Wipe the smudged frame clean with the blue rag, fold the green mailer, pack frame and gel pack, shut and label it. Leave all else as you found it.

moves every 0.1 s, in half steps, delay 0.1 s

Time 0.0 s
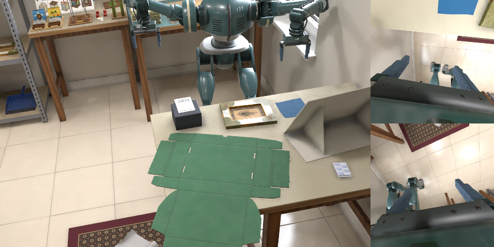C536 R434724726501600501400501495110e412685795 L613738696500600500400500496110e654694758

hold
R500496500 L500496500
R500484500e500484500 L500484500e500484500
R500470500e500468500 L500470500e500468500
R500456500e500458500 L500456500e500458500
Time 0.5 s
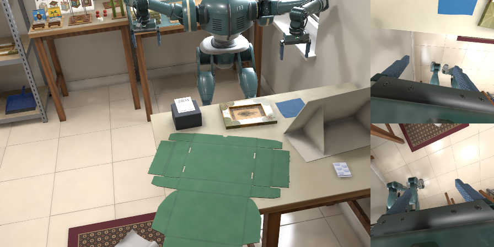C536 R434721726501600501400501495110e413684795 L613735696500600500400500496110e654693758

R500448500e503452499 L500448500e498456499
R500450500e503452499 L500450500e498456499
R500458500e500458500 L500458500e500458500
R500460500e500460500 L500460500e500458500
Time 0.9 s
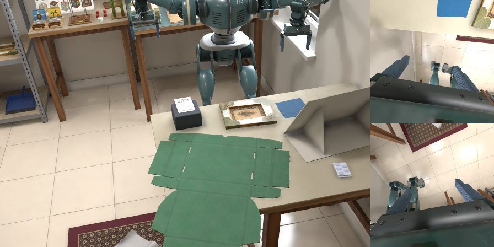C536 R434710726501600501400501495110e413674795 L613725696500600499400500496110e654683758

R500460500e500460500 L500460500e500460500
R500460500e500460500 L500460500e500460500
R500462500e500460500 L500462500e500460500
R500462500e500462500 L500462500e500460500
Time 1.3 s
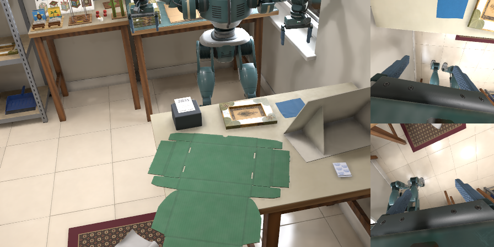C536 R434701726501600501400501495110e413665795 L613716696500600500400500496110e654674758

R500466500e498466499 L500468500e502464501
R500478500e496474500 L500478500e502470501
hold
hold
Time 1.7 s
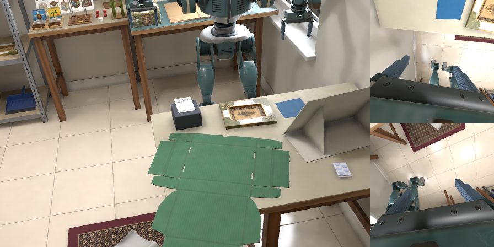C536 R434695726500600501400501495110e413657795 L613710696500600499400500496110e654666758

hold
hold
hold
B501499501
B507496507
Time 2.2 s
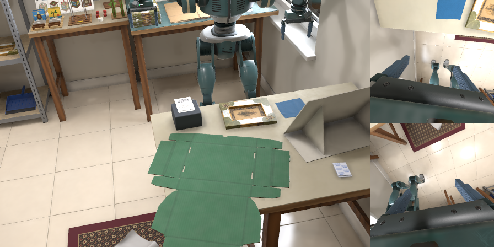C536 R434696726501600501400501495110e413657795 L613710696500600499400500496110e654666758

B517490517
B528483528
B538477538
B546474545
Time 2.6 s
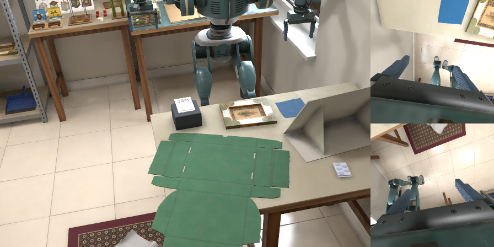C536 R435695710500600501401501489110e410657782 L616710692500600499401499490110e653666756

B552471550
B554469553
B554469553
B553471552
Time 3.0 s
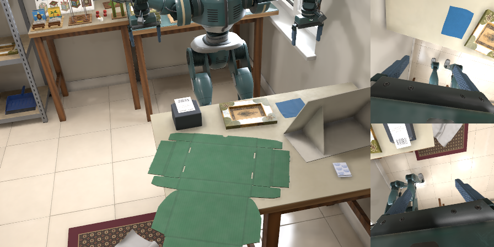C536 R441696671500600501404501474110e405657740 L623710681500600499403500474110e650666751

B550473549
B543476543
B535479535
B525484526
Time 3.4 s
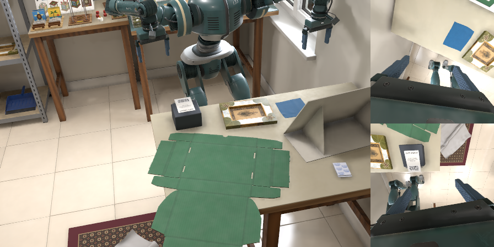C536 R453696637500600501408501460110e408657699 L631710673500600499408500461110e648666746

B515491515
hold
hold
hold
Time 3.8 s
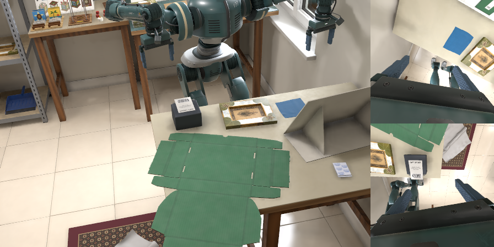C536 R457696628500600501410501457110e410657684 L633710671500600499410500457110e647666743

hold
hold
hold
hold
hold
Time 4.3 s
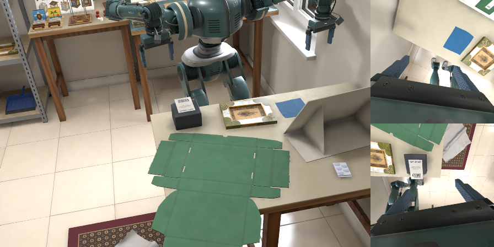C536 R457696629500600501410501457110e410657684 L633710671500600499410500457110e647666744

L501500498500502500500
L500500496498506499500
L497502492496510498500
L496504489495514496500
L495504487495518496500
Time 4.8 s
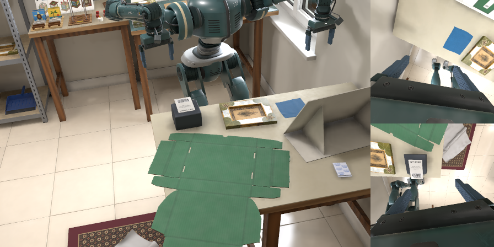C536 R457696628500600501410501457110e410657684 L633710670500600498408500461110e647666743

L493502481494522495500
L493502477492528494500
L492504474491534491500
L488504473490538489500
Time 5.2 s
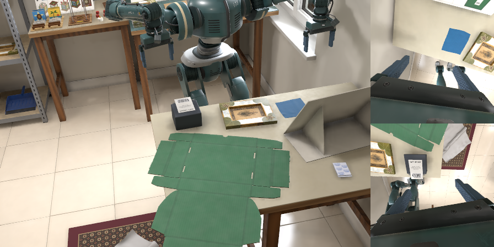C536 R457696628500600501410501457110e410657684 L632711666504600493403502477110e646667742

L485502469490540489500
L485502465488544488500e494496489
L482502461487550485500
L479500460489556482500
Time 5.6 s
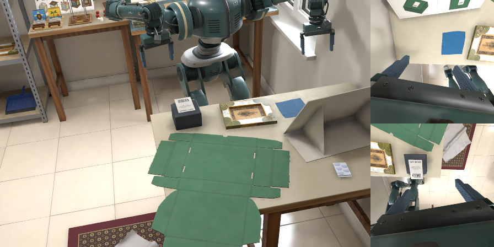C536 R457696628500600501410501457110e410657684 L629711659509598483401510508110e646667739

L473500457488558479500
L470498456486562478500
L466496454485566476500
L462496454485568471500
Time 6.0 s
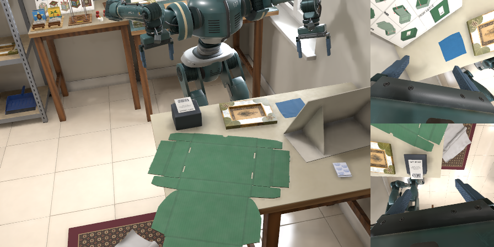C536 R457696628500600501410501457110e410657684 L623711650513594468417528548110e644667736

L455492453484572468500
L449490453484574467500
L447488452482576461500
L446484445477578454500
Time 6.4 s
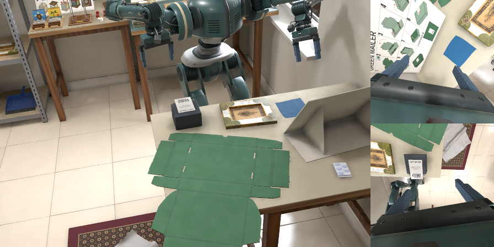C536 R457696628500600501410501457110e410657684 L614709639512586450462550577110e643669731

L456476432465574447500
L468470424457566441500
L474466427455560440500
L466462434456558438500e498522486
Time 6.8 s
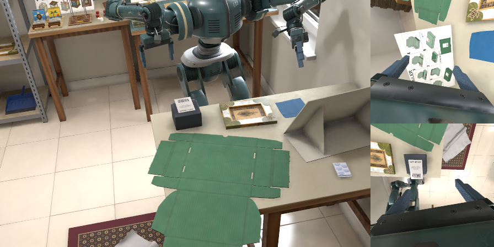C536 R457696628500600501410501457110e410657684 L604704625509566425529570566110e641670727

L454462446455556436500e498524486
L444466459454556433500e499522488
L443474472457552435500e497522488
L447482481459546440500e501522494
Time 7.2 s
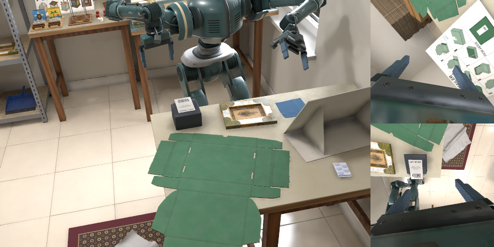C536 R457696628500600501410501457110e410657684 L594697613497535406581556518110e640674724

L448494489462544443500e499520493
L444504499466544443500
L436510511465546440500
L427508520464554433500
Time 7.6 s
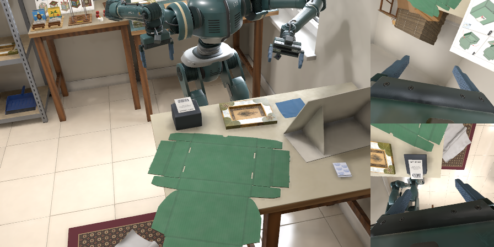C536 R457696628500600501410501457110e410657684 L582695611474514404596514476110e640678723

L425506530464560429500
L433510538466562430500
L443524542469562429500
L460538545470558430500
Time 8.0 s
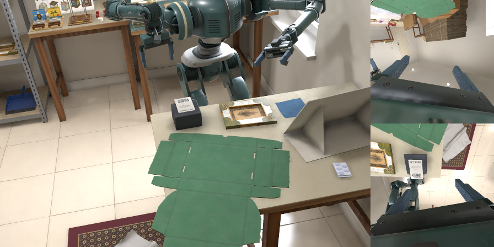C536 R457696628500600501410501457110e410657684 L566697617441513420569457442110e640680722

L476552548474556431500e499506497
L490562550476554432500
L509570548480552434500
L523572546483552435500e497500497
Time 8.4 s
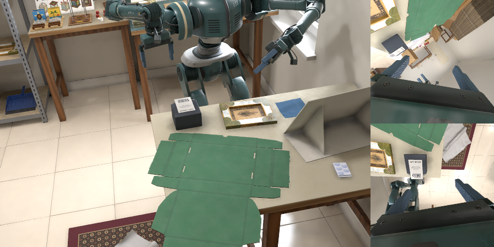C536 R457696628500600501410501457110e410657684 L560708627425536445508422438110e639681721

L537572543489548438500e496502494
L550568540492546439500e496502494
L560562538496542441500e496500494
L566558534501540445500e497500497
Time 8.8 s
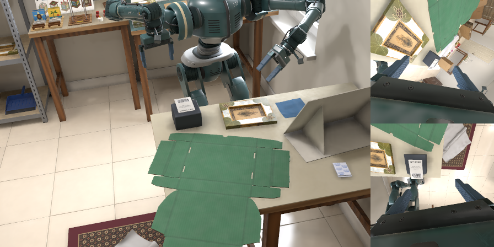C536 R457696628500600501410501457110e410657684 L568723637433566467450427454110e639681721

L571548532503536451500e496500494
L573540529505532454500e497500497
L574530525506528457500e497498497
L568520520509524460500e495496496
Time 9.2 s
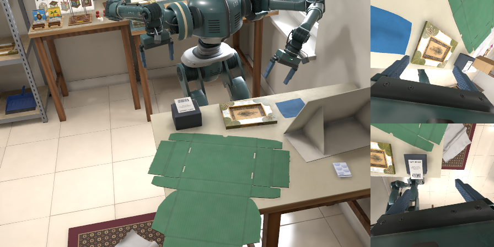C536 R457696628500600501410501457110e410657684 L584734644456589484416454473110e638681720

L560510514509516465500e491498487
L548502506510510469500e489496486
L538494498508504473500e486496483
L527490493506498476500e486500483
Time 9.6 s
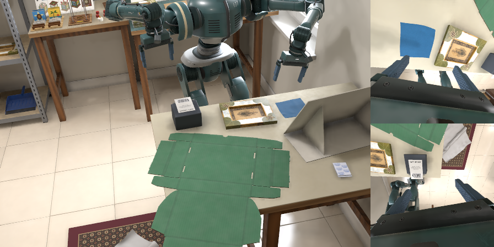C536 R457696628500600501410501457110e410657684 L597737647480598495404480483110e637681718

L521488492506494481500e483502479
L515488491505494485500e484500482
L512490492503496488500e491500491
L509492495501496492500e494502493
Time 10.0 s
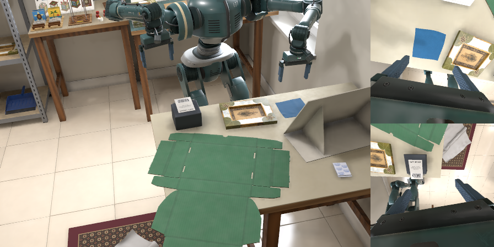C536 R457696628500600501410501457110e410657684 L602735645496600499402495480110e634681714

L506496496501496494500
L501498498
hold
hold
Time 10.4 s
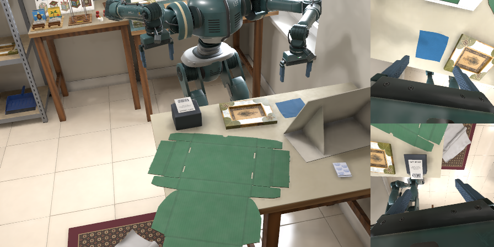C536 R457696628500600501410501457110e410657684 L604733644500600500403500478110e632681713

hold
L500544500500500500460
L500586500500500500460
L500604500502500501460
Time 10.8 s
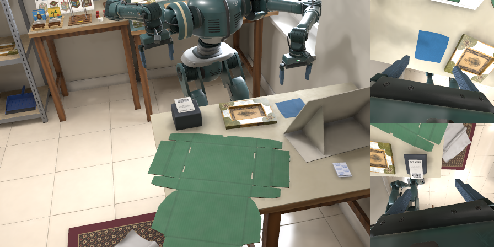C536 R456696629500600501410501457110e410657684 L604740644500600500403500478105e633682713

L500602500499500502460
L500604500
L500594500
L498558499
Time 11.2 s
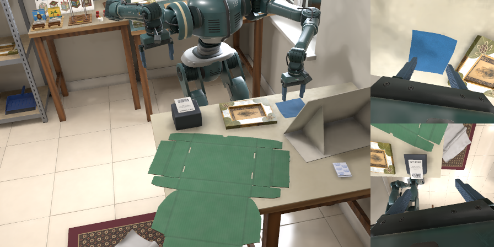C536 R457696628500600501410501457110e410657684 L604762644499600500403499478069e632694712

hold
hold
L500498500
hold
L500504500
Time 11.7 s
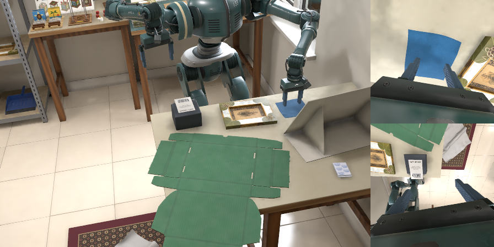C536 R457696628500600501410501457110e410657684 L603767644500600500403500478060e631697712

L500508500
L500512500
L500512500
L500512500
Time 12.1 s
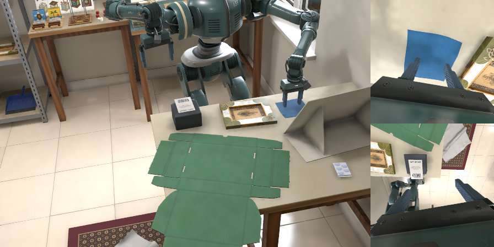C536 R457696628500600501410501457110e410657684 L604769644500600500403499478060e631698712

L500512500
L499512502
L500510500
L500510500
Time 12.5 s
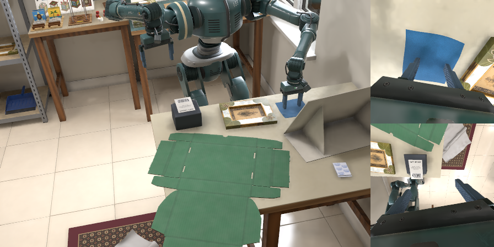C536 R457696628500600501410501457110e410657684 L604771644500600500403500478060e631699712

L500512500
L500512500
L500500500
L500500500500500500497
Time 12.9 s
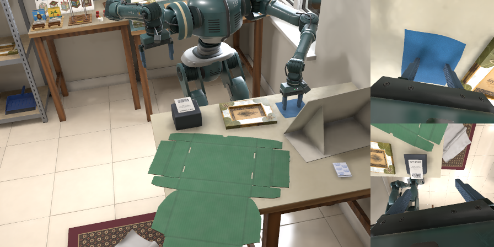C536 R456695629500600501410501457110e410657684 L604773644500600500403500478060e630700711

L500500500500500500496
hold
hold
hold
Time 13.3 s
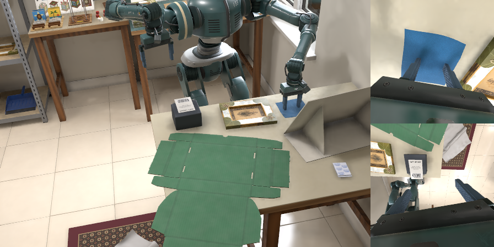C536 R457696628500600501410501457110e410657684 L603773644500600500403500478056e630700711

L500500500500500500503
L500504500
L500506500
L501508503
L501508503502500501494
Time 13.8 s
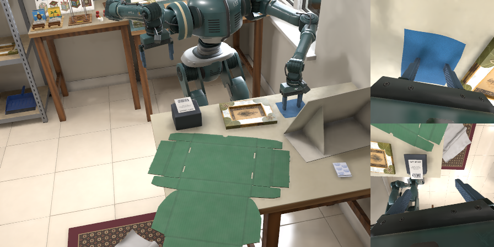C536 R457695629500600501410501457110e410657684 L603773644500600500403500478059e630700711

L500508504
L500508504499500502490
L500508504
L498508505502500501493
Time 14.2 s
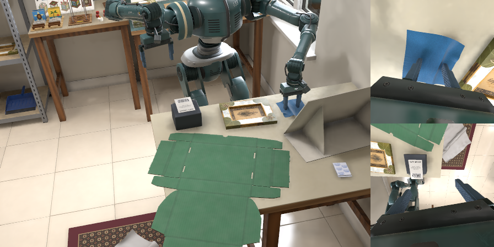C536 R457696628500600501410501457110e410657684 L604773645500600500403500478048e631700712

hold
L498508505500500500493
hold
L499508506502502501495
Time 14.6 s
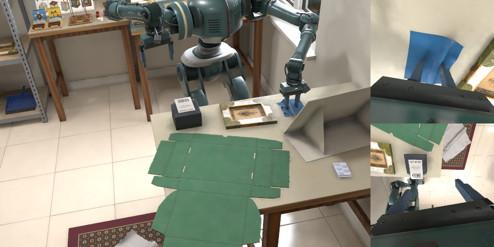C536 R457696628500600501410501457110e410657684 L603773645500600500403500477034e631700712

hold
L498508504502500501493
L499508506
L499508506500500500494
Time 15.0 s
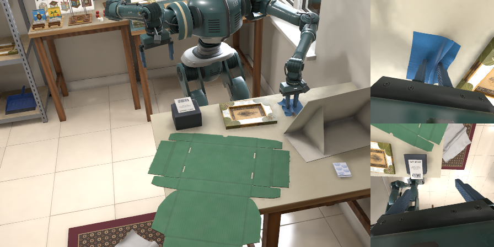C536 R457696629500600501410501457110e410657684 L603773646500600500402500478023e631700712

hold
L498508504500500500494
L499508506
L499508506502500501494
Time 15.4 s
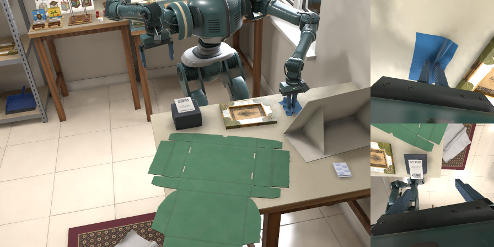C536 R457696629500600501410501457110e410657684 L603773646500600499402500478012e632700713

L499508506502500501494
hold
L502508505
hold
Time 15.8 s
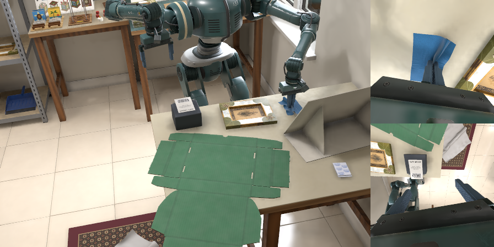C536 R456696628500600501410501457110e410657684 L603773647500600500402500478003e632700713

L502508505
hold
hold
L500462504
L498416504
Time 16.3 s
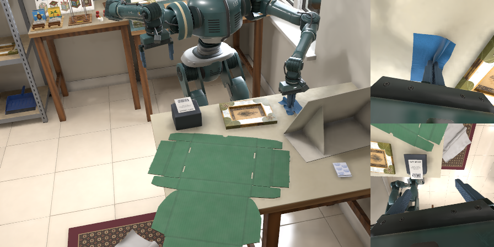C536 R457696628500600501410501457110e410657684 L603773647500600499402500478003e632700713

L479396497
L456412495
L426444493
L403476491
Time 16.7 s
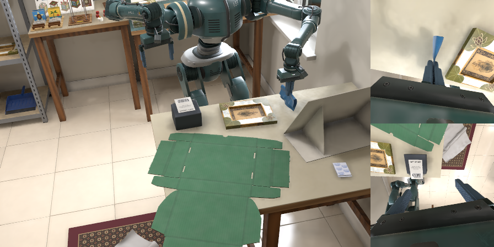C536 R457695629500600501410501457110e410657684 L598754647500600500402500478002e633691713

L392494491
L390498490
L395506490
L401520490
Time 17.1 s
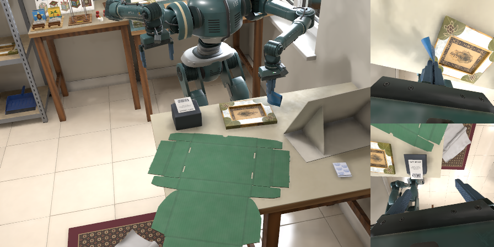C536 R457696628500600501410501457110e410657684 L576751645500600500402500478002e622690703

L428552494
L460580497
L483582499
L496564498
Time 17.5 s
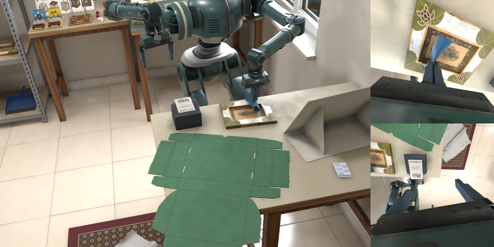C536 R457696628500600501410501457110e410657684 L560761643500600500402500478002e611696696

L500536500
hold
hold
hold
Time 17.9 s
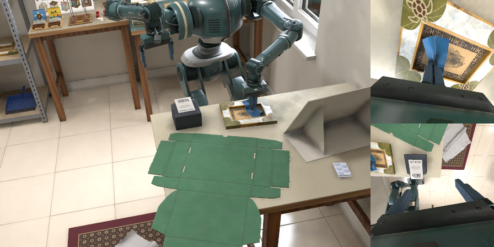C536 R457696628500600501410501457110e410657684 L559770643500600500402500478002e609700696

hold
L506506501
L512512503
L513516506
L513518506
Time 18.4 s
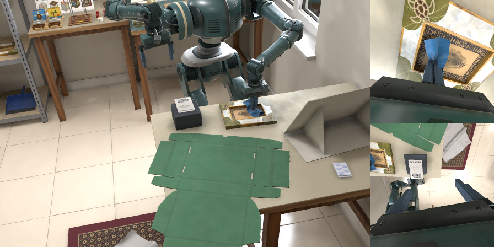C536 R457696628500600501410501457110e410657684 L560771643500600500402500478002e610701697

L504518506
L489514504
L456512500
L418512496
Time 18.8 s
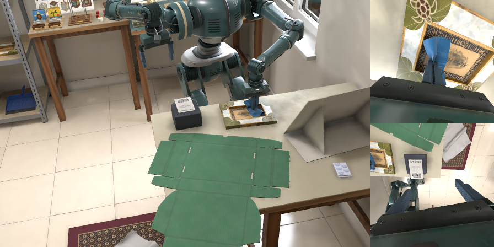C536 R457695629500600501410501457110e410657684 L560771644500600499403499478002e610701697

L401510495
L401510495
L442510491
L494510489
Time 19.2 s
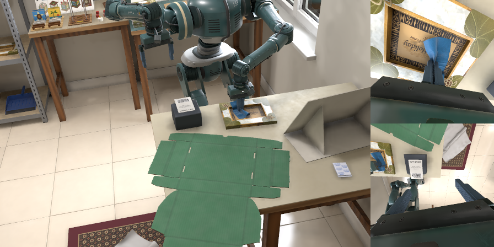C536 R457696629500600501410501457110e410657684 L542771642500600500402500478002e595702692

L545508492
L581510500
L598510507
L599510510
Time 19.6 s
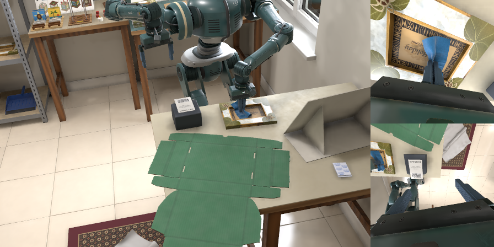C536 R456696629500600501410501457110e410657684 L548771641499600500402499478002e600702693

L562510499
L510510487
L458510485
L422510489
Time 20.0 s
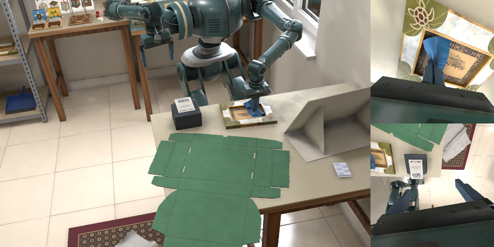C536 R457695629500600501410501457110e410657684 L560771640499600500402499478002e608701696

L403510491
L402510493
L443508500
L491508509
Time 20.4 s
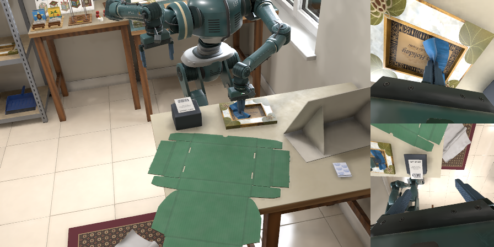C536 R457695629500600501410501457110e410657684 L542771638500600500402500478002e592702691

L543510513
L580510512
L599510510
L599510510
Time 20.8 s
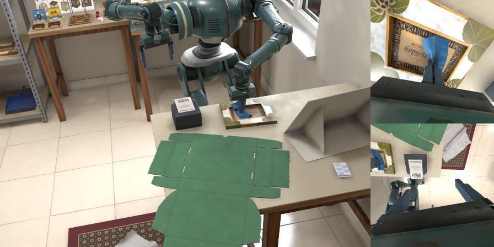C536 R456695629500600501410501457110e410657684 L548771640500600499402499478002e599702692

L561510510
L509510509
L457510503
L419510499
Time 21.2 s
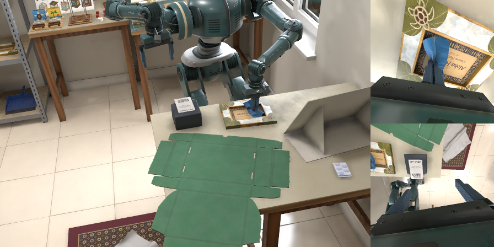C536 R457695629500600501410501457110e410657684 L560771641499600499403499478002e609701696

L403510496
L404510494
L440510501
L491510509
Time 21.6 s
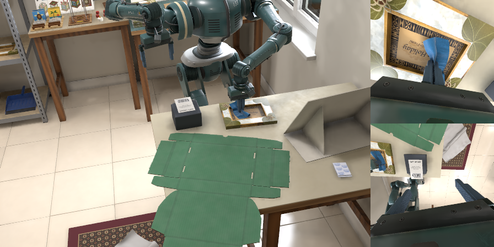C536 R457695629500600501410501457110e410657684 L542771640500600500402500478002e594702691

L543510513
L580510512
L599510510
L599510510
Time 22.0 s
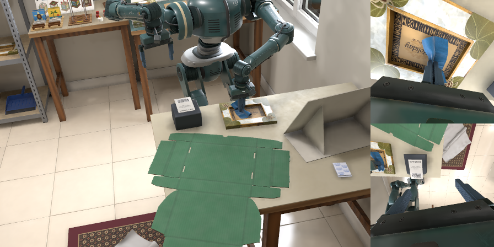C536 R456696629500600501410501457110e410657684 L548771642500600499402499478002e601701693

L569510507
hold
L508510501
hold
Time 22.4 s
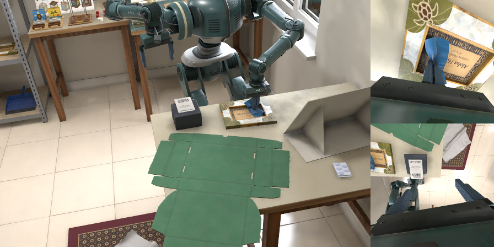C536 R457695629500600501410501457110e410657684 L562771643499600499402499478002e611701697

L500498500500500500500
L502466501
L504426500501500498500
L522406501
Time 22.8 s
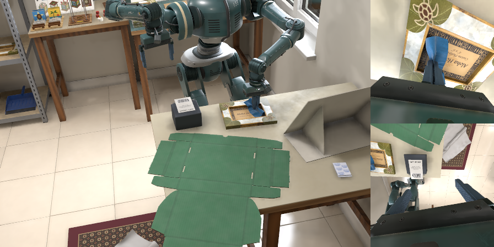C536 R457696628500600501410501457110e410657684 L562768643499600500402499478002e612699697

L540408503
L572436502
L597472504502500501500
L609492506
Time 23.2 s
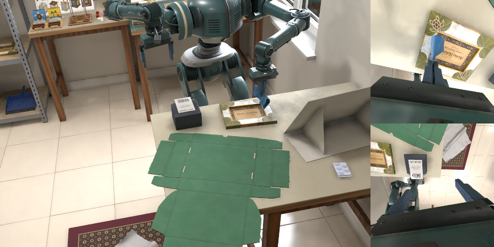C536 R457696628500600501410501457110e410657684 L571750644500600499402500478002e619689701

L612500505
L609512506
L603528505501498498500
L573560503
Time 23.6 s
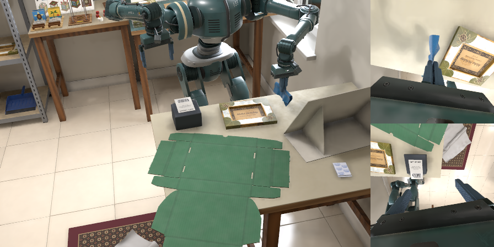C536 R457695628500600501410501457110e410657684 L595750645499600500402499478002e631689710

L539590502
L513592501
L502572501
L498542499
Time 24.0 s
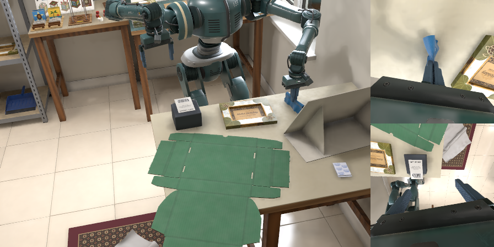C536 R457696628500600501410501457110e410657684 L606766646500600501403500477002e633697713

hold
L500502500
hold
L500500500500500500522
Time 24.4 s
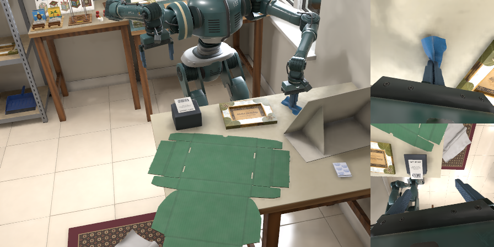C536 R457696628500600501410501457110e410657684 L605771646500600501403500477002e632700713

L500500500
hold
hold
hold
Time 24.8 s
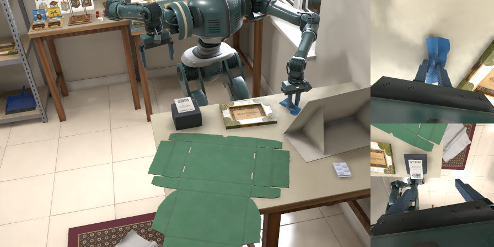C536 R457696628500600501410501457110e410657684 L605771646500600501403500477024e632700713

hold
L500496500
L500462500
L500420504500500500476
L502406525500498500500
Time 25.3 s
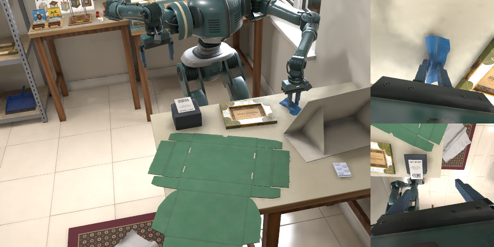C536 R457696628500600501410501457110e410657684 L605768646500600501403500477024e632698713

L504418554500496500500
L507440578500492500500
L506458593502490501500
L506468599502490501500e544478577
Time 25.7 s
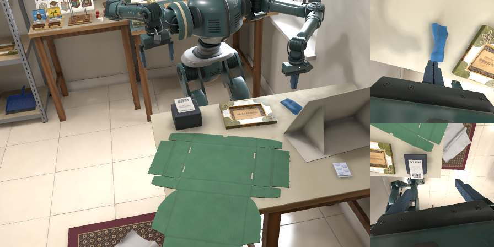C536 R457696628500600501410501457110e410657684 L606750656500600500403500474000e640690722

L507470602502490501500e539478579
L506470604502490501500
L506470604502490501500
L507468602502490501500
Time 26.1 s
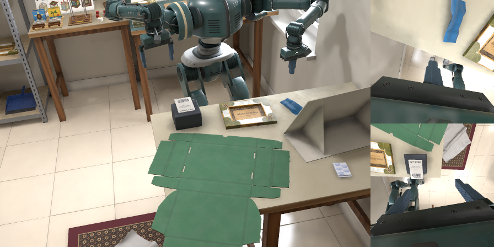C536 R457696628500600501410501457110e410657684 L607743678500600500406500467000e649686739

L507470602502490501500
L507470602500490500500
L507470600500490500500
L504480568
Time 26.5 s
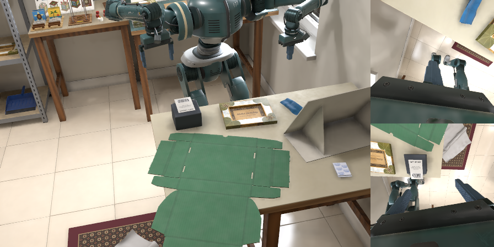C536 R457696628500600501410501457110e410657684 L608736701500600499408500460000e653685760

L500494524502498501500
L499500502
hold
hold
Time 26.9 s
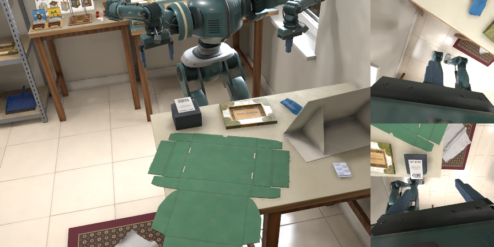C536 R457696628500600501410501457110e410657684 L609734709500600500410500457000e654685769

R499500497
R496502489496500500500
R492504479491500500500e497500503
R486506467485500500500e496500505
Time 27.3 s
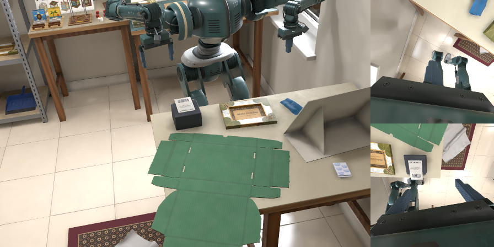C536 R456696627500600500410500457110e410657684 L609734709500600500410500457000e654685769

R479506455479500502500e498498505
R473506444475500502500e496500509
R464504433470500504500e495500511
R453502424464498508500e493504510
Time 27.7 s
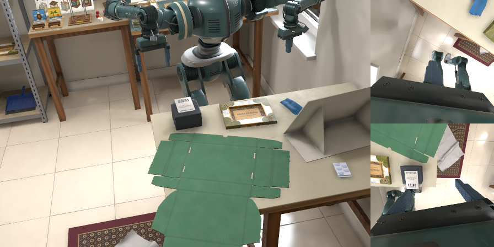C536 R452697618500599485410493457110e409657686 L609734709500600500410500457000e654684769

R443498417460494510500e492506512
R433492410458492516500e492506514
R424484411455490521500e491506516
R415476411452486529500e490506517
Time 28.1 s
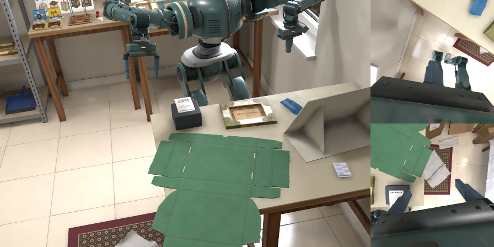C536 R440697600494590458413474459110e407658688 L609734709500600500410500457000e654684769

R408470417451482535500e489508519
R407464425452478542500e487508523
R409460435456474548500
R416458444459470556500
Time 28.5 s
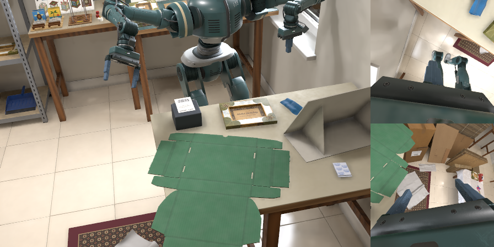C536 R421691582482566427429440463110e405660692 L609734709500600500410500457000e654684769

R425464457463468562500
R437470469468464567500e488514521
R450480480472460571500e485526519
R465492486478458573500e486528516 L500500500
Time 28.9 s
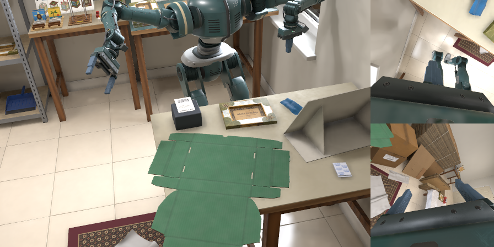C536 R404683571480534408473408472110e403662696 L609734709500600500410500457000e654684769

R478504490481458575500
R493516492486458575500
R504528495492460571500
R512542499495460570500
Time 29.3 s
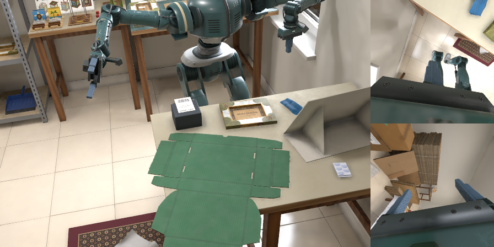C536 R399684569499513401534407487110e400669698 L609734709500600500410500457000e654684769

R518558504500458568500e493540490
R520572509503458565500
R518584515509460563500
R516590518510460560500e501522487
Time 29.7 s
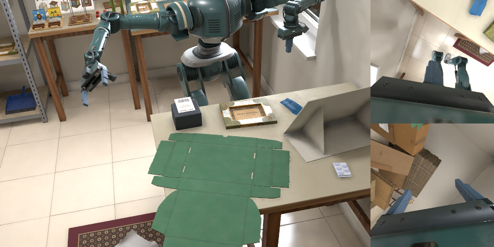C536 R402695570523517404577436507110e399677697 L609734709500600500410500457000e654684769

R513592524515462555500e499530487
R507592527516462551500e501526487
R501588531519464546500e503518484
R496582533519468541500e502516486
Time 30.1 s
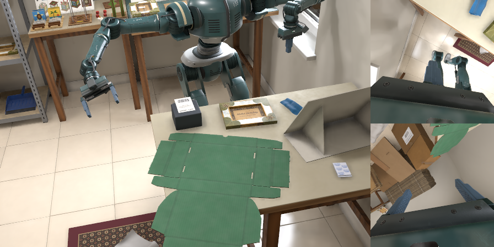C536 R405715574538539416592472529110e399682694 L609734709500600500410500457000e654684769

R494574532518472537500e502514486
R490564531517476530500e503510488
R491554529515478524500e502508490
R491542525512482521500e501508492
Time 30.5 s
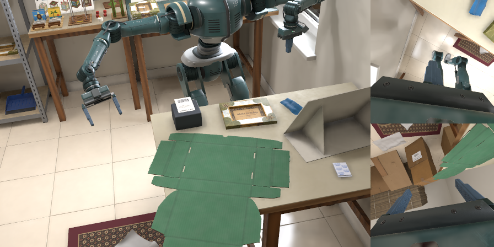C536 R404732582541561432588493547110e399685691 L609734709500600500410500457000e654684769

R489532519510486516500e502506495
R491524516508490512500
R497512507506496507500
hold
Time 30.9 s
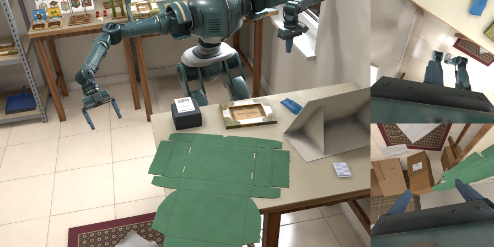C536 R402739586540571442583500556110e400686690 L609734709500600500410500457000e654684769

R500500500
hold
hold
R500500500 B501500502
B503500509
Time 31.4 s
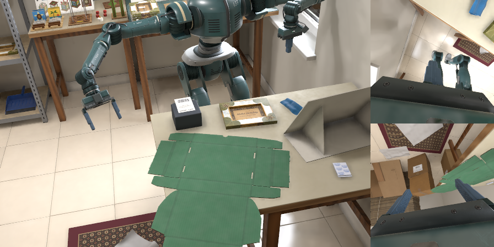C536 R402740586539572443583500556110e400686689 L609734709500600500410500457000e654684769

B506501520
B510502533
B514503543
B517503552
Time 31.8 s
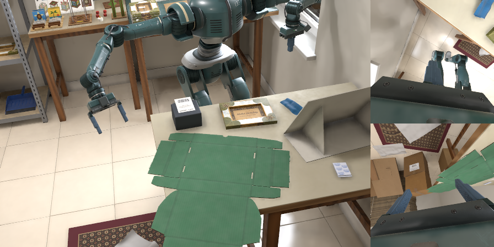C536 R413740578543572445579500561110e405686680 L613734712500600500412500452000e654684774

B519504560
B521505567
B523505571
B524505574
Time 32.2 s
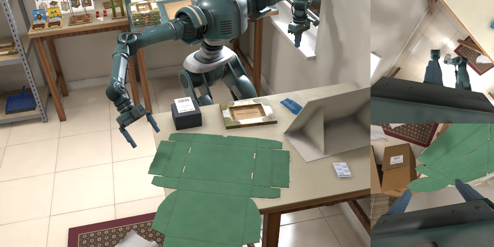C536 R452740555552572454567500574110e425686655 L624734723500600500422500437000e653684792

B524505577
B524505577
B523505574
B522505570
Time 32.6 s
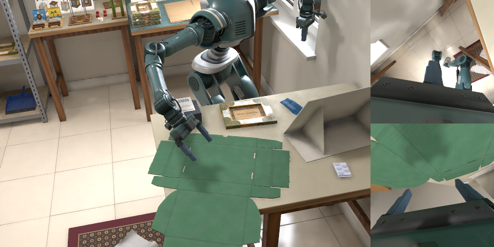C536 R506740536561572467548500588110e458686627 L635734740500600500439500421000e647684813

B521505566
B519504559
B516503550
B513502541
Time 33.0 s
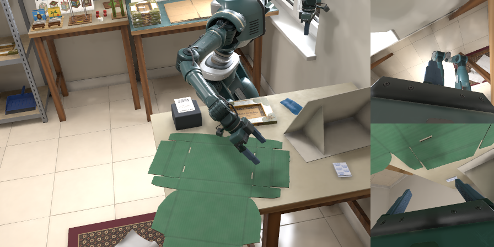C536 R557740531566572480529500596110e490686610 L641734757500600500456500410000e638684831

B509502530
B506501520
hold
hold
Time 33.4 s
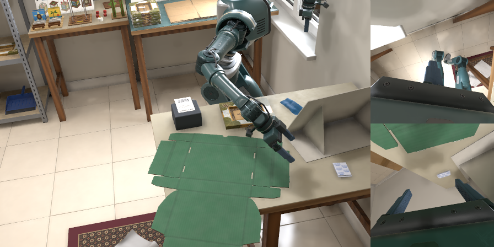C536 R581740532568572487519500598110e507686604 L643734765500600500465500406000e633684839

hold
hold
hold
hold
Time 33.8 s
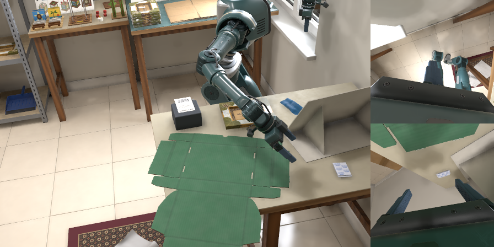C536 R581740532568572487519500598110e507686604 L642734765500600500465500406000e633684839

hold
R536520503
R574540507
R589550507
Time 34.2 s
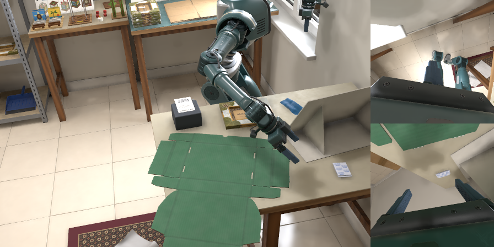C536 R586743533568572487519500598110e509687603 L642734765500600500465500406000e633684839

R586548508500502500500
R586546508
R586546508
R584546507
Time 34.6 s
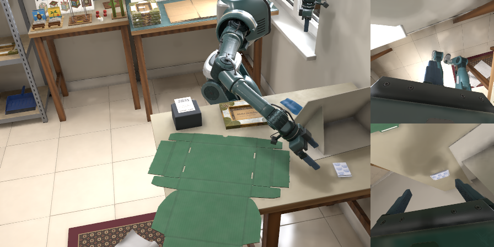C536 R606753535568572487520499598110e522692599 L642734765500600500465500406000e633684839

R580544508
R569536507
R559528505
R555522505498502499500
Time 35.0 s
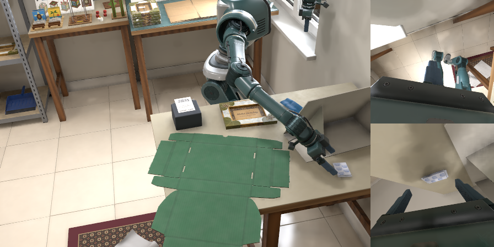C536 R622762536568572487520499598110e536698598 L642734765500600500465500406000e633684839

R550520505
R530512502
R509504500
hold
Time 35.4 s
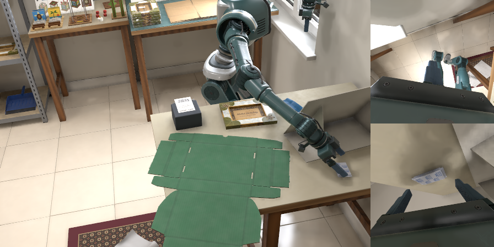C536 R631766537568572485521500598110e545701598 L643734765500600500465500406000e633684839

R500500500
hold
hold
hold
R500504500
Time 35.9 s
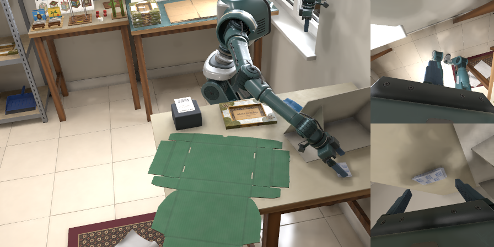C536 R631766537568572485521500598110e546701598 L642734765500600500465500406000e633684839

R502508501
R504510502
R502510501
R502510501
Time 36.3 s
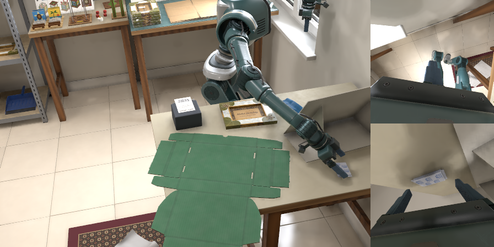C536 R631767537568572485521500598110e546702598 L642734765500600500465500406000e633684839

R502510501
R502510501
R500510500
R498510499
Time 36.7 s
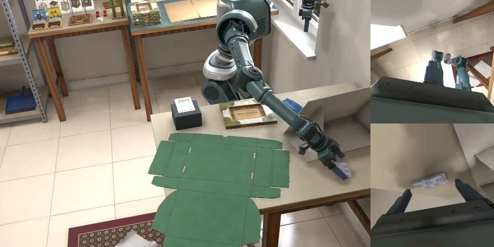C536 R631769537568572486521500598110e547704599 L642734765500600500465500406000e633684839

R498512499
R500510500
R500510500
hold
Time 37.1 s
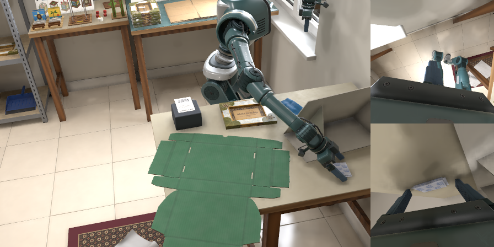C536 R631771537568571486521500598110e548705599 L642734765500600500465500406000e633684839

R500500500
hold
hold
hold
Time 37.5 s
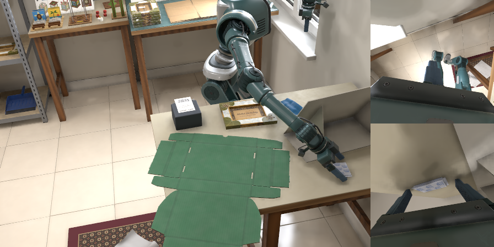C536 R631771537568572486521500598110e548705599 L642734765500600500465500406000e633684839

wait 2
R501500498499500502496
hold
R501500498500500500496
hold
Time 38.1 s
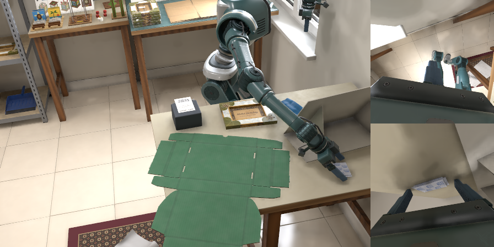C536 R631771537568572485521500598102e549705599 L642734765500600500465500406000e633684839

R500500500502500501496
hold
R502500501500500500496
hold
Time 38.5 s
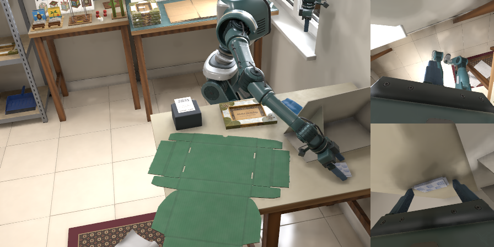C536 R631771537568572486521500598094e549705599 L642734765500600500465500406000e633684839

R500500500500500500496
hold
R500500500500500500496
hold
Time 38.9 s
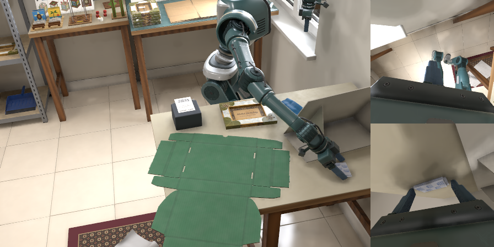C536 R631771537568572486521500598086e549705599 L642734765500600500465500406000e633684839

R500500500500500500496
hold
R500500500500500500496
hold
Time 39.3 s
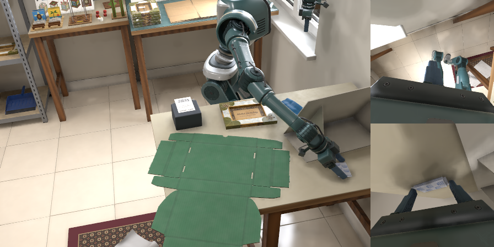C536 R631771537568572486521500598078e549705599 L642734765500600500465500406000e633684839

R500500500500500500496
hold
R500500500500500500496
hold
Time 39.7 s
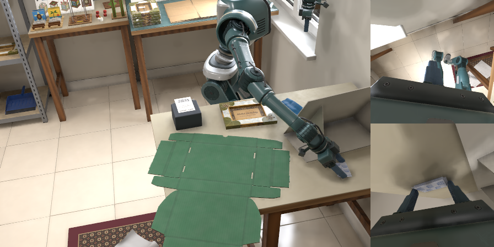C536 R631771537568572486521500598070e549705599 L642734765500600500465500406000e633684839

R500500500500500500496
hold
R500500500500500500496
hold
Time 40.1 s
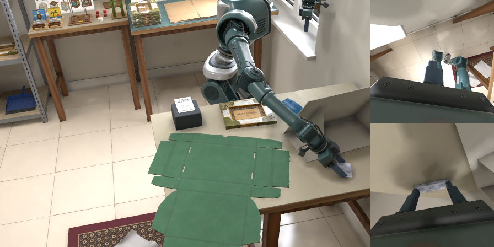C536 R631771537568572486521500598066e549705599 L642734765500600500465500406000e633684839

R500500500500500500496
R498496499
R481472498500500500496
R460444497
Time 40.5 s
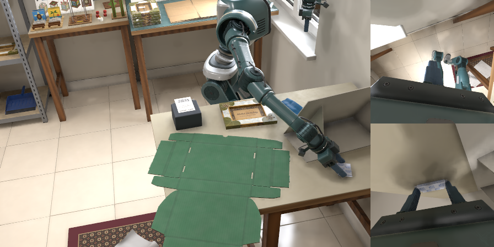C536 R631770537568572486521500598063e549705599 L643734765500600500465500406000e633684839

R430444495500500500496
R408462494
R399476491500500500506
R396478492
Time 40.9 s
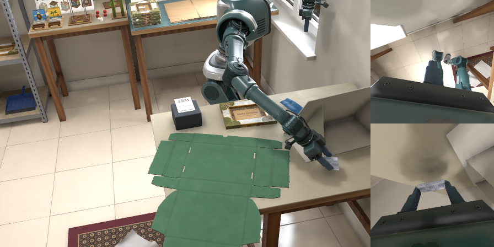C536 R614760536567572485521500598061e533697598 L642734765500600500465500406000e633684839

R398478498500496500506
R396476506500494500500
R403478526500486504500
R408482548499478506506
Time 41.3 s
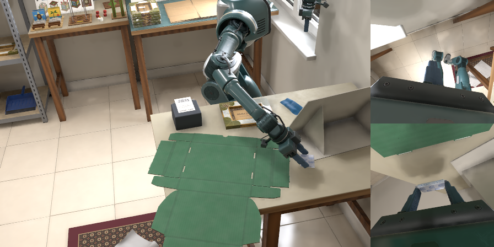C536 R591755536568573487518501598060e516690601 L642734765500600500465500406000e633684839

R425486574499470508500e434468529
R439490591500462511500
R450492600500458511500
R455494605500458511500
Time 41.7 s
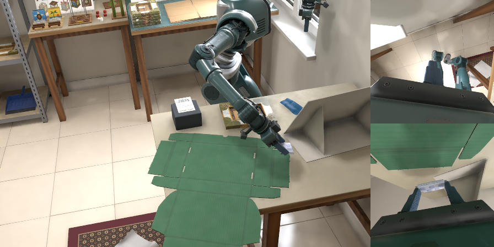C536 R575752553564577502494503600060e502682608 L642734765500600500465500406000e633684839

R457496605500456511500
R457496605500456511500
R461498605500454509500
R464502609502450505500
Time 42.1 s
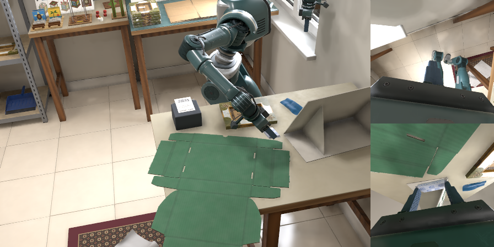C536 R566751576554582520462502592060e492675615 L642734765500600500465500406000e633684839

R468506609505448504500
R474510607506448501500
R478514602510448498500e490504508
R482516597511448496500e495508502
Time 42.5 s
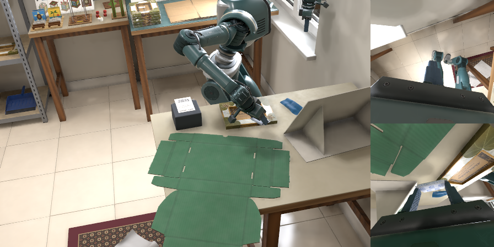C536 R559752600541581541430499571060e487671621 L642734765500600500465500406000e633684839

R483518596511448496500e502508495
R486518595511448496500
R484516594509448495500
R484518589509450495500
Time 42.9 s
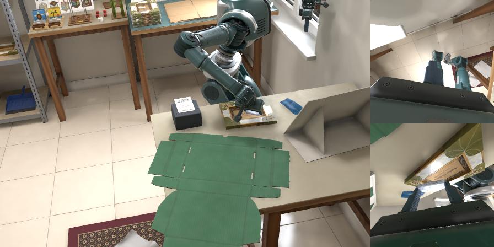C536 R555756621524576560408498538060e487673620 L642734765500600500465500406000e633684839

R485526577509458495500
R487534558508468497500
R493540530504482500500
R498542510
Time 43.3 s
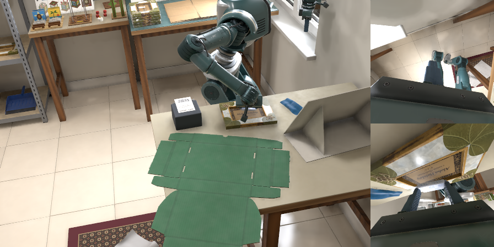C536 R552762636507572569401500511060e491675616 L642734765500600500465500406000e633684839

R500530500
hold
hold
hold
R500502500
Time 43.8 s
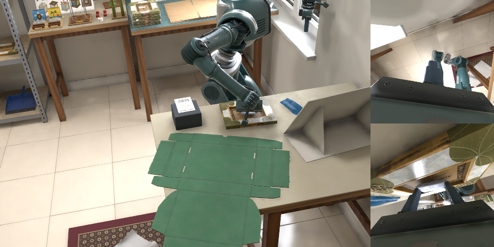C536 R552767636506572569400499510060e495677613 L642734765500600500465500406000e633684839

R500506500
R500510500
R500510500
R500510500
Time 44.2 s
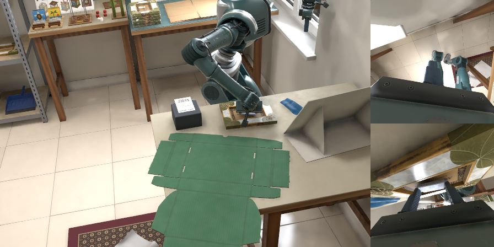C536 R552769636506572569400499510060e495677612 L642734765500600500465500406000e633684839

R500510500
R500500500
hold
hold
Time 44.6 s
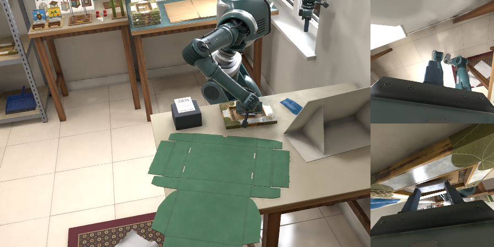C536 R552770636506572569400500510060e496678612 L642734765500600500465500406000e633684839

hold
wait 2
R500500500500500500518
hold
hold
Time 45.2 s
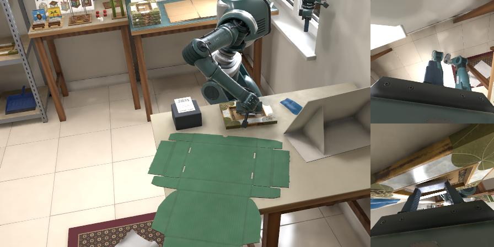C536 R552770636506572569400499510064e496678612 L642734765500600500465500406000e633684839

R501500498
hold
R500498500
R500494500
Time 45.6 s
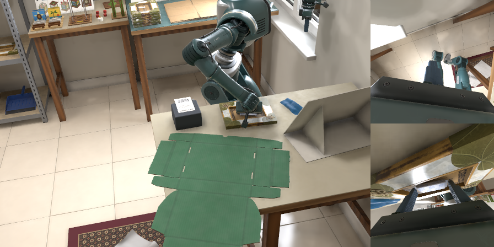C536 R552770636506572569400499510078e496678612 L642734765500600500465500406000e633684839

R500470500
R500440500
R499424502
R500422500
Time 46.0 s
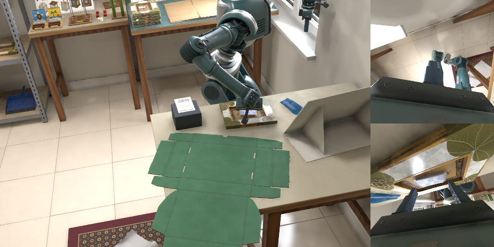C536 R552763636507572569400500510078e493675615 L642734765500600500465500406000e633684839

R500420500
R500422500
R499448502
R499480502
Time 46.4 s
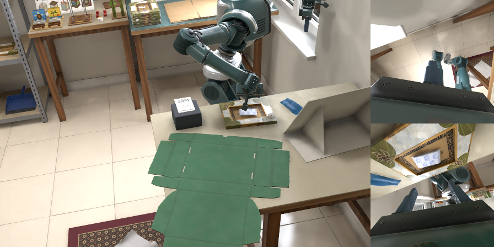C536 R552745636506573569400500510078e486670622 L642734765500600500465500406000e633684839

hold
hold
hold
B496499494
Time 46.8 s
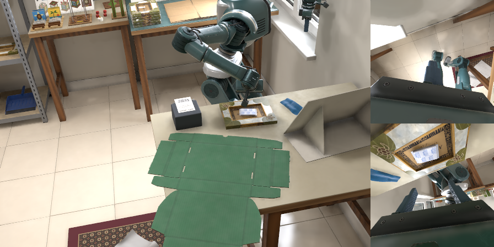C536 R552743636506572569400499510078e486669623 L642734765500600500465500406000e633684839

B489497482
R498500499 B479495468
B470493455
B463491444
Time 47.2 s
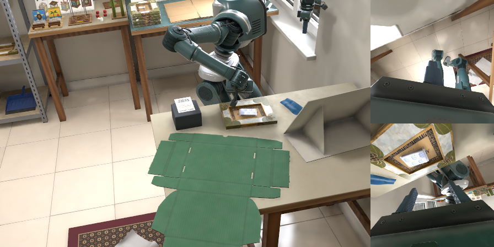C536 R539743637511572568401499516078e475669627 L638734759500600500459500409000e633684835

B458491435
B455490430
B453490428
B454491430
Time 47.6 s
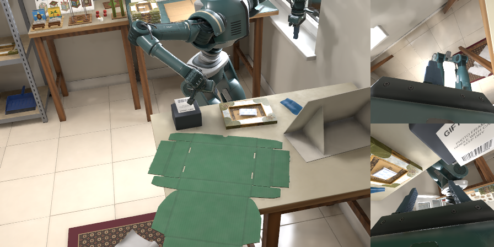C536 R501743644525572565407500536078e438669646 L623734744500600500442500419000e633684820

B457491433
B462492441
B468493450
B476494463
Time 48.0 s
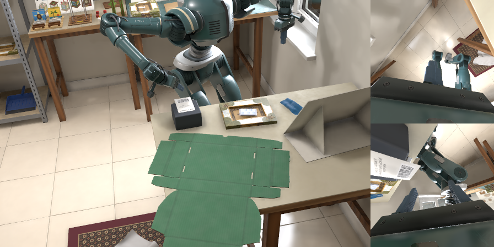C536 R466743658537572559416500554078e404669673 L605734732500600500427500432000e630684804

B486496477
R503500499500500500500 B495498490
B503495492
B509487484
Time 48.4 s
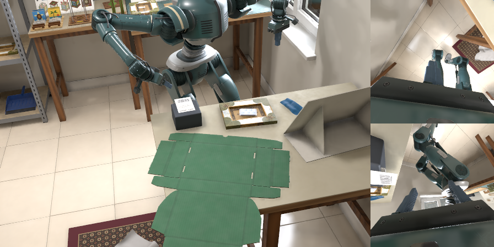C536 R456743664541572556419500559078e392669686 L599734729500600500423500436000e628684798

B513479474
B514475469
B513478472
B509485481
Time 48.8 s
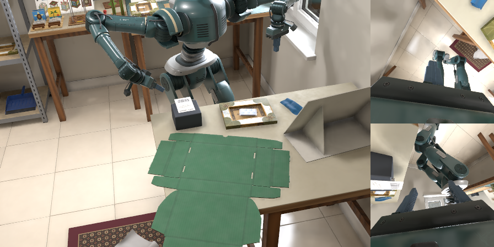C536 R446743657545572553424500565078e385669685 L594734711500600500418500443000e628684781

B503494492
B500499498
B500500500
B501499498
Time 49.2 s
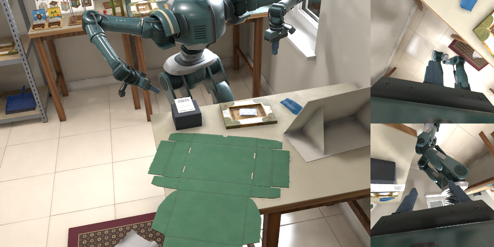C536 R443743656546572552426500567078e381669684 L592734706500600500417500445000e627684771

R499502497 B502497496
B502496495
B503496495
B503495494
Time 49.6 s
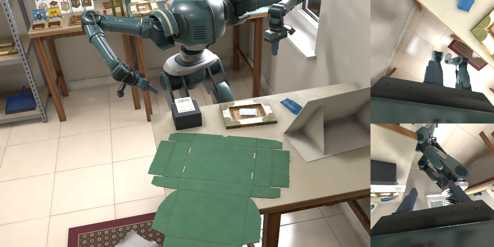C536 R441743655547572551426500568078e380669684 L591734704500600500416500446000e627684769

B504494493
B504494492
B504493491
B504492491
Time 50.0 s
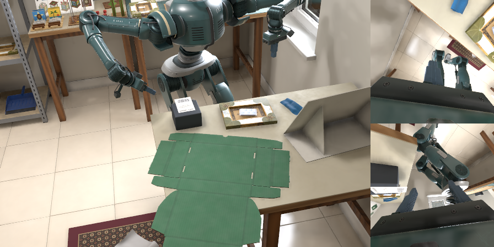C536 R438743654548572550428500569078e378669684 L589734699500600500415500448000e627684764

B505492490
B505492490
B505492489
B505492489
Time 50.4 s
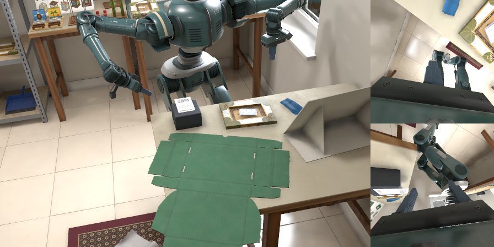C536 R434743652549572549430500571078e375669684 L586734692500600500413500450000e626684756

B506491489
B506491489
B506491488
B505491488
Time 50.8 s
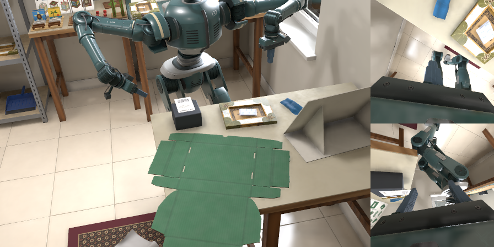C536 R429743650551572547433500574078e371669684 L582734685500600500412500453000e625684748

B505491489
B505491489
B506491489
B505492489
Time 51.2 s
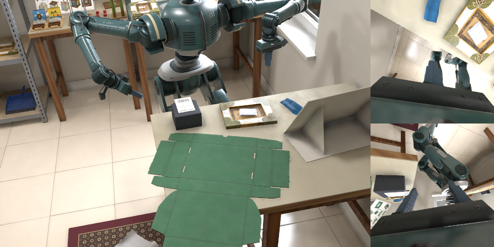C536 R424743648553572545435500576078e367669685 L578734678500600500410500456000e623684739

B505492490
B505493491
B504493491
B504494491
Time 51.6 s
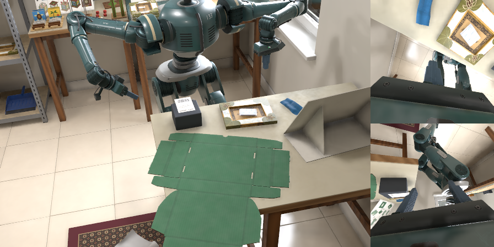C536 R420743647554572543438500578078e364669685 L575734672500600500409500459000e621684731

B504494492
B503495494
B503495495
B503496495
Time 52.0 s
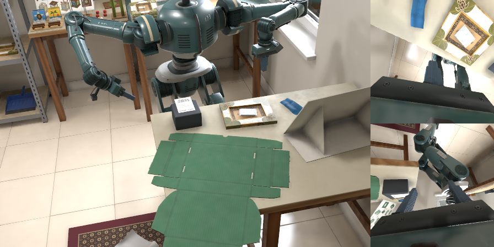C536 R416743646555572542439500580078e362669685 L572734667500600500408500461000e620684725

B502497496
B501498497
B501498498
hold
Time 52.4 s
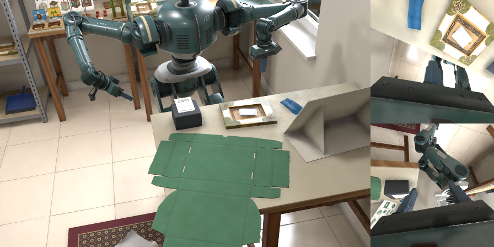C536 R415743645556572541440500580078e360669685 L571734665500600500407500462000e619684722

hold
hold
hold
hold
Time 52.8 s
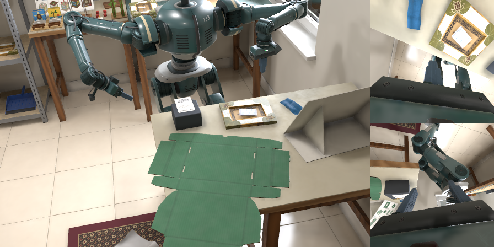C536 R415743645556572541440500580078e360669685 L571734665500600500407500462000e619684722

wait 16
B501495494
B501487484
B502479475
B502474470
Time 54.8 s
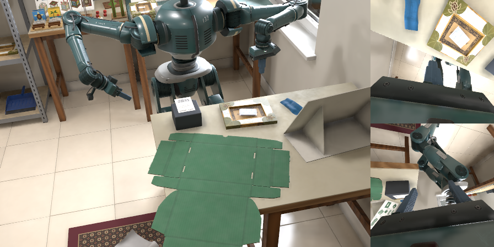C536 R412743646556572540442500581078e358669687 L568734662500600500407500464000e617684718

B503473469
B502476471
B502482479
B501491490
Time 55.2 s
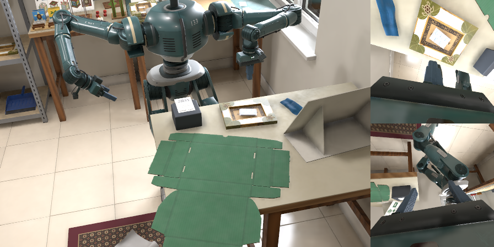C536 R395743647560572535450500586078e346669693 L552734649500600500404500473000e607684700

B504495494
B513491490
B523482482
B527477478
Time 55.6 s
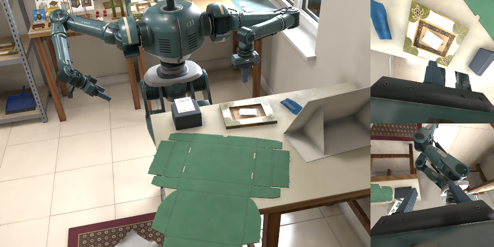C536 R390743647561572533453500588078e342669694 L548734644500600499403500476000e603684693

B524479480
B516487487
hold
hold
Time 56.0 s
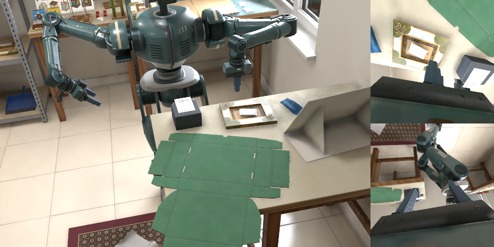C536 R381743639563572530458500591078e336669689 L538734627500600500402500482000e596684673

hold
hold
hold
hold
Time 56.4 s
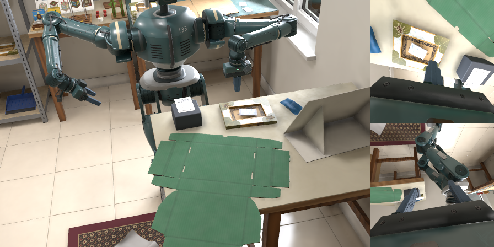C536 R381743639563572529458500591078e336669689 L538734627500600500402500482000e596684673

R537504471489494506522 L506504483498500499500
R575510442480486511500 L512510464496500500500
R589512430476484513500 L514512456494500499500
R589510430476484513500 L513512457494500499500
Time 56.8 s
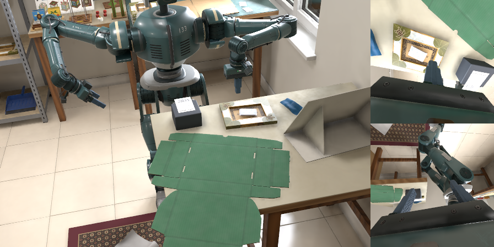C536 R389744633558577527453505588091e334672683 L539735623500600498402500482000e596685672

R589510430475484513500 L512510459495502498500
R588510428475486513500 L513510457495502498500
R588510428475486513500 L514510456494500499500
R589508430475486513500 L513510457494500499500
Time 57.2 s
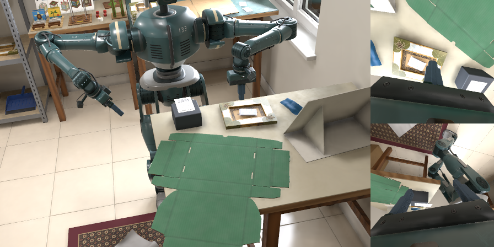C536 R408746618547586519442515580100e331683661 L542737614501600494402500483000e595685669

R589508429475486513500 L512512459494500499500
R587508430475484513500e559558375 L515512458494500499500
R587508430476484513500e572546379 L515510458494500499500
R587508430477484516500 L512510459494500499500
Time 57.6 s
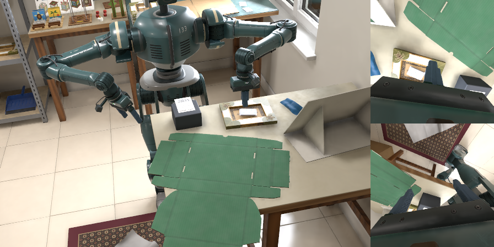C536 R428748603537593507431522569100e340698633 L545740605502599490402500482000e594686665

R586510431479484517500 L512510459494500499500e494500484
R588510432481482518500 L513510457e493496481
R588510432483482519500 L513510457494500499500
R585510433485482519500 L513510457494502499500
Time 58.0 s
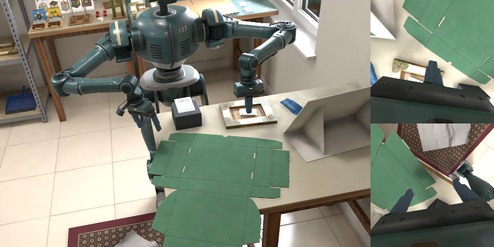C536 R447750588524597496420522556100e361704609 L548742595502599486402500483000e593687661

R585510433484482521500 L515510458494502499500
R585510433484482521500 L514510460494500499500
R585510433485480519500 L512510459494500499500
R585510433485480519500 L513510457495500498500
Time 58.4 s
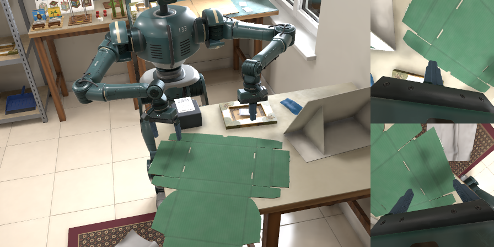C536 R466752573510599487410515542100e387704596 L551744586502598482401499483000e591688658

R586510431482480520500 L513510457495500498500
R582512430483482519500 L514510460494500499500
R570526424486484516500 L512510459494500499500
R552544418490486513500 L513510457494500499500
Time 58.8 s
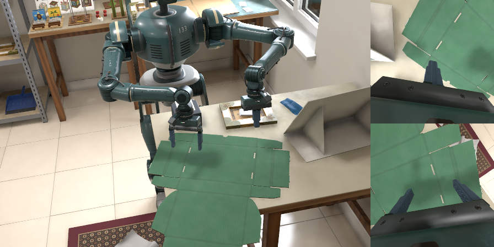C536 R485755558498597475404505527100e414701592 L554747577503598478401500484000e589689653

R521564420494492508500 L513510457494502499500
R497574428 L513510457494500499500
R489560456498498499500 L511510457494500499500
R492540483 L512510459495500498500
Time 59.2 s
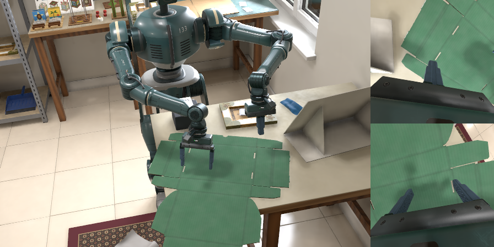C536 R492766541493595470402499522100e432704596 L557749568504596474401499484000e587691649

R495528496 L512510459495500498500
R498524499 L515510458494500499500
R498520499 L515510458494500499500
L512512459494502499500
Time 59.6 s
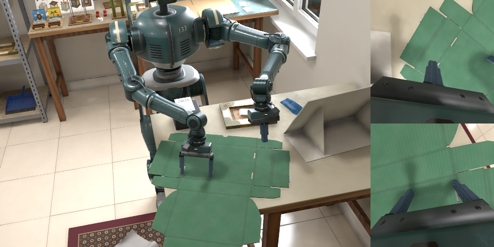C536 R491772539494595469402501521099e433706598 L559751559505595470401500484000e583692644

L508508473
hold
hold
hold
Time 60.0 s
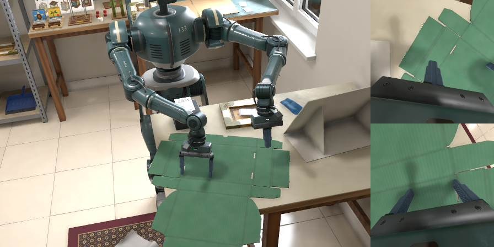C536 R491772539494595469402501521099e433706597 L561752553505594467401499485000e581693642

hold
hold
L502504496
hold
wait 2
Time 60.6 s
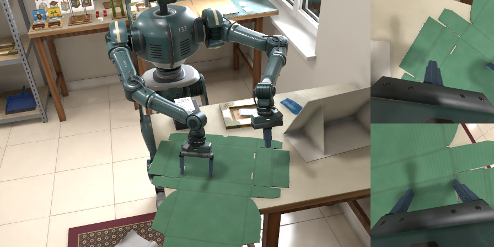C536 R491772539494595469402501521099e433706597 L561752553505594467401500485000e581693642

L504508486
R496520500 L506514476498500499500
R495520498502498501500 L507516475496500498500
R491520496502494501500 L509514475
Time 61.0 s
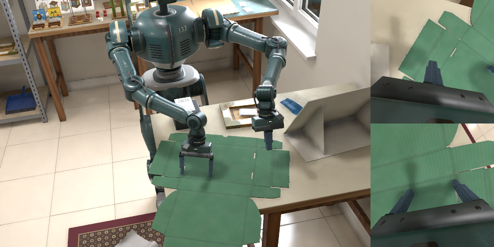C536 R491772539494595469402501521099e433706597 L562754550505594466401500485000e580694640

R483520490502490501500 L508514473498500499500
R475520487504486502500 L506514472496500500500
R466520483503482503500 L507514475
R464522482501478503500 L507512475496500498500
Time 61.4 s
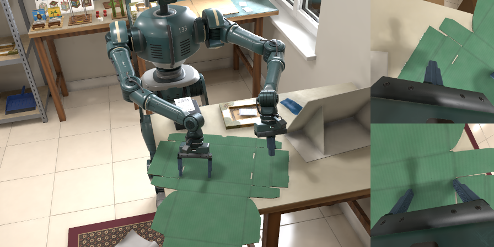C536 R489772537497595469401501511100e431706597 L564757545505593464401500485000e577696637

R466522483502476501500 L507512475496500498500
R468522483504478502500 L507514475
R470522484503478503500 L508514473497500501500
R473522486501482503500 L508514473496500500500
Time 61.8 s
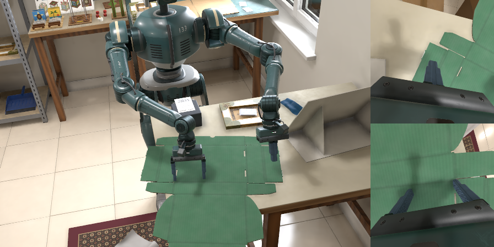C536 R484772534503595468400501494100e424706595 L566759540506592462401500485000e573698634

R477522492501486503500 L509514475496500498500
R483522494503490503500 L506514476
L504510482498500499500
L501504492
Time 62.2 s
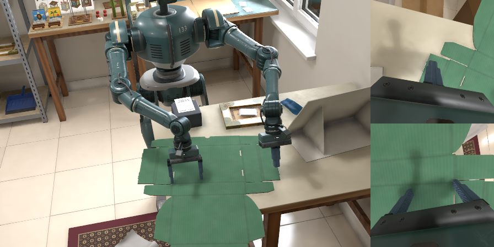C536 R482772532505595469401501486100e421706594 L567762535506591460401500485000e569700630

L501502498
hold
hold
hold
R488518497 L469528497
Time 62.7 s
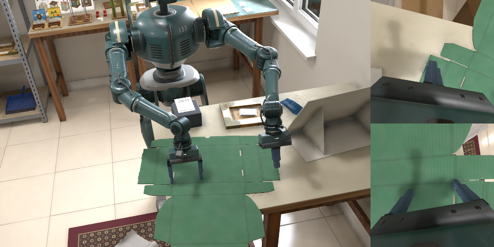C536 R482772532505595469401501486100e421706594 L567762534506591459401500485000e568700630

L441550495
L451548496
L482530496
L498524499
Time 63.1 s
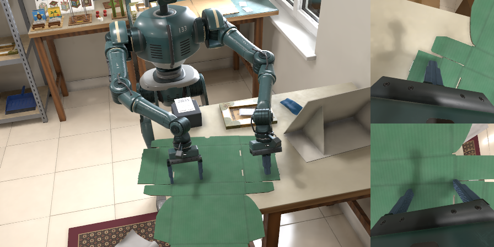C536 R482772532505595469401501485100e421706594 L559770534506591459401500485000e565703628

R490516498501500503500 L500524500
R488516497 L501518503
R489518495 L500518509
R488518492 L500518520
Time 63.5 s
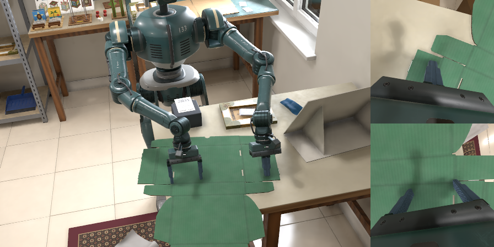C536 R482772532506595469401501485100e420706594 L559771534506591458401500485000e565704628

R489518491 L498520530
R490518489 L497520536
R491518487 L498520539e528492521
R492518488 L498520539
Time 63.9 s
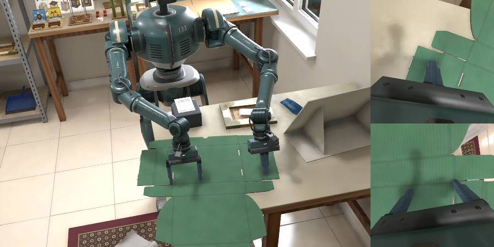C536 R481772531506595469401501485100e421706594 L558771539506590457401500485000e570704632

R493518490 L497520536
R493518492 L498520530
R493518492 L499520522
hold
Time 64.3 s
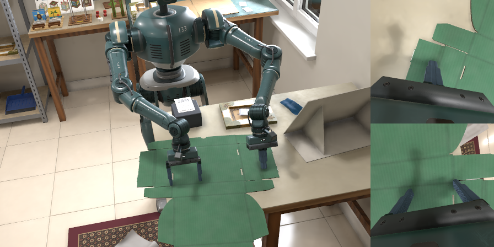C536 R481772530506595469401501485100e422706594 L557771544506590457401500485000e574702636

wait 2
R495514498 L501522507
R494510499 L500524509
R493510501 L501526513
L500526520
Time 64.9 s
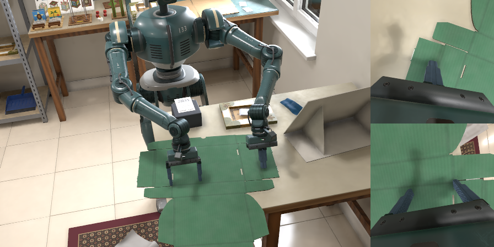C536 R481772530505595469401501485100e422706594 L557771545506590457401500485000e575702636

L497526531
L495526540
L494526543
L492526542
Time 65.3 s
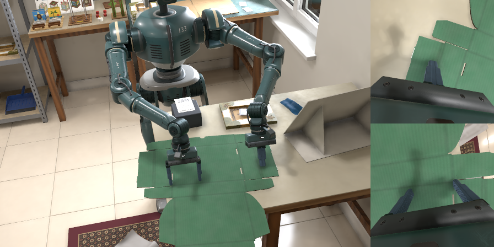C536 R481772530506595469401501485100e421706594 L556771548506590456401500485000e578701639

L492526536
L494526528
L497526521
hold
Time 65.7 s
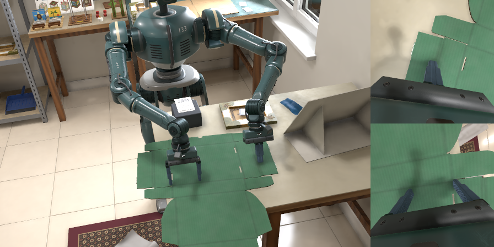C536 R481772530506595469401501485100e421706594 L555771553506590456401500485000e580701642

R497510497
hold
L500522509
R497512497 L508498493506502501500
R497516497 L518474471504502500500
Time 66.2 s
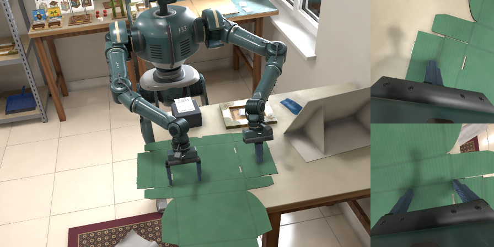C536 R481772530505595469401501485100e421706594 L555771554506590457401500485000e581701642

R496520498 L533474438496504500500
R496524498 L541492420492506499500
L546506413490506498500
L542510416489506500500
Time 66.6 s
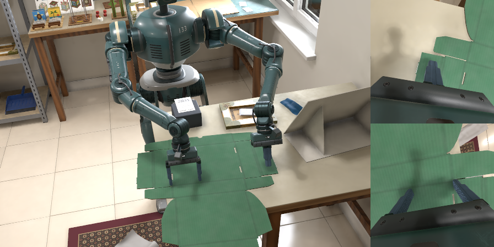C536 R481772530505595469401501485100e421706594 L562767540505589454401500489000e576701637

L533514438492504499500
L521520463496502498500
L510522483498502499500
L503520493
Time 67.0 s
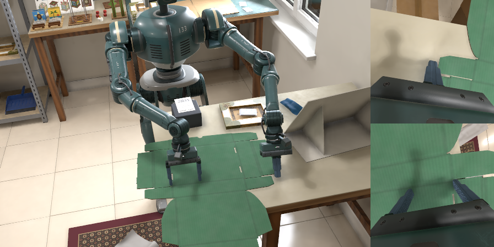C536 R481772530505595469401501485100e421706594 L568770529504587450400500492000e566705629

L501514498
L501508498
hold
hold
L501510498
L501514498
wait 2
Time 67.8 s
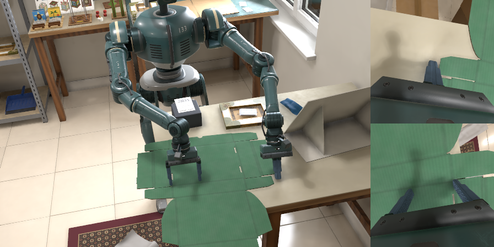C536 R481772530505595469401501485100e421706594 L568772529504586449400500492000e565706629

R496526498 L491508496497500501500
R496528498 L483504494494500499500
R496530498 L476504494
L480504495
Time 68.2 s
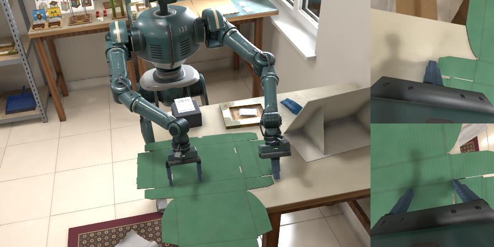C536 R481772530505595469401501485100e421706594 L566772529505585447400500492000e566706630

L491500496
L491496496
L489488495
L489480495
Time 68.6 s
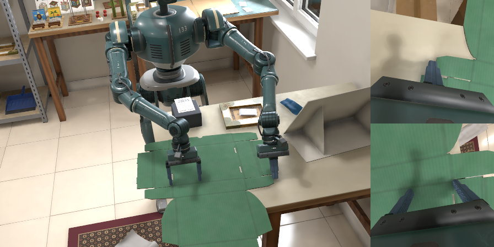C536 R481772530505595469401501485100e421706594 L565770529506585447400501491000e566705630

L485468495
L483460494
L478458495
L474458495
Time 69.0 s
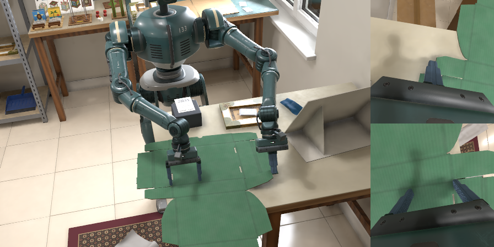C536 R481772530505595469401501485100e421706594 L564762529506585447400501491000e568702630

L468466494
L461474493
L450480493
L440484492
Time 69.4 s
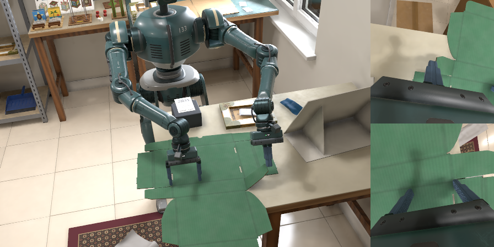C536 R481772530505595469401501485100e421706594 L558754528506584447400501491000e569697630

L427492491502502505500
L428492489501500507500
L427494491499500517500
L427502491498500528500
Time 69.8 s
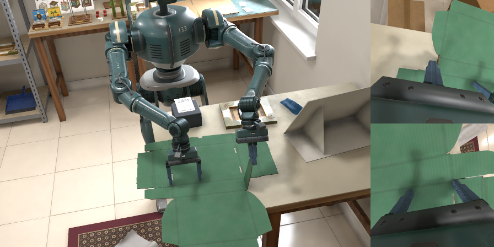C536 R481772530505595469401501485100e421706594 L542750527502585447400497492000e565695626

L427516491499500532500
L428530489497500531500
L438544492498500528500
L446554493499500522500
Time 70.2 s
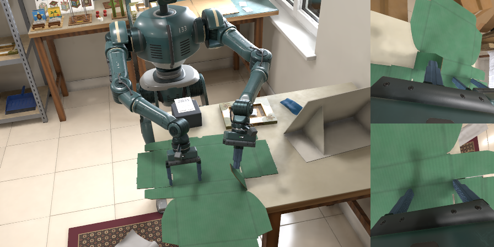C536 R481772530505595469401501485100e421706594 L527754526483582445404474492000e562700625

L460562495499500513500
R495526498 L471562496499502506500
R496504498 L486552496
R488482497502502501460 L495540496
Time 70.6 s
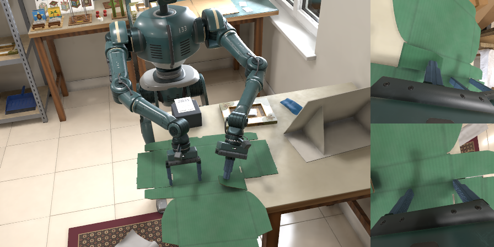C536 R481772530505595469401501485100e421706594 L519766525475579444406466493000e557708624

R459478488500502491460 L501522498
R428486480498504479460 L503520503
R408498476500506476460 L501522503
R408500476500504476460 L501526503
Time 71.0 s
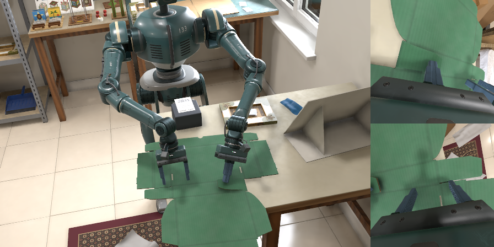C536 R470768527514594469401510487075e409705593 L518768524475578443407465493000e556710624

R412498476498504475460
R410500475499504473460
R410500475501504474460
R412502476500504476460
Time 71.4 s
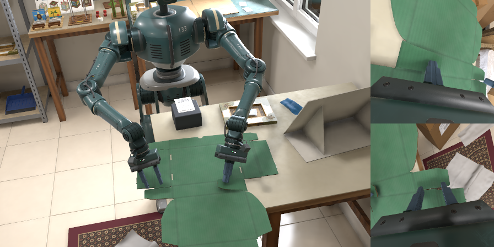C536 R450767522530589467405529490039e387708596 L518768524475578443407465493000e556710624

R428516479500504480465
R448534485500502485500
R475550491500502491500 L501528503
R495554496
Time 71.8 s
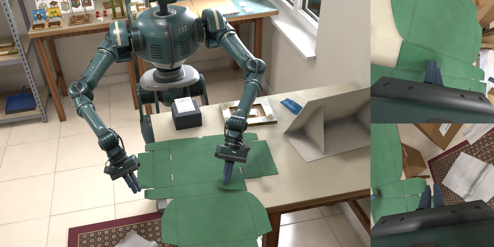C536 R436771518542584466409542492003e377711601 L518768524475578443407465493000e556710624

R507536499
hold
hold
R501504498
hold
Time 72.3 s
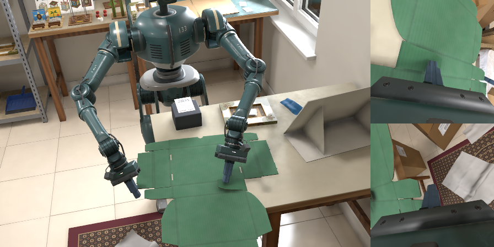C536 R436777518542584465410542493000e378715602 L518768524475578443407465493000e556710624

hold
hold
R502504496
R502506495
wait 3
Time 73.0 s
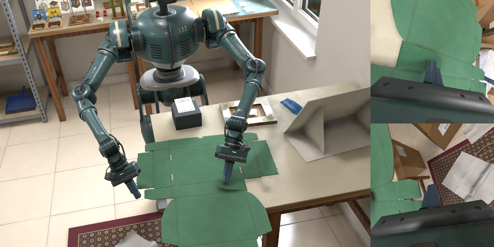C536 R436777518542584466410542493000e379715602 L518768524475578443407465493000e556710624

R510506493497502501500
R518506490494502499500
R527502493
R530496496
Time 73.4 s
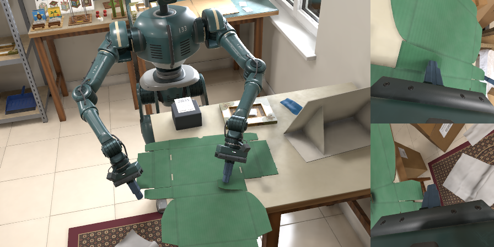C536 R439777517542583463410542492000e380715602 L518768524475578443407465493000e556710624

R523480497500502504500
R512464499500502509500
R512454499498500514500
R516452498499498522500
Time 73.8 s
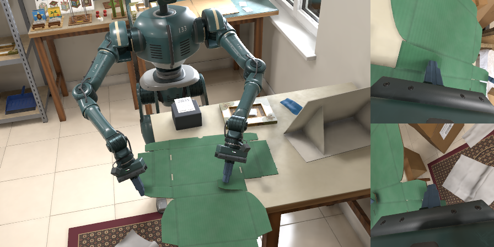C536 R442771517537585462408538493000e381713600 L518768524475578443407465493000e556710624

R522452499499500526500
R529452500498500528500
R533458500498500530500
R538464499499500532500
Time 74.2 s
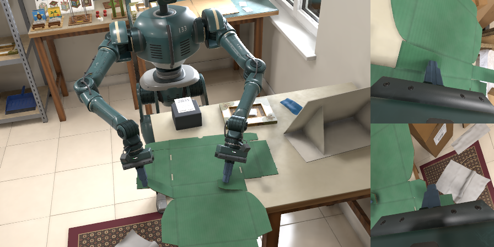C536 R446760518520590461402518492000e385704596 L518768524475578443407465493000e556710624

R544470500499500526500
R550474501500500520500
R557478500
R567484502501500498500
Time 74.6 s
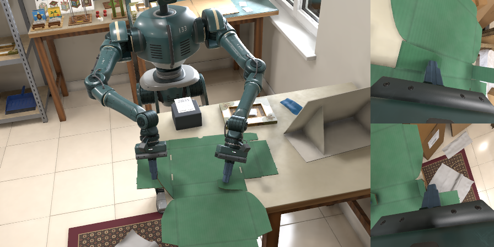C536 R456753518504591459400501492000e398698592 L518768524475578443407465493000e556710624

R573496503501500483500
R578504502502500472500
R573518503502500470500
R573530503503498469500
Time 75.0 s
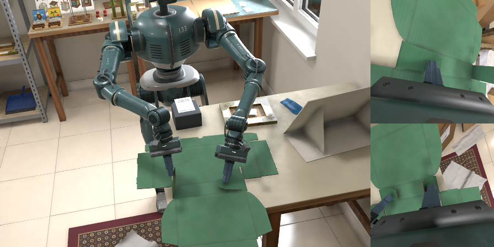C536 R472752520516590460401514492000e407698592 L518768524475578443407465493000e556710624

R565544503502498472500
R552552502501500478500
R541560501502500486500
R529560500 L503522503
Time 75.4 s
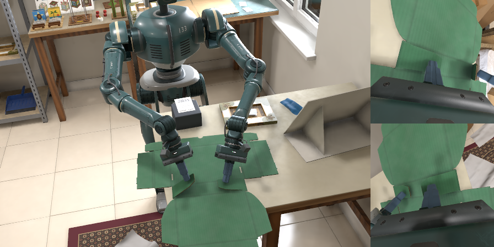C536 R485761521533586462406533492000e412705593 L518768524475578443407465493000e556710624

R516552498 L512494499501498498500
R505540498 L525460494497498497500
R498524499 L542428495498498490500
R495520502 L551424499501500483500
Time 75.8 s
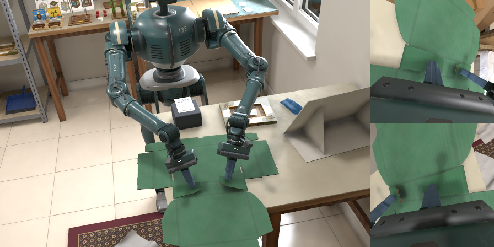C536 R488768520535585461407535492000e417710595 L522762524477578442406467493000e558708625

R491494500 L565446501503500473500
R482462501 L570462505505500469540
R466430498499500508500 L538482522519502478540
R449424497499500517500 L501496536533502486540
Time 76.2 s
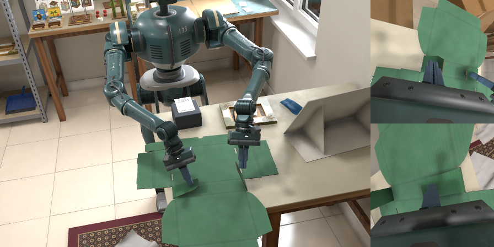C536 R486763520534586462406533492000e414708594 L535751525492583445401485492005e563698626

R433440494499500526500e474462490 L484506541540502490540
R424462494499500532500 L479510541542504490540
R419480494497500536500 L473516540536504492540
R422494498500500535500 L464522536531502494540
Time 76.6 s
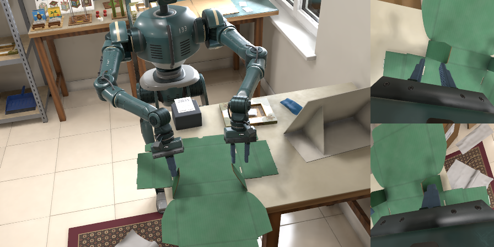C536 R471752519515591460401513492000e407700592 L532752534498596472400495492041e556694621

R450506514516500523500 L456532530524500495540
R481510533531500510500 L445542525517502497535
R496512542538502504500 L440550521510502498500
R498514548539504502500 L437552518504500500500
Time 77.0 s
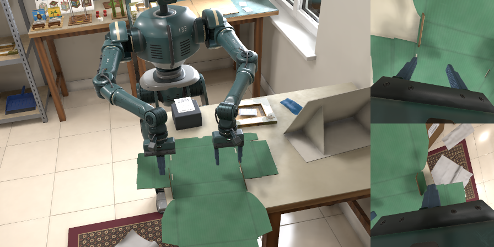C536 R461753524502597474400500492000e407697592 L521760540501599488400500492077e547696617

R500516564535516500500 L449546512
R501518584531532499500 L463538509
R506518597518548499500 L478530505500500500500
R509520605506562501500 L488524503
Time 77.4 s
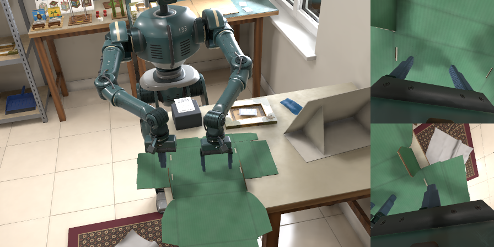C536 R461756539500600498400500509000e408698592 L511769543501599489400500492090e541701616

R510522610502568501500 L495520502
R511520611501570498500 L497518501
R520520610499570497500 L498518499
R528522607500568500500 L500524500502500501500
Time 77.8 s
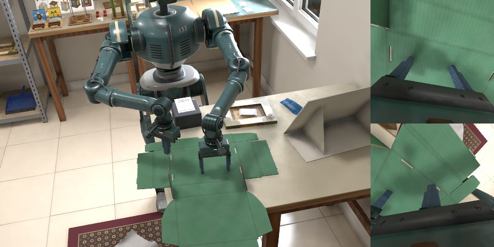C536 R464760563500600500417500556000e396703594 L510772543501599489400500492090e539703616

R541524600500566500500
R553524592500562500500e531538505
R564522586501558498500
R570520582501554498500
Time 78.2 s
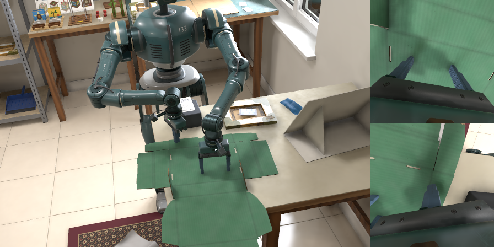C536 R473765586500600500453500588000e397710595 L510772543501599489400500492090e538703616

R574522580500552500500
R569522575500550500500
R545522547500532500500
R520524520503514499500
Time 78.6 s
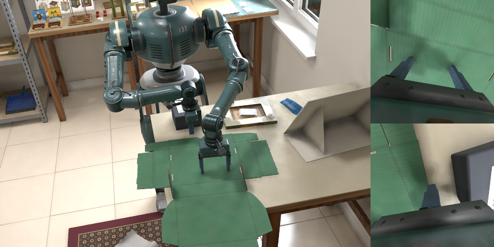C536 R488769603500600499488501599000e412717597 L510772543501599489400500492090e538703616

R505526502
R501524498500502500500
R501514498
hold
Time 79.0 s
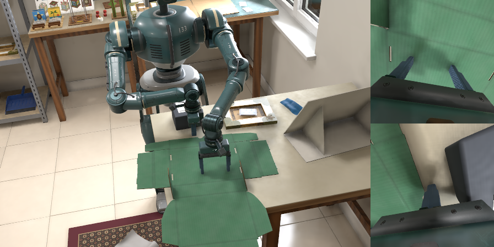C536 R489773604500600500493500600000e414720598 L510772543501599489400500492090e538703616

hold
R501508487 L498528504
R503506479 L499530506
R504506471500500500500 L499530508
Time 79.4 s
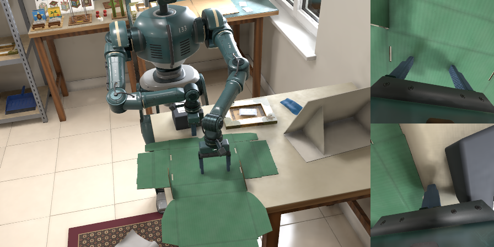C536 R489773604500600500492500600000e414720598 L510772543501599488400500492090e538703616

R503504475
R500502480
hold
hold
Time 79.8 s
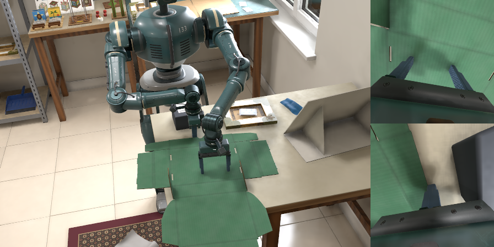C536 R490773601500600501492499600000e415719598 L510772543501599488400500492090e539703616

R499498487
R500494485
R499486482
R500476480
R500470476
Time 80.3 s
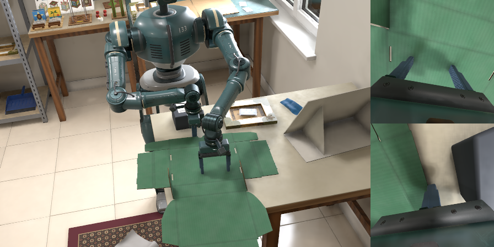C536 R490771601500600502492498600000e415719598 L510772543501599488400500492090e539703616

R502472477
R502492486
R502518496
R501530503
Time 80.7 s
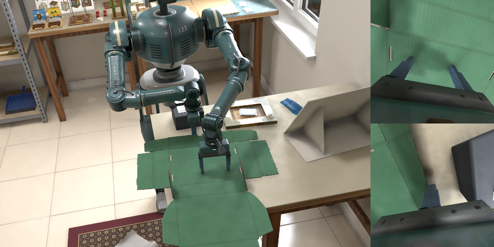C536 R490769600499600502492498600000e415717597 L510772543501599487400500492090e539703616

R502528501
R503518493
R503504484
R502496481
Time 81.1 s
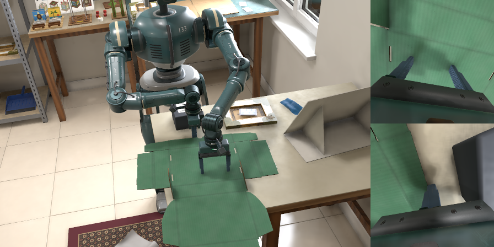C536 R490773601499600501492499600000e415719598 L510772543501599487400500492090e539703616

R503490479
R504480477
R503474473
R504472471
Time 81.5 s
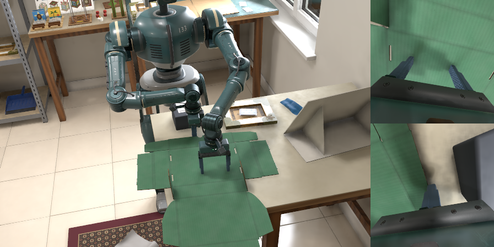C536 R490770600499600502492498600000e415718597 L510772543501599487400500492090e539703616

R504472467
R503470464
R504472467
R503482473
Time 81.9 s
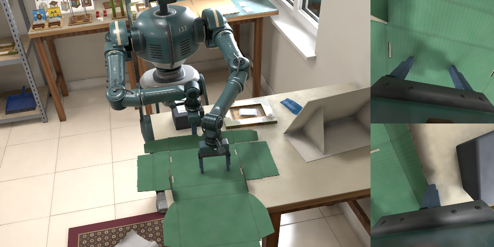C536 R490764596499600502492498600000e415715596 L510772543501599488400500492090e539703616

hold
hold
hold
R501492468488500497500 L499534506
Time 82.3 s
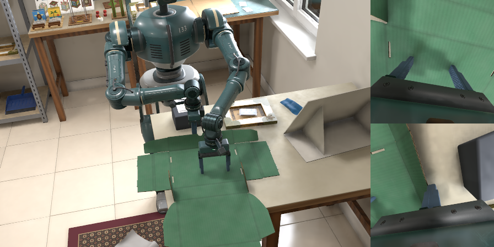C536 R490763595499600501492498600000e416713596 L510772543501599488400500492090e539703616

R501484450481500498500 L499536506
R498488437475502497500
R491504437472500498500
R484518438471490500500
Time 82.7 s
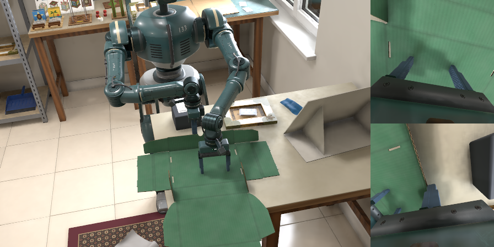C536 R490759587501599488491512599000e415710595 L510772543501599488400500492090e539703616

R483520442474478504500
R482524448484474506500
R483530455494476508500
R487534461499480508500
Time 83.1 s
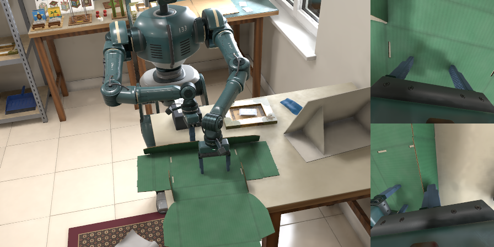C536 R488763578503597474475526593000e411709594 L510772543501599488400500492090e539703616

R492534470501482507500
R493534477
R493536481503498503500
R492540483
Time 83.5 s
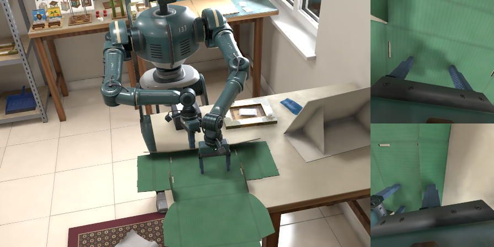C536 R488766574503597474465525590000e411709594 L510772543501599488400500492090e539703616

R492546483504500502500
R491546485
R492546488
hold
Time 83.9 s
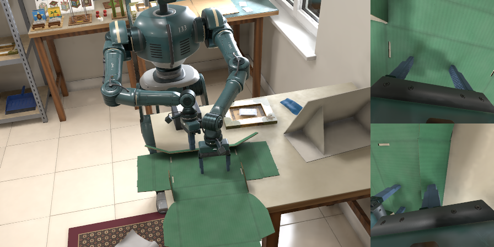C536 R488767573503596474465526590000e411709594 L510772543501599487400500492090e539703616

R491538491
R490512502505506502500
R487482518507514499500
R480466544515532496500
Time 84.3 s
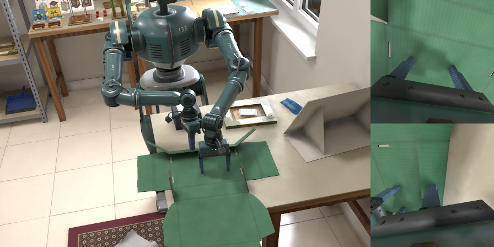C536 R488767574502597474468525591000e412709594 L510772543501599488400500492090e539703616

R472464562521546492500e477510503
R454488572526534496500
R436510570528514502500
R429520549521502503500
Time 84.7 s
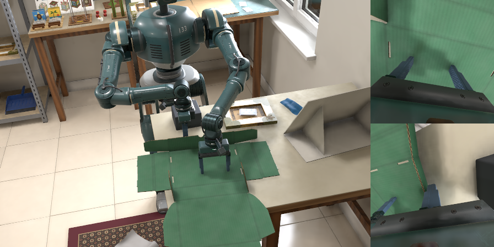C536 R479761588501599489492511599000e405711594 L510772543501599488400500492090e539703616

R434524529511500500500
R437526518506500501500
R438524516506500501500
R438524516506500501500
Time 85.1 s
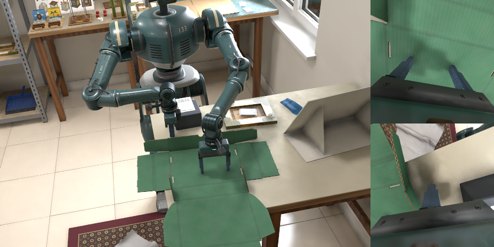C536 R465766594501600497492503600000e391714598 L510772543501599488400500492090e539703616

R441522515505500502500
R465516508
hold
hold
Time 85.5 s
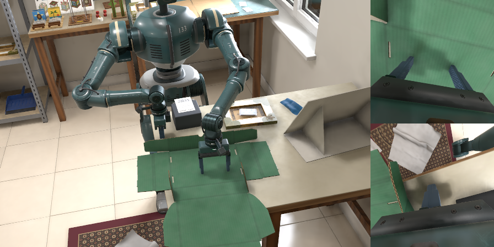C536 R455769598500600499492501600000e380715602 L510772543501599488400500492090e539703616

hold
hold
hold
R535492490 L499540506
R570482481 L499542506
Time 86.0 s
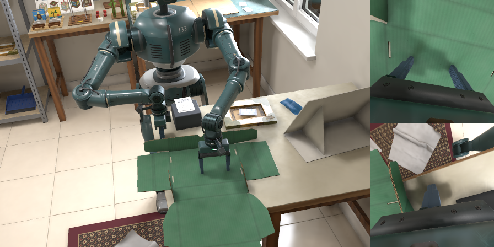C536 R456769597500600500492500600000e380715601 L510772543501599488400500492090e539703616

R585478477502498501500
R584478479
R581478475498498499500
R577480471496498498500
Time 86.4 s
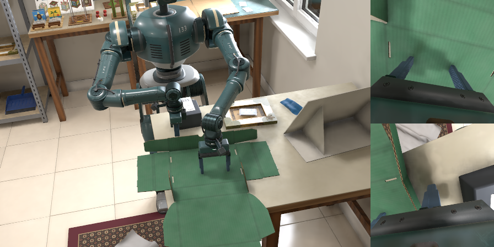C536 R474764594499600500491500600000e397714596 L510772543501599488400500492090e539703616

R568482461492498499500
R553488451487500499500
R529494450479500497500
R510500450475496497500
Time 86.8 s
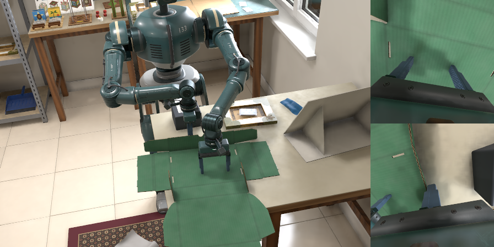C536 R487760585500600492490508599000e411710594 L510772543501599488400500492090e539703616

R500508452474486499500
R497516453477478503500
R494524455487476505500
R492530459497476507500
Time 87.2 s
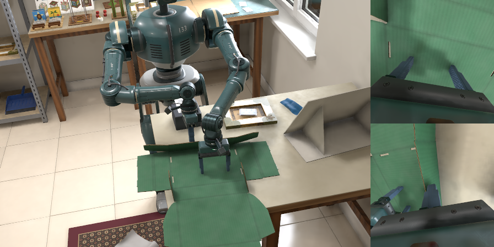C536 R488761576503597475479525594000e411708594 L510772543501599488400500492090e539703616

R493536468501478507500
R495542478504482506500
R496544485
R495548487503496503500
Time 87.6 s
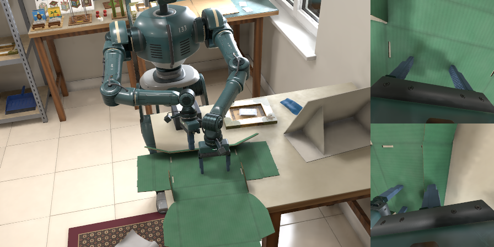C536 R487766571503597475464525590000e411708594 L510772543501599488400500492090e539703616

R495550487
R496552489
hold
hold
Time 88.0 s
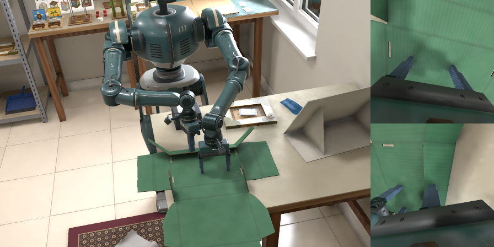C536 R487767571503596473464526589000e411709594 L510772543501599487400500492090e539703616

hold
R495534498
hold
hold
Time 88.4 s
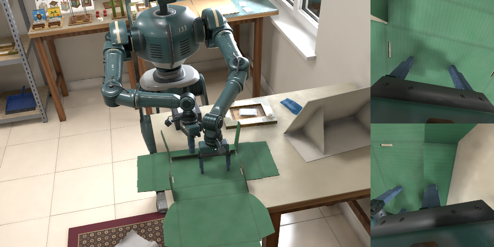C536 R487769570503596473464526589000e412710594 L510772543501599487400500492090e539703616

hold
hold
R493502510506506501500
R488472526507514499500
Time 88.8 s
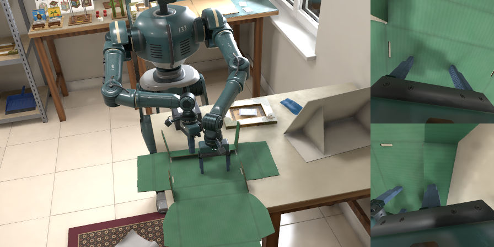C536 R487769570503596473464526590000e412710594 L510772543501599488400500492090e539703616

R483460547516532494500
R474466563523546493500
R453490571528534497500
R433512571528514502500
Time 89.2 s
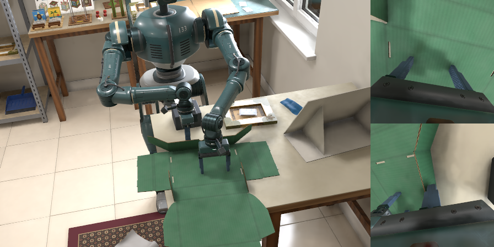C536 R482761581502599484488516598000e408709594 L510772543501599488400500492090e539703616

R419528553521502503500
R410534534514500502500
R409536522510500502500
R416534521508500501500
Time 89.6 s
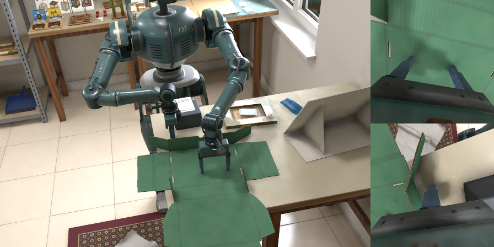C536 R464766592500600497491503600000e391712597 L510772543501599488400500492090e539703616

R449522512
hold
hold
R502504496
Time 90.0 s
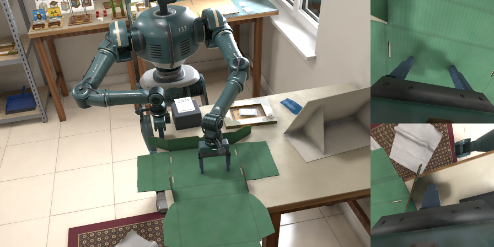C536 R455769595500600499490501600000e380713601 L510772543501599488400500492090e539703616

hold
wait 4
R486506474487500499500
R468506455473500497500
R460506449466500498500
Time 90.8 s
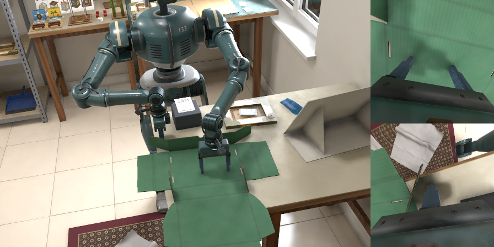C536 R454770593500600495490505599000e379713601 L510772543501599488400500492090e539703616

R464506449469500497500
R477504448481500498500
R489504447
R501502445
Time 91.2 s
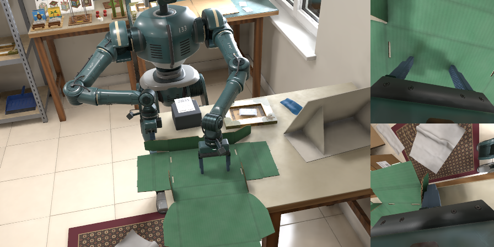C536 R446770582503597474491526596000e371712605 L510772543501599488400500492090e539703616

R510502445
R521502444
R535500443500498500500
R550498448499494502500
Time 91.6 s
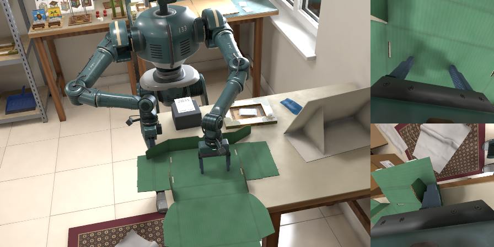C536 R448770571503597474491526596000e374711603 L510772543501599488400500492090e539703616

R562498456500488504500
R572500471506474507500
R578504487511462509500
R575504508512470508500
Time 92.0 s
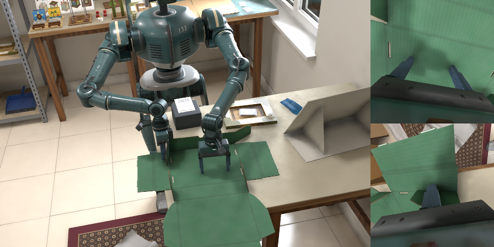C536 R461769562502597476480524595000e388710597 L510772543501599488400500492090e539703616

R568504524511486505500
R557504535510496502500
R544502539508500501500
R531504538504500500500
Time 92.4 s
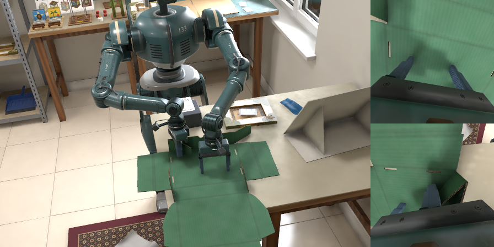C536 R476769567501599484465515592000e403710594 L510772543501599488400500492090e539703616

R519504531
R509504519
R505504513
R493498486
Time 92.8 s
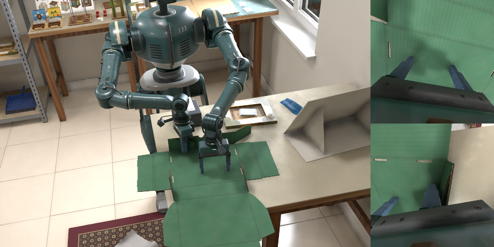C536 R480769572501599485466514593000e405711594 L510772544501599489400500492090e539703616

R474490455498498499500
R447474439492500499500
R432464443492498499540
R439452441512486503540
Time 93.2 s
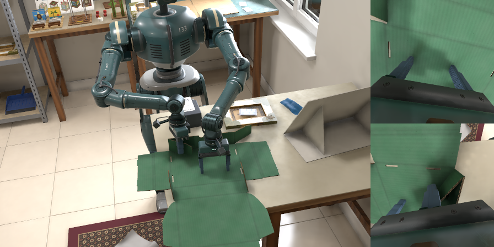C536 R474766566501599483465517592000e400708594 L510772544501599489400500493090e539703616

R455442434530470507540
R479446429528452506536
R497456428518438504500
R507464426509430504500
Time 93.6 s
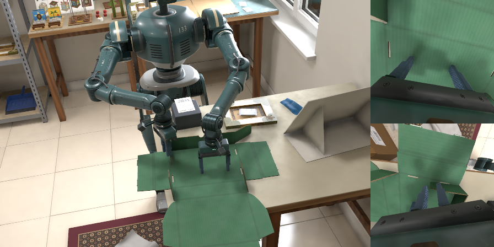C536 R464753552501600496445503584026e399700593 L510772544501599489400500493090e539703616

R511470426503428503500
R512476429500430500500
R512478429497434501500
R511486426483438503500
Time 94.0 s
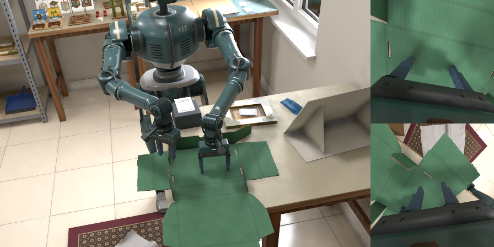C536 R466745537500600500411500545044e414693591 L510772544501599489400500493090e539703616

R509496421467442505500
R506504415454448505500
R508508420447456505500
R506510443462472502500
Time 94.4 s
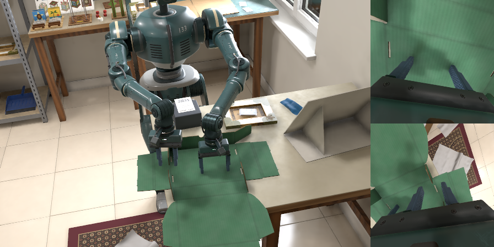C536 R468742521501598479400502503044e422690592 L510772544501599489400500493090e539703616

R504508476484488502500
hold
hold
hold
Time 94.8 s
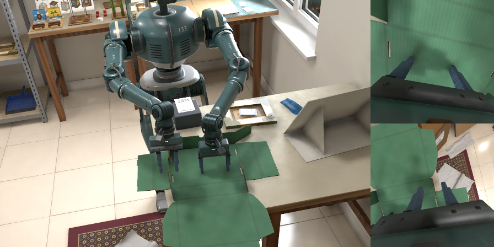C536 R469743515503593462401499490044e417692592 L510772544501599489400500493090e539703616

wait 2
R502508496
hold
R501506494
hold
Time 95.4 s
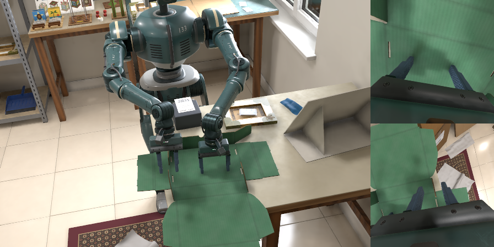C536 R469743515503593462400500490044e417692592 L510772544501599489400500493090e539703616

hold
R501528492500502500492
R499552487500502500476
R499562488
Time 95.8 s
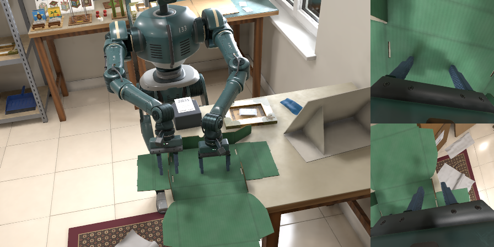C536 R469746514503592462400500491038e418693592 L510772544501599489400500493090e539703616

R501554494502500501466
R503534497
R508514497
R506506496
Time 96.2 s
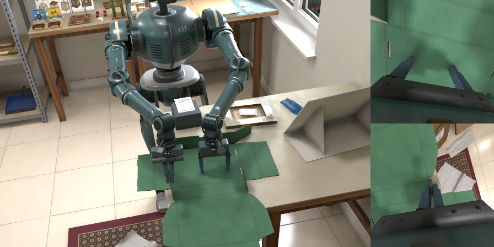C536 R469755514503593462400500491004e421697593 L510772544501599489400500493090e539703616

R502506496
hold
R501506498
R499502513504502500500
R497500531506502501500
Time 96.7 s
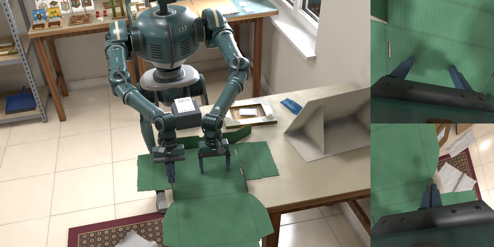C536 R470755514503593462400500491002e422697593 L510772544501599489400500493090e539703616

R496502553513500501500
R495508568516502503500
R496520577519500502500
R495534579521500503500
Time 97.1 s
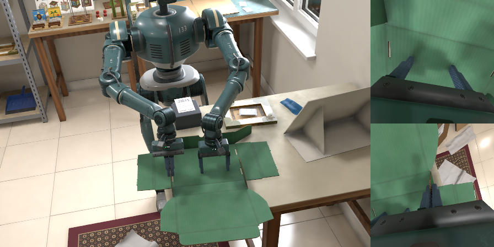C536 R469754523503593465400500491003e411696592 L510772544501599489400500493090e539703616

R496550577521500503500
R496562573523500504500e477534507
R496572562523498504500
R497576549519498502500
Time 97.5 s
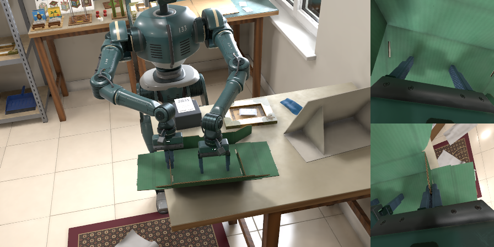C536 R467759538502596472400500492003e403700592 L510772544501599489400500493090e539703616

R498570534514498502500
R500558520
R500546509
R501536503
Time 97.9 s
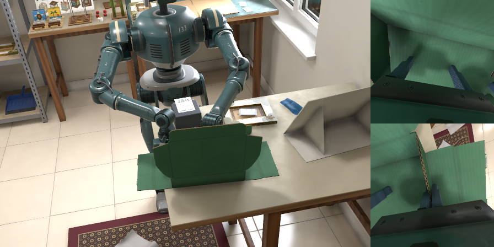C536 R467770546502598478400501492003e401705593 L510772544501599488400500493090e539703616

R501526498
hold
hold
R499526497 L509502513502498501460
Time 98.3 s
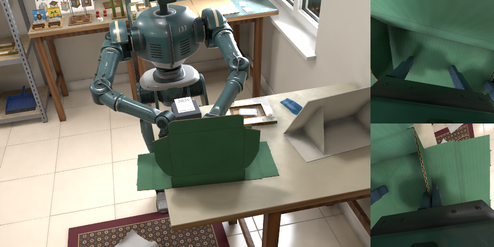C536 R467772546502598479400501491002e401706594 L510772544501599488400500493090e539703616

R498530499 L519462526502498501460
L532430536502498501460
L540424547502498501460
L554448560502500501460
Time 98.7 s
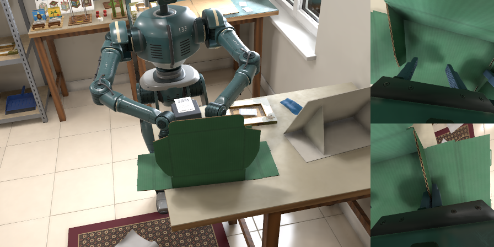C536 R467772546503598479400501491002e401706593 L514762551501599489400500492066e549698618

L564468566504500502460
L569480571505500502460
L572486574504500500460
L574490575504500500465e576482570
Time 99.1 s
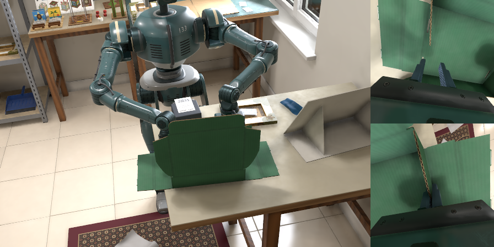C536 R467772546503598479400501491002e401706593 L528755566500600490400500492030e569693629

L572490574506500501500
L572490574
L565494575504500500500
L530502579503500499500
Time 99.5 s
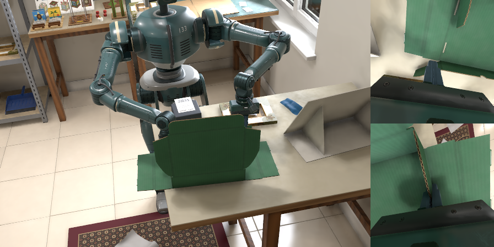C536 R467772546503598479400501491002e401706593 L543752584500600493400500492000e584690645

L494514581498500499500
L475538565
L471560544498500499500
L482574520
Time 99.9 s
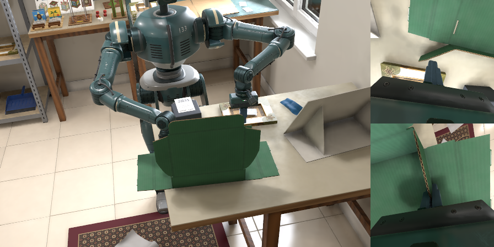C536 R467772546503598479400501491002e401706593 L542757600501600491400500492000e591691658

L494576504
L500550496
L500518496
hold
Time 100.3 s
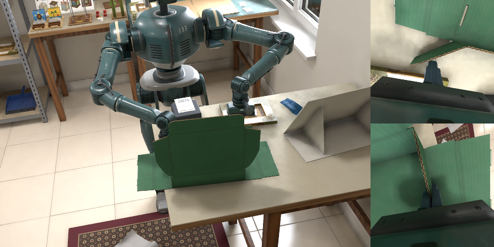C536 R467772546502598479400501491002e401706593 L540769601501600491400500492000e591697657

L501502498
L502502495499500502500
L515504482496500500500
L527504470492498499500
L530506463489498500500
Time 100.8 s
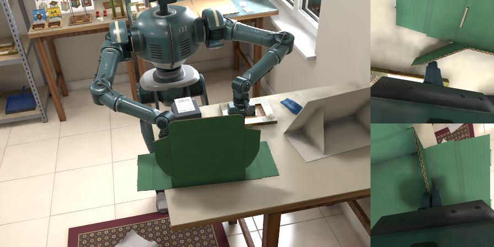C536 R467772546503598479400501491002e401706593 L541769600501599489400500492000e591697658

L530506463491500500500e501496503
L525504459494500499500e494496489
L517502453e491498481
L509502447
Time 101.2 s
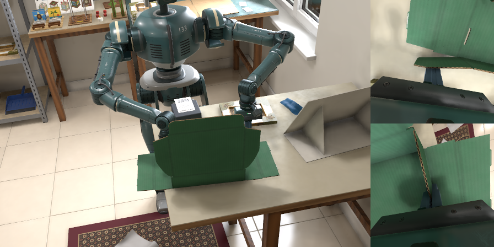C536 R467772546503598479400501491002e401706593 L548770592501598482400500491000e591696658

L500502443
L488500440
L477500439
L461498441
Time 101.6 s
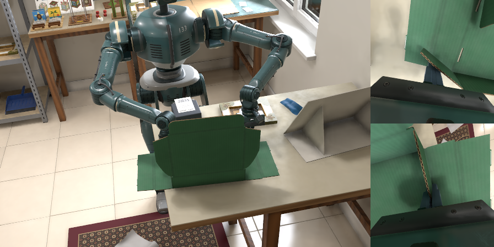C536 R467772546502598479400501491002e401706593 L548770581501598482400500491000e587697650

L447498447502500501500
L435498460508500501500
L426500475515500500500
L421502495517500501500
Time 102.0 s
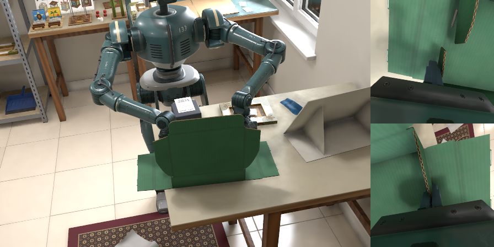C536 R467772546502598479400501491002e401706593 L537769570501599485400500491000e577698638

L426504513517500501500
L438504525515500500500
L450504532511500500500
L465504533506500501500
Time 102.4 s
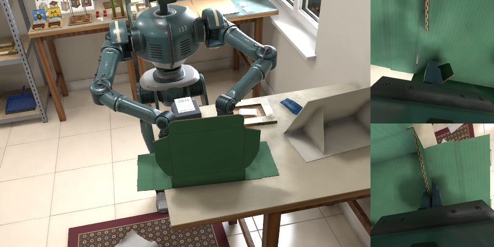C536 R467772546502598479400501491002e401706593 L521769572501600497400500491000e568699629

L479504528
L490502517
L498502504
L520498474499500502500
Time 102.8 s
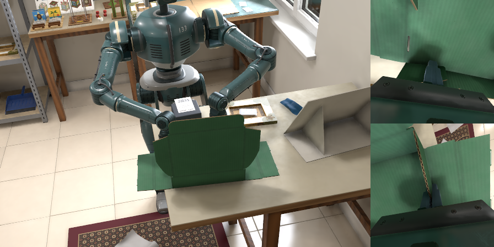C536 R467772546502598479400501491002e401706593 L516769578500600499400500491000e567699629

L543492449496500500500
L570488448487500499500
L588490461485500500500
L596494478498498499500
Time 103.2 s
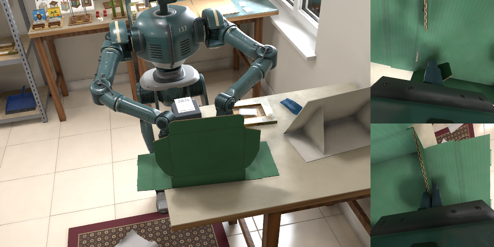C536 R467772546503598479400501491002e401706593 L524767571500600495400500491000e570698630

L595498488513498499500
L592504491514496502500e514492513
L593510489508490501500
L594514486503488499500
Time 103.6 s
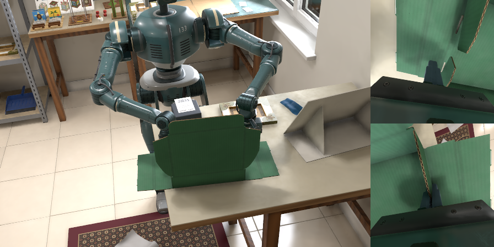C536 R467772546503598479400501491002e401706593 L545766568500600498401500489000e575697635

L593516485501488498500
L590516486500488500500
L585516488500490500500
L552520491500494500500
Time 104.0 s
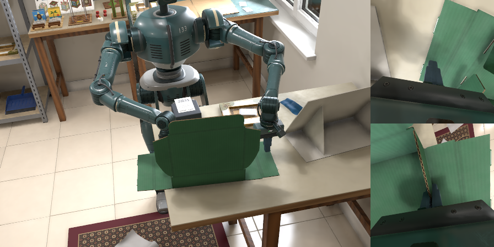C536 R467772546503598479400501491002e401706593 L565768566500600500402500480000e577698637

L519522493
L502522495
L500520496
L499514497
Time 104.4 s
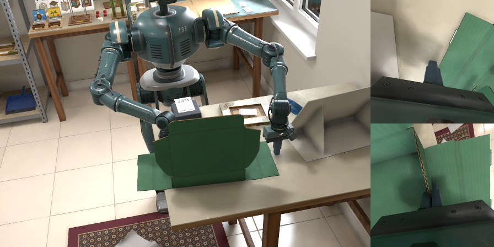C536 R467772546503598479400501491002e401706593 L573772565499600499403499478000e576700637

hold
hold
L501510498
L501512498
hold
L501514498
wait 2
R499532502 L493508497
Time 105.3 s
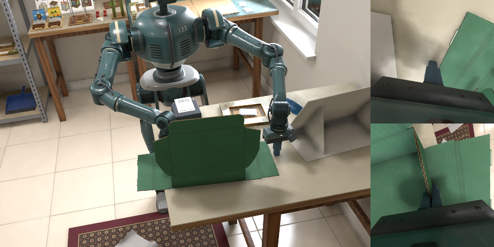C536 R467772546503598479400501491002e401706593 L572773565500600499403499478000e576701637

R501534503 L485506495
L478504495
L481504494
L489502495
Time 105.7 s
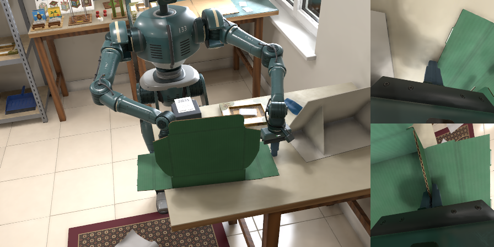C536 R467772546502598479400501491002e401706593 L570773564500600499403500477000e575700636

L489500495
hold
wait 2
L489500495
L489496495
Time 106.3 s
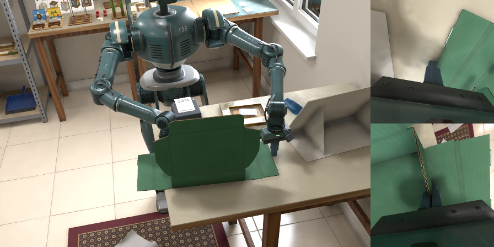C536 R467772546502598479400500491002e401706593 L570773564501600499403501477000e575700636

L487488494501500503500
L485480495
L481472494
L481474494
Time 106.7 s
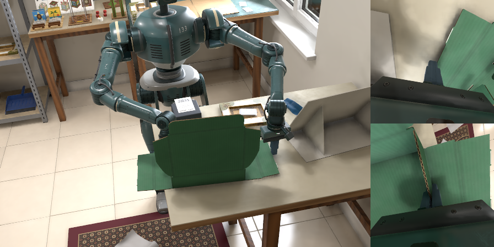C536 R467772546502598479400500491002e401706593 L570770564501600500403501477000e576699636

L489500495
L502526496
L506536496
L504532495
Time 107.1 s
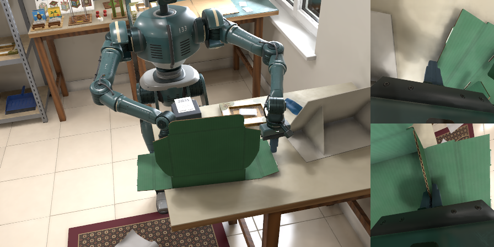C536 R467772546502598479400500491002e401706593 L569769564501600500403501477000e576698636

L495518496
L487506494
L484498493
L483490494
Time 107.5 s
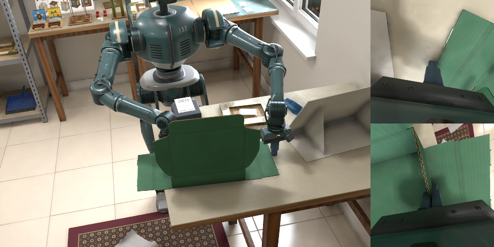C536 R467772546502598479400500491002e401706593 L570773564501600500403501477000e575700636

L481482494
L476478494
L473476492
L468476492
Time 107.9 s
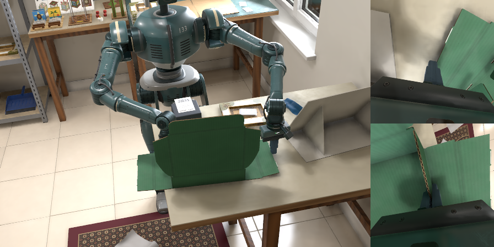C536 R467772546502598479400500491002e401706593 L569769564502600500403502477000e576698636

L462476492
L462480492
L468492492
hold
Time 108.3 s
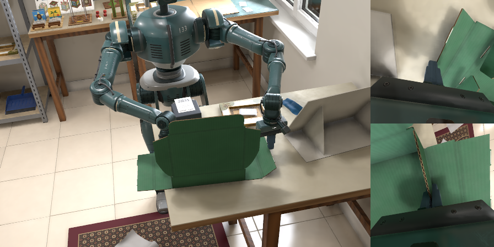C536 R467772546502598479400500491002e401706593 L566763564502600500403502477000e576696636

hold
hold
L477512492498500519500
L468514492497500536500
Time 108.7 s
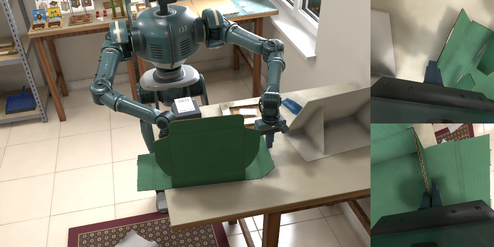C536 R467772546502598479400500491002e401706593 L565762564502600500403501477000e576695636

L462526492496502542500
L464534492498500539500
L470522493499500526500
L472510494499500508500
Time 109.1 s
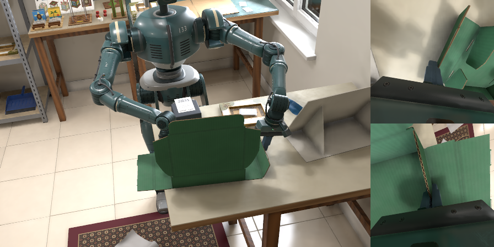C536 R467772546502598479400500491002e401706593 L559764563476597498406476478000e577700637

L470490493499500487500
L464472492502500470500
L457460494505504465500e479454473
L457458494504508467510
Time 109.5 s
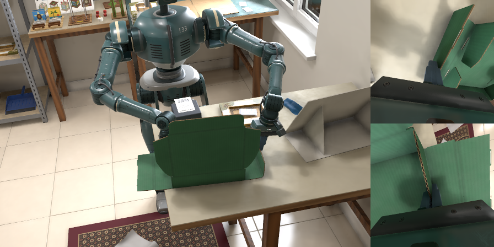C536 R467772546502598479400500491002e401706593 L554762563483599498404483478000e576698636

L459466494501512478508
L459476494501514492519
L459488493503514499500
L460496495500512500524
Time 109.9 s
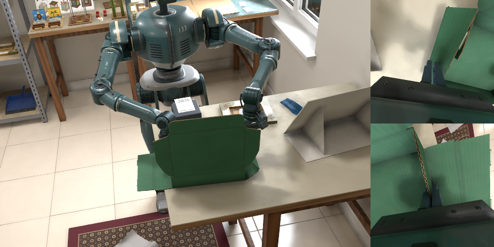C536 R467772546502598479400500491002e401706593 L545754562500600499401500485008e571691631

L463502494496508500500
L467508496491504500500
L479508497
hold
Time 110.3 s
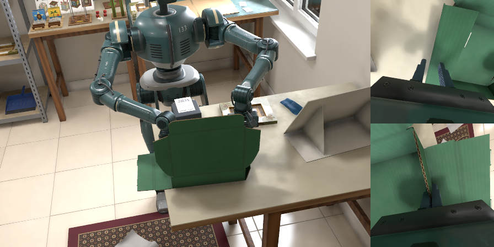C536 R467772546502598479400500491002e401706593 L537753561500600495400500491031e569691630

hold
hold
L495514498486500498514
L486522498470500498527
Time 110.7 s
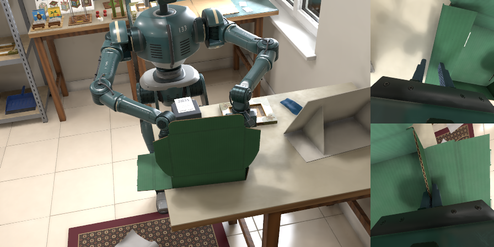C536 R467772546502598479400500491002e401706593 L536753561500600494400500491031e569691630

L486528498464500497500
L487534499464500497500
L487542499462500496500
L486546498465500495517
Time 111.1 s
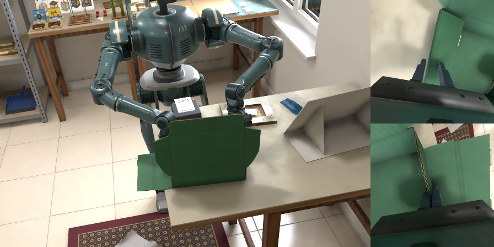C536 R467772546502598479400501491002e401706593 L533756561502595468400499491032e576693636

L489554500467500496500
L498560504469500495494
L510566507483500494500
L519574506498500495485
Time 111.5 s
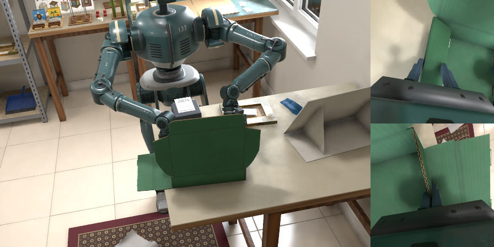C536 R467772546503598479400501491002e401706593 L530758560504580440400498491044e581697641

L525578507507500494500
L530582507511498494474
L532582508
L519548497509498495477
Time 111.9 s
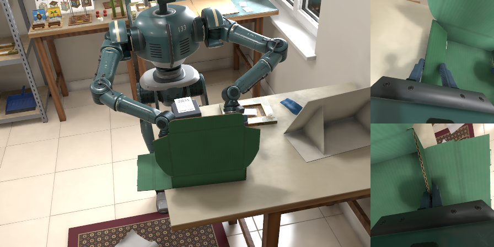C536 R467772546503598478400501491003e401706594 L532763561503576435400497492030e582700645

L514516498
L511514496
L506512496
L506514496
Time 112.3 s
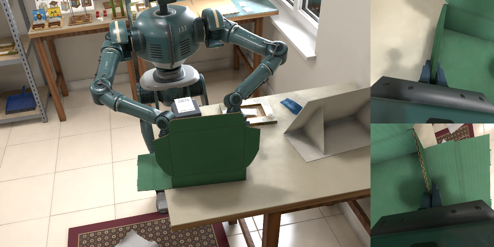C536 R467772546502598478400501491002e401706593 L534768561505578438400499491010e582702644

L506520496503500499500
L508526497
L508534497
L508542497
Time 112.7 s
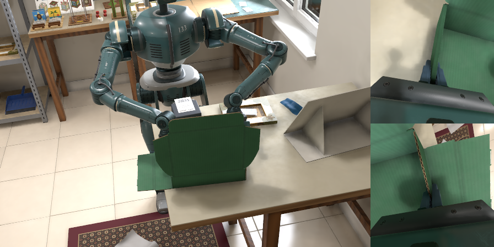C536 R467772546502598478400501491002e401706593 L534768561505578437400500491009e582702644

L510544498
L510546498
L510546498
hold
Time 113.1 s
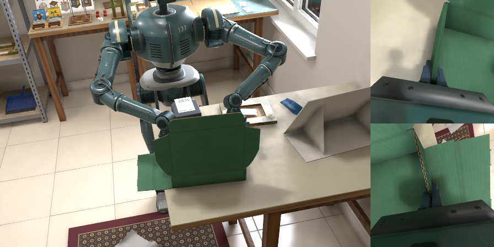C536 R467772546503598478400501491002e401706593 L534769561506578438400500491009e581703644

hold
hold
hold
hold
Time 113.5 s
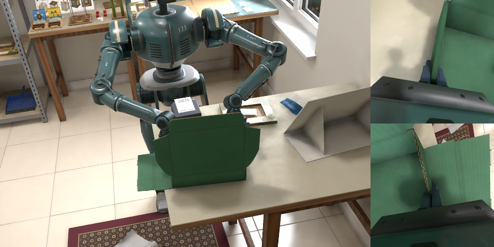C536 R467772546503598478400501491002e401706593 L534770562506579438400500491009e581703644

L509544495
L509548495
L509550495
hold
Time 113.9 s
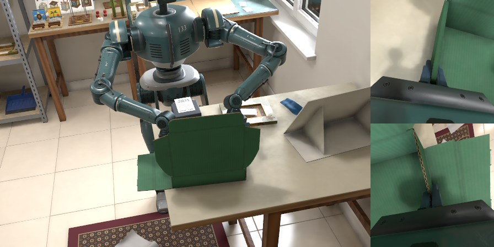C536 R467772546503598478400501491002e401706594 L534770562506579439400500491009e581703644

hold
R500522500 L506528496
R503512499 L505510498
R512510503 L512506503
R525510509505498502500 L526506512496498500500
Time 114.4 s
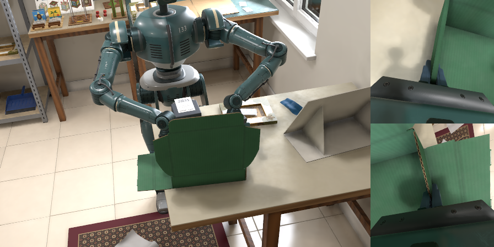C536 R467772546502598479400501491002e401706593 L534770562506580440400500491009e581702644

R546510519504496502500 L548506526496498500500
R564510529504494502500 L565506536496496500500
R577510535504492502500 L577506544496494500500
R585510536504490502500 L583506549496494500500
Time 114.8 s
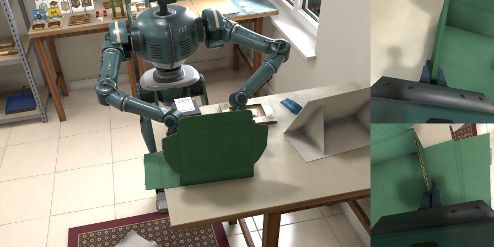C536 R476772549503598479401500489002e408706593 L542770567507580440401500488009e586701651

R583510535504490502500 L582506548496494500500
R571510532504492502500 L572506544496494500500
R553510524504494502500 L554506531
R532510517504496502524 L535506520496498500500
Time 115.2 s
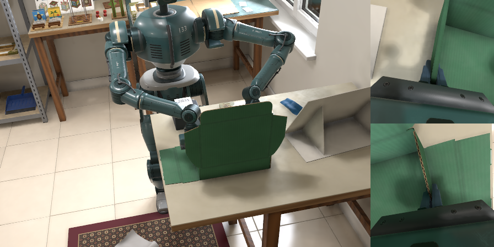C536 R493772556504598480401500483002e422706594 L558770577510580441402500483009e594699666

R516508509 L520506509
R508506506 L510508502
R505502502 L504512500
R504490502 L503518499
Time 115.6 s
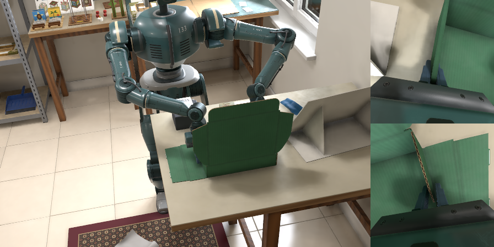C536 R497772558503598481402500482023e426706595 L563770580511580441402500481009e595698670

R502454495504500502500 L504524500
R499420487508500501474 L504530500
R485418489516500503500
R462440492523500504500
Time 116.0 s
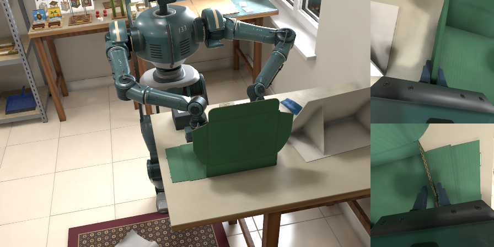C536 R497762557503599484402500482020e426701594 L563770580511580441402500481009e595698670

R435478497521500503500
R414512505518500504500
R406536508
R411546508504500502500
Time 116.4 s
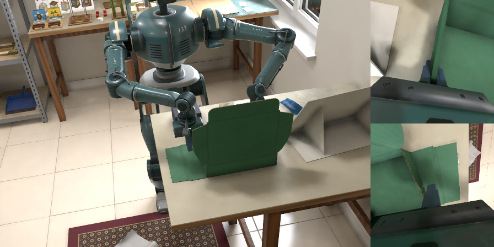C536 R483755557501600498402500482000e416699592 L563770580511580440402500481009e595698670

R413550509
R413550507
R432544504
R457536503502500501500
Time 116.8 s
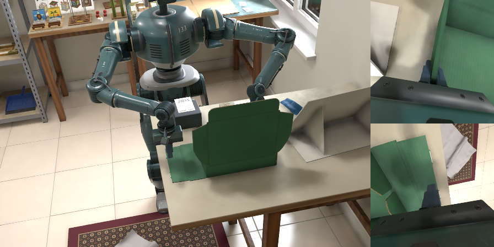C536 R463765559500600499402500482000e397703593 L563770580511580440402500481009e595698670

R479530502
R495526498
R502524496
R503520499
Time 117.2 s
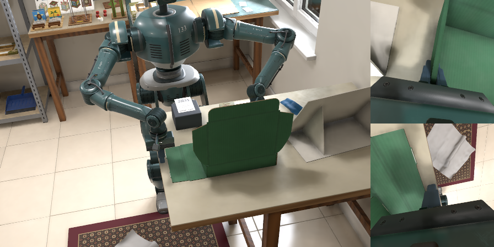C536 R457772560500600500402500482000e391706595 L563770580511580440402500482009e595698670

R503512499
hold
hold
R512510497
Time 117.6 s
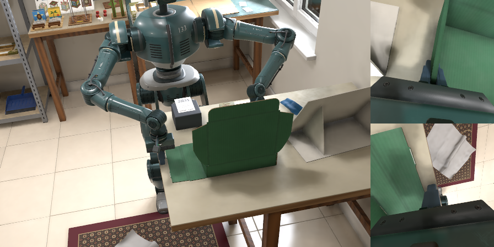C536 R457773560500600500402500482000e392707595 L563770580511580440402500482009e595698670

R522508495 L503530499
R528508495
R526508496
R520506500
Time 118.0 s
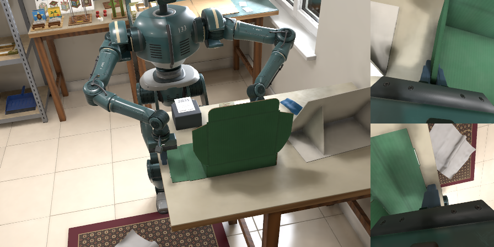C536 R459773560499600500402499482000e394707595 L563770580511580440402500482009e595698670

R515504500
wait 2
R513502499
R515498500501498498500
R517488501
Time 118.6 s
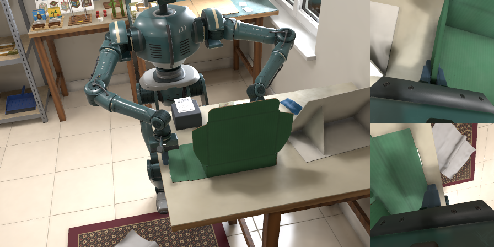C536 R460773560499600500402499482000e396707594 L563770580511580440402500482009e595698670

R519478502
R523472502
R525474503
R517496501
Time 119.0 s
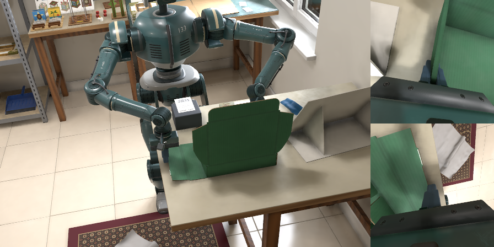C536 R461769560498600500402498482000e396705594 L563770580511580440402500481009e595698670

R506522501
R500534500
R500530500
R509518500
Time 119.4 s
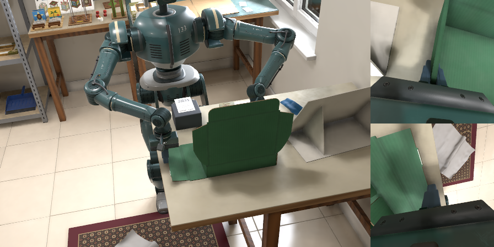C536 R461772559499600500402499481000e396706594 L563770580511580440402500481009e595698670

R517506501
R521500503
R523492504
R525482503
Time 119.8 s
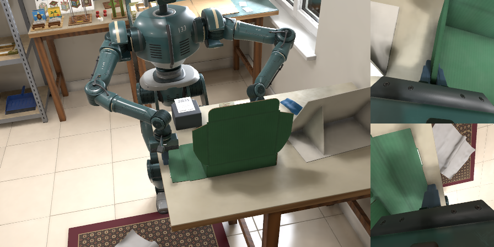C536 R461773559498600500402498482000e396707594 L563770580511580440402500481009e595698670

R529476504
R534474507
R538472508
R542472508e517498497
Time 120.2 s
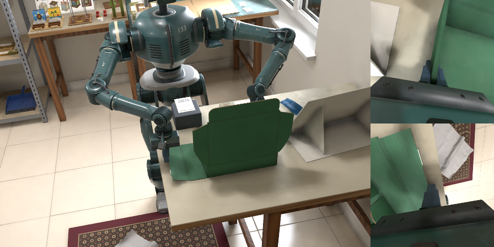C536 R462769559497600499402497482000e397705594 L563770580511580441402500481009e595698670

R544478509 Le498506495
R538492508
hold
hold
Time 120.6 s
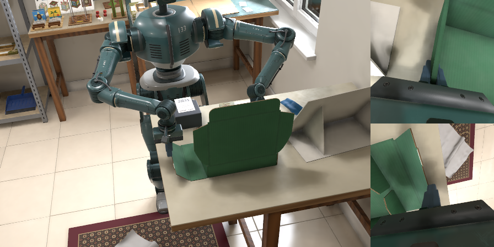C536 R465762560497600499402497482000e400703593 L563770580512580441402500481009e595697669

hold
R526514505505498478500
R534516507508498462500
R541526507508498458500
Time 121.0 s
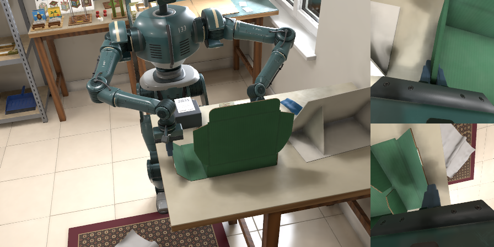C536 R466762560502600500402502482000e398703593 L563770580512580441402500481009e595698669

R548536511509498460500
R535524505504500476500
R529510504501500492500
R531492505499500513500
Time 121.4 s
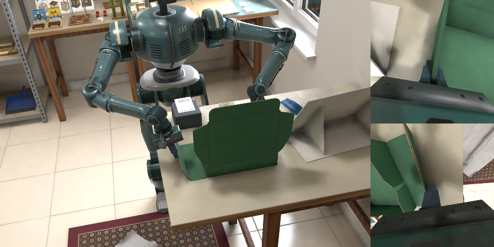C536 R473766562527596505406528482000e393710596 L563770580511580441402500481009e595698669

R537474506495500531500
R545460507494500537500
R551456508494500532510
R550466507496500518508
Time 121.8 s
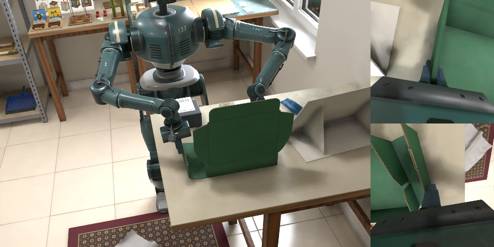C536 R478760563508600501402508482000e405703593 L563770580512580441402500481009e595698669

R545476507499500506519
R541486506
R541494506501498498524
R540500505495498498500
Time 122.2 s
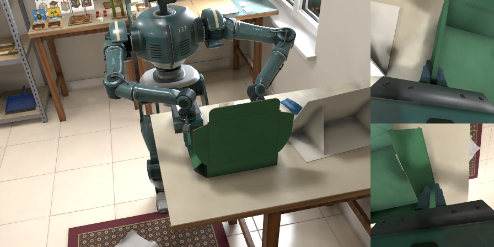C536 R487754565499600500402499482017e417699592 L563770580511580441402500481009e595697669

R538504504490500498500
R523506502
R509506500498500499500
hold
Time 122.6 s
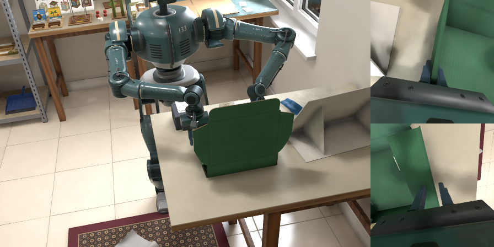C536 R493754566501600495402500481032e422698593 L563770580511580441402500481009e595697669

hold
R512510499485500500513
R520518500469500495526
R517526501463500494500
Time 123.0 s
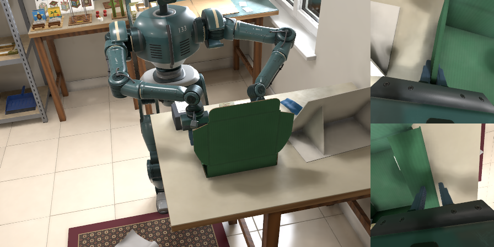C536 R494754566502600490402500481033e421698593 L563770580511580441402500481009e595697669

R513532499463500494500
R519538502463500494500
R519540502463500494491
R513538499463500494500
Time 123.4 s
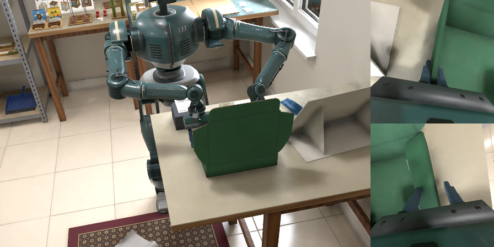C536 R498759567507592463402500482058e419700593 L563770580511580441402500481009e595697669

R505536498465500495490
R495530498475500497500
R488526497486500498486
R485522495
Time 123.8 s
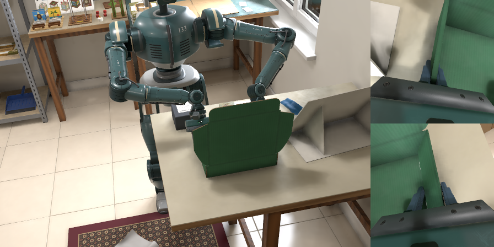C536 R499766567511580441402500481042e420704594 L563770580511580441402500481009e595697669

R484516493499500502483
R482516492
R484516491501502503490
R486514492501502503490
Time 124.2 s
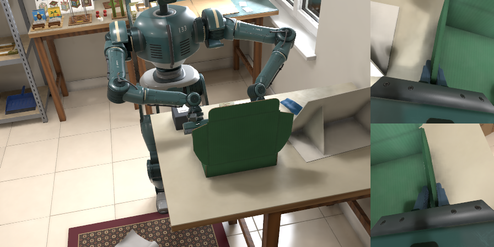C536 R497768567513578439402501480020e418705594 L563770580511580440402500482009e595697669

R488514492501502503491
R490514493501502503492
R491516491
R491522491
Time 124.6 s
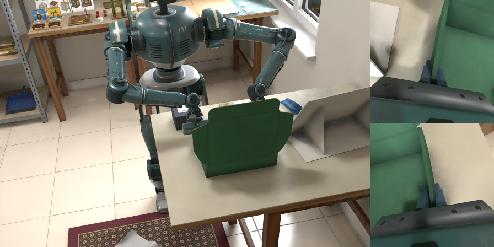C536 R496769567513579440402501481013e417705593 L563770580511580440402500482009e595697669

R491528491
R490536493
R490542493
R490546493
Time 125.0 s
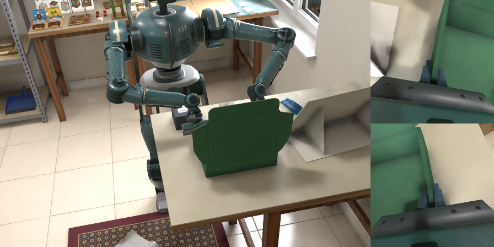C536 R496769567512579439402501482011e417706594 L563770580511580440402500482009e595697669

R488550492
R489550491499498502500e493528506
R489550491
hold
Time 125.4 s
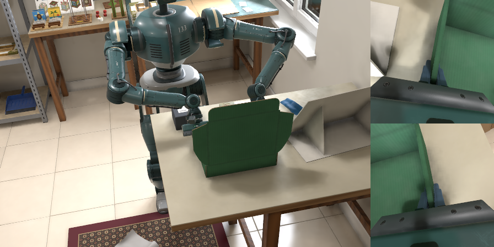C536 R496771567511580441402501482010e417707594 L563770580511580441402500482009e595698669

hold
R492544490493498501496
R492544490491498500508
hold
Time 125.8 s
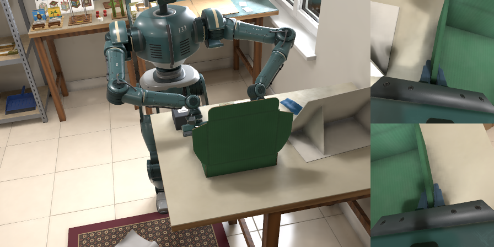C536 R495771568511581443402501482010e417707594 L563770580511580441402500482009e595698669

hold
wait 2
R495528491 L501518498
R499514493 L499508497
R491510491 L492506494
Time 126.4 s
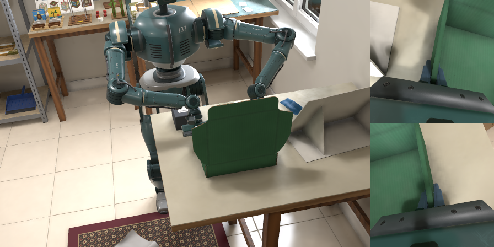C536 R495771568511581442402501482009e417707594 L563770580511580441402500482009e595698669

R478512490 L479506493
R457514487 L457506489
R439514485495500502500 L440506486
R423514485 L423506485
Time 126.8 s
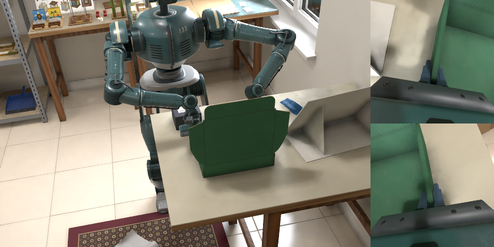C536 R492771567512580441402501481009e413706593 L559770579511580441402500482009e594698667

R414514485 L415506488
R409514492 L410506495496500500500e469518442
R409514498 L408506500
R414514510 L415506512
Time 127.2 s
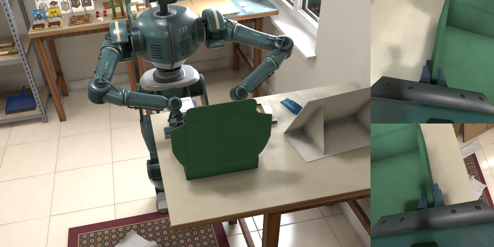C536 R475770565512580441402501481009e396703593 L542770577511580441402500482009e589702656

R426514519 L425506521
R443514518 L444506521
R463514514 L462506516
R480514506 L480506506
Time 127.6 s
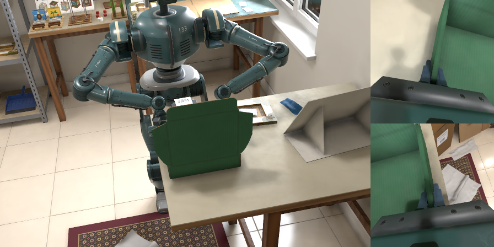C536 R460770568512580441402501481009e382702597 L527770581512580441402501481009e583705647

R490514502 L490506502
hold
hold
R499510497 L498502499
R500504496496500500519 L502500496496500500519
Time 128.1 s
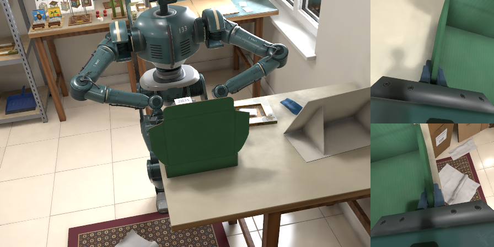C536 R458770569512580441402500481009e380701597 L525770582511580441402500482009e583706647

R500500496 L502496496
R500492496 L502488496
R500472496 L502468496
R500446496498502499508 L503446499498500499526
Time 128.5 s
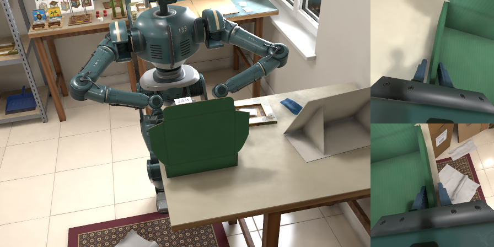C536 R458769569512579440402500481028e380701597 L525768582511579440402500482028e583705647

R499422497502504496500 L510428511502502501500
R498410495504508491500 L524426524508502501500
R495410487513520475500 L546452549517502501500
R489416480524532462500 L564486571525502503500
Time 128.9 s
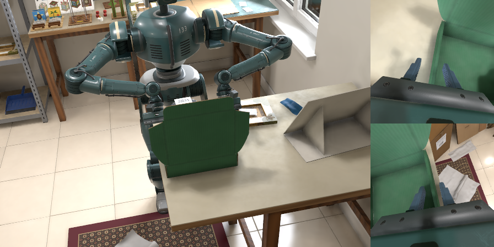C536 R457751568513580442401507486036e377693598 L529753586510582443401500483054e587698651

R487422476529536456500 L571502581527504503500
R488424477530536454500 L575504582527504503500
R488424477531538457500 L575506582529504504500
R488424477532538458500 L573506581529502504500
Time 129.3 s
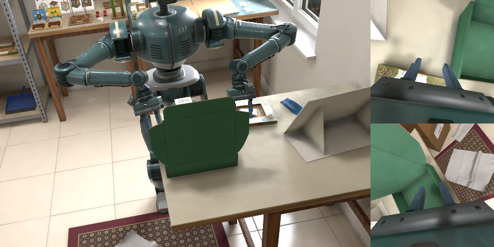C536 R455734563527585455409538518036e367688603 L545753603506592461401500486054e596692671

R489424475534540458500 L573504581530502502500
R487424475535540461500 L574502584530504502500
R487426476538538465500 L575502582527504503500
R488426477539536467500 L573506581527504503500
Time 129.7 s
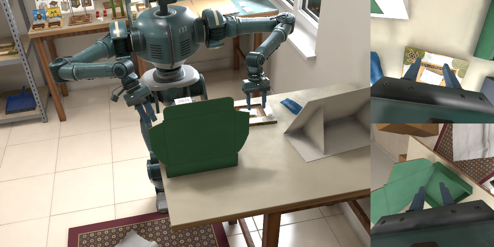C536 R452717557541585467434552554036e363686606 L561753622502598481401500488054e598690692

R491424476541536468500 L568518577528504502500
R490424478543536469500 L558530566523504502500
R488426477543538469500e508476497 L535544540514502502500
R490430478540534470500e508478497 L511550514
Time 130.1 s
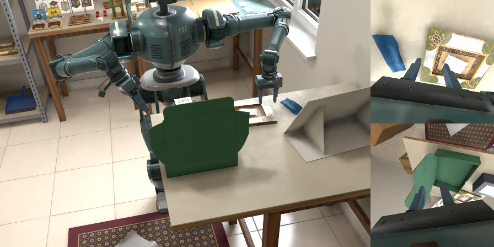C536 R450699552554582482466541584036e364683605 L574758637500600499400499491054e596689707

R495458487525520483500e509490495 L500534500501500498500
R498486495
R500500500500502500500
hold
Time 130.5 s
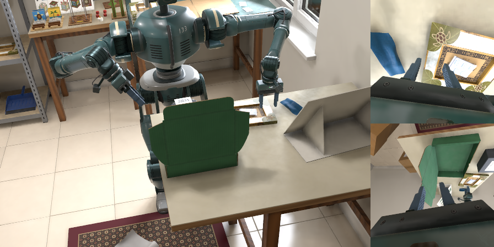C536 R449692550561578487481530594036e365679605 L574764638500600500400500491054e597689706

hold
R499502497
hold
hold
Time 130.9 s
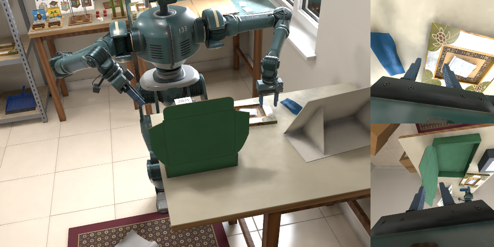C536 R449692550561578486482531593036e365680605 L574764638500600500400500491054e597689706

hold
R501498503
R500496504 L499500502
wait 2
L500500500
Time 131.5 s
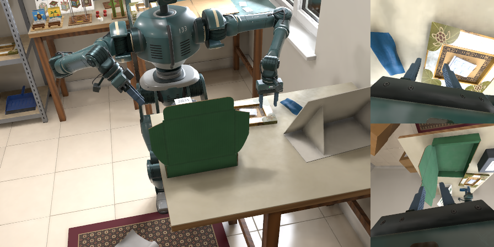C536 R449691550561578486482531593036e365679605 L574764638500600500400500491054e597689706

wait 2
L501512503
L499528506
L499534506
L501530503
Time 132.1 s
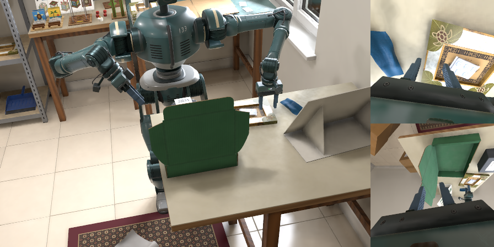C536 R449691550561578486482531593036e365679605 L574768639500600500400500491054e597689706

L500518500
hold
hold
L500500500500500500460
L500500500500500500460
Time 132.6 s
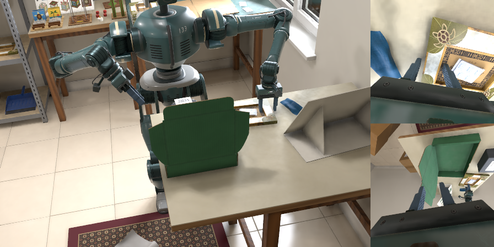C536 R449691550561578486482531593036e365679605 L574771639500600500400500491054e597689705

L500500500500500500460
L500500500500500500460
L500500500500500500490
L500500500500500500490
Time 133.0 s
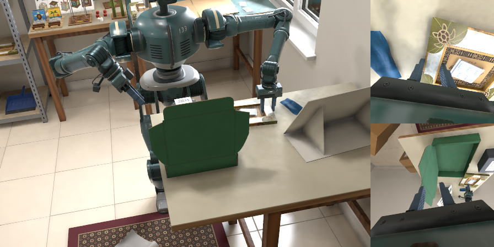C536 R449691550561578486482531593036e365679605 L574771639500600500400500491038e597689705

L500500500500500500490
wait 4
L500464500
L500426500
L498410499
L495414496
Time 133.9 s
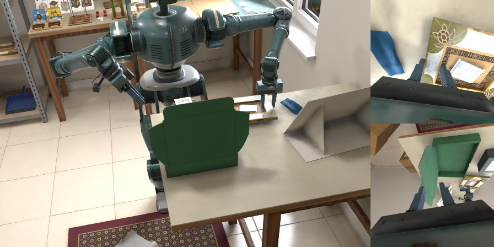C536 R449691550561578486482531593036e365679605 L574763639501600500400501491038e596689707

L482424481
L464436464499498502500
L445462447499496502500
L431486434
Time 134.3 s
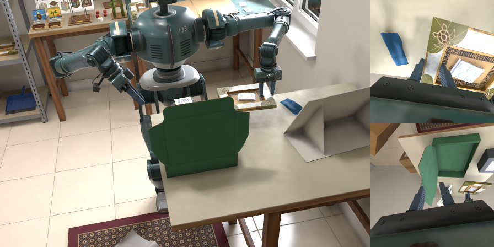C536 R449691550561578486482531593036e365679605 L570746635500600500400500491038e597688705

Re499500502 L427498429502496501500e503496387
L425500429
L427498429499498502500
L426500431498498504500
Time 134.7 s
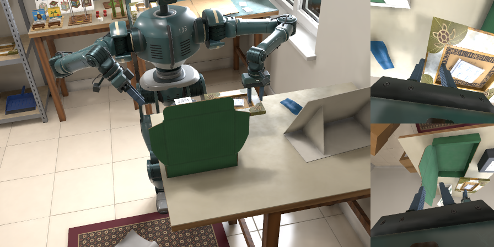C536 R449691550561578486482531593036e365679605 L555745620501600500401501487038e598688680

L427498429499496502500
L426498431499496502500
L426500431
L427500429499498502500e447494413
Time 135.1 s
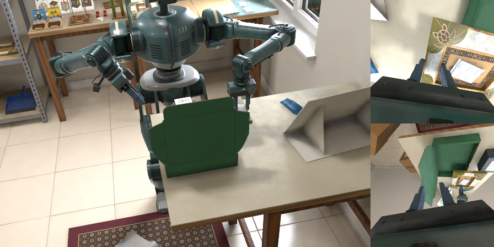C536 R449691550561578486482531593036e365679605 L539745605501600501401501485038e591688657

L427498429499496502500
L426498431
L426498431498498504500
L433498435497496501500
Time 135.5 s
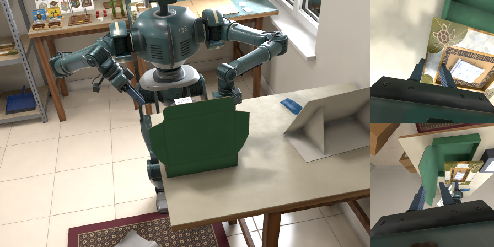C536 R449691550561578486482531593036e365679605 L523745589501600501402501482038e578688638

L459498460
L488498488499500502500
hold
hold
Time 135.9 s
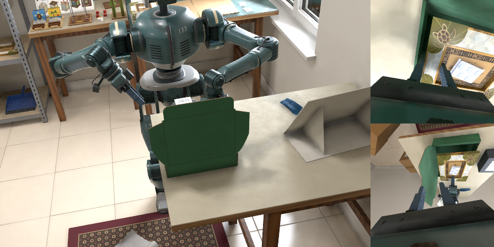C536 R448691550561578486482531593036e365679605 L514745580501600500402501481038e569688629

L500500500499500502500
hold
L502510495
L504528482
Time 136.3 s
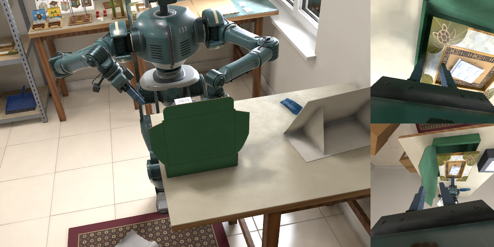C536 R449691550561578486482531593036e365679605 L514745580500600500402500480038e569688629

L505546480
L501556487
L500562496
L500562500
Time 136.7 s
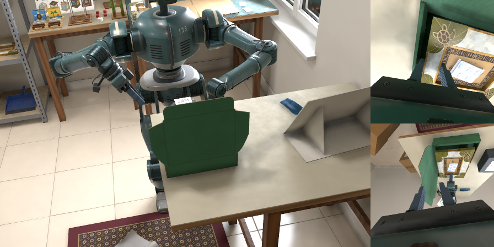C536 R449691550561578486482531593036e365679605 L515754577500600500402500480038e567692628

L500552500
L500534500
L499524502
L499520502
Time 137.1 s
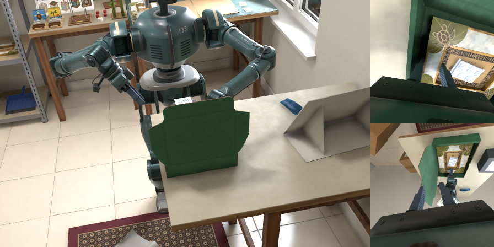C536 R449691550561578486482531593036e365679605 L515766576500600500402500480038e566698628

L498516499
L498512499
L500508500499500502500
hold
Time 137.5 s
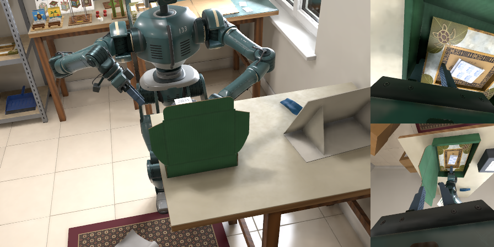C536 R449691550561578486482531593036e365679605 L515770576500600500402500480038e566700628

hold
hold
L500502500
L500504500
hold
R500500500
hold
hold
L500500500
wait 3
R545488492 L500500500500500500510
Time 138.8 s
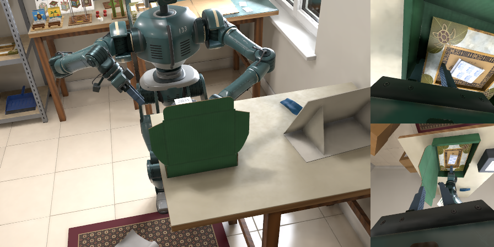C536 R448691550561578486482531593036e365679605 L515770577500600500402500480038e566700628

R591474484 L500498500
R609470481 L503490499
R605470482 L500476500
R604468483 L497450501
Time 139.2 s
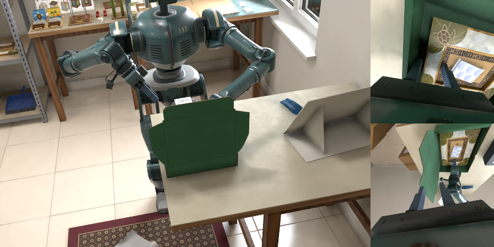C536 R464687547561578487482530593036e378675598 L515769576500600500402500480048e566700628

R599476481 L499434502
R561508482 L502454501
R522542481
R502554481
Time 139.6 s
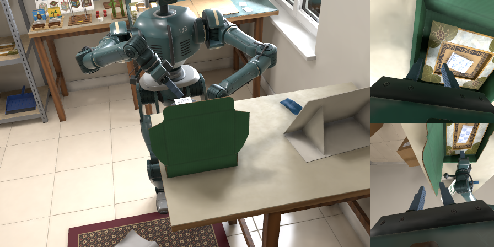C536 R484683544560579487481530593036e396671594 L515758577500600499402500480048e568695628

R499546487498500499483
R500530500496500498500
R496516514492500499464
R495510520486500498500 L500500500
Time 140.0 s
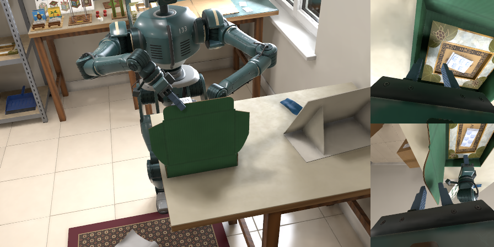C536 R484693541561578486482532593026e395676593 L515758577500600500402500480048e568695628

R496508523480500495500
R495512520463500494500
R495514515443500490500e428512522
R495516515435500488500e429520525
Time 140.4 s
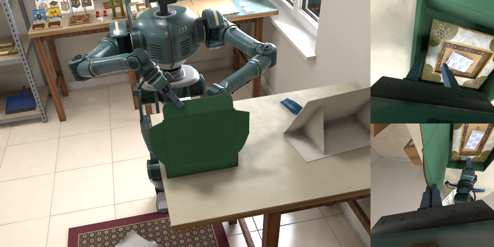C536 R483695546563572472483548586002e385679595 L515758577500600500402500480048e568695628

R495520515433500487500
R497522512435498488500
R500522511441498489500
R500520509461498493500e482566510
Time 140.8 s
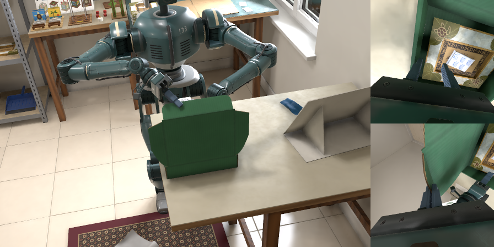C536 R482698550569544442490584553002e372686600 L515758577500600500402500480048e568695628

R502516505486498498511e498546504
R502514501
hold
hold
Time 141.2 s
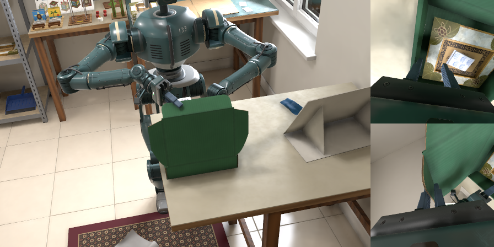C536 R482701552571530436494593537014e370695601 L515758577500600500402500480048e568695628

R500506496501500503506
R498516499
R498530504502500501508
R497540501
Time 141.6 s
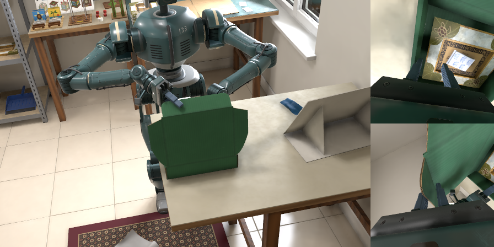C536 R482702552571531436493593536020e370696602 L515758577500600500402500480048e568695628

R497542497500502500503
R498538495
R501530494502500501500
R501526494
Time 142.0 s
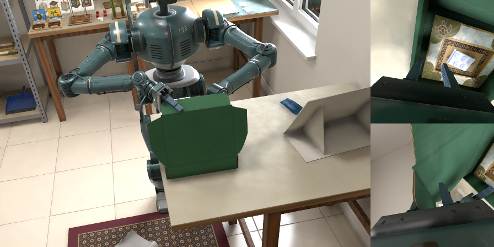C536 R482708553571530436493593536034e369700603 L515758577500600500402500480048e567695628

hold
hold
R496508498511502505500 L509466513500500500488
R497490501521502507500 L518430528501498503500
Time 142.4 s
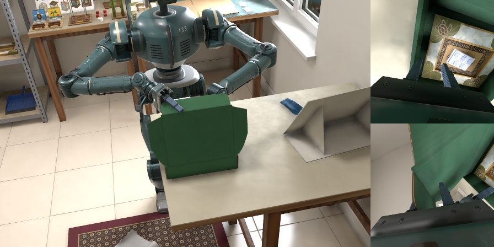C536 R482708553572529437494593535035e369701603 L515758577500600500402500480048e567695628

R501460492524502506503 L530420536501488507500
R502436486524500504500 L540430538503476512500
R499438508520500505500 L551444538503464519500
R494448537514500502500e497452503 L556452536503456523500
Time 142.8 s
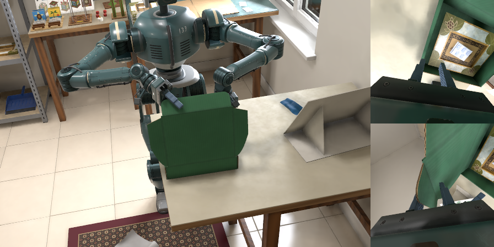C536 R482701551570542442490586550036e371691600 L521743584495600500404495471036e577689636

R490456555513500501500e490464507 L559460535505450528500
R483464552519500502500e487470509 L558466531505448528500
R459490519536500499500 L559470525506448529500
R431514482552502493500 L555470514506448529500
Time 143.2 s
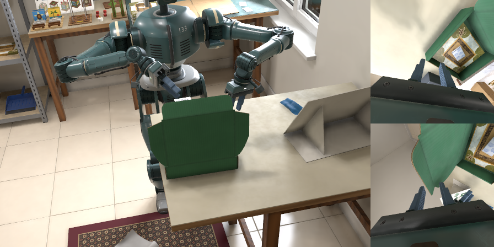C536 R480691561569550448489579560036e370682602 L533734592476597496424479439036e589688654

R419524466558502489500 L547472497509450528500
R415524466560502488500 L542474484513450530500
R417522469560502488500 L536478468516450532500e506498511
R422522469560502490500 L529480451518452532500e499496488
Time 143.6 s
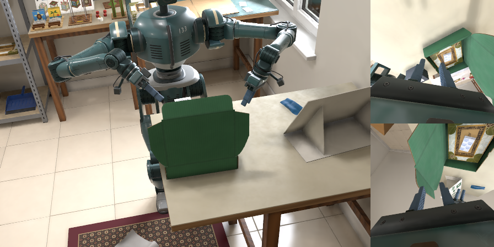C536 R463695555572563470494548587036e361685607 L544727592457590489459470414036e595689666

R425528466558502489500 L520480432520456533500
R433536463552502491500 L514482421522458534500
R454554457538502493500 L512482415524458535500
R476568452524500495500 L512482411524458535500
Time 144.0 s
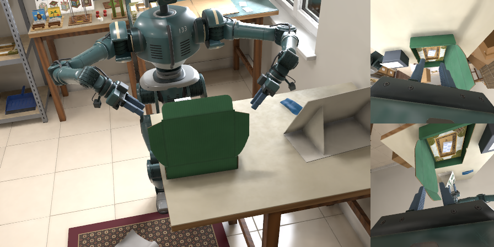C536 R446701548577564497498507600036e361689607 L549723578440578484499480402036e592689660

R494578451512500499500 L513482409522458534500
R503576455 L512484415521460531500
R503548473 L505490450512474521500
R502516490 L501496483
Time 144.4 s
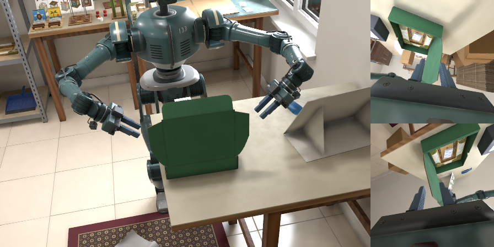C536 R444716537578562504498496600036e369695602 L552719559427564476532501405036e585691646

hold
hold
hold
hold
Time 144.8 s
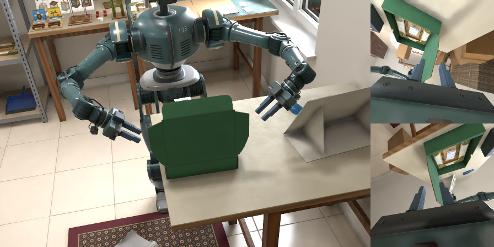C536 R444718536578562504498496600036e370696602 L552718557426562474536504407036e584692645

hold
R500498500
hold
R500498500
hold
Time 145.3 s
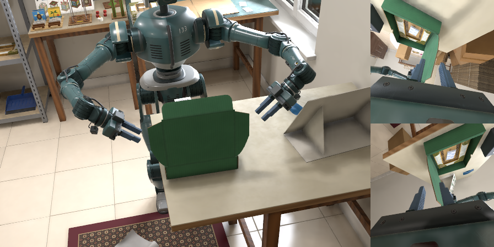C536 R444718536578562504498496600036e370696602 L552718557426562474536503407036e584692645

hold
hold
R499462513
R496426523
R497410527
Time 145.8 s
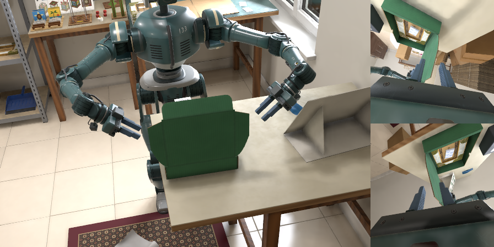C536 R444712538578562504498496600036e369695602 L552718557426562474536503407036e584692645

R503414528496498500500
R519418526486496498500
R539430524473494497500
R562448524460490497500e497482503
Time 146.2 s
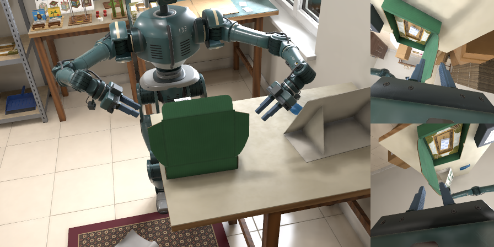C536 R446694544579562500496504600036e366688603 L552718557426562474536503407036e584692645

R578460522450488495500
R584470518445488495500
R585478516448488494500
R579506505469492497500
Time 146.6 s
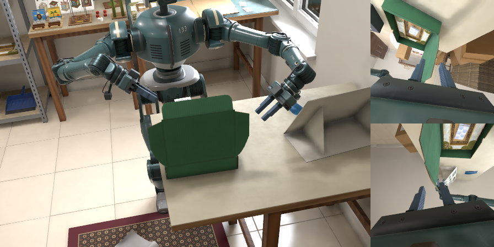C536 R463686548581556484489541590036e367686603 L552718557426562474536503407036e584692645

R566538490
R555546485498500499500
R544540489498500499483
R524524495496500498500
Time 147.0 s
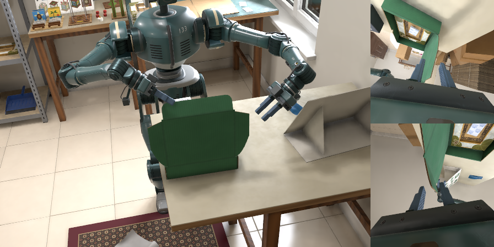C536 R477692547582554481487550586036e374688599 L552718557426562474536503407036e584692645

R507510499494500499465
R499504502487500499500
R498504505481500498500
R498508510467500496500
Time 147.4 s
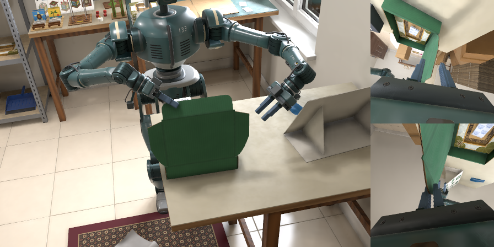C536 R479695547583551477488556582003e374690599 L552718557426562474536503407036e584691645

R497512512450500493500e459514523
R496516514444500492500 Le500498500
R497518512444500492500
R498522510444500492500
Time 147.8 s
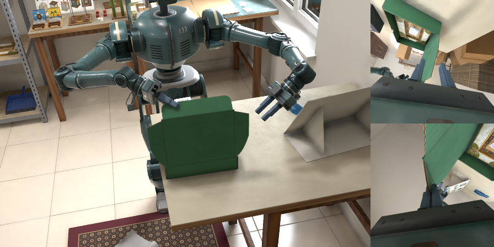C536 R479697550585535461492582557002e367693603 L552718557426562474536503407036e584692645

R499524508444498492500
R501526507443498494500
R503526503443498494500
R504528502446498493500e512600527
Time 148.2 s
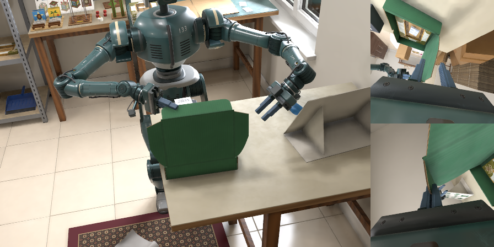C536 R478701552586510451498599516002e362705608 L552718557426562474536503407036e584691645

R503528499450498495500e519594531
R503520499470498498500e513554519
R502512496
R502508495501500503500
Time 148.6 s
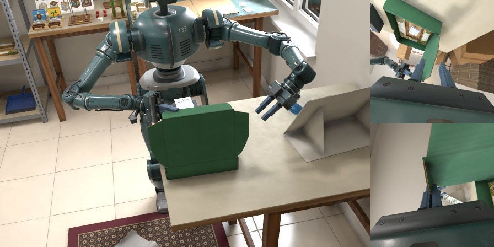C536 R478705553587490452503599485002e365723614 L552718557426562474536503407036e584691645

hold
hold
R500512496
R501516494504502502511
hold
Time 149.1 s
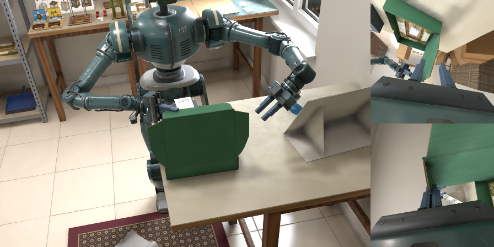C536 R478705552587490452503599485002e365723614 L552718557426562474536503407036e584691645

hold
hold
R500510496501500503506
R501520494
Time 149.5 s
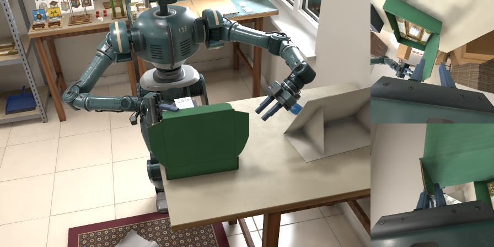C536 R478706552587490451503599486014e365724614 L552718557426562474536503407036e584691645

R500530489502502501505
R502536486504502502500
R503536484
R501528487
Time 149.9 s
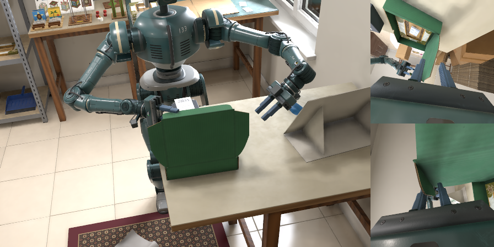C536 R478709551587490452503599484027e366725615 L552718557426562474536503407036e584691645

hold
hold
hold
R499498502526502505503
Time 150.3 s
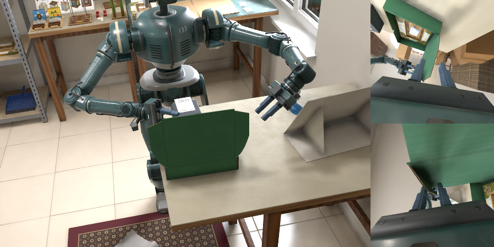C536 R479711551587490452503599484027e366726615 L552718557426562474536503407036e584691645

R499484508547502508507e484452482
R498472510557500510500e486434474
R498468505559500509500e492424470
R499458497556502508500e501422468
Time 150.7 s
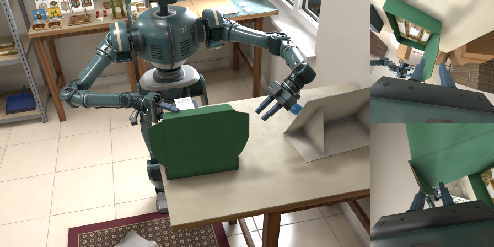C536 R478708552587507451498599512034e364717612 L552718557426562474536503407036e584692645

R496452494548500506500
R480460506529500504500
R458476520513500501503
R433484522513500499500
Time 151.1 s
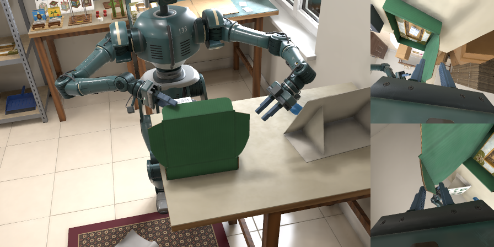C536 R477699552586528457493589544034e363703607 L553718557426562474536503407036e584691645

R417490513522502501500
R416502493539506502500
R425516472556508503500
R432524461563510502500
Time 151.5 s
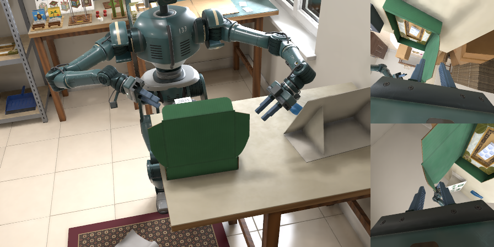C536 R460697555584536461494580560037e353699615 L552718557426562474536503407036e584691645

R439530459565510503500
R449544457565510503500
R461560456563508502500
R473574453558508502500
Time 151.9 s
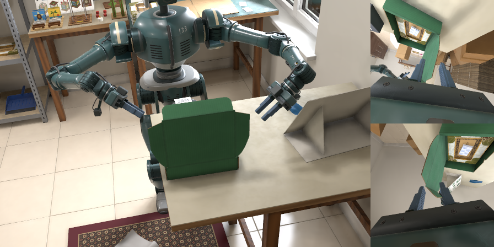C536 R446704545581554477498542591037e355698613 L552718557426562474536503407036e584691645

R485574456551508503500
R494548471531506503500
R498516490
R498502499
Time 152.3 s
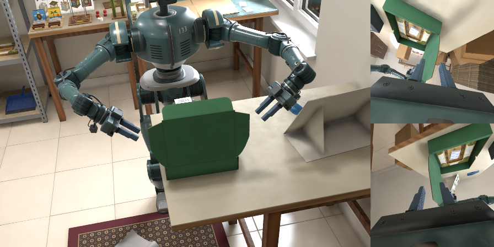C536 R443718537580560495502506600037e365700605 L552718557426562474536503407036e584691645

hold
hold
hold
R499500497502500501500 L497500481490504498500
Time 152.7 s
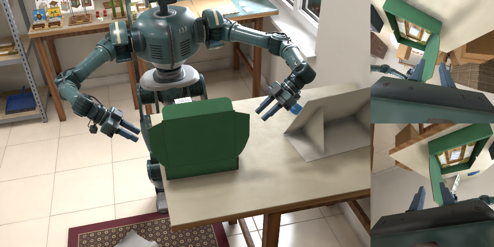C536 R442718537579561494502507600037e365700605 L552718557426562474536503407036e584691645

R505500494 L490500465482508496500
R529500494502500501500 L470502464
R552500497 L452500476496502498500
R555498499 L448500483
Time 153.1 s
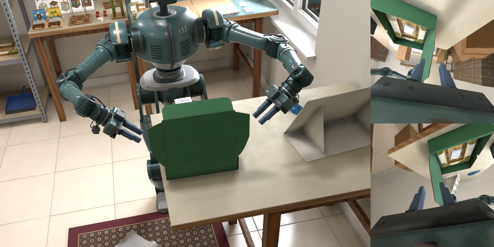C536 R447718536579561495502505600037e367700604 L548718551426561472532495405036e581692641

R546498501500500500482 L456500486500500500483
R527500503500504500500 L474500495500496500500
R509500509501508498465 L487500505499492502465
R501500513501514498500 L496500514499486502500
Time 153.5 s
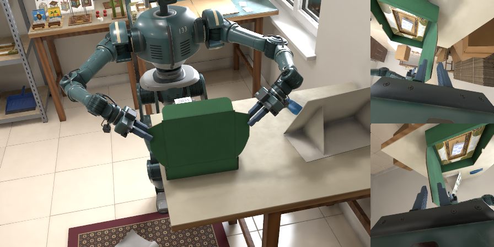C536 R455718536579561494504505600021e372700601 L540718549427561470534495406021e579692639

R502500516500520500500 L495500515500480500500
R504502520500536500500 L492502518500464500500
R504502520499554497500e443484538 L492502518501446503500
R506502520499558497500e456476530 L490502517500442504500e541472565
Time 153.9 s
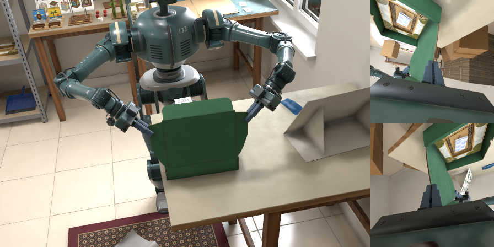C536 R455718540576560477526505596002e364700606 L538718552434560455553495416002e586692648

R508502517499552497500 L488502512498448504500e524462548
R509502513501546498500 L489500510501454503500e513464530
R510502511501546498500 L489500510503454503500e506472516
R511500509501544498500e517508488 L486502507503456503500e501484503
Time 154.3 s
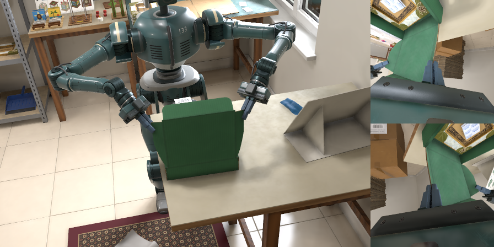C536 R457718544563558449560504580002e358696610 L536719556455558432581496442002e592686659

R512500508501544498500 L484502506501458503500e497500492
R512500508501544498500 L484502506501458503500e494518484
R515500507501550498500 L480504504503450503500
R521500507501564498500 L475504502503436503500
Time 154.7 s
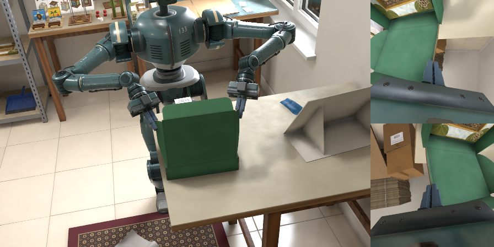C536 R459719546544558431583502555002e363699607 L532718557479557421596497472002e592686659

R522498505501558498500 L476502500502442505500
R518498504501532498500e546504475 L481502498500470504500e474524455
R512498503500508500511e522496490 L487502499501492503511
Re508498497
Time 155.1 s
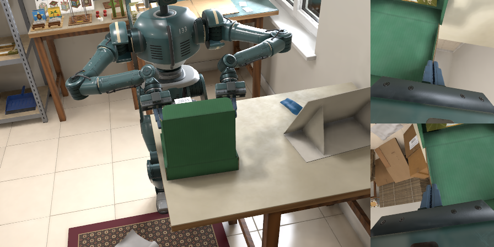C536 R463719548520558421597500525002e378701598 L529718557505557418600499506002e586689647

R506500501
hold
R506500501500500500506 L494502499500502500506
R516500503 L483502499
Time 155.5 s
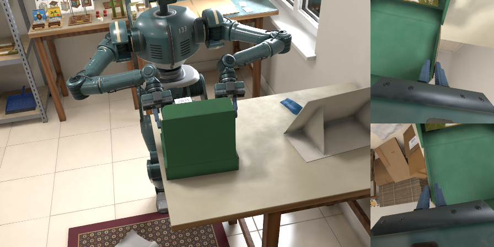C536 R464718548520557421597501525018e379701598 L528718557504557418600500505018e585689647

R523500504500496500505 L477502498502504501505
R523500502500488500500 L476502496500510500500
R514502502501472503507 L485504500501526498507
R496504505502450505500 L503504508503550497500
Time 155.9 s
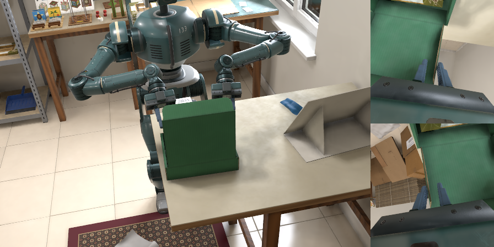C536 R468718549525557422595501531030e381701597 L524718557500557418600499499031e584690645

R480504506501438503507 L519502511503562497507
R477502503501442503500e418484544 L523500508501558498500e532480561
R478502499501450503500e440480536 L523498504498550499500e520478542
R477500496501452503505e456482530 L523498502498546499505
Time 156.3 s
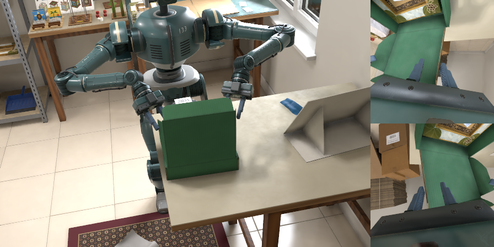C536 R464719549552559438575503567040e365699605 L527719559468559426591497459040e591688657

R478500495499454502500e464480526 L524498500499544497500
R479500493499456502512e477482516 L523498497499544497512e499526502
R474512484501460503500 L527512493499540497500e494540489
R469532471501468503500e498514504 L536534483501534498500e490534478
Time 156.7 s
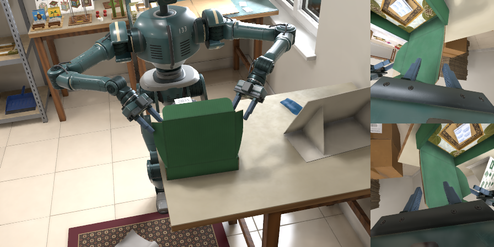C536 R459719548569559459549504587057e358695610 L533719559447559439573496432057e592689660

R466546465501472503500e507530499 L542546475502528496500e485528469
R464550464501472503512 L544550471502526496512e479532464
R491530472497466492500 L516532474495534506500e471532456
R533510486494452475500 L475510478486546522500
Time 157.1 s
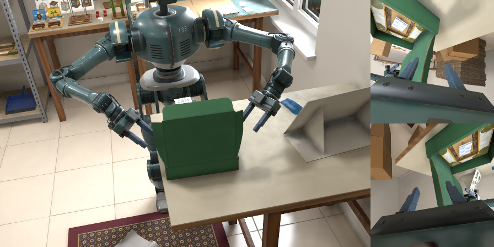C536 R451728540576560475529504596070e359699610 L542728553435560453556496417070e589696654

R559494500494448464500 L447492482483550532500
R568488511496454465500 L434490490486546531500
R550490512497468477500 L449490497490532522500
R521496507499486488500 L476496500
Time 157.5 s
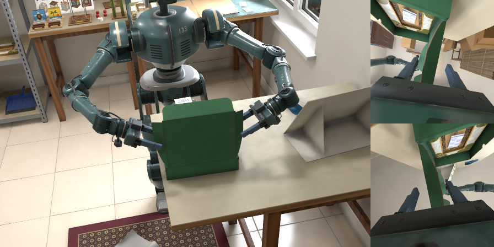C536 R464727540592539503495504600070e372710603 L530727550411539475525495403070e578704640

L497498501499502502500
R499500502
hold
hold
hold
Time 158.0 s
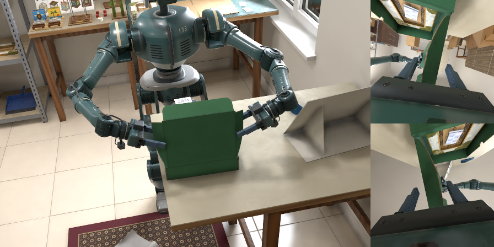C536 R465726541593537506492505600070e375711602 L529727550410537478522495403070e575705637

hold
hold
R501502498
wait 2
R504500500 L496500498
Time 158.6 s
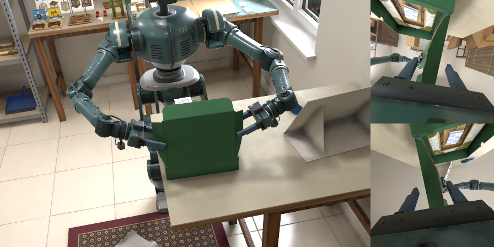C536 R465727540593537505492505600070e375711602 L529726550410537477522495403070e575705637

R527500503 L475500493500502500500
R552500506502502501500 L451500487
R555500510500506500500 L448500489500498500500
R545500512496508500500 L453500496497492501500
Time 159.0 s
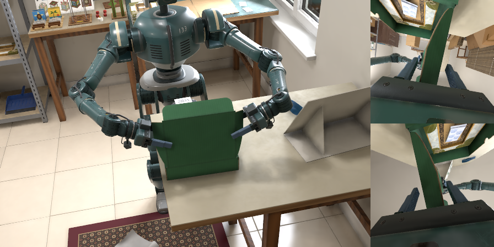C536 R472727541593537505493504600070e378712601 L522726548410537478521495402070e573706635

R538502513494510499500 L462502502494488499500
R538504513492514499500 L463504503492488499500
R530506516486514498500 L468506507485486500500
R525506522478512495500 L472506514478486499500
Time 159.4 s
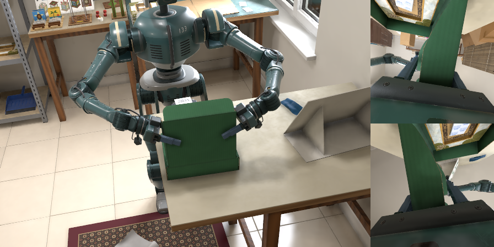C536 R480727544593536494502510599070e378713602 L514727549412536469530489405070e575708638

R511512534466508493500 L482512529467492496500
R500520544455502493500 L487518543456498495500
R496524549452500494500 L492524547452500494500
R496530549450500495500 L493530545450500493500
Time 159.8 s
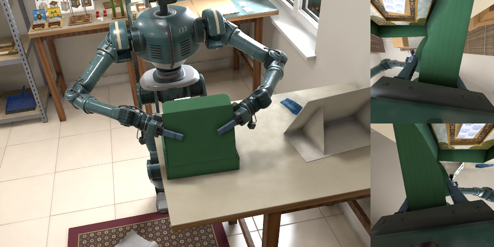C536 R482730552594527481508537593070e371717607 L510730556415527455534463413070e581714649

R495534544450498495500 L494534541450500493500e508548556
R497538540452498494500 L495538540452498494500
R497536531459500494500 L497536531459498494500
R498530523465500495500 L496532523468500494500
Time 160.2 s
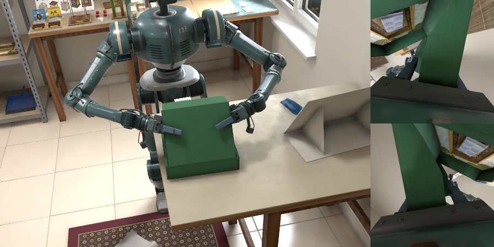C536 R480737561595515474510566574070e366728617 L509737565416514448531433432070e583724661

R496520514477500496500 L499520513479500497500
R498512505 L502510505489500500500
R497506501498500499500 L502504501
hold
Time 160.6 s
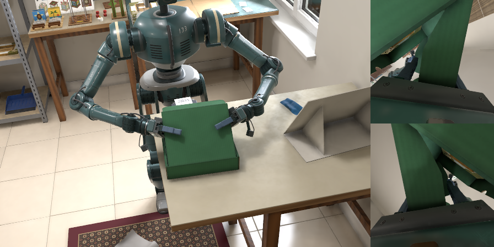C536 R480740564596509472512576564070e367737624 L509740568416508446529424442070e581732667

hold
hold
R481504503500494509500
R460506506501488518500
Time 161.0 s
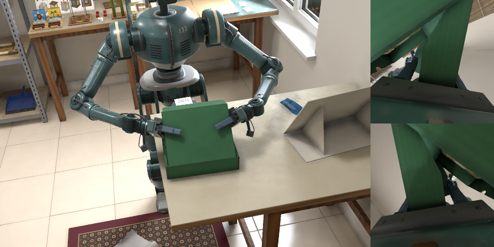C536 R479740564596510473510576564070e367737624 L509740568416508446529424442070e581732667

R436504502501488518500
R418500496505490518500 L500502500
R418478492516498532500
R426454493528508545480
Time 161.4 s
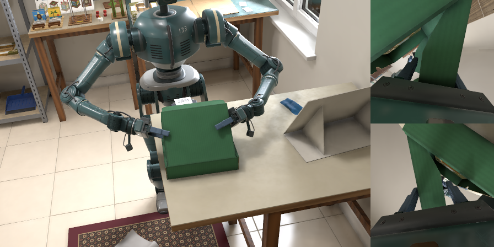C536 R464741564595525482493574567070e358730626 L509740567416509447529424442070e581732667

R445444506533514554500
R462444520534518557500
R476446533535518558500
R484446539536518556500
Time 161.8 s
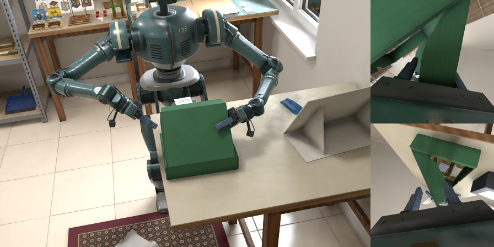C536 R454729567574565484475549584049e351707619 L509740567416509447529424442070e581732667

R498448543536518556500
R511452543534516555500
R544470533532514552500
R579492520528512545500e633452424
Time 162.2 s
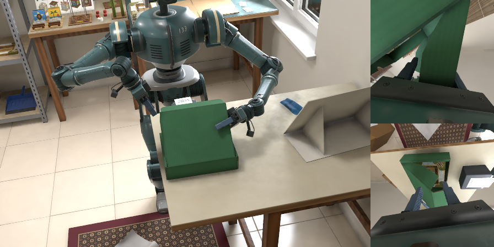C536 R454718576539592497473514595050e364694605 L509740567416509446529424442070e581732667

R595504514526510540500
R595506514523510537500
R596506515523510537500e655454478
R595506512522510534500e648446497 L502500501500500500500
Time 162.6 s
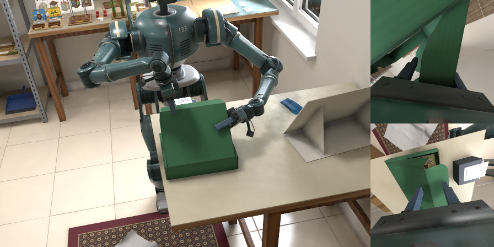C536 R474719579509599514481488597050e395685592 L509740567416509446529424442070e581731667

R571514508512506521500e602464507 L516502507501508492500
R541526506e550490505 L537506515505514485500
R517522501 L562506517507514484500
R506510501 L584502514509512484500
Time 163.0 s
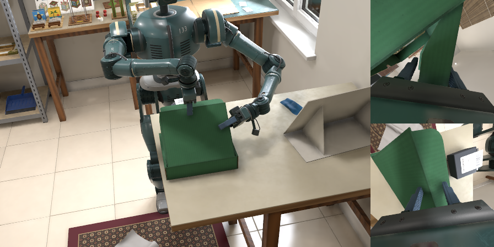C536 R487723581496598522487478597050e418678592 L515741570413516453519424438070e583728667

L591494488521502479500
L583488457537488471500
L549492426546478466500
R499502502500500500504 L514502405550476463460
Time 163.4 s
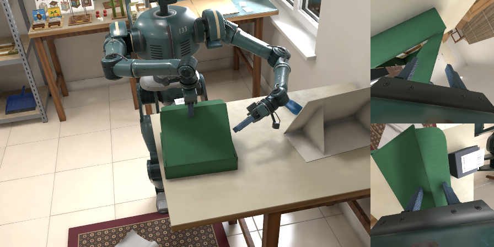C536 R488723581497598521487479597050e418678592 L533740565420541456509436424070e588717664

R498510504 L484508399547476464460
R498520510498500499508 L468510402545476463460
R498526510 L443514422538480469460
R498526510496500500504 L418516443531484475460
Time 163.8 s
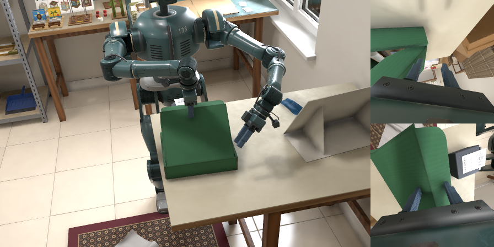C536 R488726582497598520487480597058e417679592 L530742544442573464511464407043e577705640

R498524510496500500500 L404520461527486479461
R498524510496500500504 L398520469523488482500
R499526508494500499500 L396520473521490483500
R499526508494500499504 L399522476520490485500
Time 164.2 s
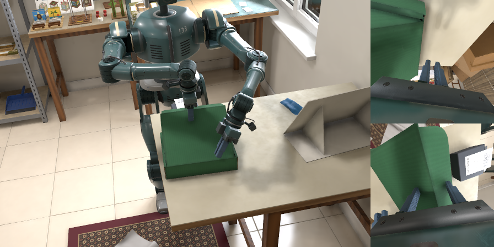C536 R487731584497599516487484598066e415681592 L509746535457587476516481403007e556698622

R499526506494500499500 L423548485511494490500
R499524506494500499500 L452574498
R501516503 L479566517
L490536533
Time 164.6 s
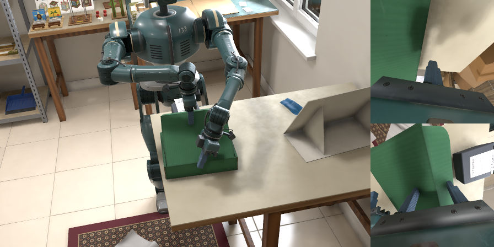C536 R487736586498599511486489598070e414683592 L495757533464591481518487403000e535700615

R500502500 L497512527
hold
L499500502502500501500
hold
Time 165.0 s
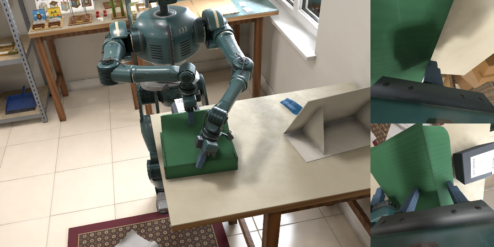C536 R487736586498599511486489598070e413683591 L494760537464591481518487403000e542703617

L500500500
hold
R500502500498500499500
R497508497490502498500
R494516493481502498496
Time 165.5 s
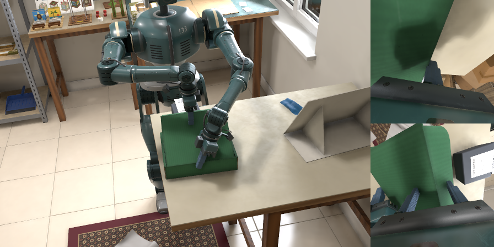C536 R487736586498599511486489598070e413683591 L494760537463591481518487403000e541703616

R495520491477500498500
R498520490477500498489
R499520493475500497500
R498520495473500497490
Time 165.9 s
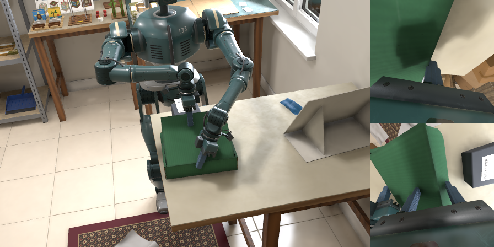C536 R486740585501600495487505599059e411682591 L494760537463591481518487403000e541703616

R499520493473500497500
R500520496477502498500
R501512494484502497500
R501504494492500499500
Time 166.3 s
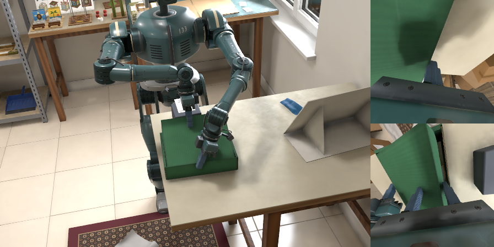C536 R486744585503597477487523597051e410682591 L494760537463591481519487403000e541703616

R499502493
hold
R499504493
R500514496491502500500
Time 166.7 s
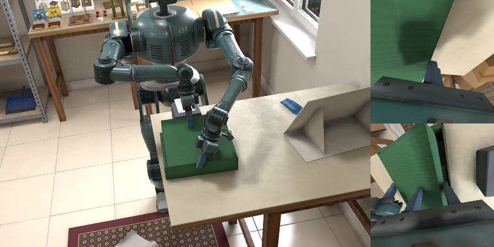C536 R486744585504597475487526596050e410682591 L494760537463591481519487403000e541703616

R499526497483502499500
R500530500479500497500
R499526502481500498500
R499520502483500499500
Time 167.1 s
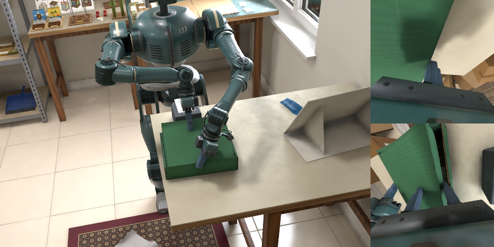C536 R486749585505593464488536592051e411683591 L494760537463591481519487403000e541703616

R498512504486500498500
R499506513
R497504521
R497510525
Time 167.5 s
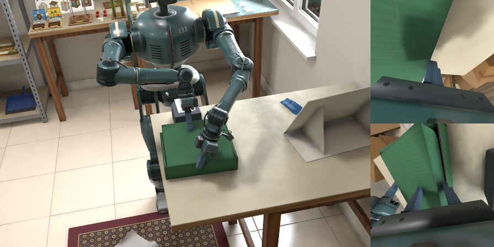C536 R486751588506590457488544589051e412684591 L494760537463591481518487403000e541703616

R496518523
R498526514
R499530506
R501528503
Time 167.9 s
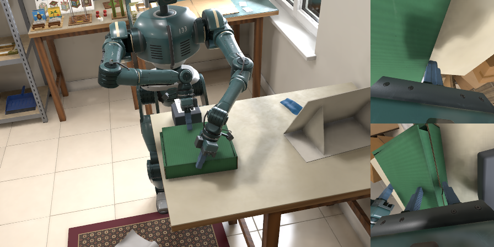C536 R485755591506590457488544589050e413686591 L494760537463591481518487403000e542703616

R500522500
R500516500
R500510500
hold
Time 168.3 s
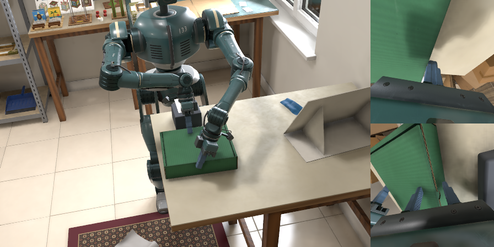C536 R485759592506590457489544589050e414688591 L494760537463591481518487403000e542703616

hold
R500496500 L501488494
R498486499 L505470489
R492462499 L519444493
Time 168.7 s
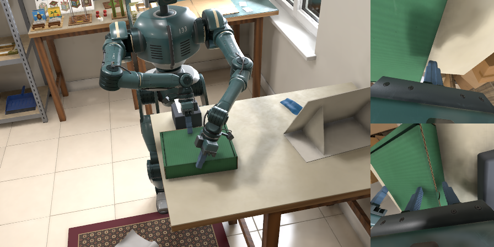C536 R485759592506590457488543589049e414689591 L494758536463591481518487403000e541702616

R484446497500504500460 L534428502498498499536
R470454489509520495460e462470501 L543440522492496494500
R455472478516538490460 L545466542485496489500e594470536
R449478472519550487460 L546478554482496487500
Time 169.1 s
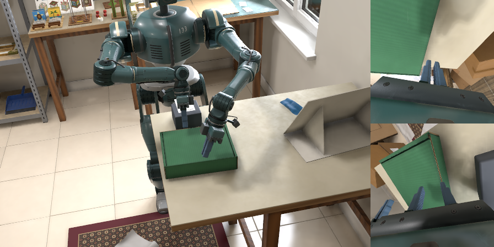C536 R480750590504592460499540592035e409683591 L502746539467591476520482404013e549696618

R442478469524558487500 L553476563478494486500
R441476465526564486500 L548474572475492482500
R446476460525566487500 L534474581474492480500
R451476458525566489500 L511480586474492480500
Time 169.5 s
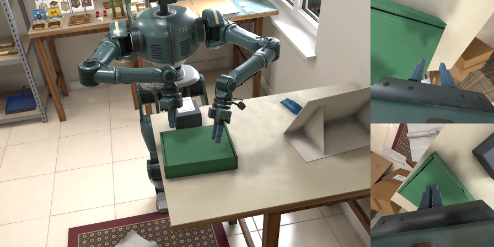C536 R468745582500597477544521587000e394683592 L512740554480589458522462410036e571689630

R459476455523568493500 L487486586474492480500
R468476450523568497500 L465494583474492480500
R476478447522568499500 L448500575476492480500
R482478443523568502500 L437502570480494482500
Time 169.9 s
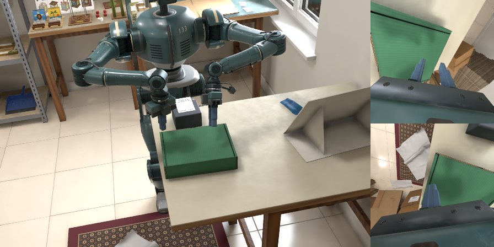C536 R459739572497600497583504555000e388684594 L508737572496580440520442421036e578686637

R484478444523566502500 L436504570481494483500
R487480452519556502500 L435504567480492482500
R492490474510530502500 L434504569480492482500e395496431
L445502559482494485500e398480443
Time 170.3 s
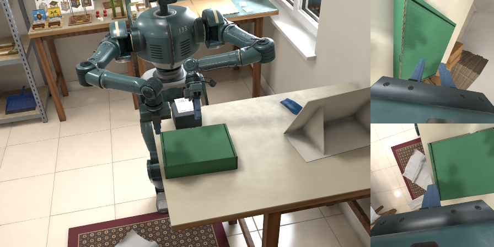C536 R456735561498599514599500514000e393683593 L494738587510569428515428432036e565688626

R500500500 L473500530490496493500e443482472
hold
hold
L500502500
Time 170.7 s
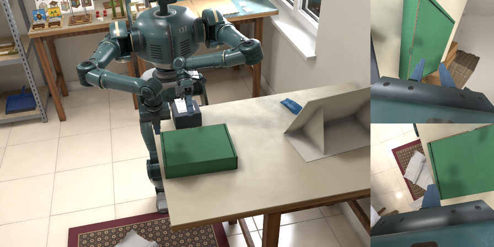C536 R456734561498599514599500513000e393683593 L489738593515564424513423438036e551685619

B498500500
B490500500
B477500500
B464500500
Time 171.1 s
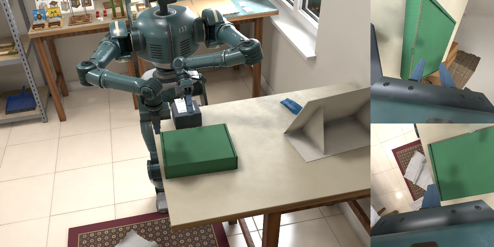C536 R456735563498599514599500514000e393683594 L488738595515564425513423437036e551685620

B453500499
B446500499
B441500499
B439500499
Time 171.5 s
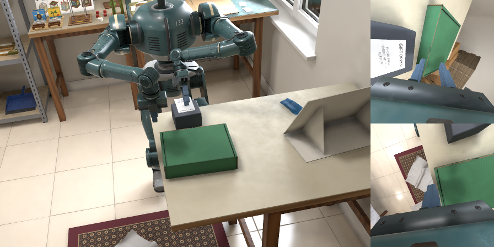C536 R452735585498599514599500514000e389683613 L484738617514564425513423437036e547685639

B440501499
B445501500
L501500498 B453500500
B463500500
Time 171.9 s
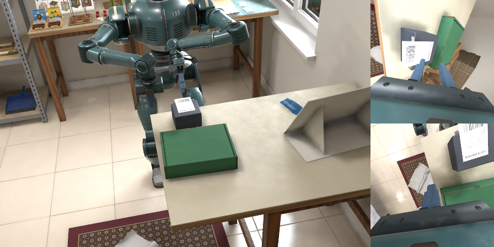C536 R447734610498599514599500513000e384683639 L479738642514564424513423437036e542685665

B474500500
B487500500
hold
hold
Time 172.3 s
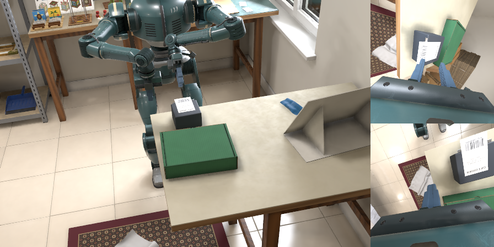C536 R445734620498599514599500513000e382683652 L477738652514564424513423437036e540685677

hold
hold
hold
hold
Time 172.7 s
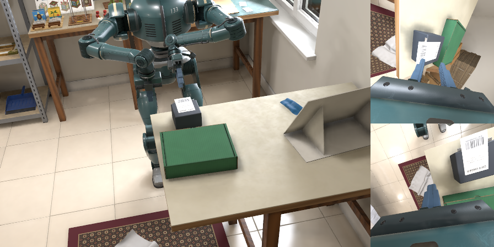C536 R445735619498599514599500513000e382683651 L477738651514564424513423437036e540685676

L503524499500498500500e493498497
L503548499e485500493
L503556499500496500500e482510492
L503552499e487524494
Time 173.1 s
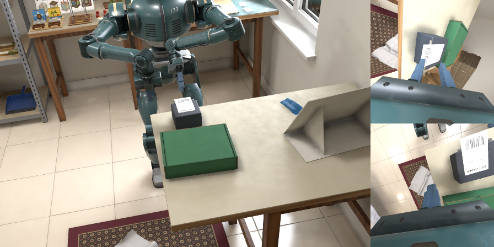C536 R445735619498599514599500513000e382683651 L478745651515564425513423438036e538685676

L502532501
hold
hold
L500500500
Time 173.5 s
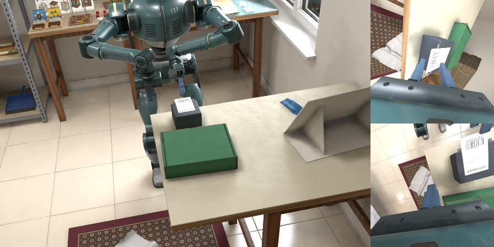C536 R445735619498599514599500513000e382683651 L478750651516564425514423438036e537688675

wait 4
L499500497
hold
hold
hold
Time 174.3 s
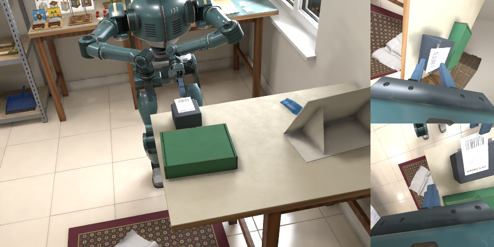C536 R445735619498599514599500513000e382683651 L478750651516564425514423437036e537688675

L495508496
L491516491501502498500
L495514482
L502506472500502500500
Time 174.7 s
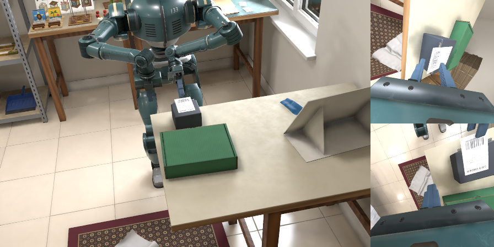C536 R445735619498599514599500513000e382683651 L477752649516564425513423437036e535689675

L504498477
L504494486500500500464
L501488492
L500486496
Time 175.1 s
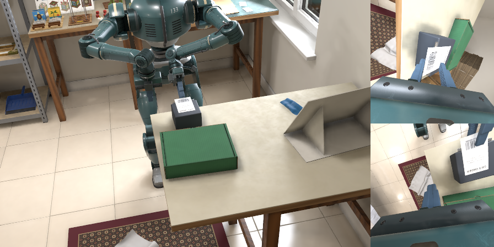C536 R445735619498599514599500513000e382683651 L478752646516565425513424436032e537688675

L502490490
hold
hold
hold
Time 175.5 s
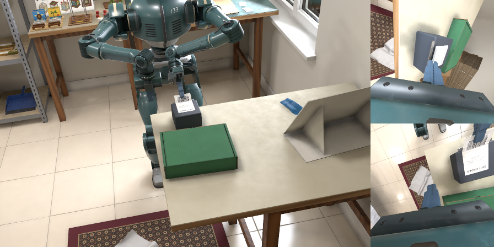C536 R445735619498599514599500513000e382683651 L478751645516565425513424437000e537687675

hold
hold
L500490500
L501478498
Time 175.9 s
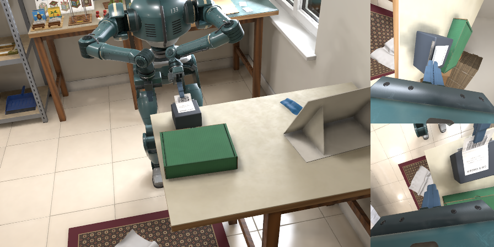C536 R445735619498599514599500513000e382683651 L478750645516564425513423437000e537687675

L501468498
L499460502
L499436502
L500416496
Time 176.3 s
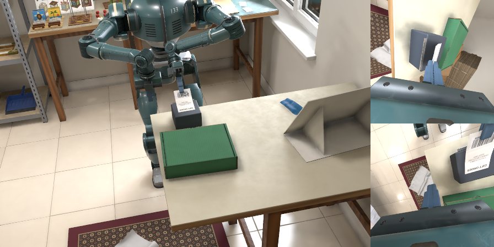C536 R445735619498599514599500513000e382683651 L478742645516564425513423437000e539683676

L500426467500504500500
L503448435500508500500
L505472412500510500500
L505490410500510500500e510494507
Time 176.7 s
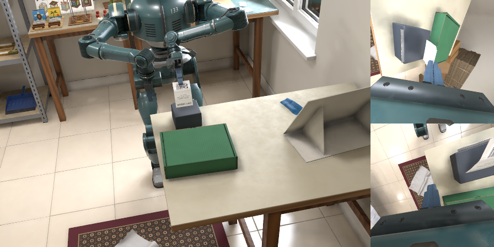C536 R445735619498599514599500513000e382683651 L478728635513564425510423436000e543675679

L503498444
L502500481
hold
hold
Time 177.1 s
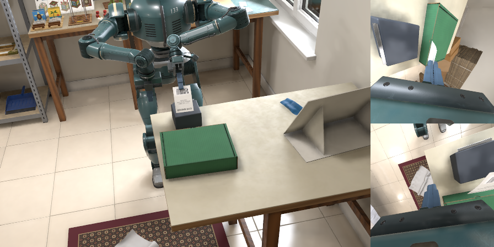C536 R445735619498599514599500513000e382683651 L479727625510564424508424436000e544674680

hold
hold
L499502502
hold
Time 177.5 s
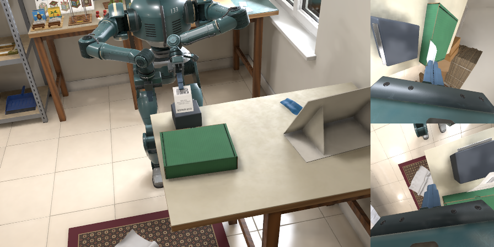C536 R445735619498599514599500513000e382683651 L479727625510564424508423436000e544674680

hold
hold
B504500500
B513500500
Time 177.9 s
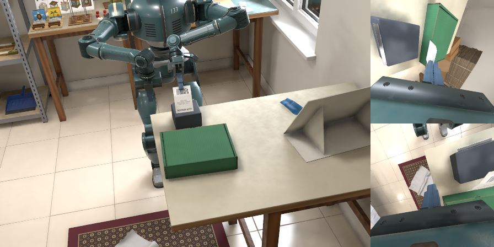C536 R445735619498599514599500513000e382683651 L479728625510564424508423436000e544674680

B525500500
B538500500
B548499501
B556499501
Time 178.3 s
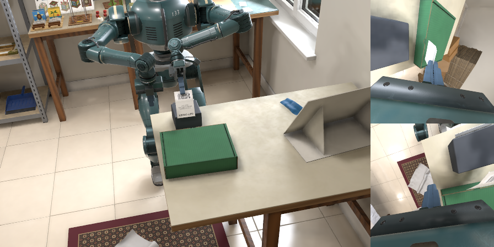C536 R447734607498599514599500513000e384683641 L481727613510564424508423436000e546674670

B560500500
B561500500
B559499500
B555499501
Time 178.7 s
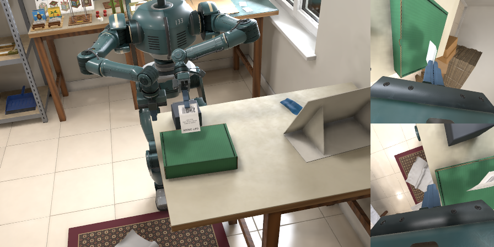C536 R452735580498599514599500513000e389683616 L486728587510564424508423436000e550674645

B547500501
B536500500
L500498504 B525500500
B512500500
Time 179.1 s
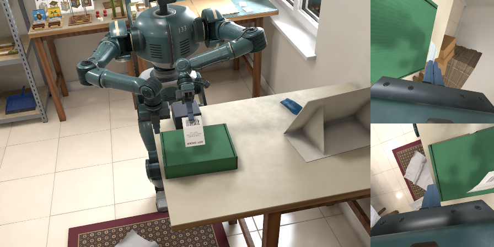C536 R456735561498599514599500514000e393683595 L490728567510564424508424436000e554674624

hold
hold
hold
hold
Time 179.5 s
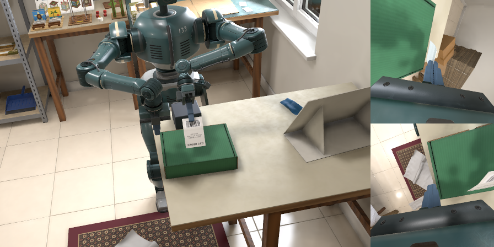C536 R456734560498599514599500514000e393683592 L490728567510564424508423436000e555674621

hold
hold
R521506496 L492516507
R542510490 L485534513
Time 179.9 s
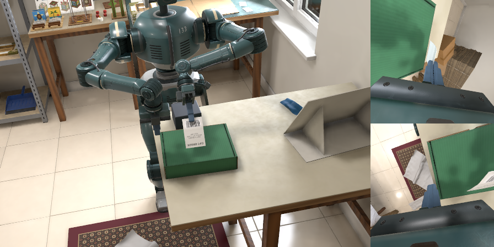C536 R456735560498599514599500513000e393683592 L490728566511564424508423436000e555674621

R549514489 L489544510
R548514491 L495542506
R548512491 L500536511
R549512489 L498530519
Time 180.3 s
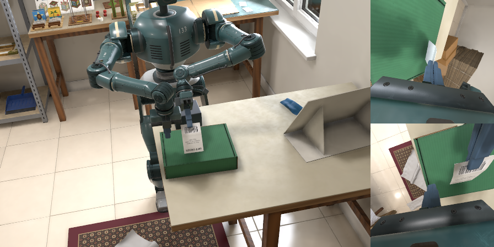C536 R467738558498599514599500514000e403685590 L488737569511564424508423436000e552679619

R548514491 L497532525
R546516490 L496534524
R546518490 L496536523
R543520493 L497538521
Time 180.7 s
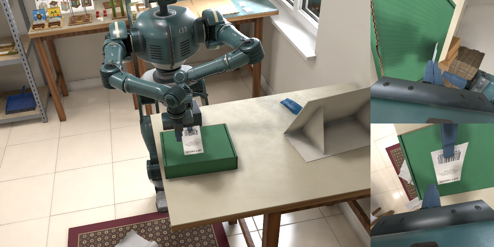C536 R478741555498599514599500514000e416686591 L487744574510564424508423436000e551683618

R532528497 L497536516
R521538498 L499532513
R513546501 L499526506
R507546503 L500520504
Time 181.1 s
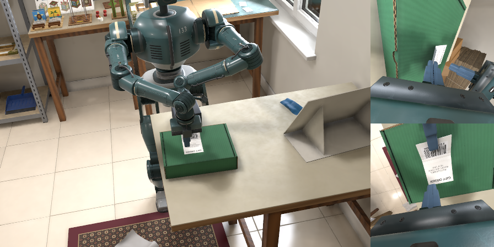C536 R484748555498599514599500514000e425690592 L486752577510564424508423436000e550689617

R503540503
R502530501 L499506502
R500520500 L499506502502498501500
R500514500
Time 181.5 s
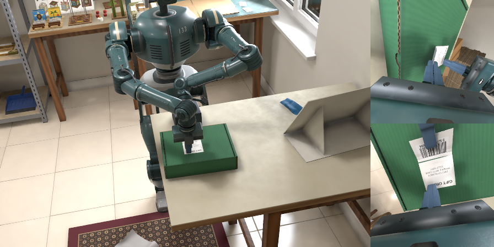C536 R485756555498599514599500514000e426694592 L486753577511563423508423437000e550690617

hold
R498506499
hold
hold
L501498498502500501514
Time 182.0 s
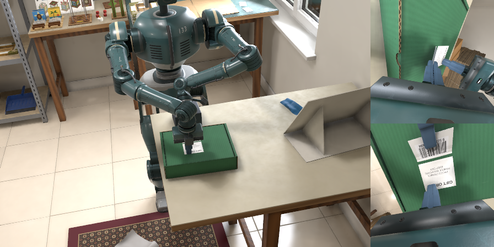C536 R485757556498599514599500514000e426695592 L486753577511563423509423437000e549690617

L502492496
L500490504e499486497
L497492521
R499506497 L494494537
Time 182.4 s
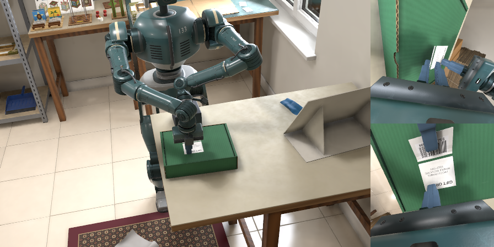C536 R485757556498599514599500514000e426695592 L486753577511564424509423437014e549689617

L502494538502500501486
L536490532508500501500
L577486524515500500500
L596494521514500502500
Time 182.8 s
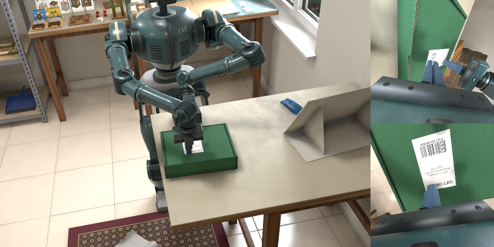C536 R485757556498599514599500514000e426695593 L491750585510567427509426434000e553688618

L596508521510500502500
L582522522506500501500
L567530522e555502549
L541532516e529510528
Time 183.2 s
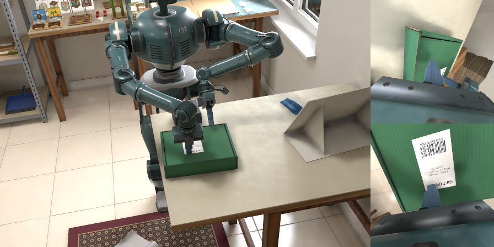C536 R485757556498599514599500514000e426695593 L511753591509572431510431429000e573685632

L517530506
L504520500
hold
hold
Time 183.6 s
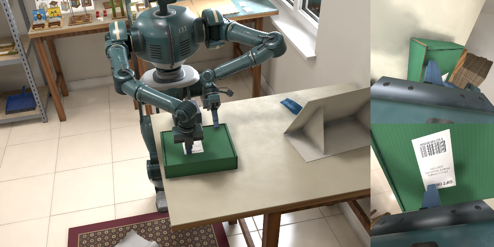C536 R485757556498599514599500514000e426695593 L514756592509571430510430430000e577687636

R497506512
R492506536
R491506558
R493508565
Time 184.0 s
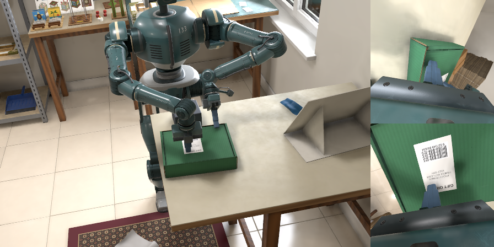C536 R484757560498599513599500513000e422694592 L514756593509571430510430429000e577687636

R492506567
R492506567
R505504557
R527504543
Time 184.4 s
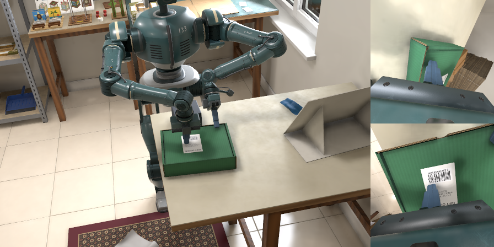C536 R482757573498599512599500513000e413694591 L514756593509571431510430429000e577687636

R544504520
R547504497
R538504473
R524506452
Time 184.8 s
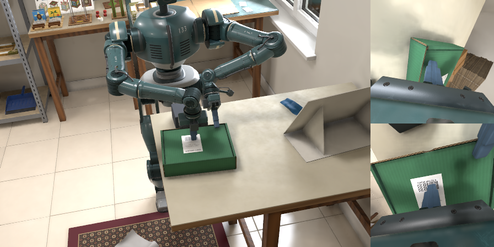C536 R491757577498599514599500514000e419695591 L514756593509571431510430429000e577687636

R513506438
R506506433
R505508432
R505508432
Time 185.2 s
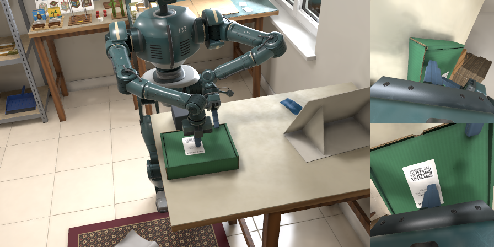C536 R494757565498599515599500514000e429695593 L514756592509571430510429430000e577687636

R502508446 L502514505
R500508471
R498508486
hold
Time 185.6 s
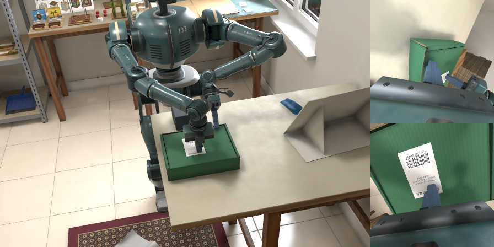C536 R495757557498599515599500514000e438695597 L514756591509570430510429430000e577687636

hold
R495476496 L503486503
R489444495 L504460500
R465432500 L513442486
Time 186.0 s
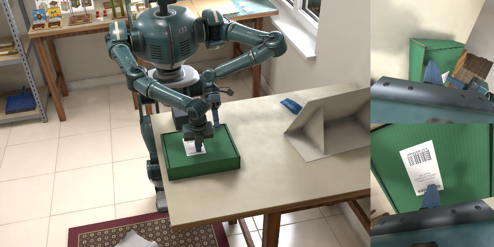C536 R494753556498599514599500514000e438694596 L515754592509572431510430429000e577686636

R436446502500500500540 L525446478500500500540
R416460501500500500540 L538454469498500499540
R411468502500500500540 L547462464498500499540e525470542
R407470502502500501540 L553464460500500500540
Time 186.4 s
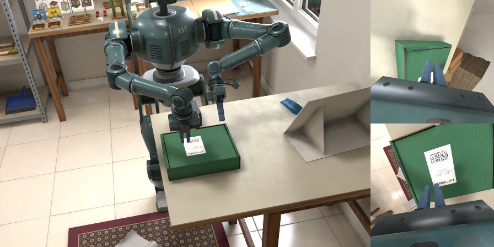C536 R480742557498599513599500514015e421688591 L521743587509571431510430429012e582679643

R407470502503500499540 L553466460500500500540
R409470503 L556468459497500501535
R407470502 L557468458
R410470501 L557468458
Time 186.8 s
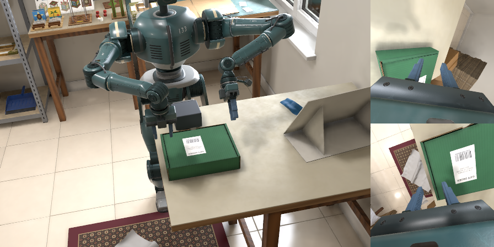C536 R460735557499599514599499514051e400684591 L533735578509571430510429430048e588675653

R414472501 L553470460
R449484501 L532482477
R482496501
hold
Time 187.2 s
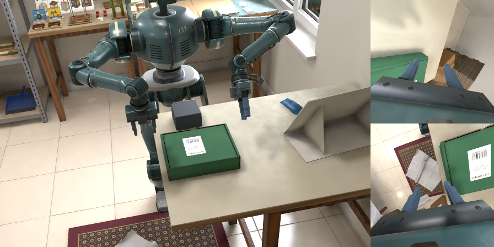C536 R445730557499599514599499514060e385682594 L542730571509571430510429430060e590674658

L500502500
hold
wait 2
R502500501 L499502502
hold
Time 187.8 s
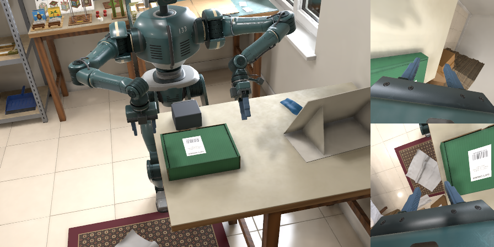C536 R445731557498599514599500514060e385682594 L542730571509571430510429430060e591674658

hold
hold
hold
hold
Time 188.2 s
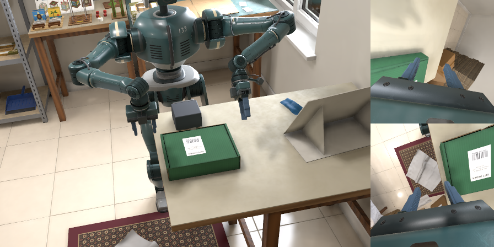C536 R445731557498599514599500514060e386682594 L542731572509571430510429430060e591674659

hold
hold
hold
hold
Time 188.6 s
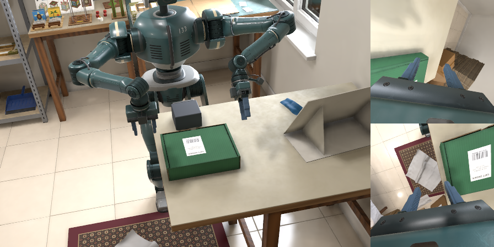C536 R445731557498599514599500514060e386682594 L542731572509571430510429430060e591674659

done
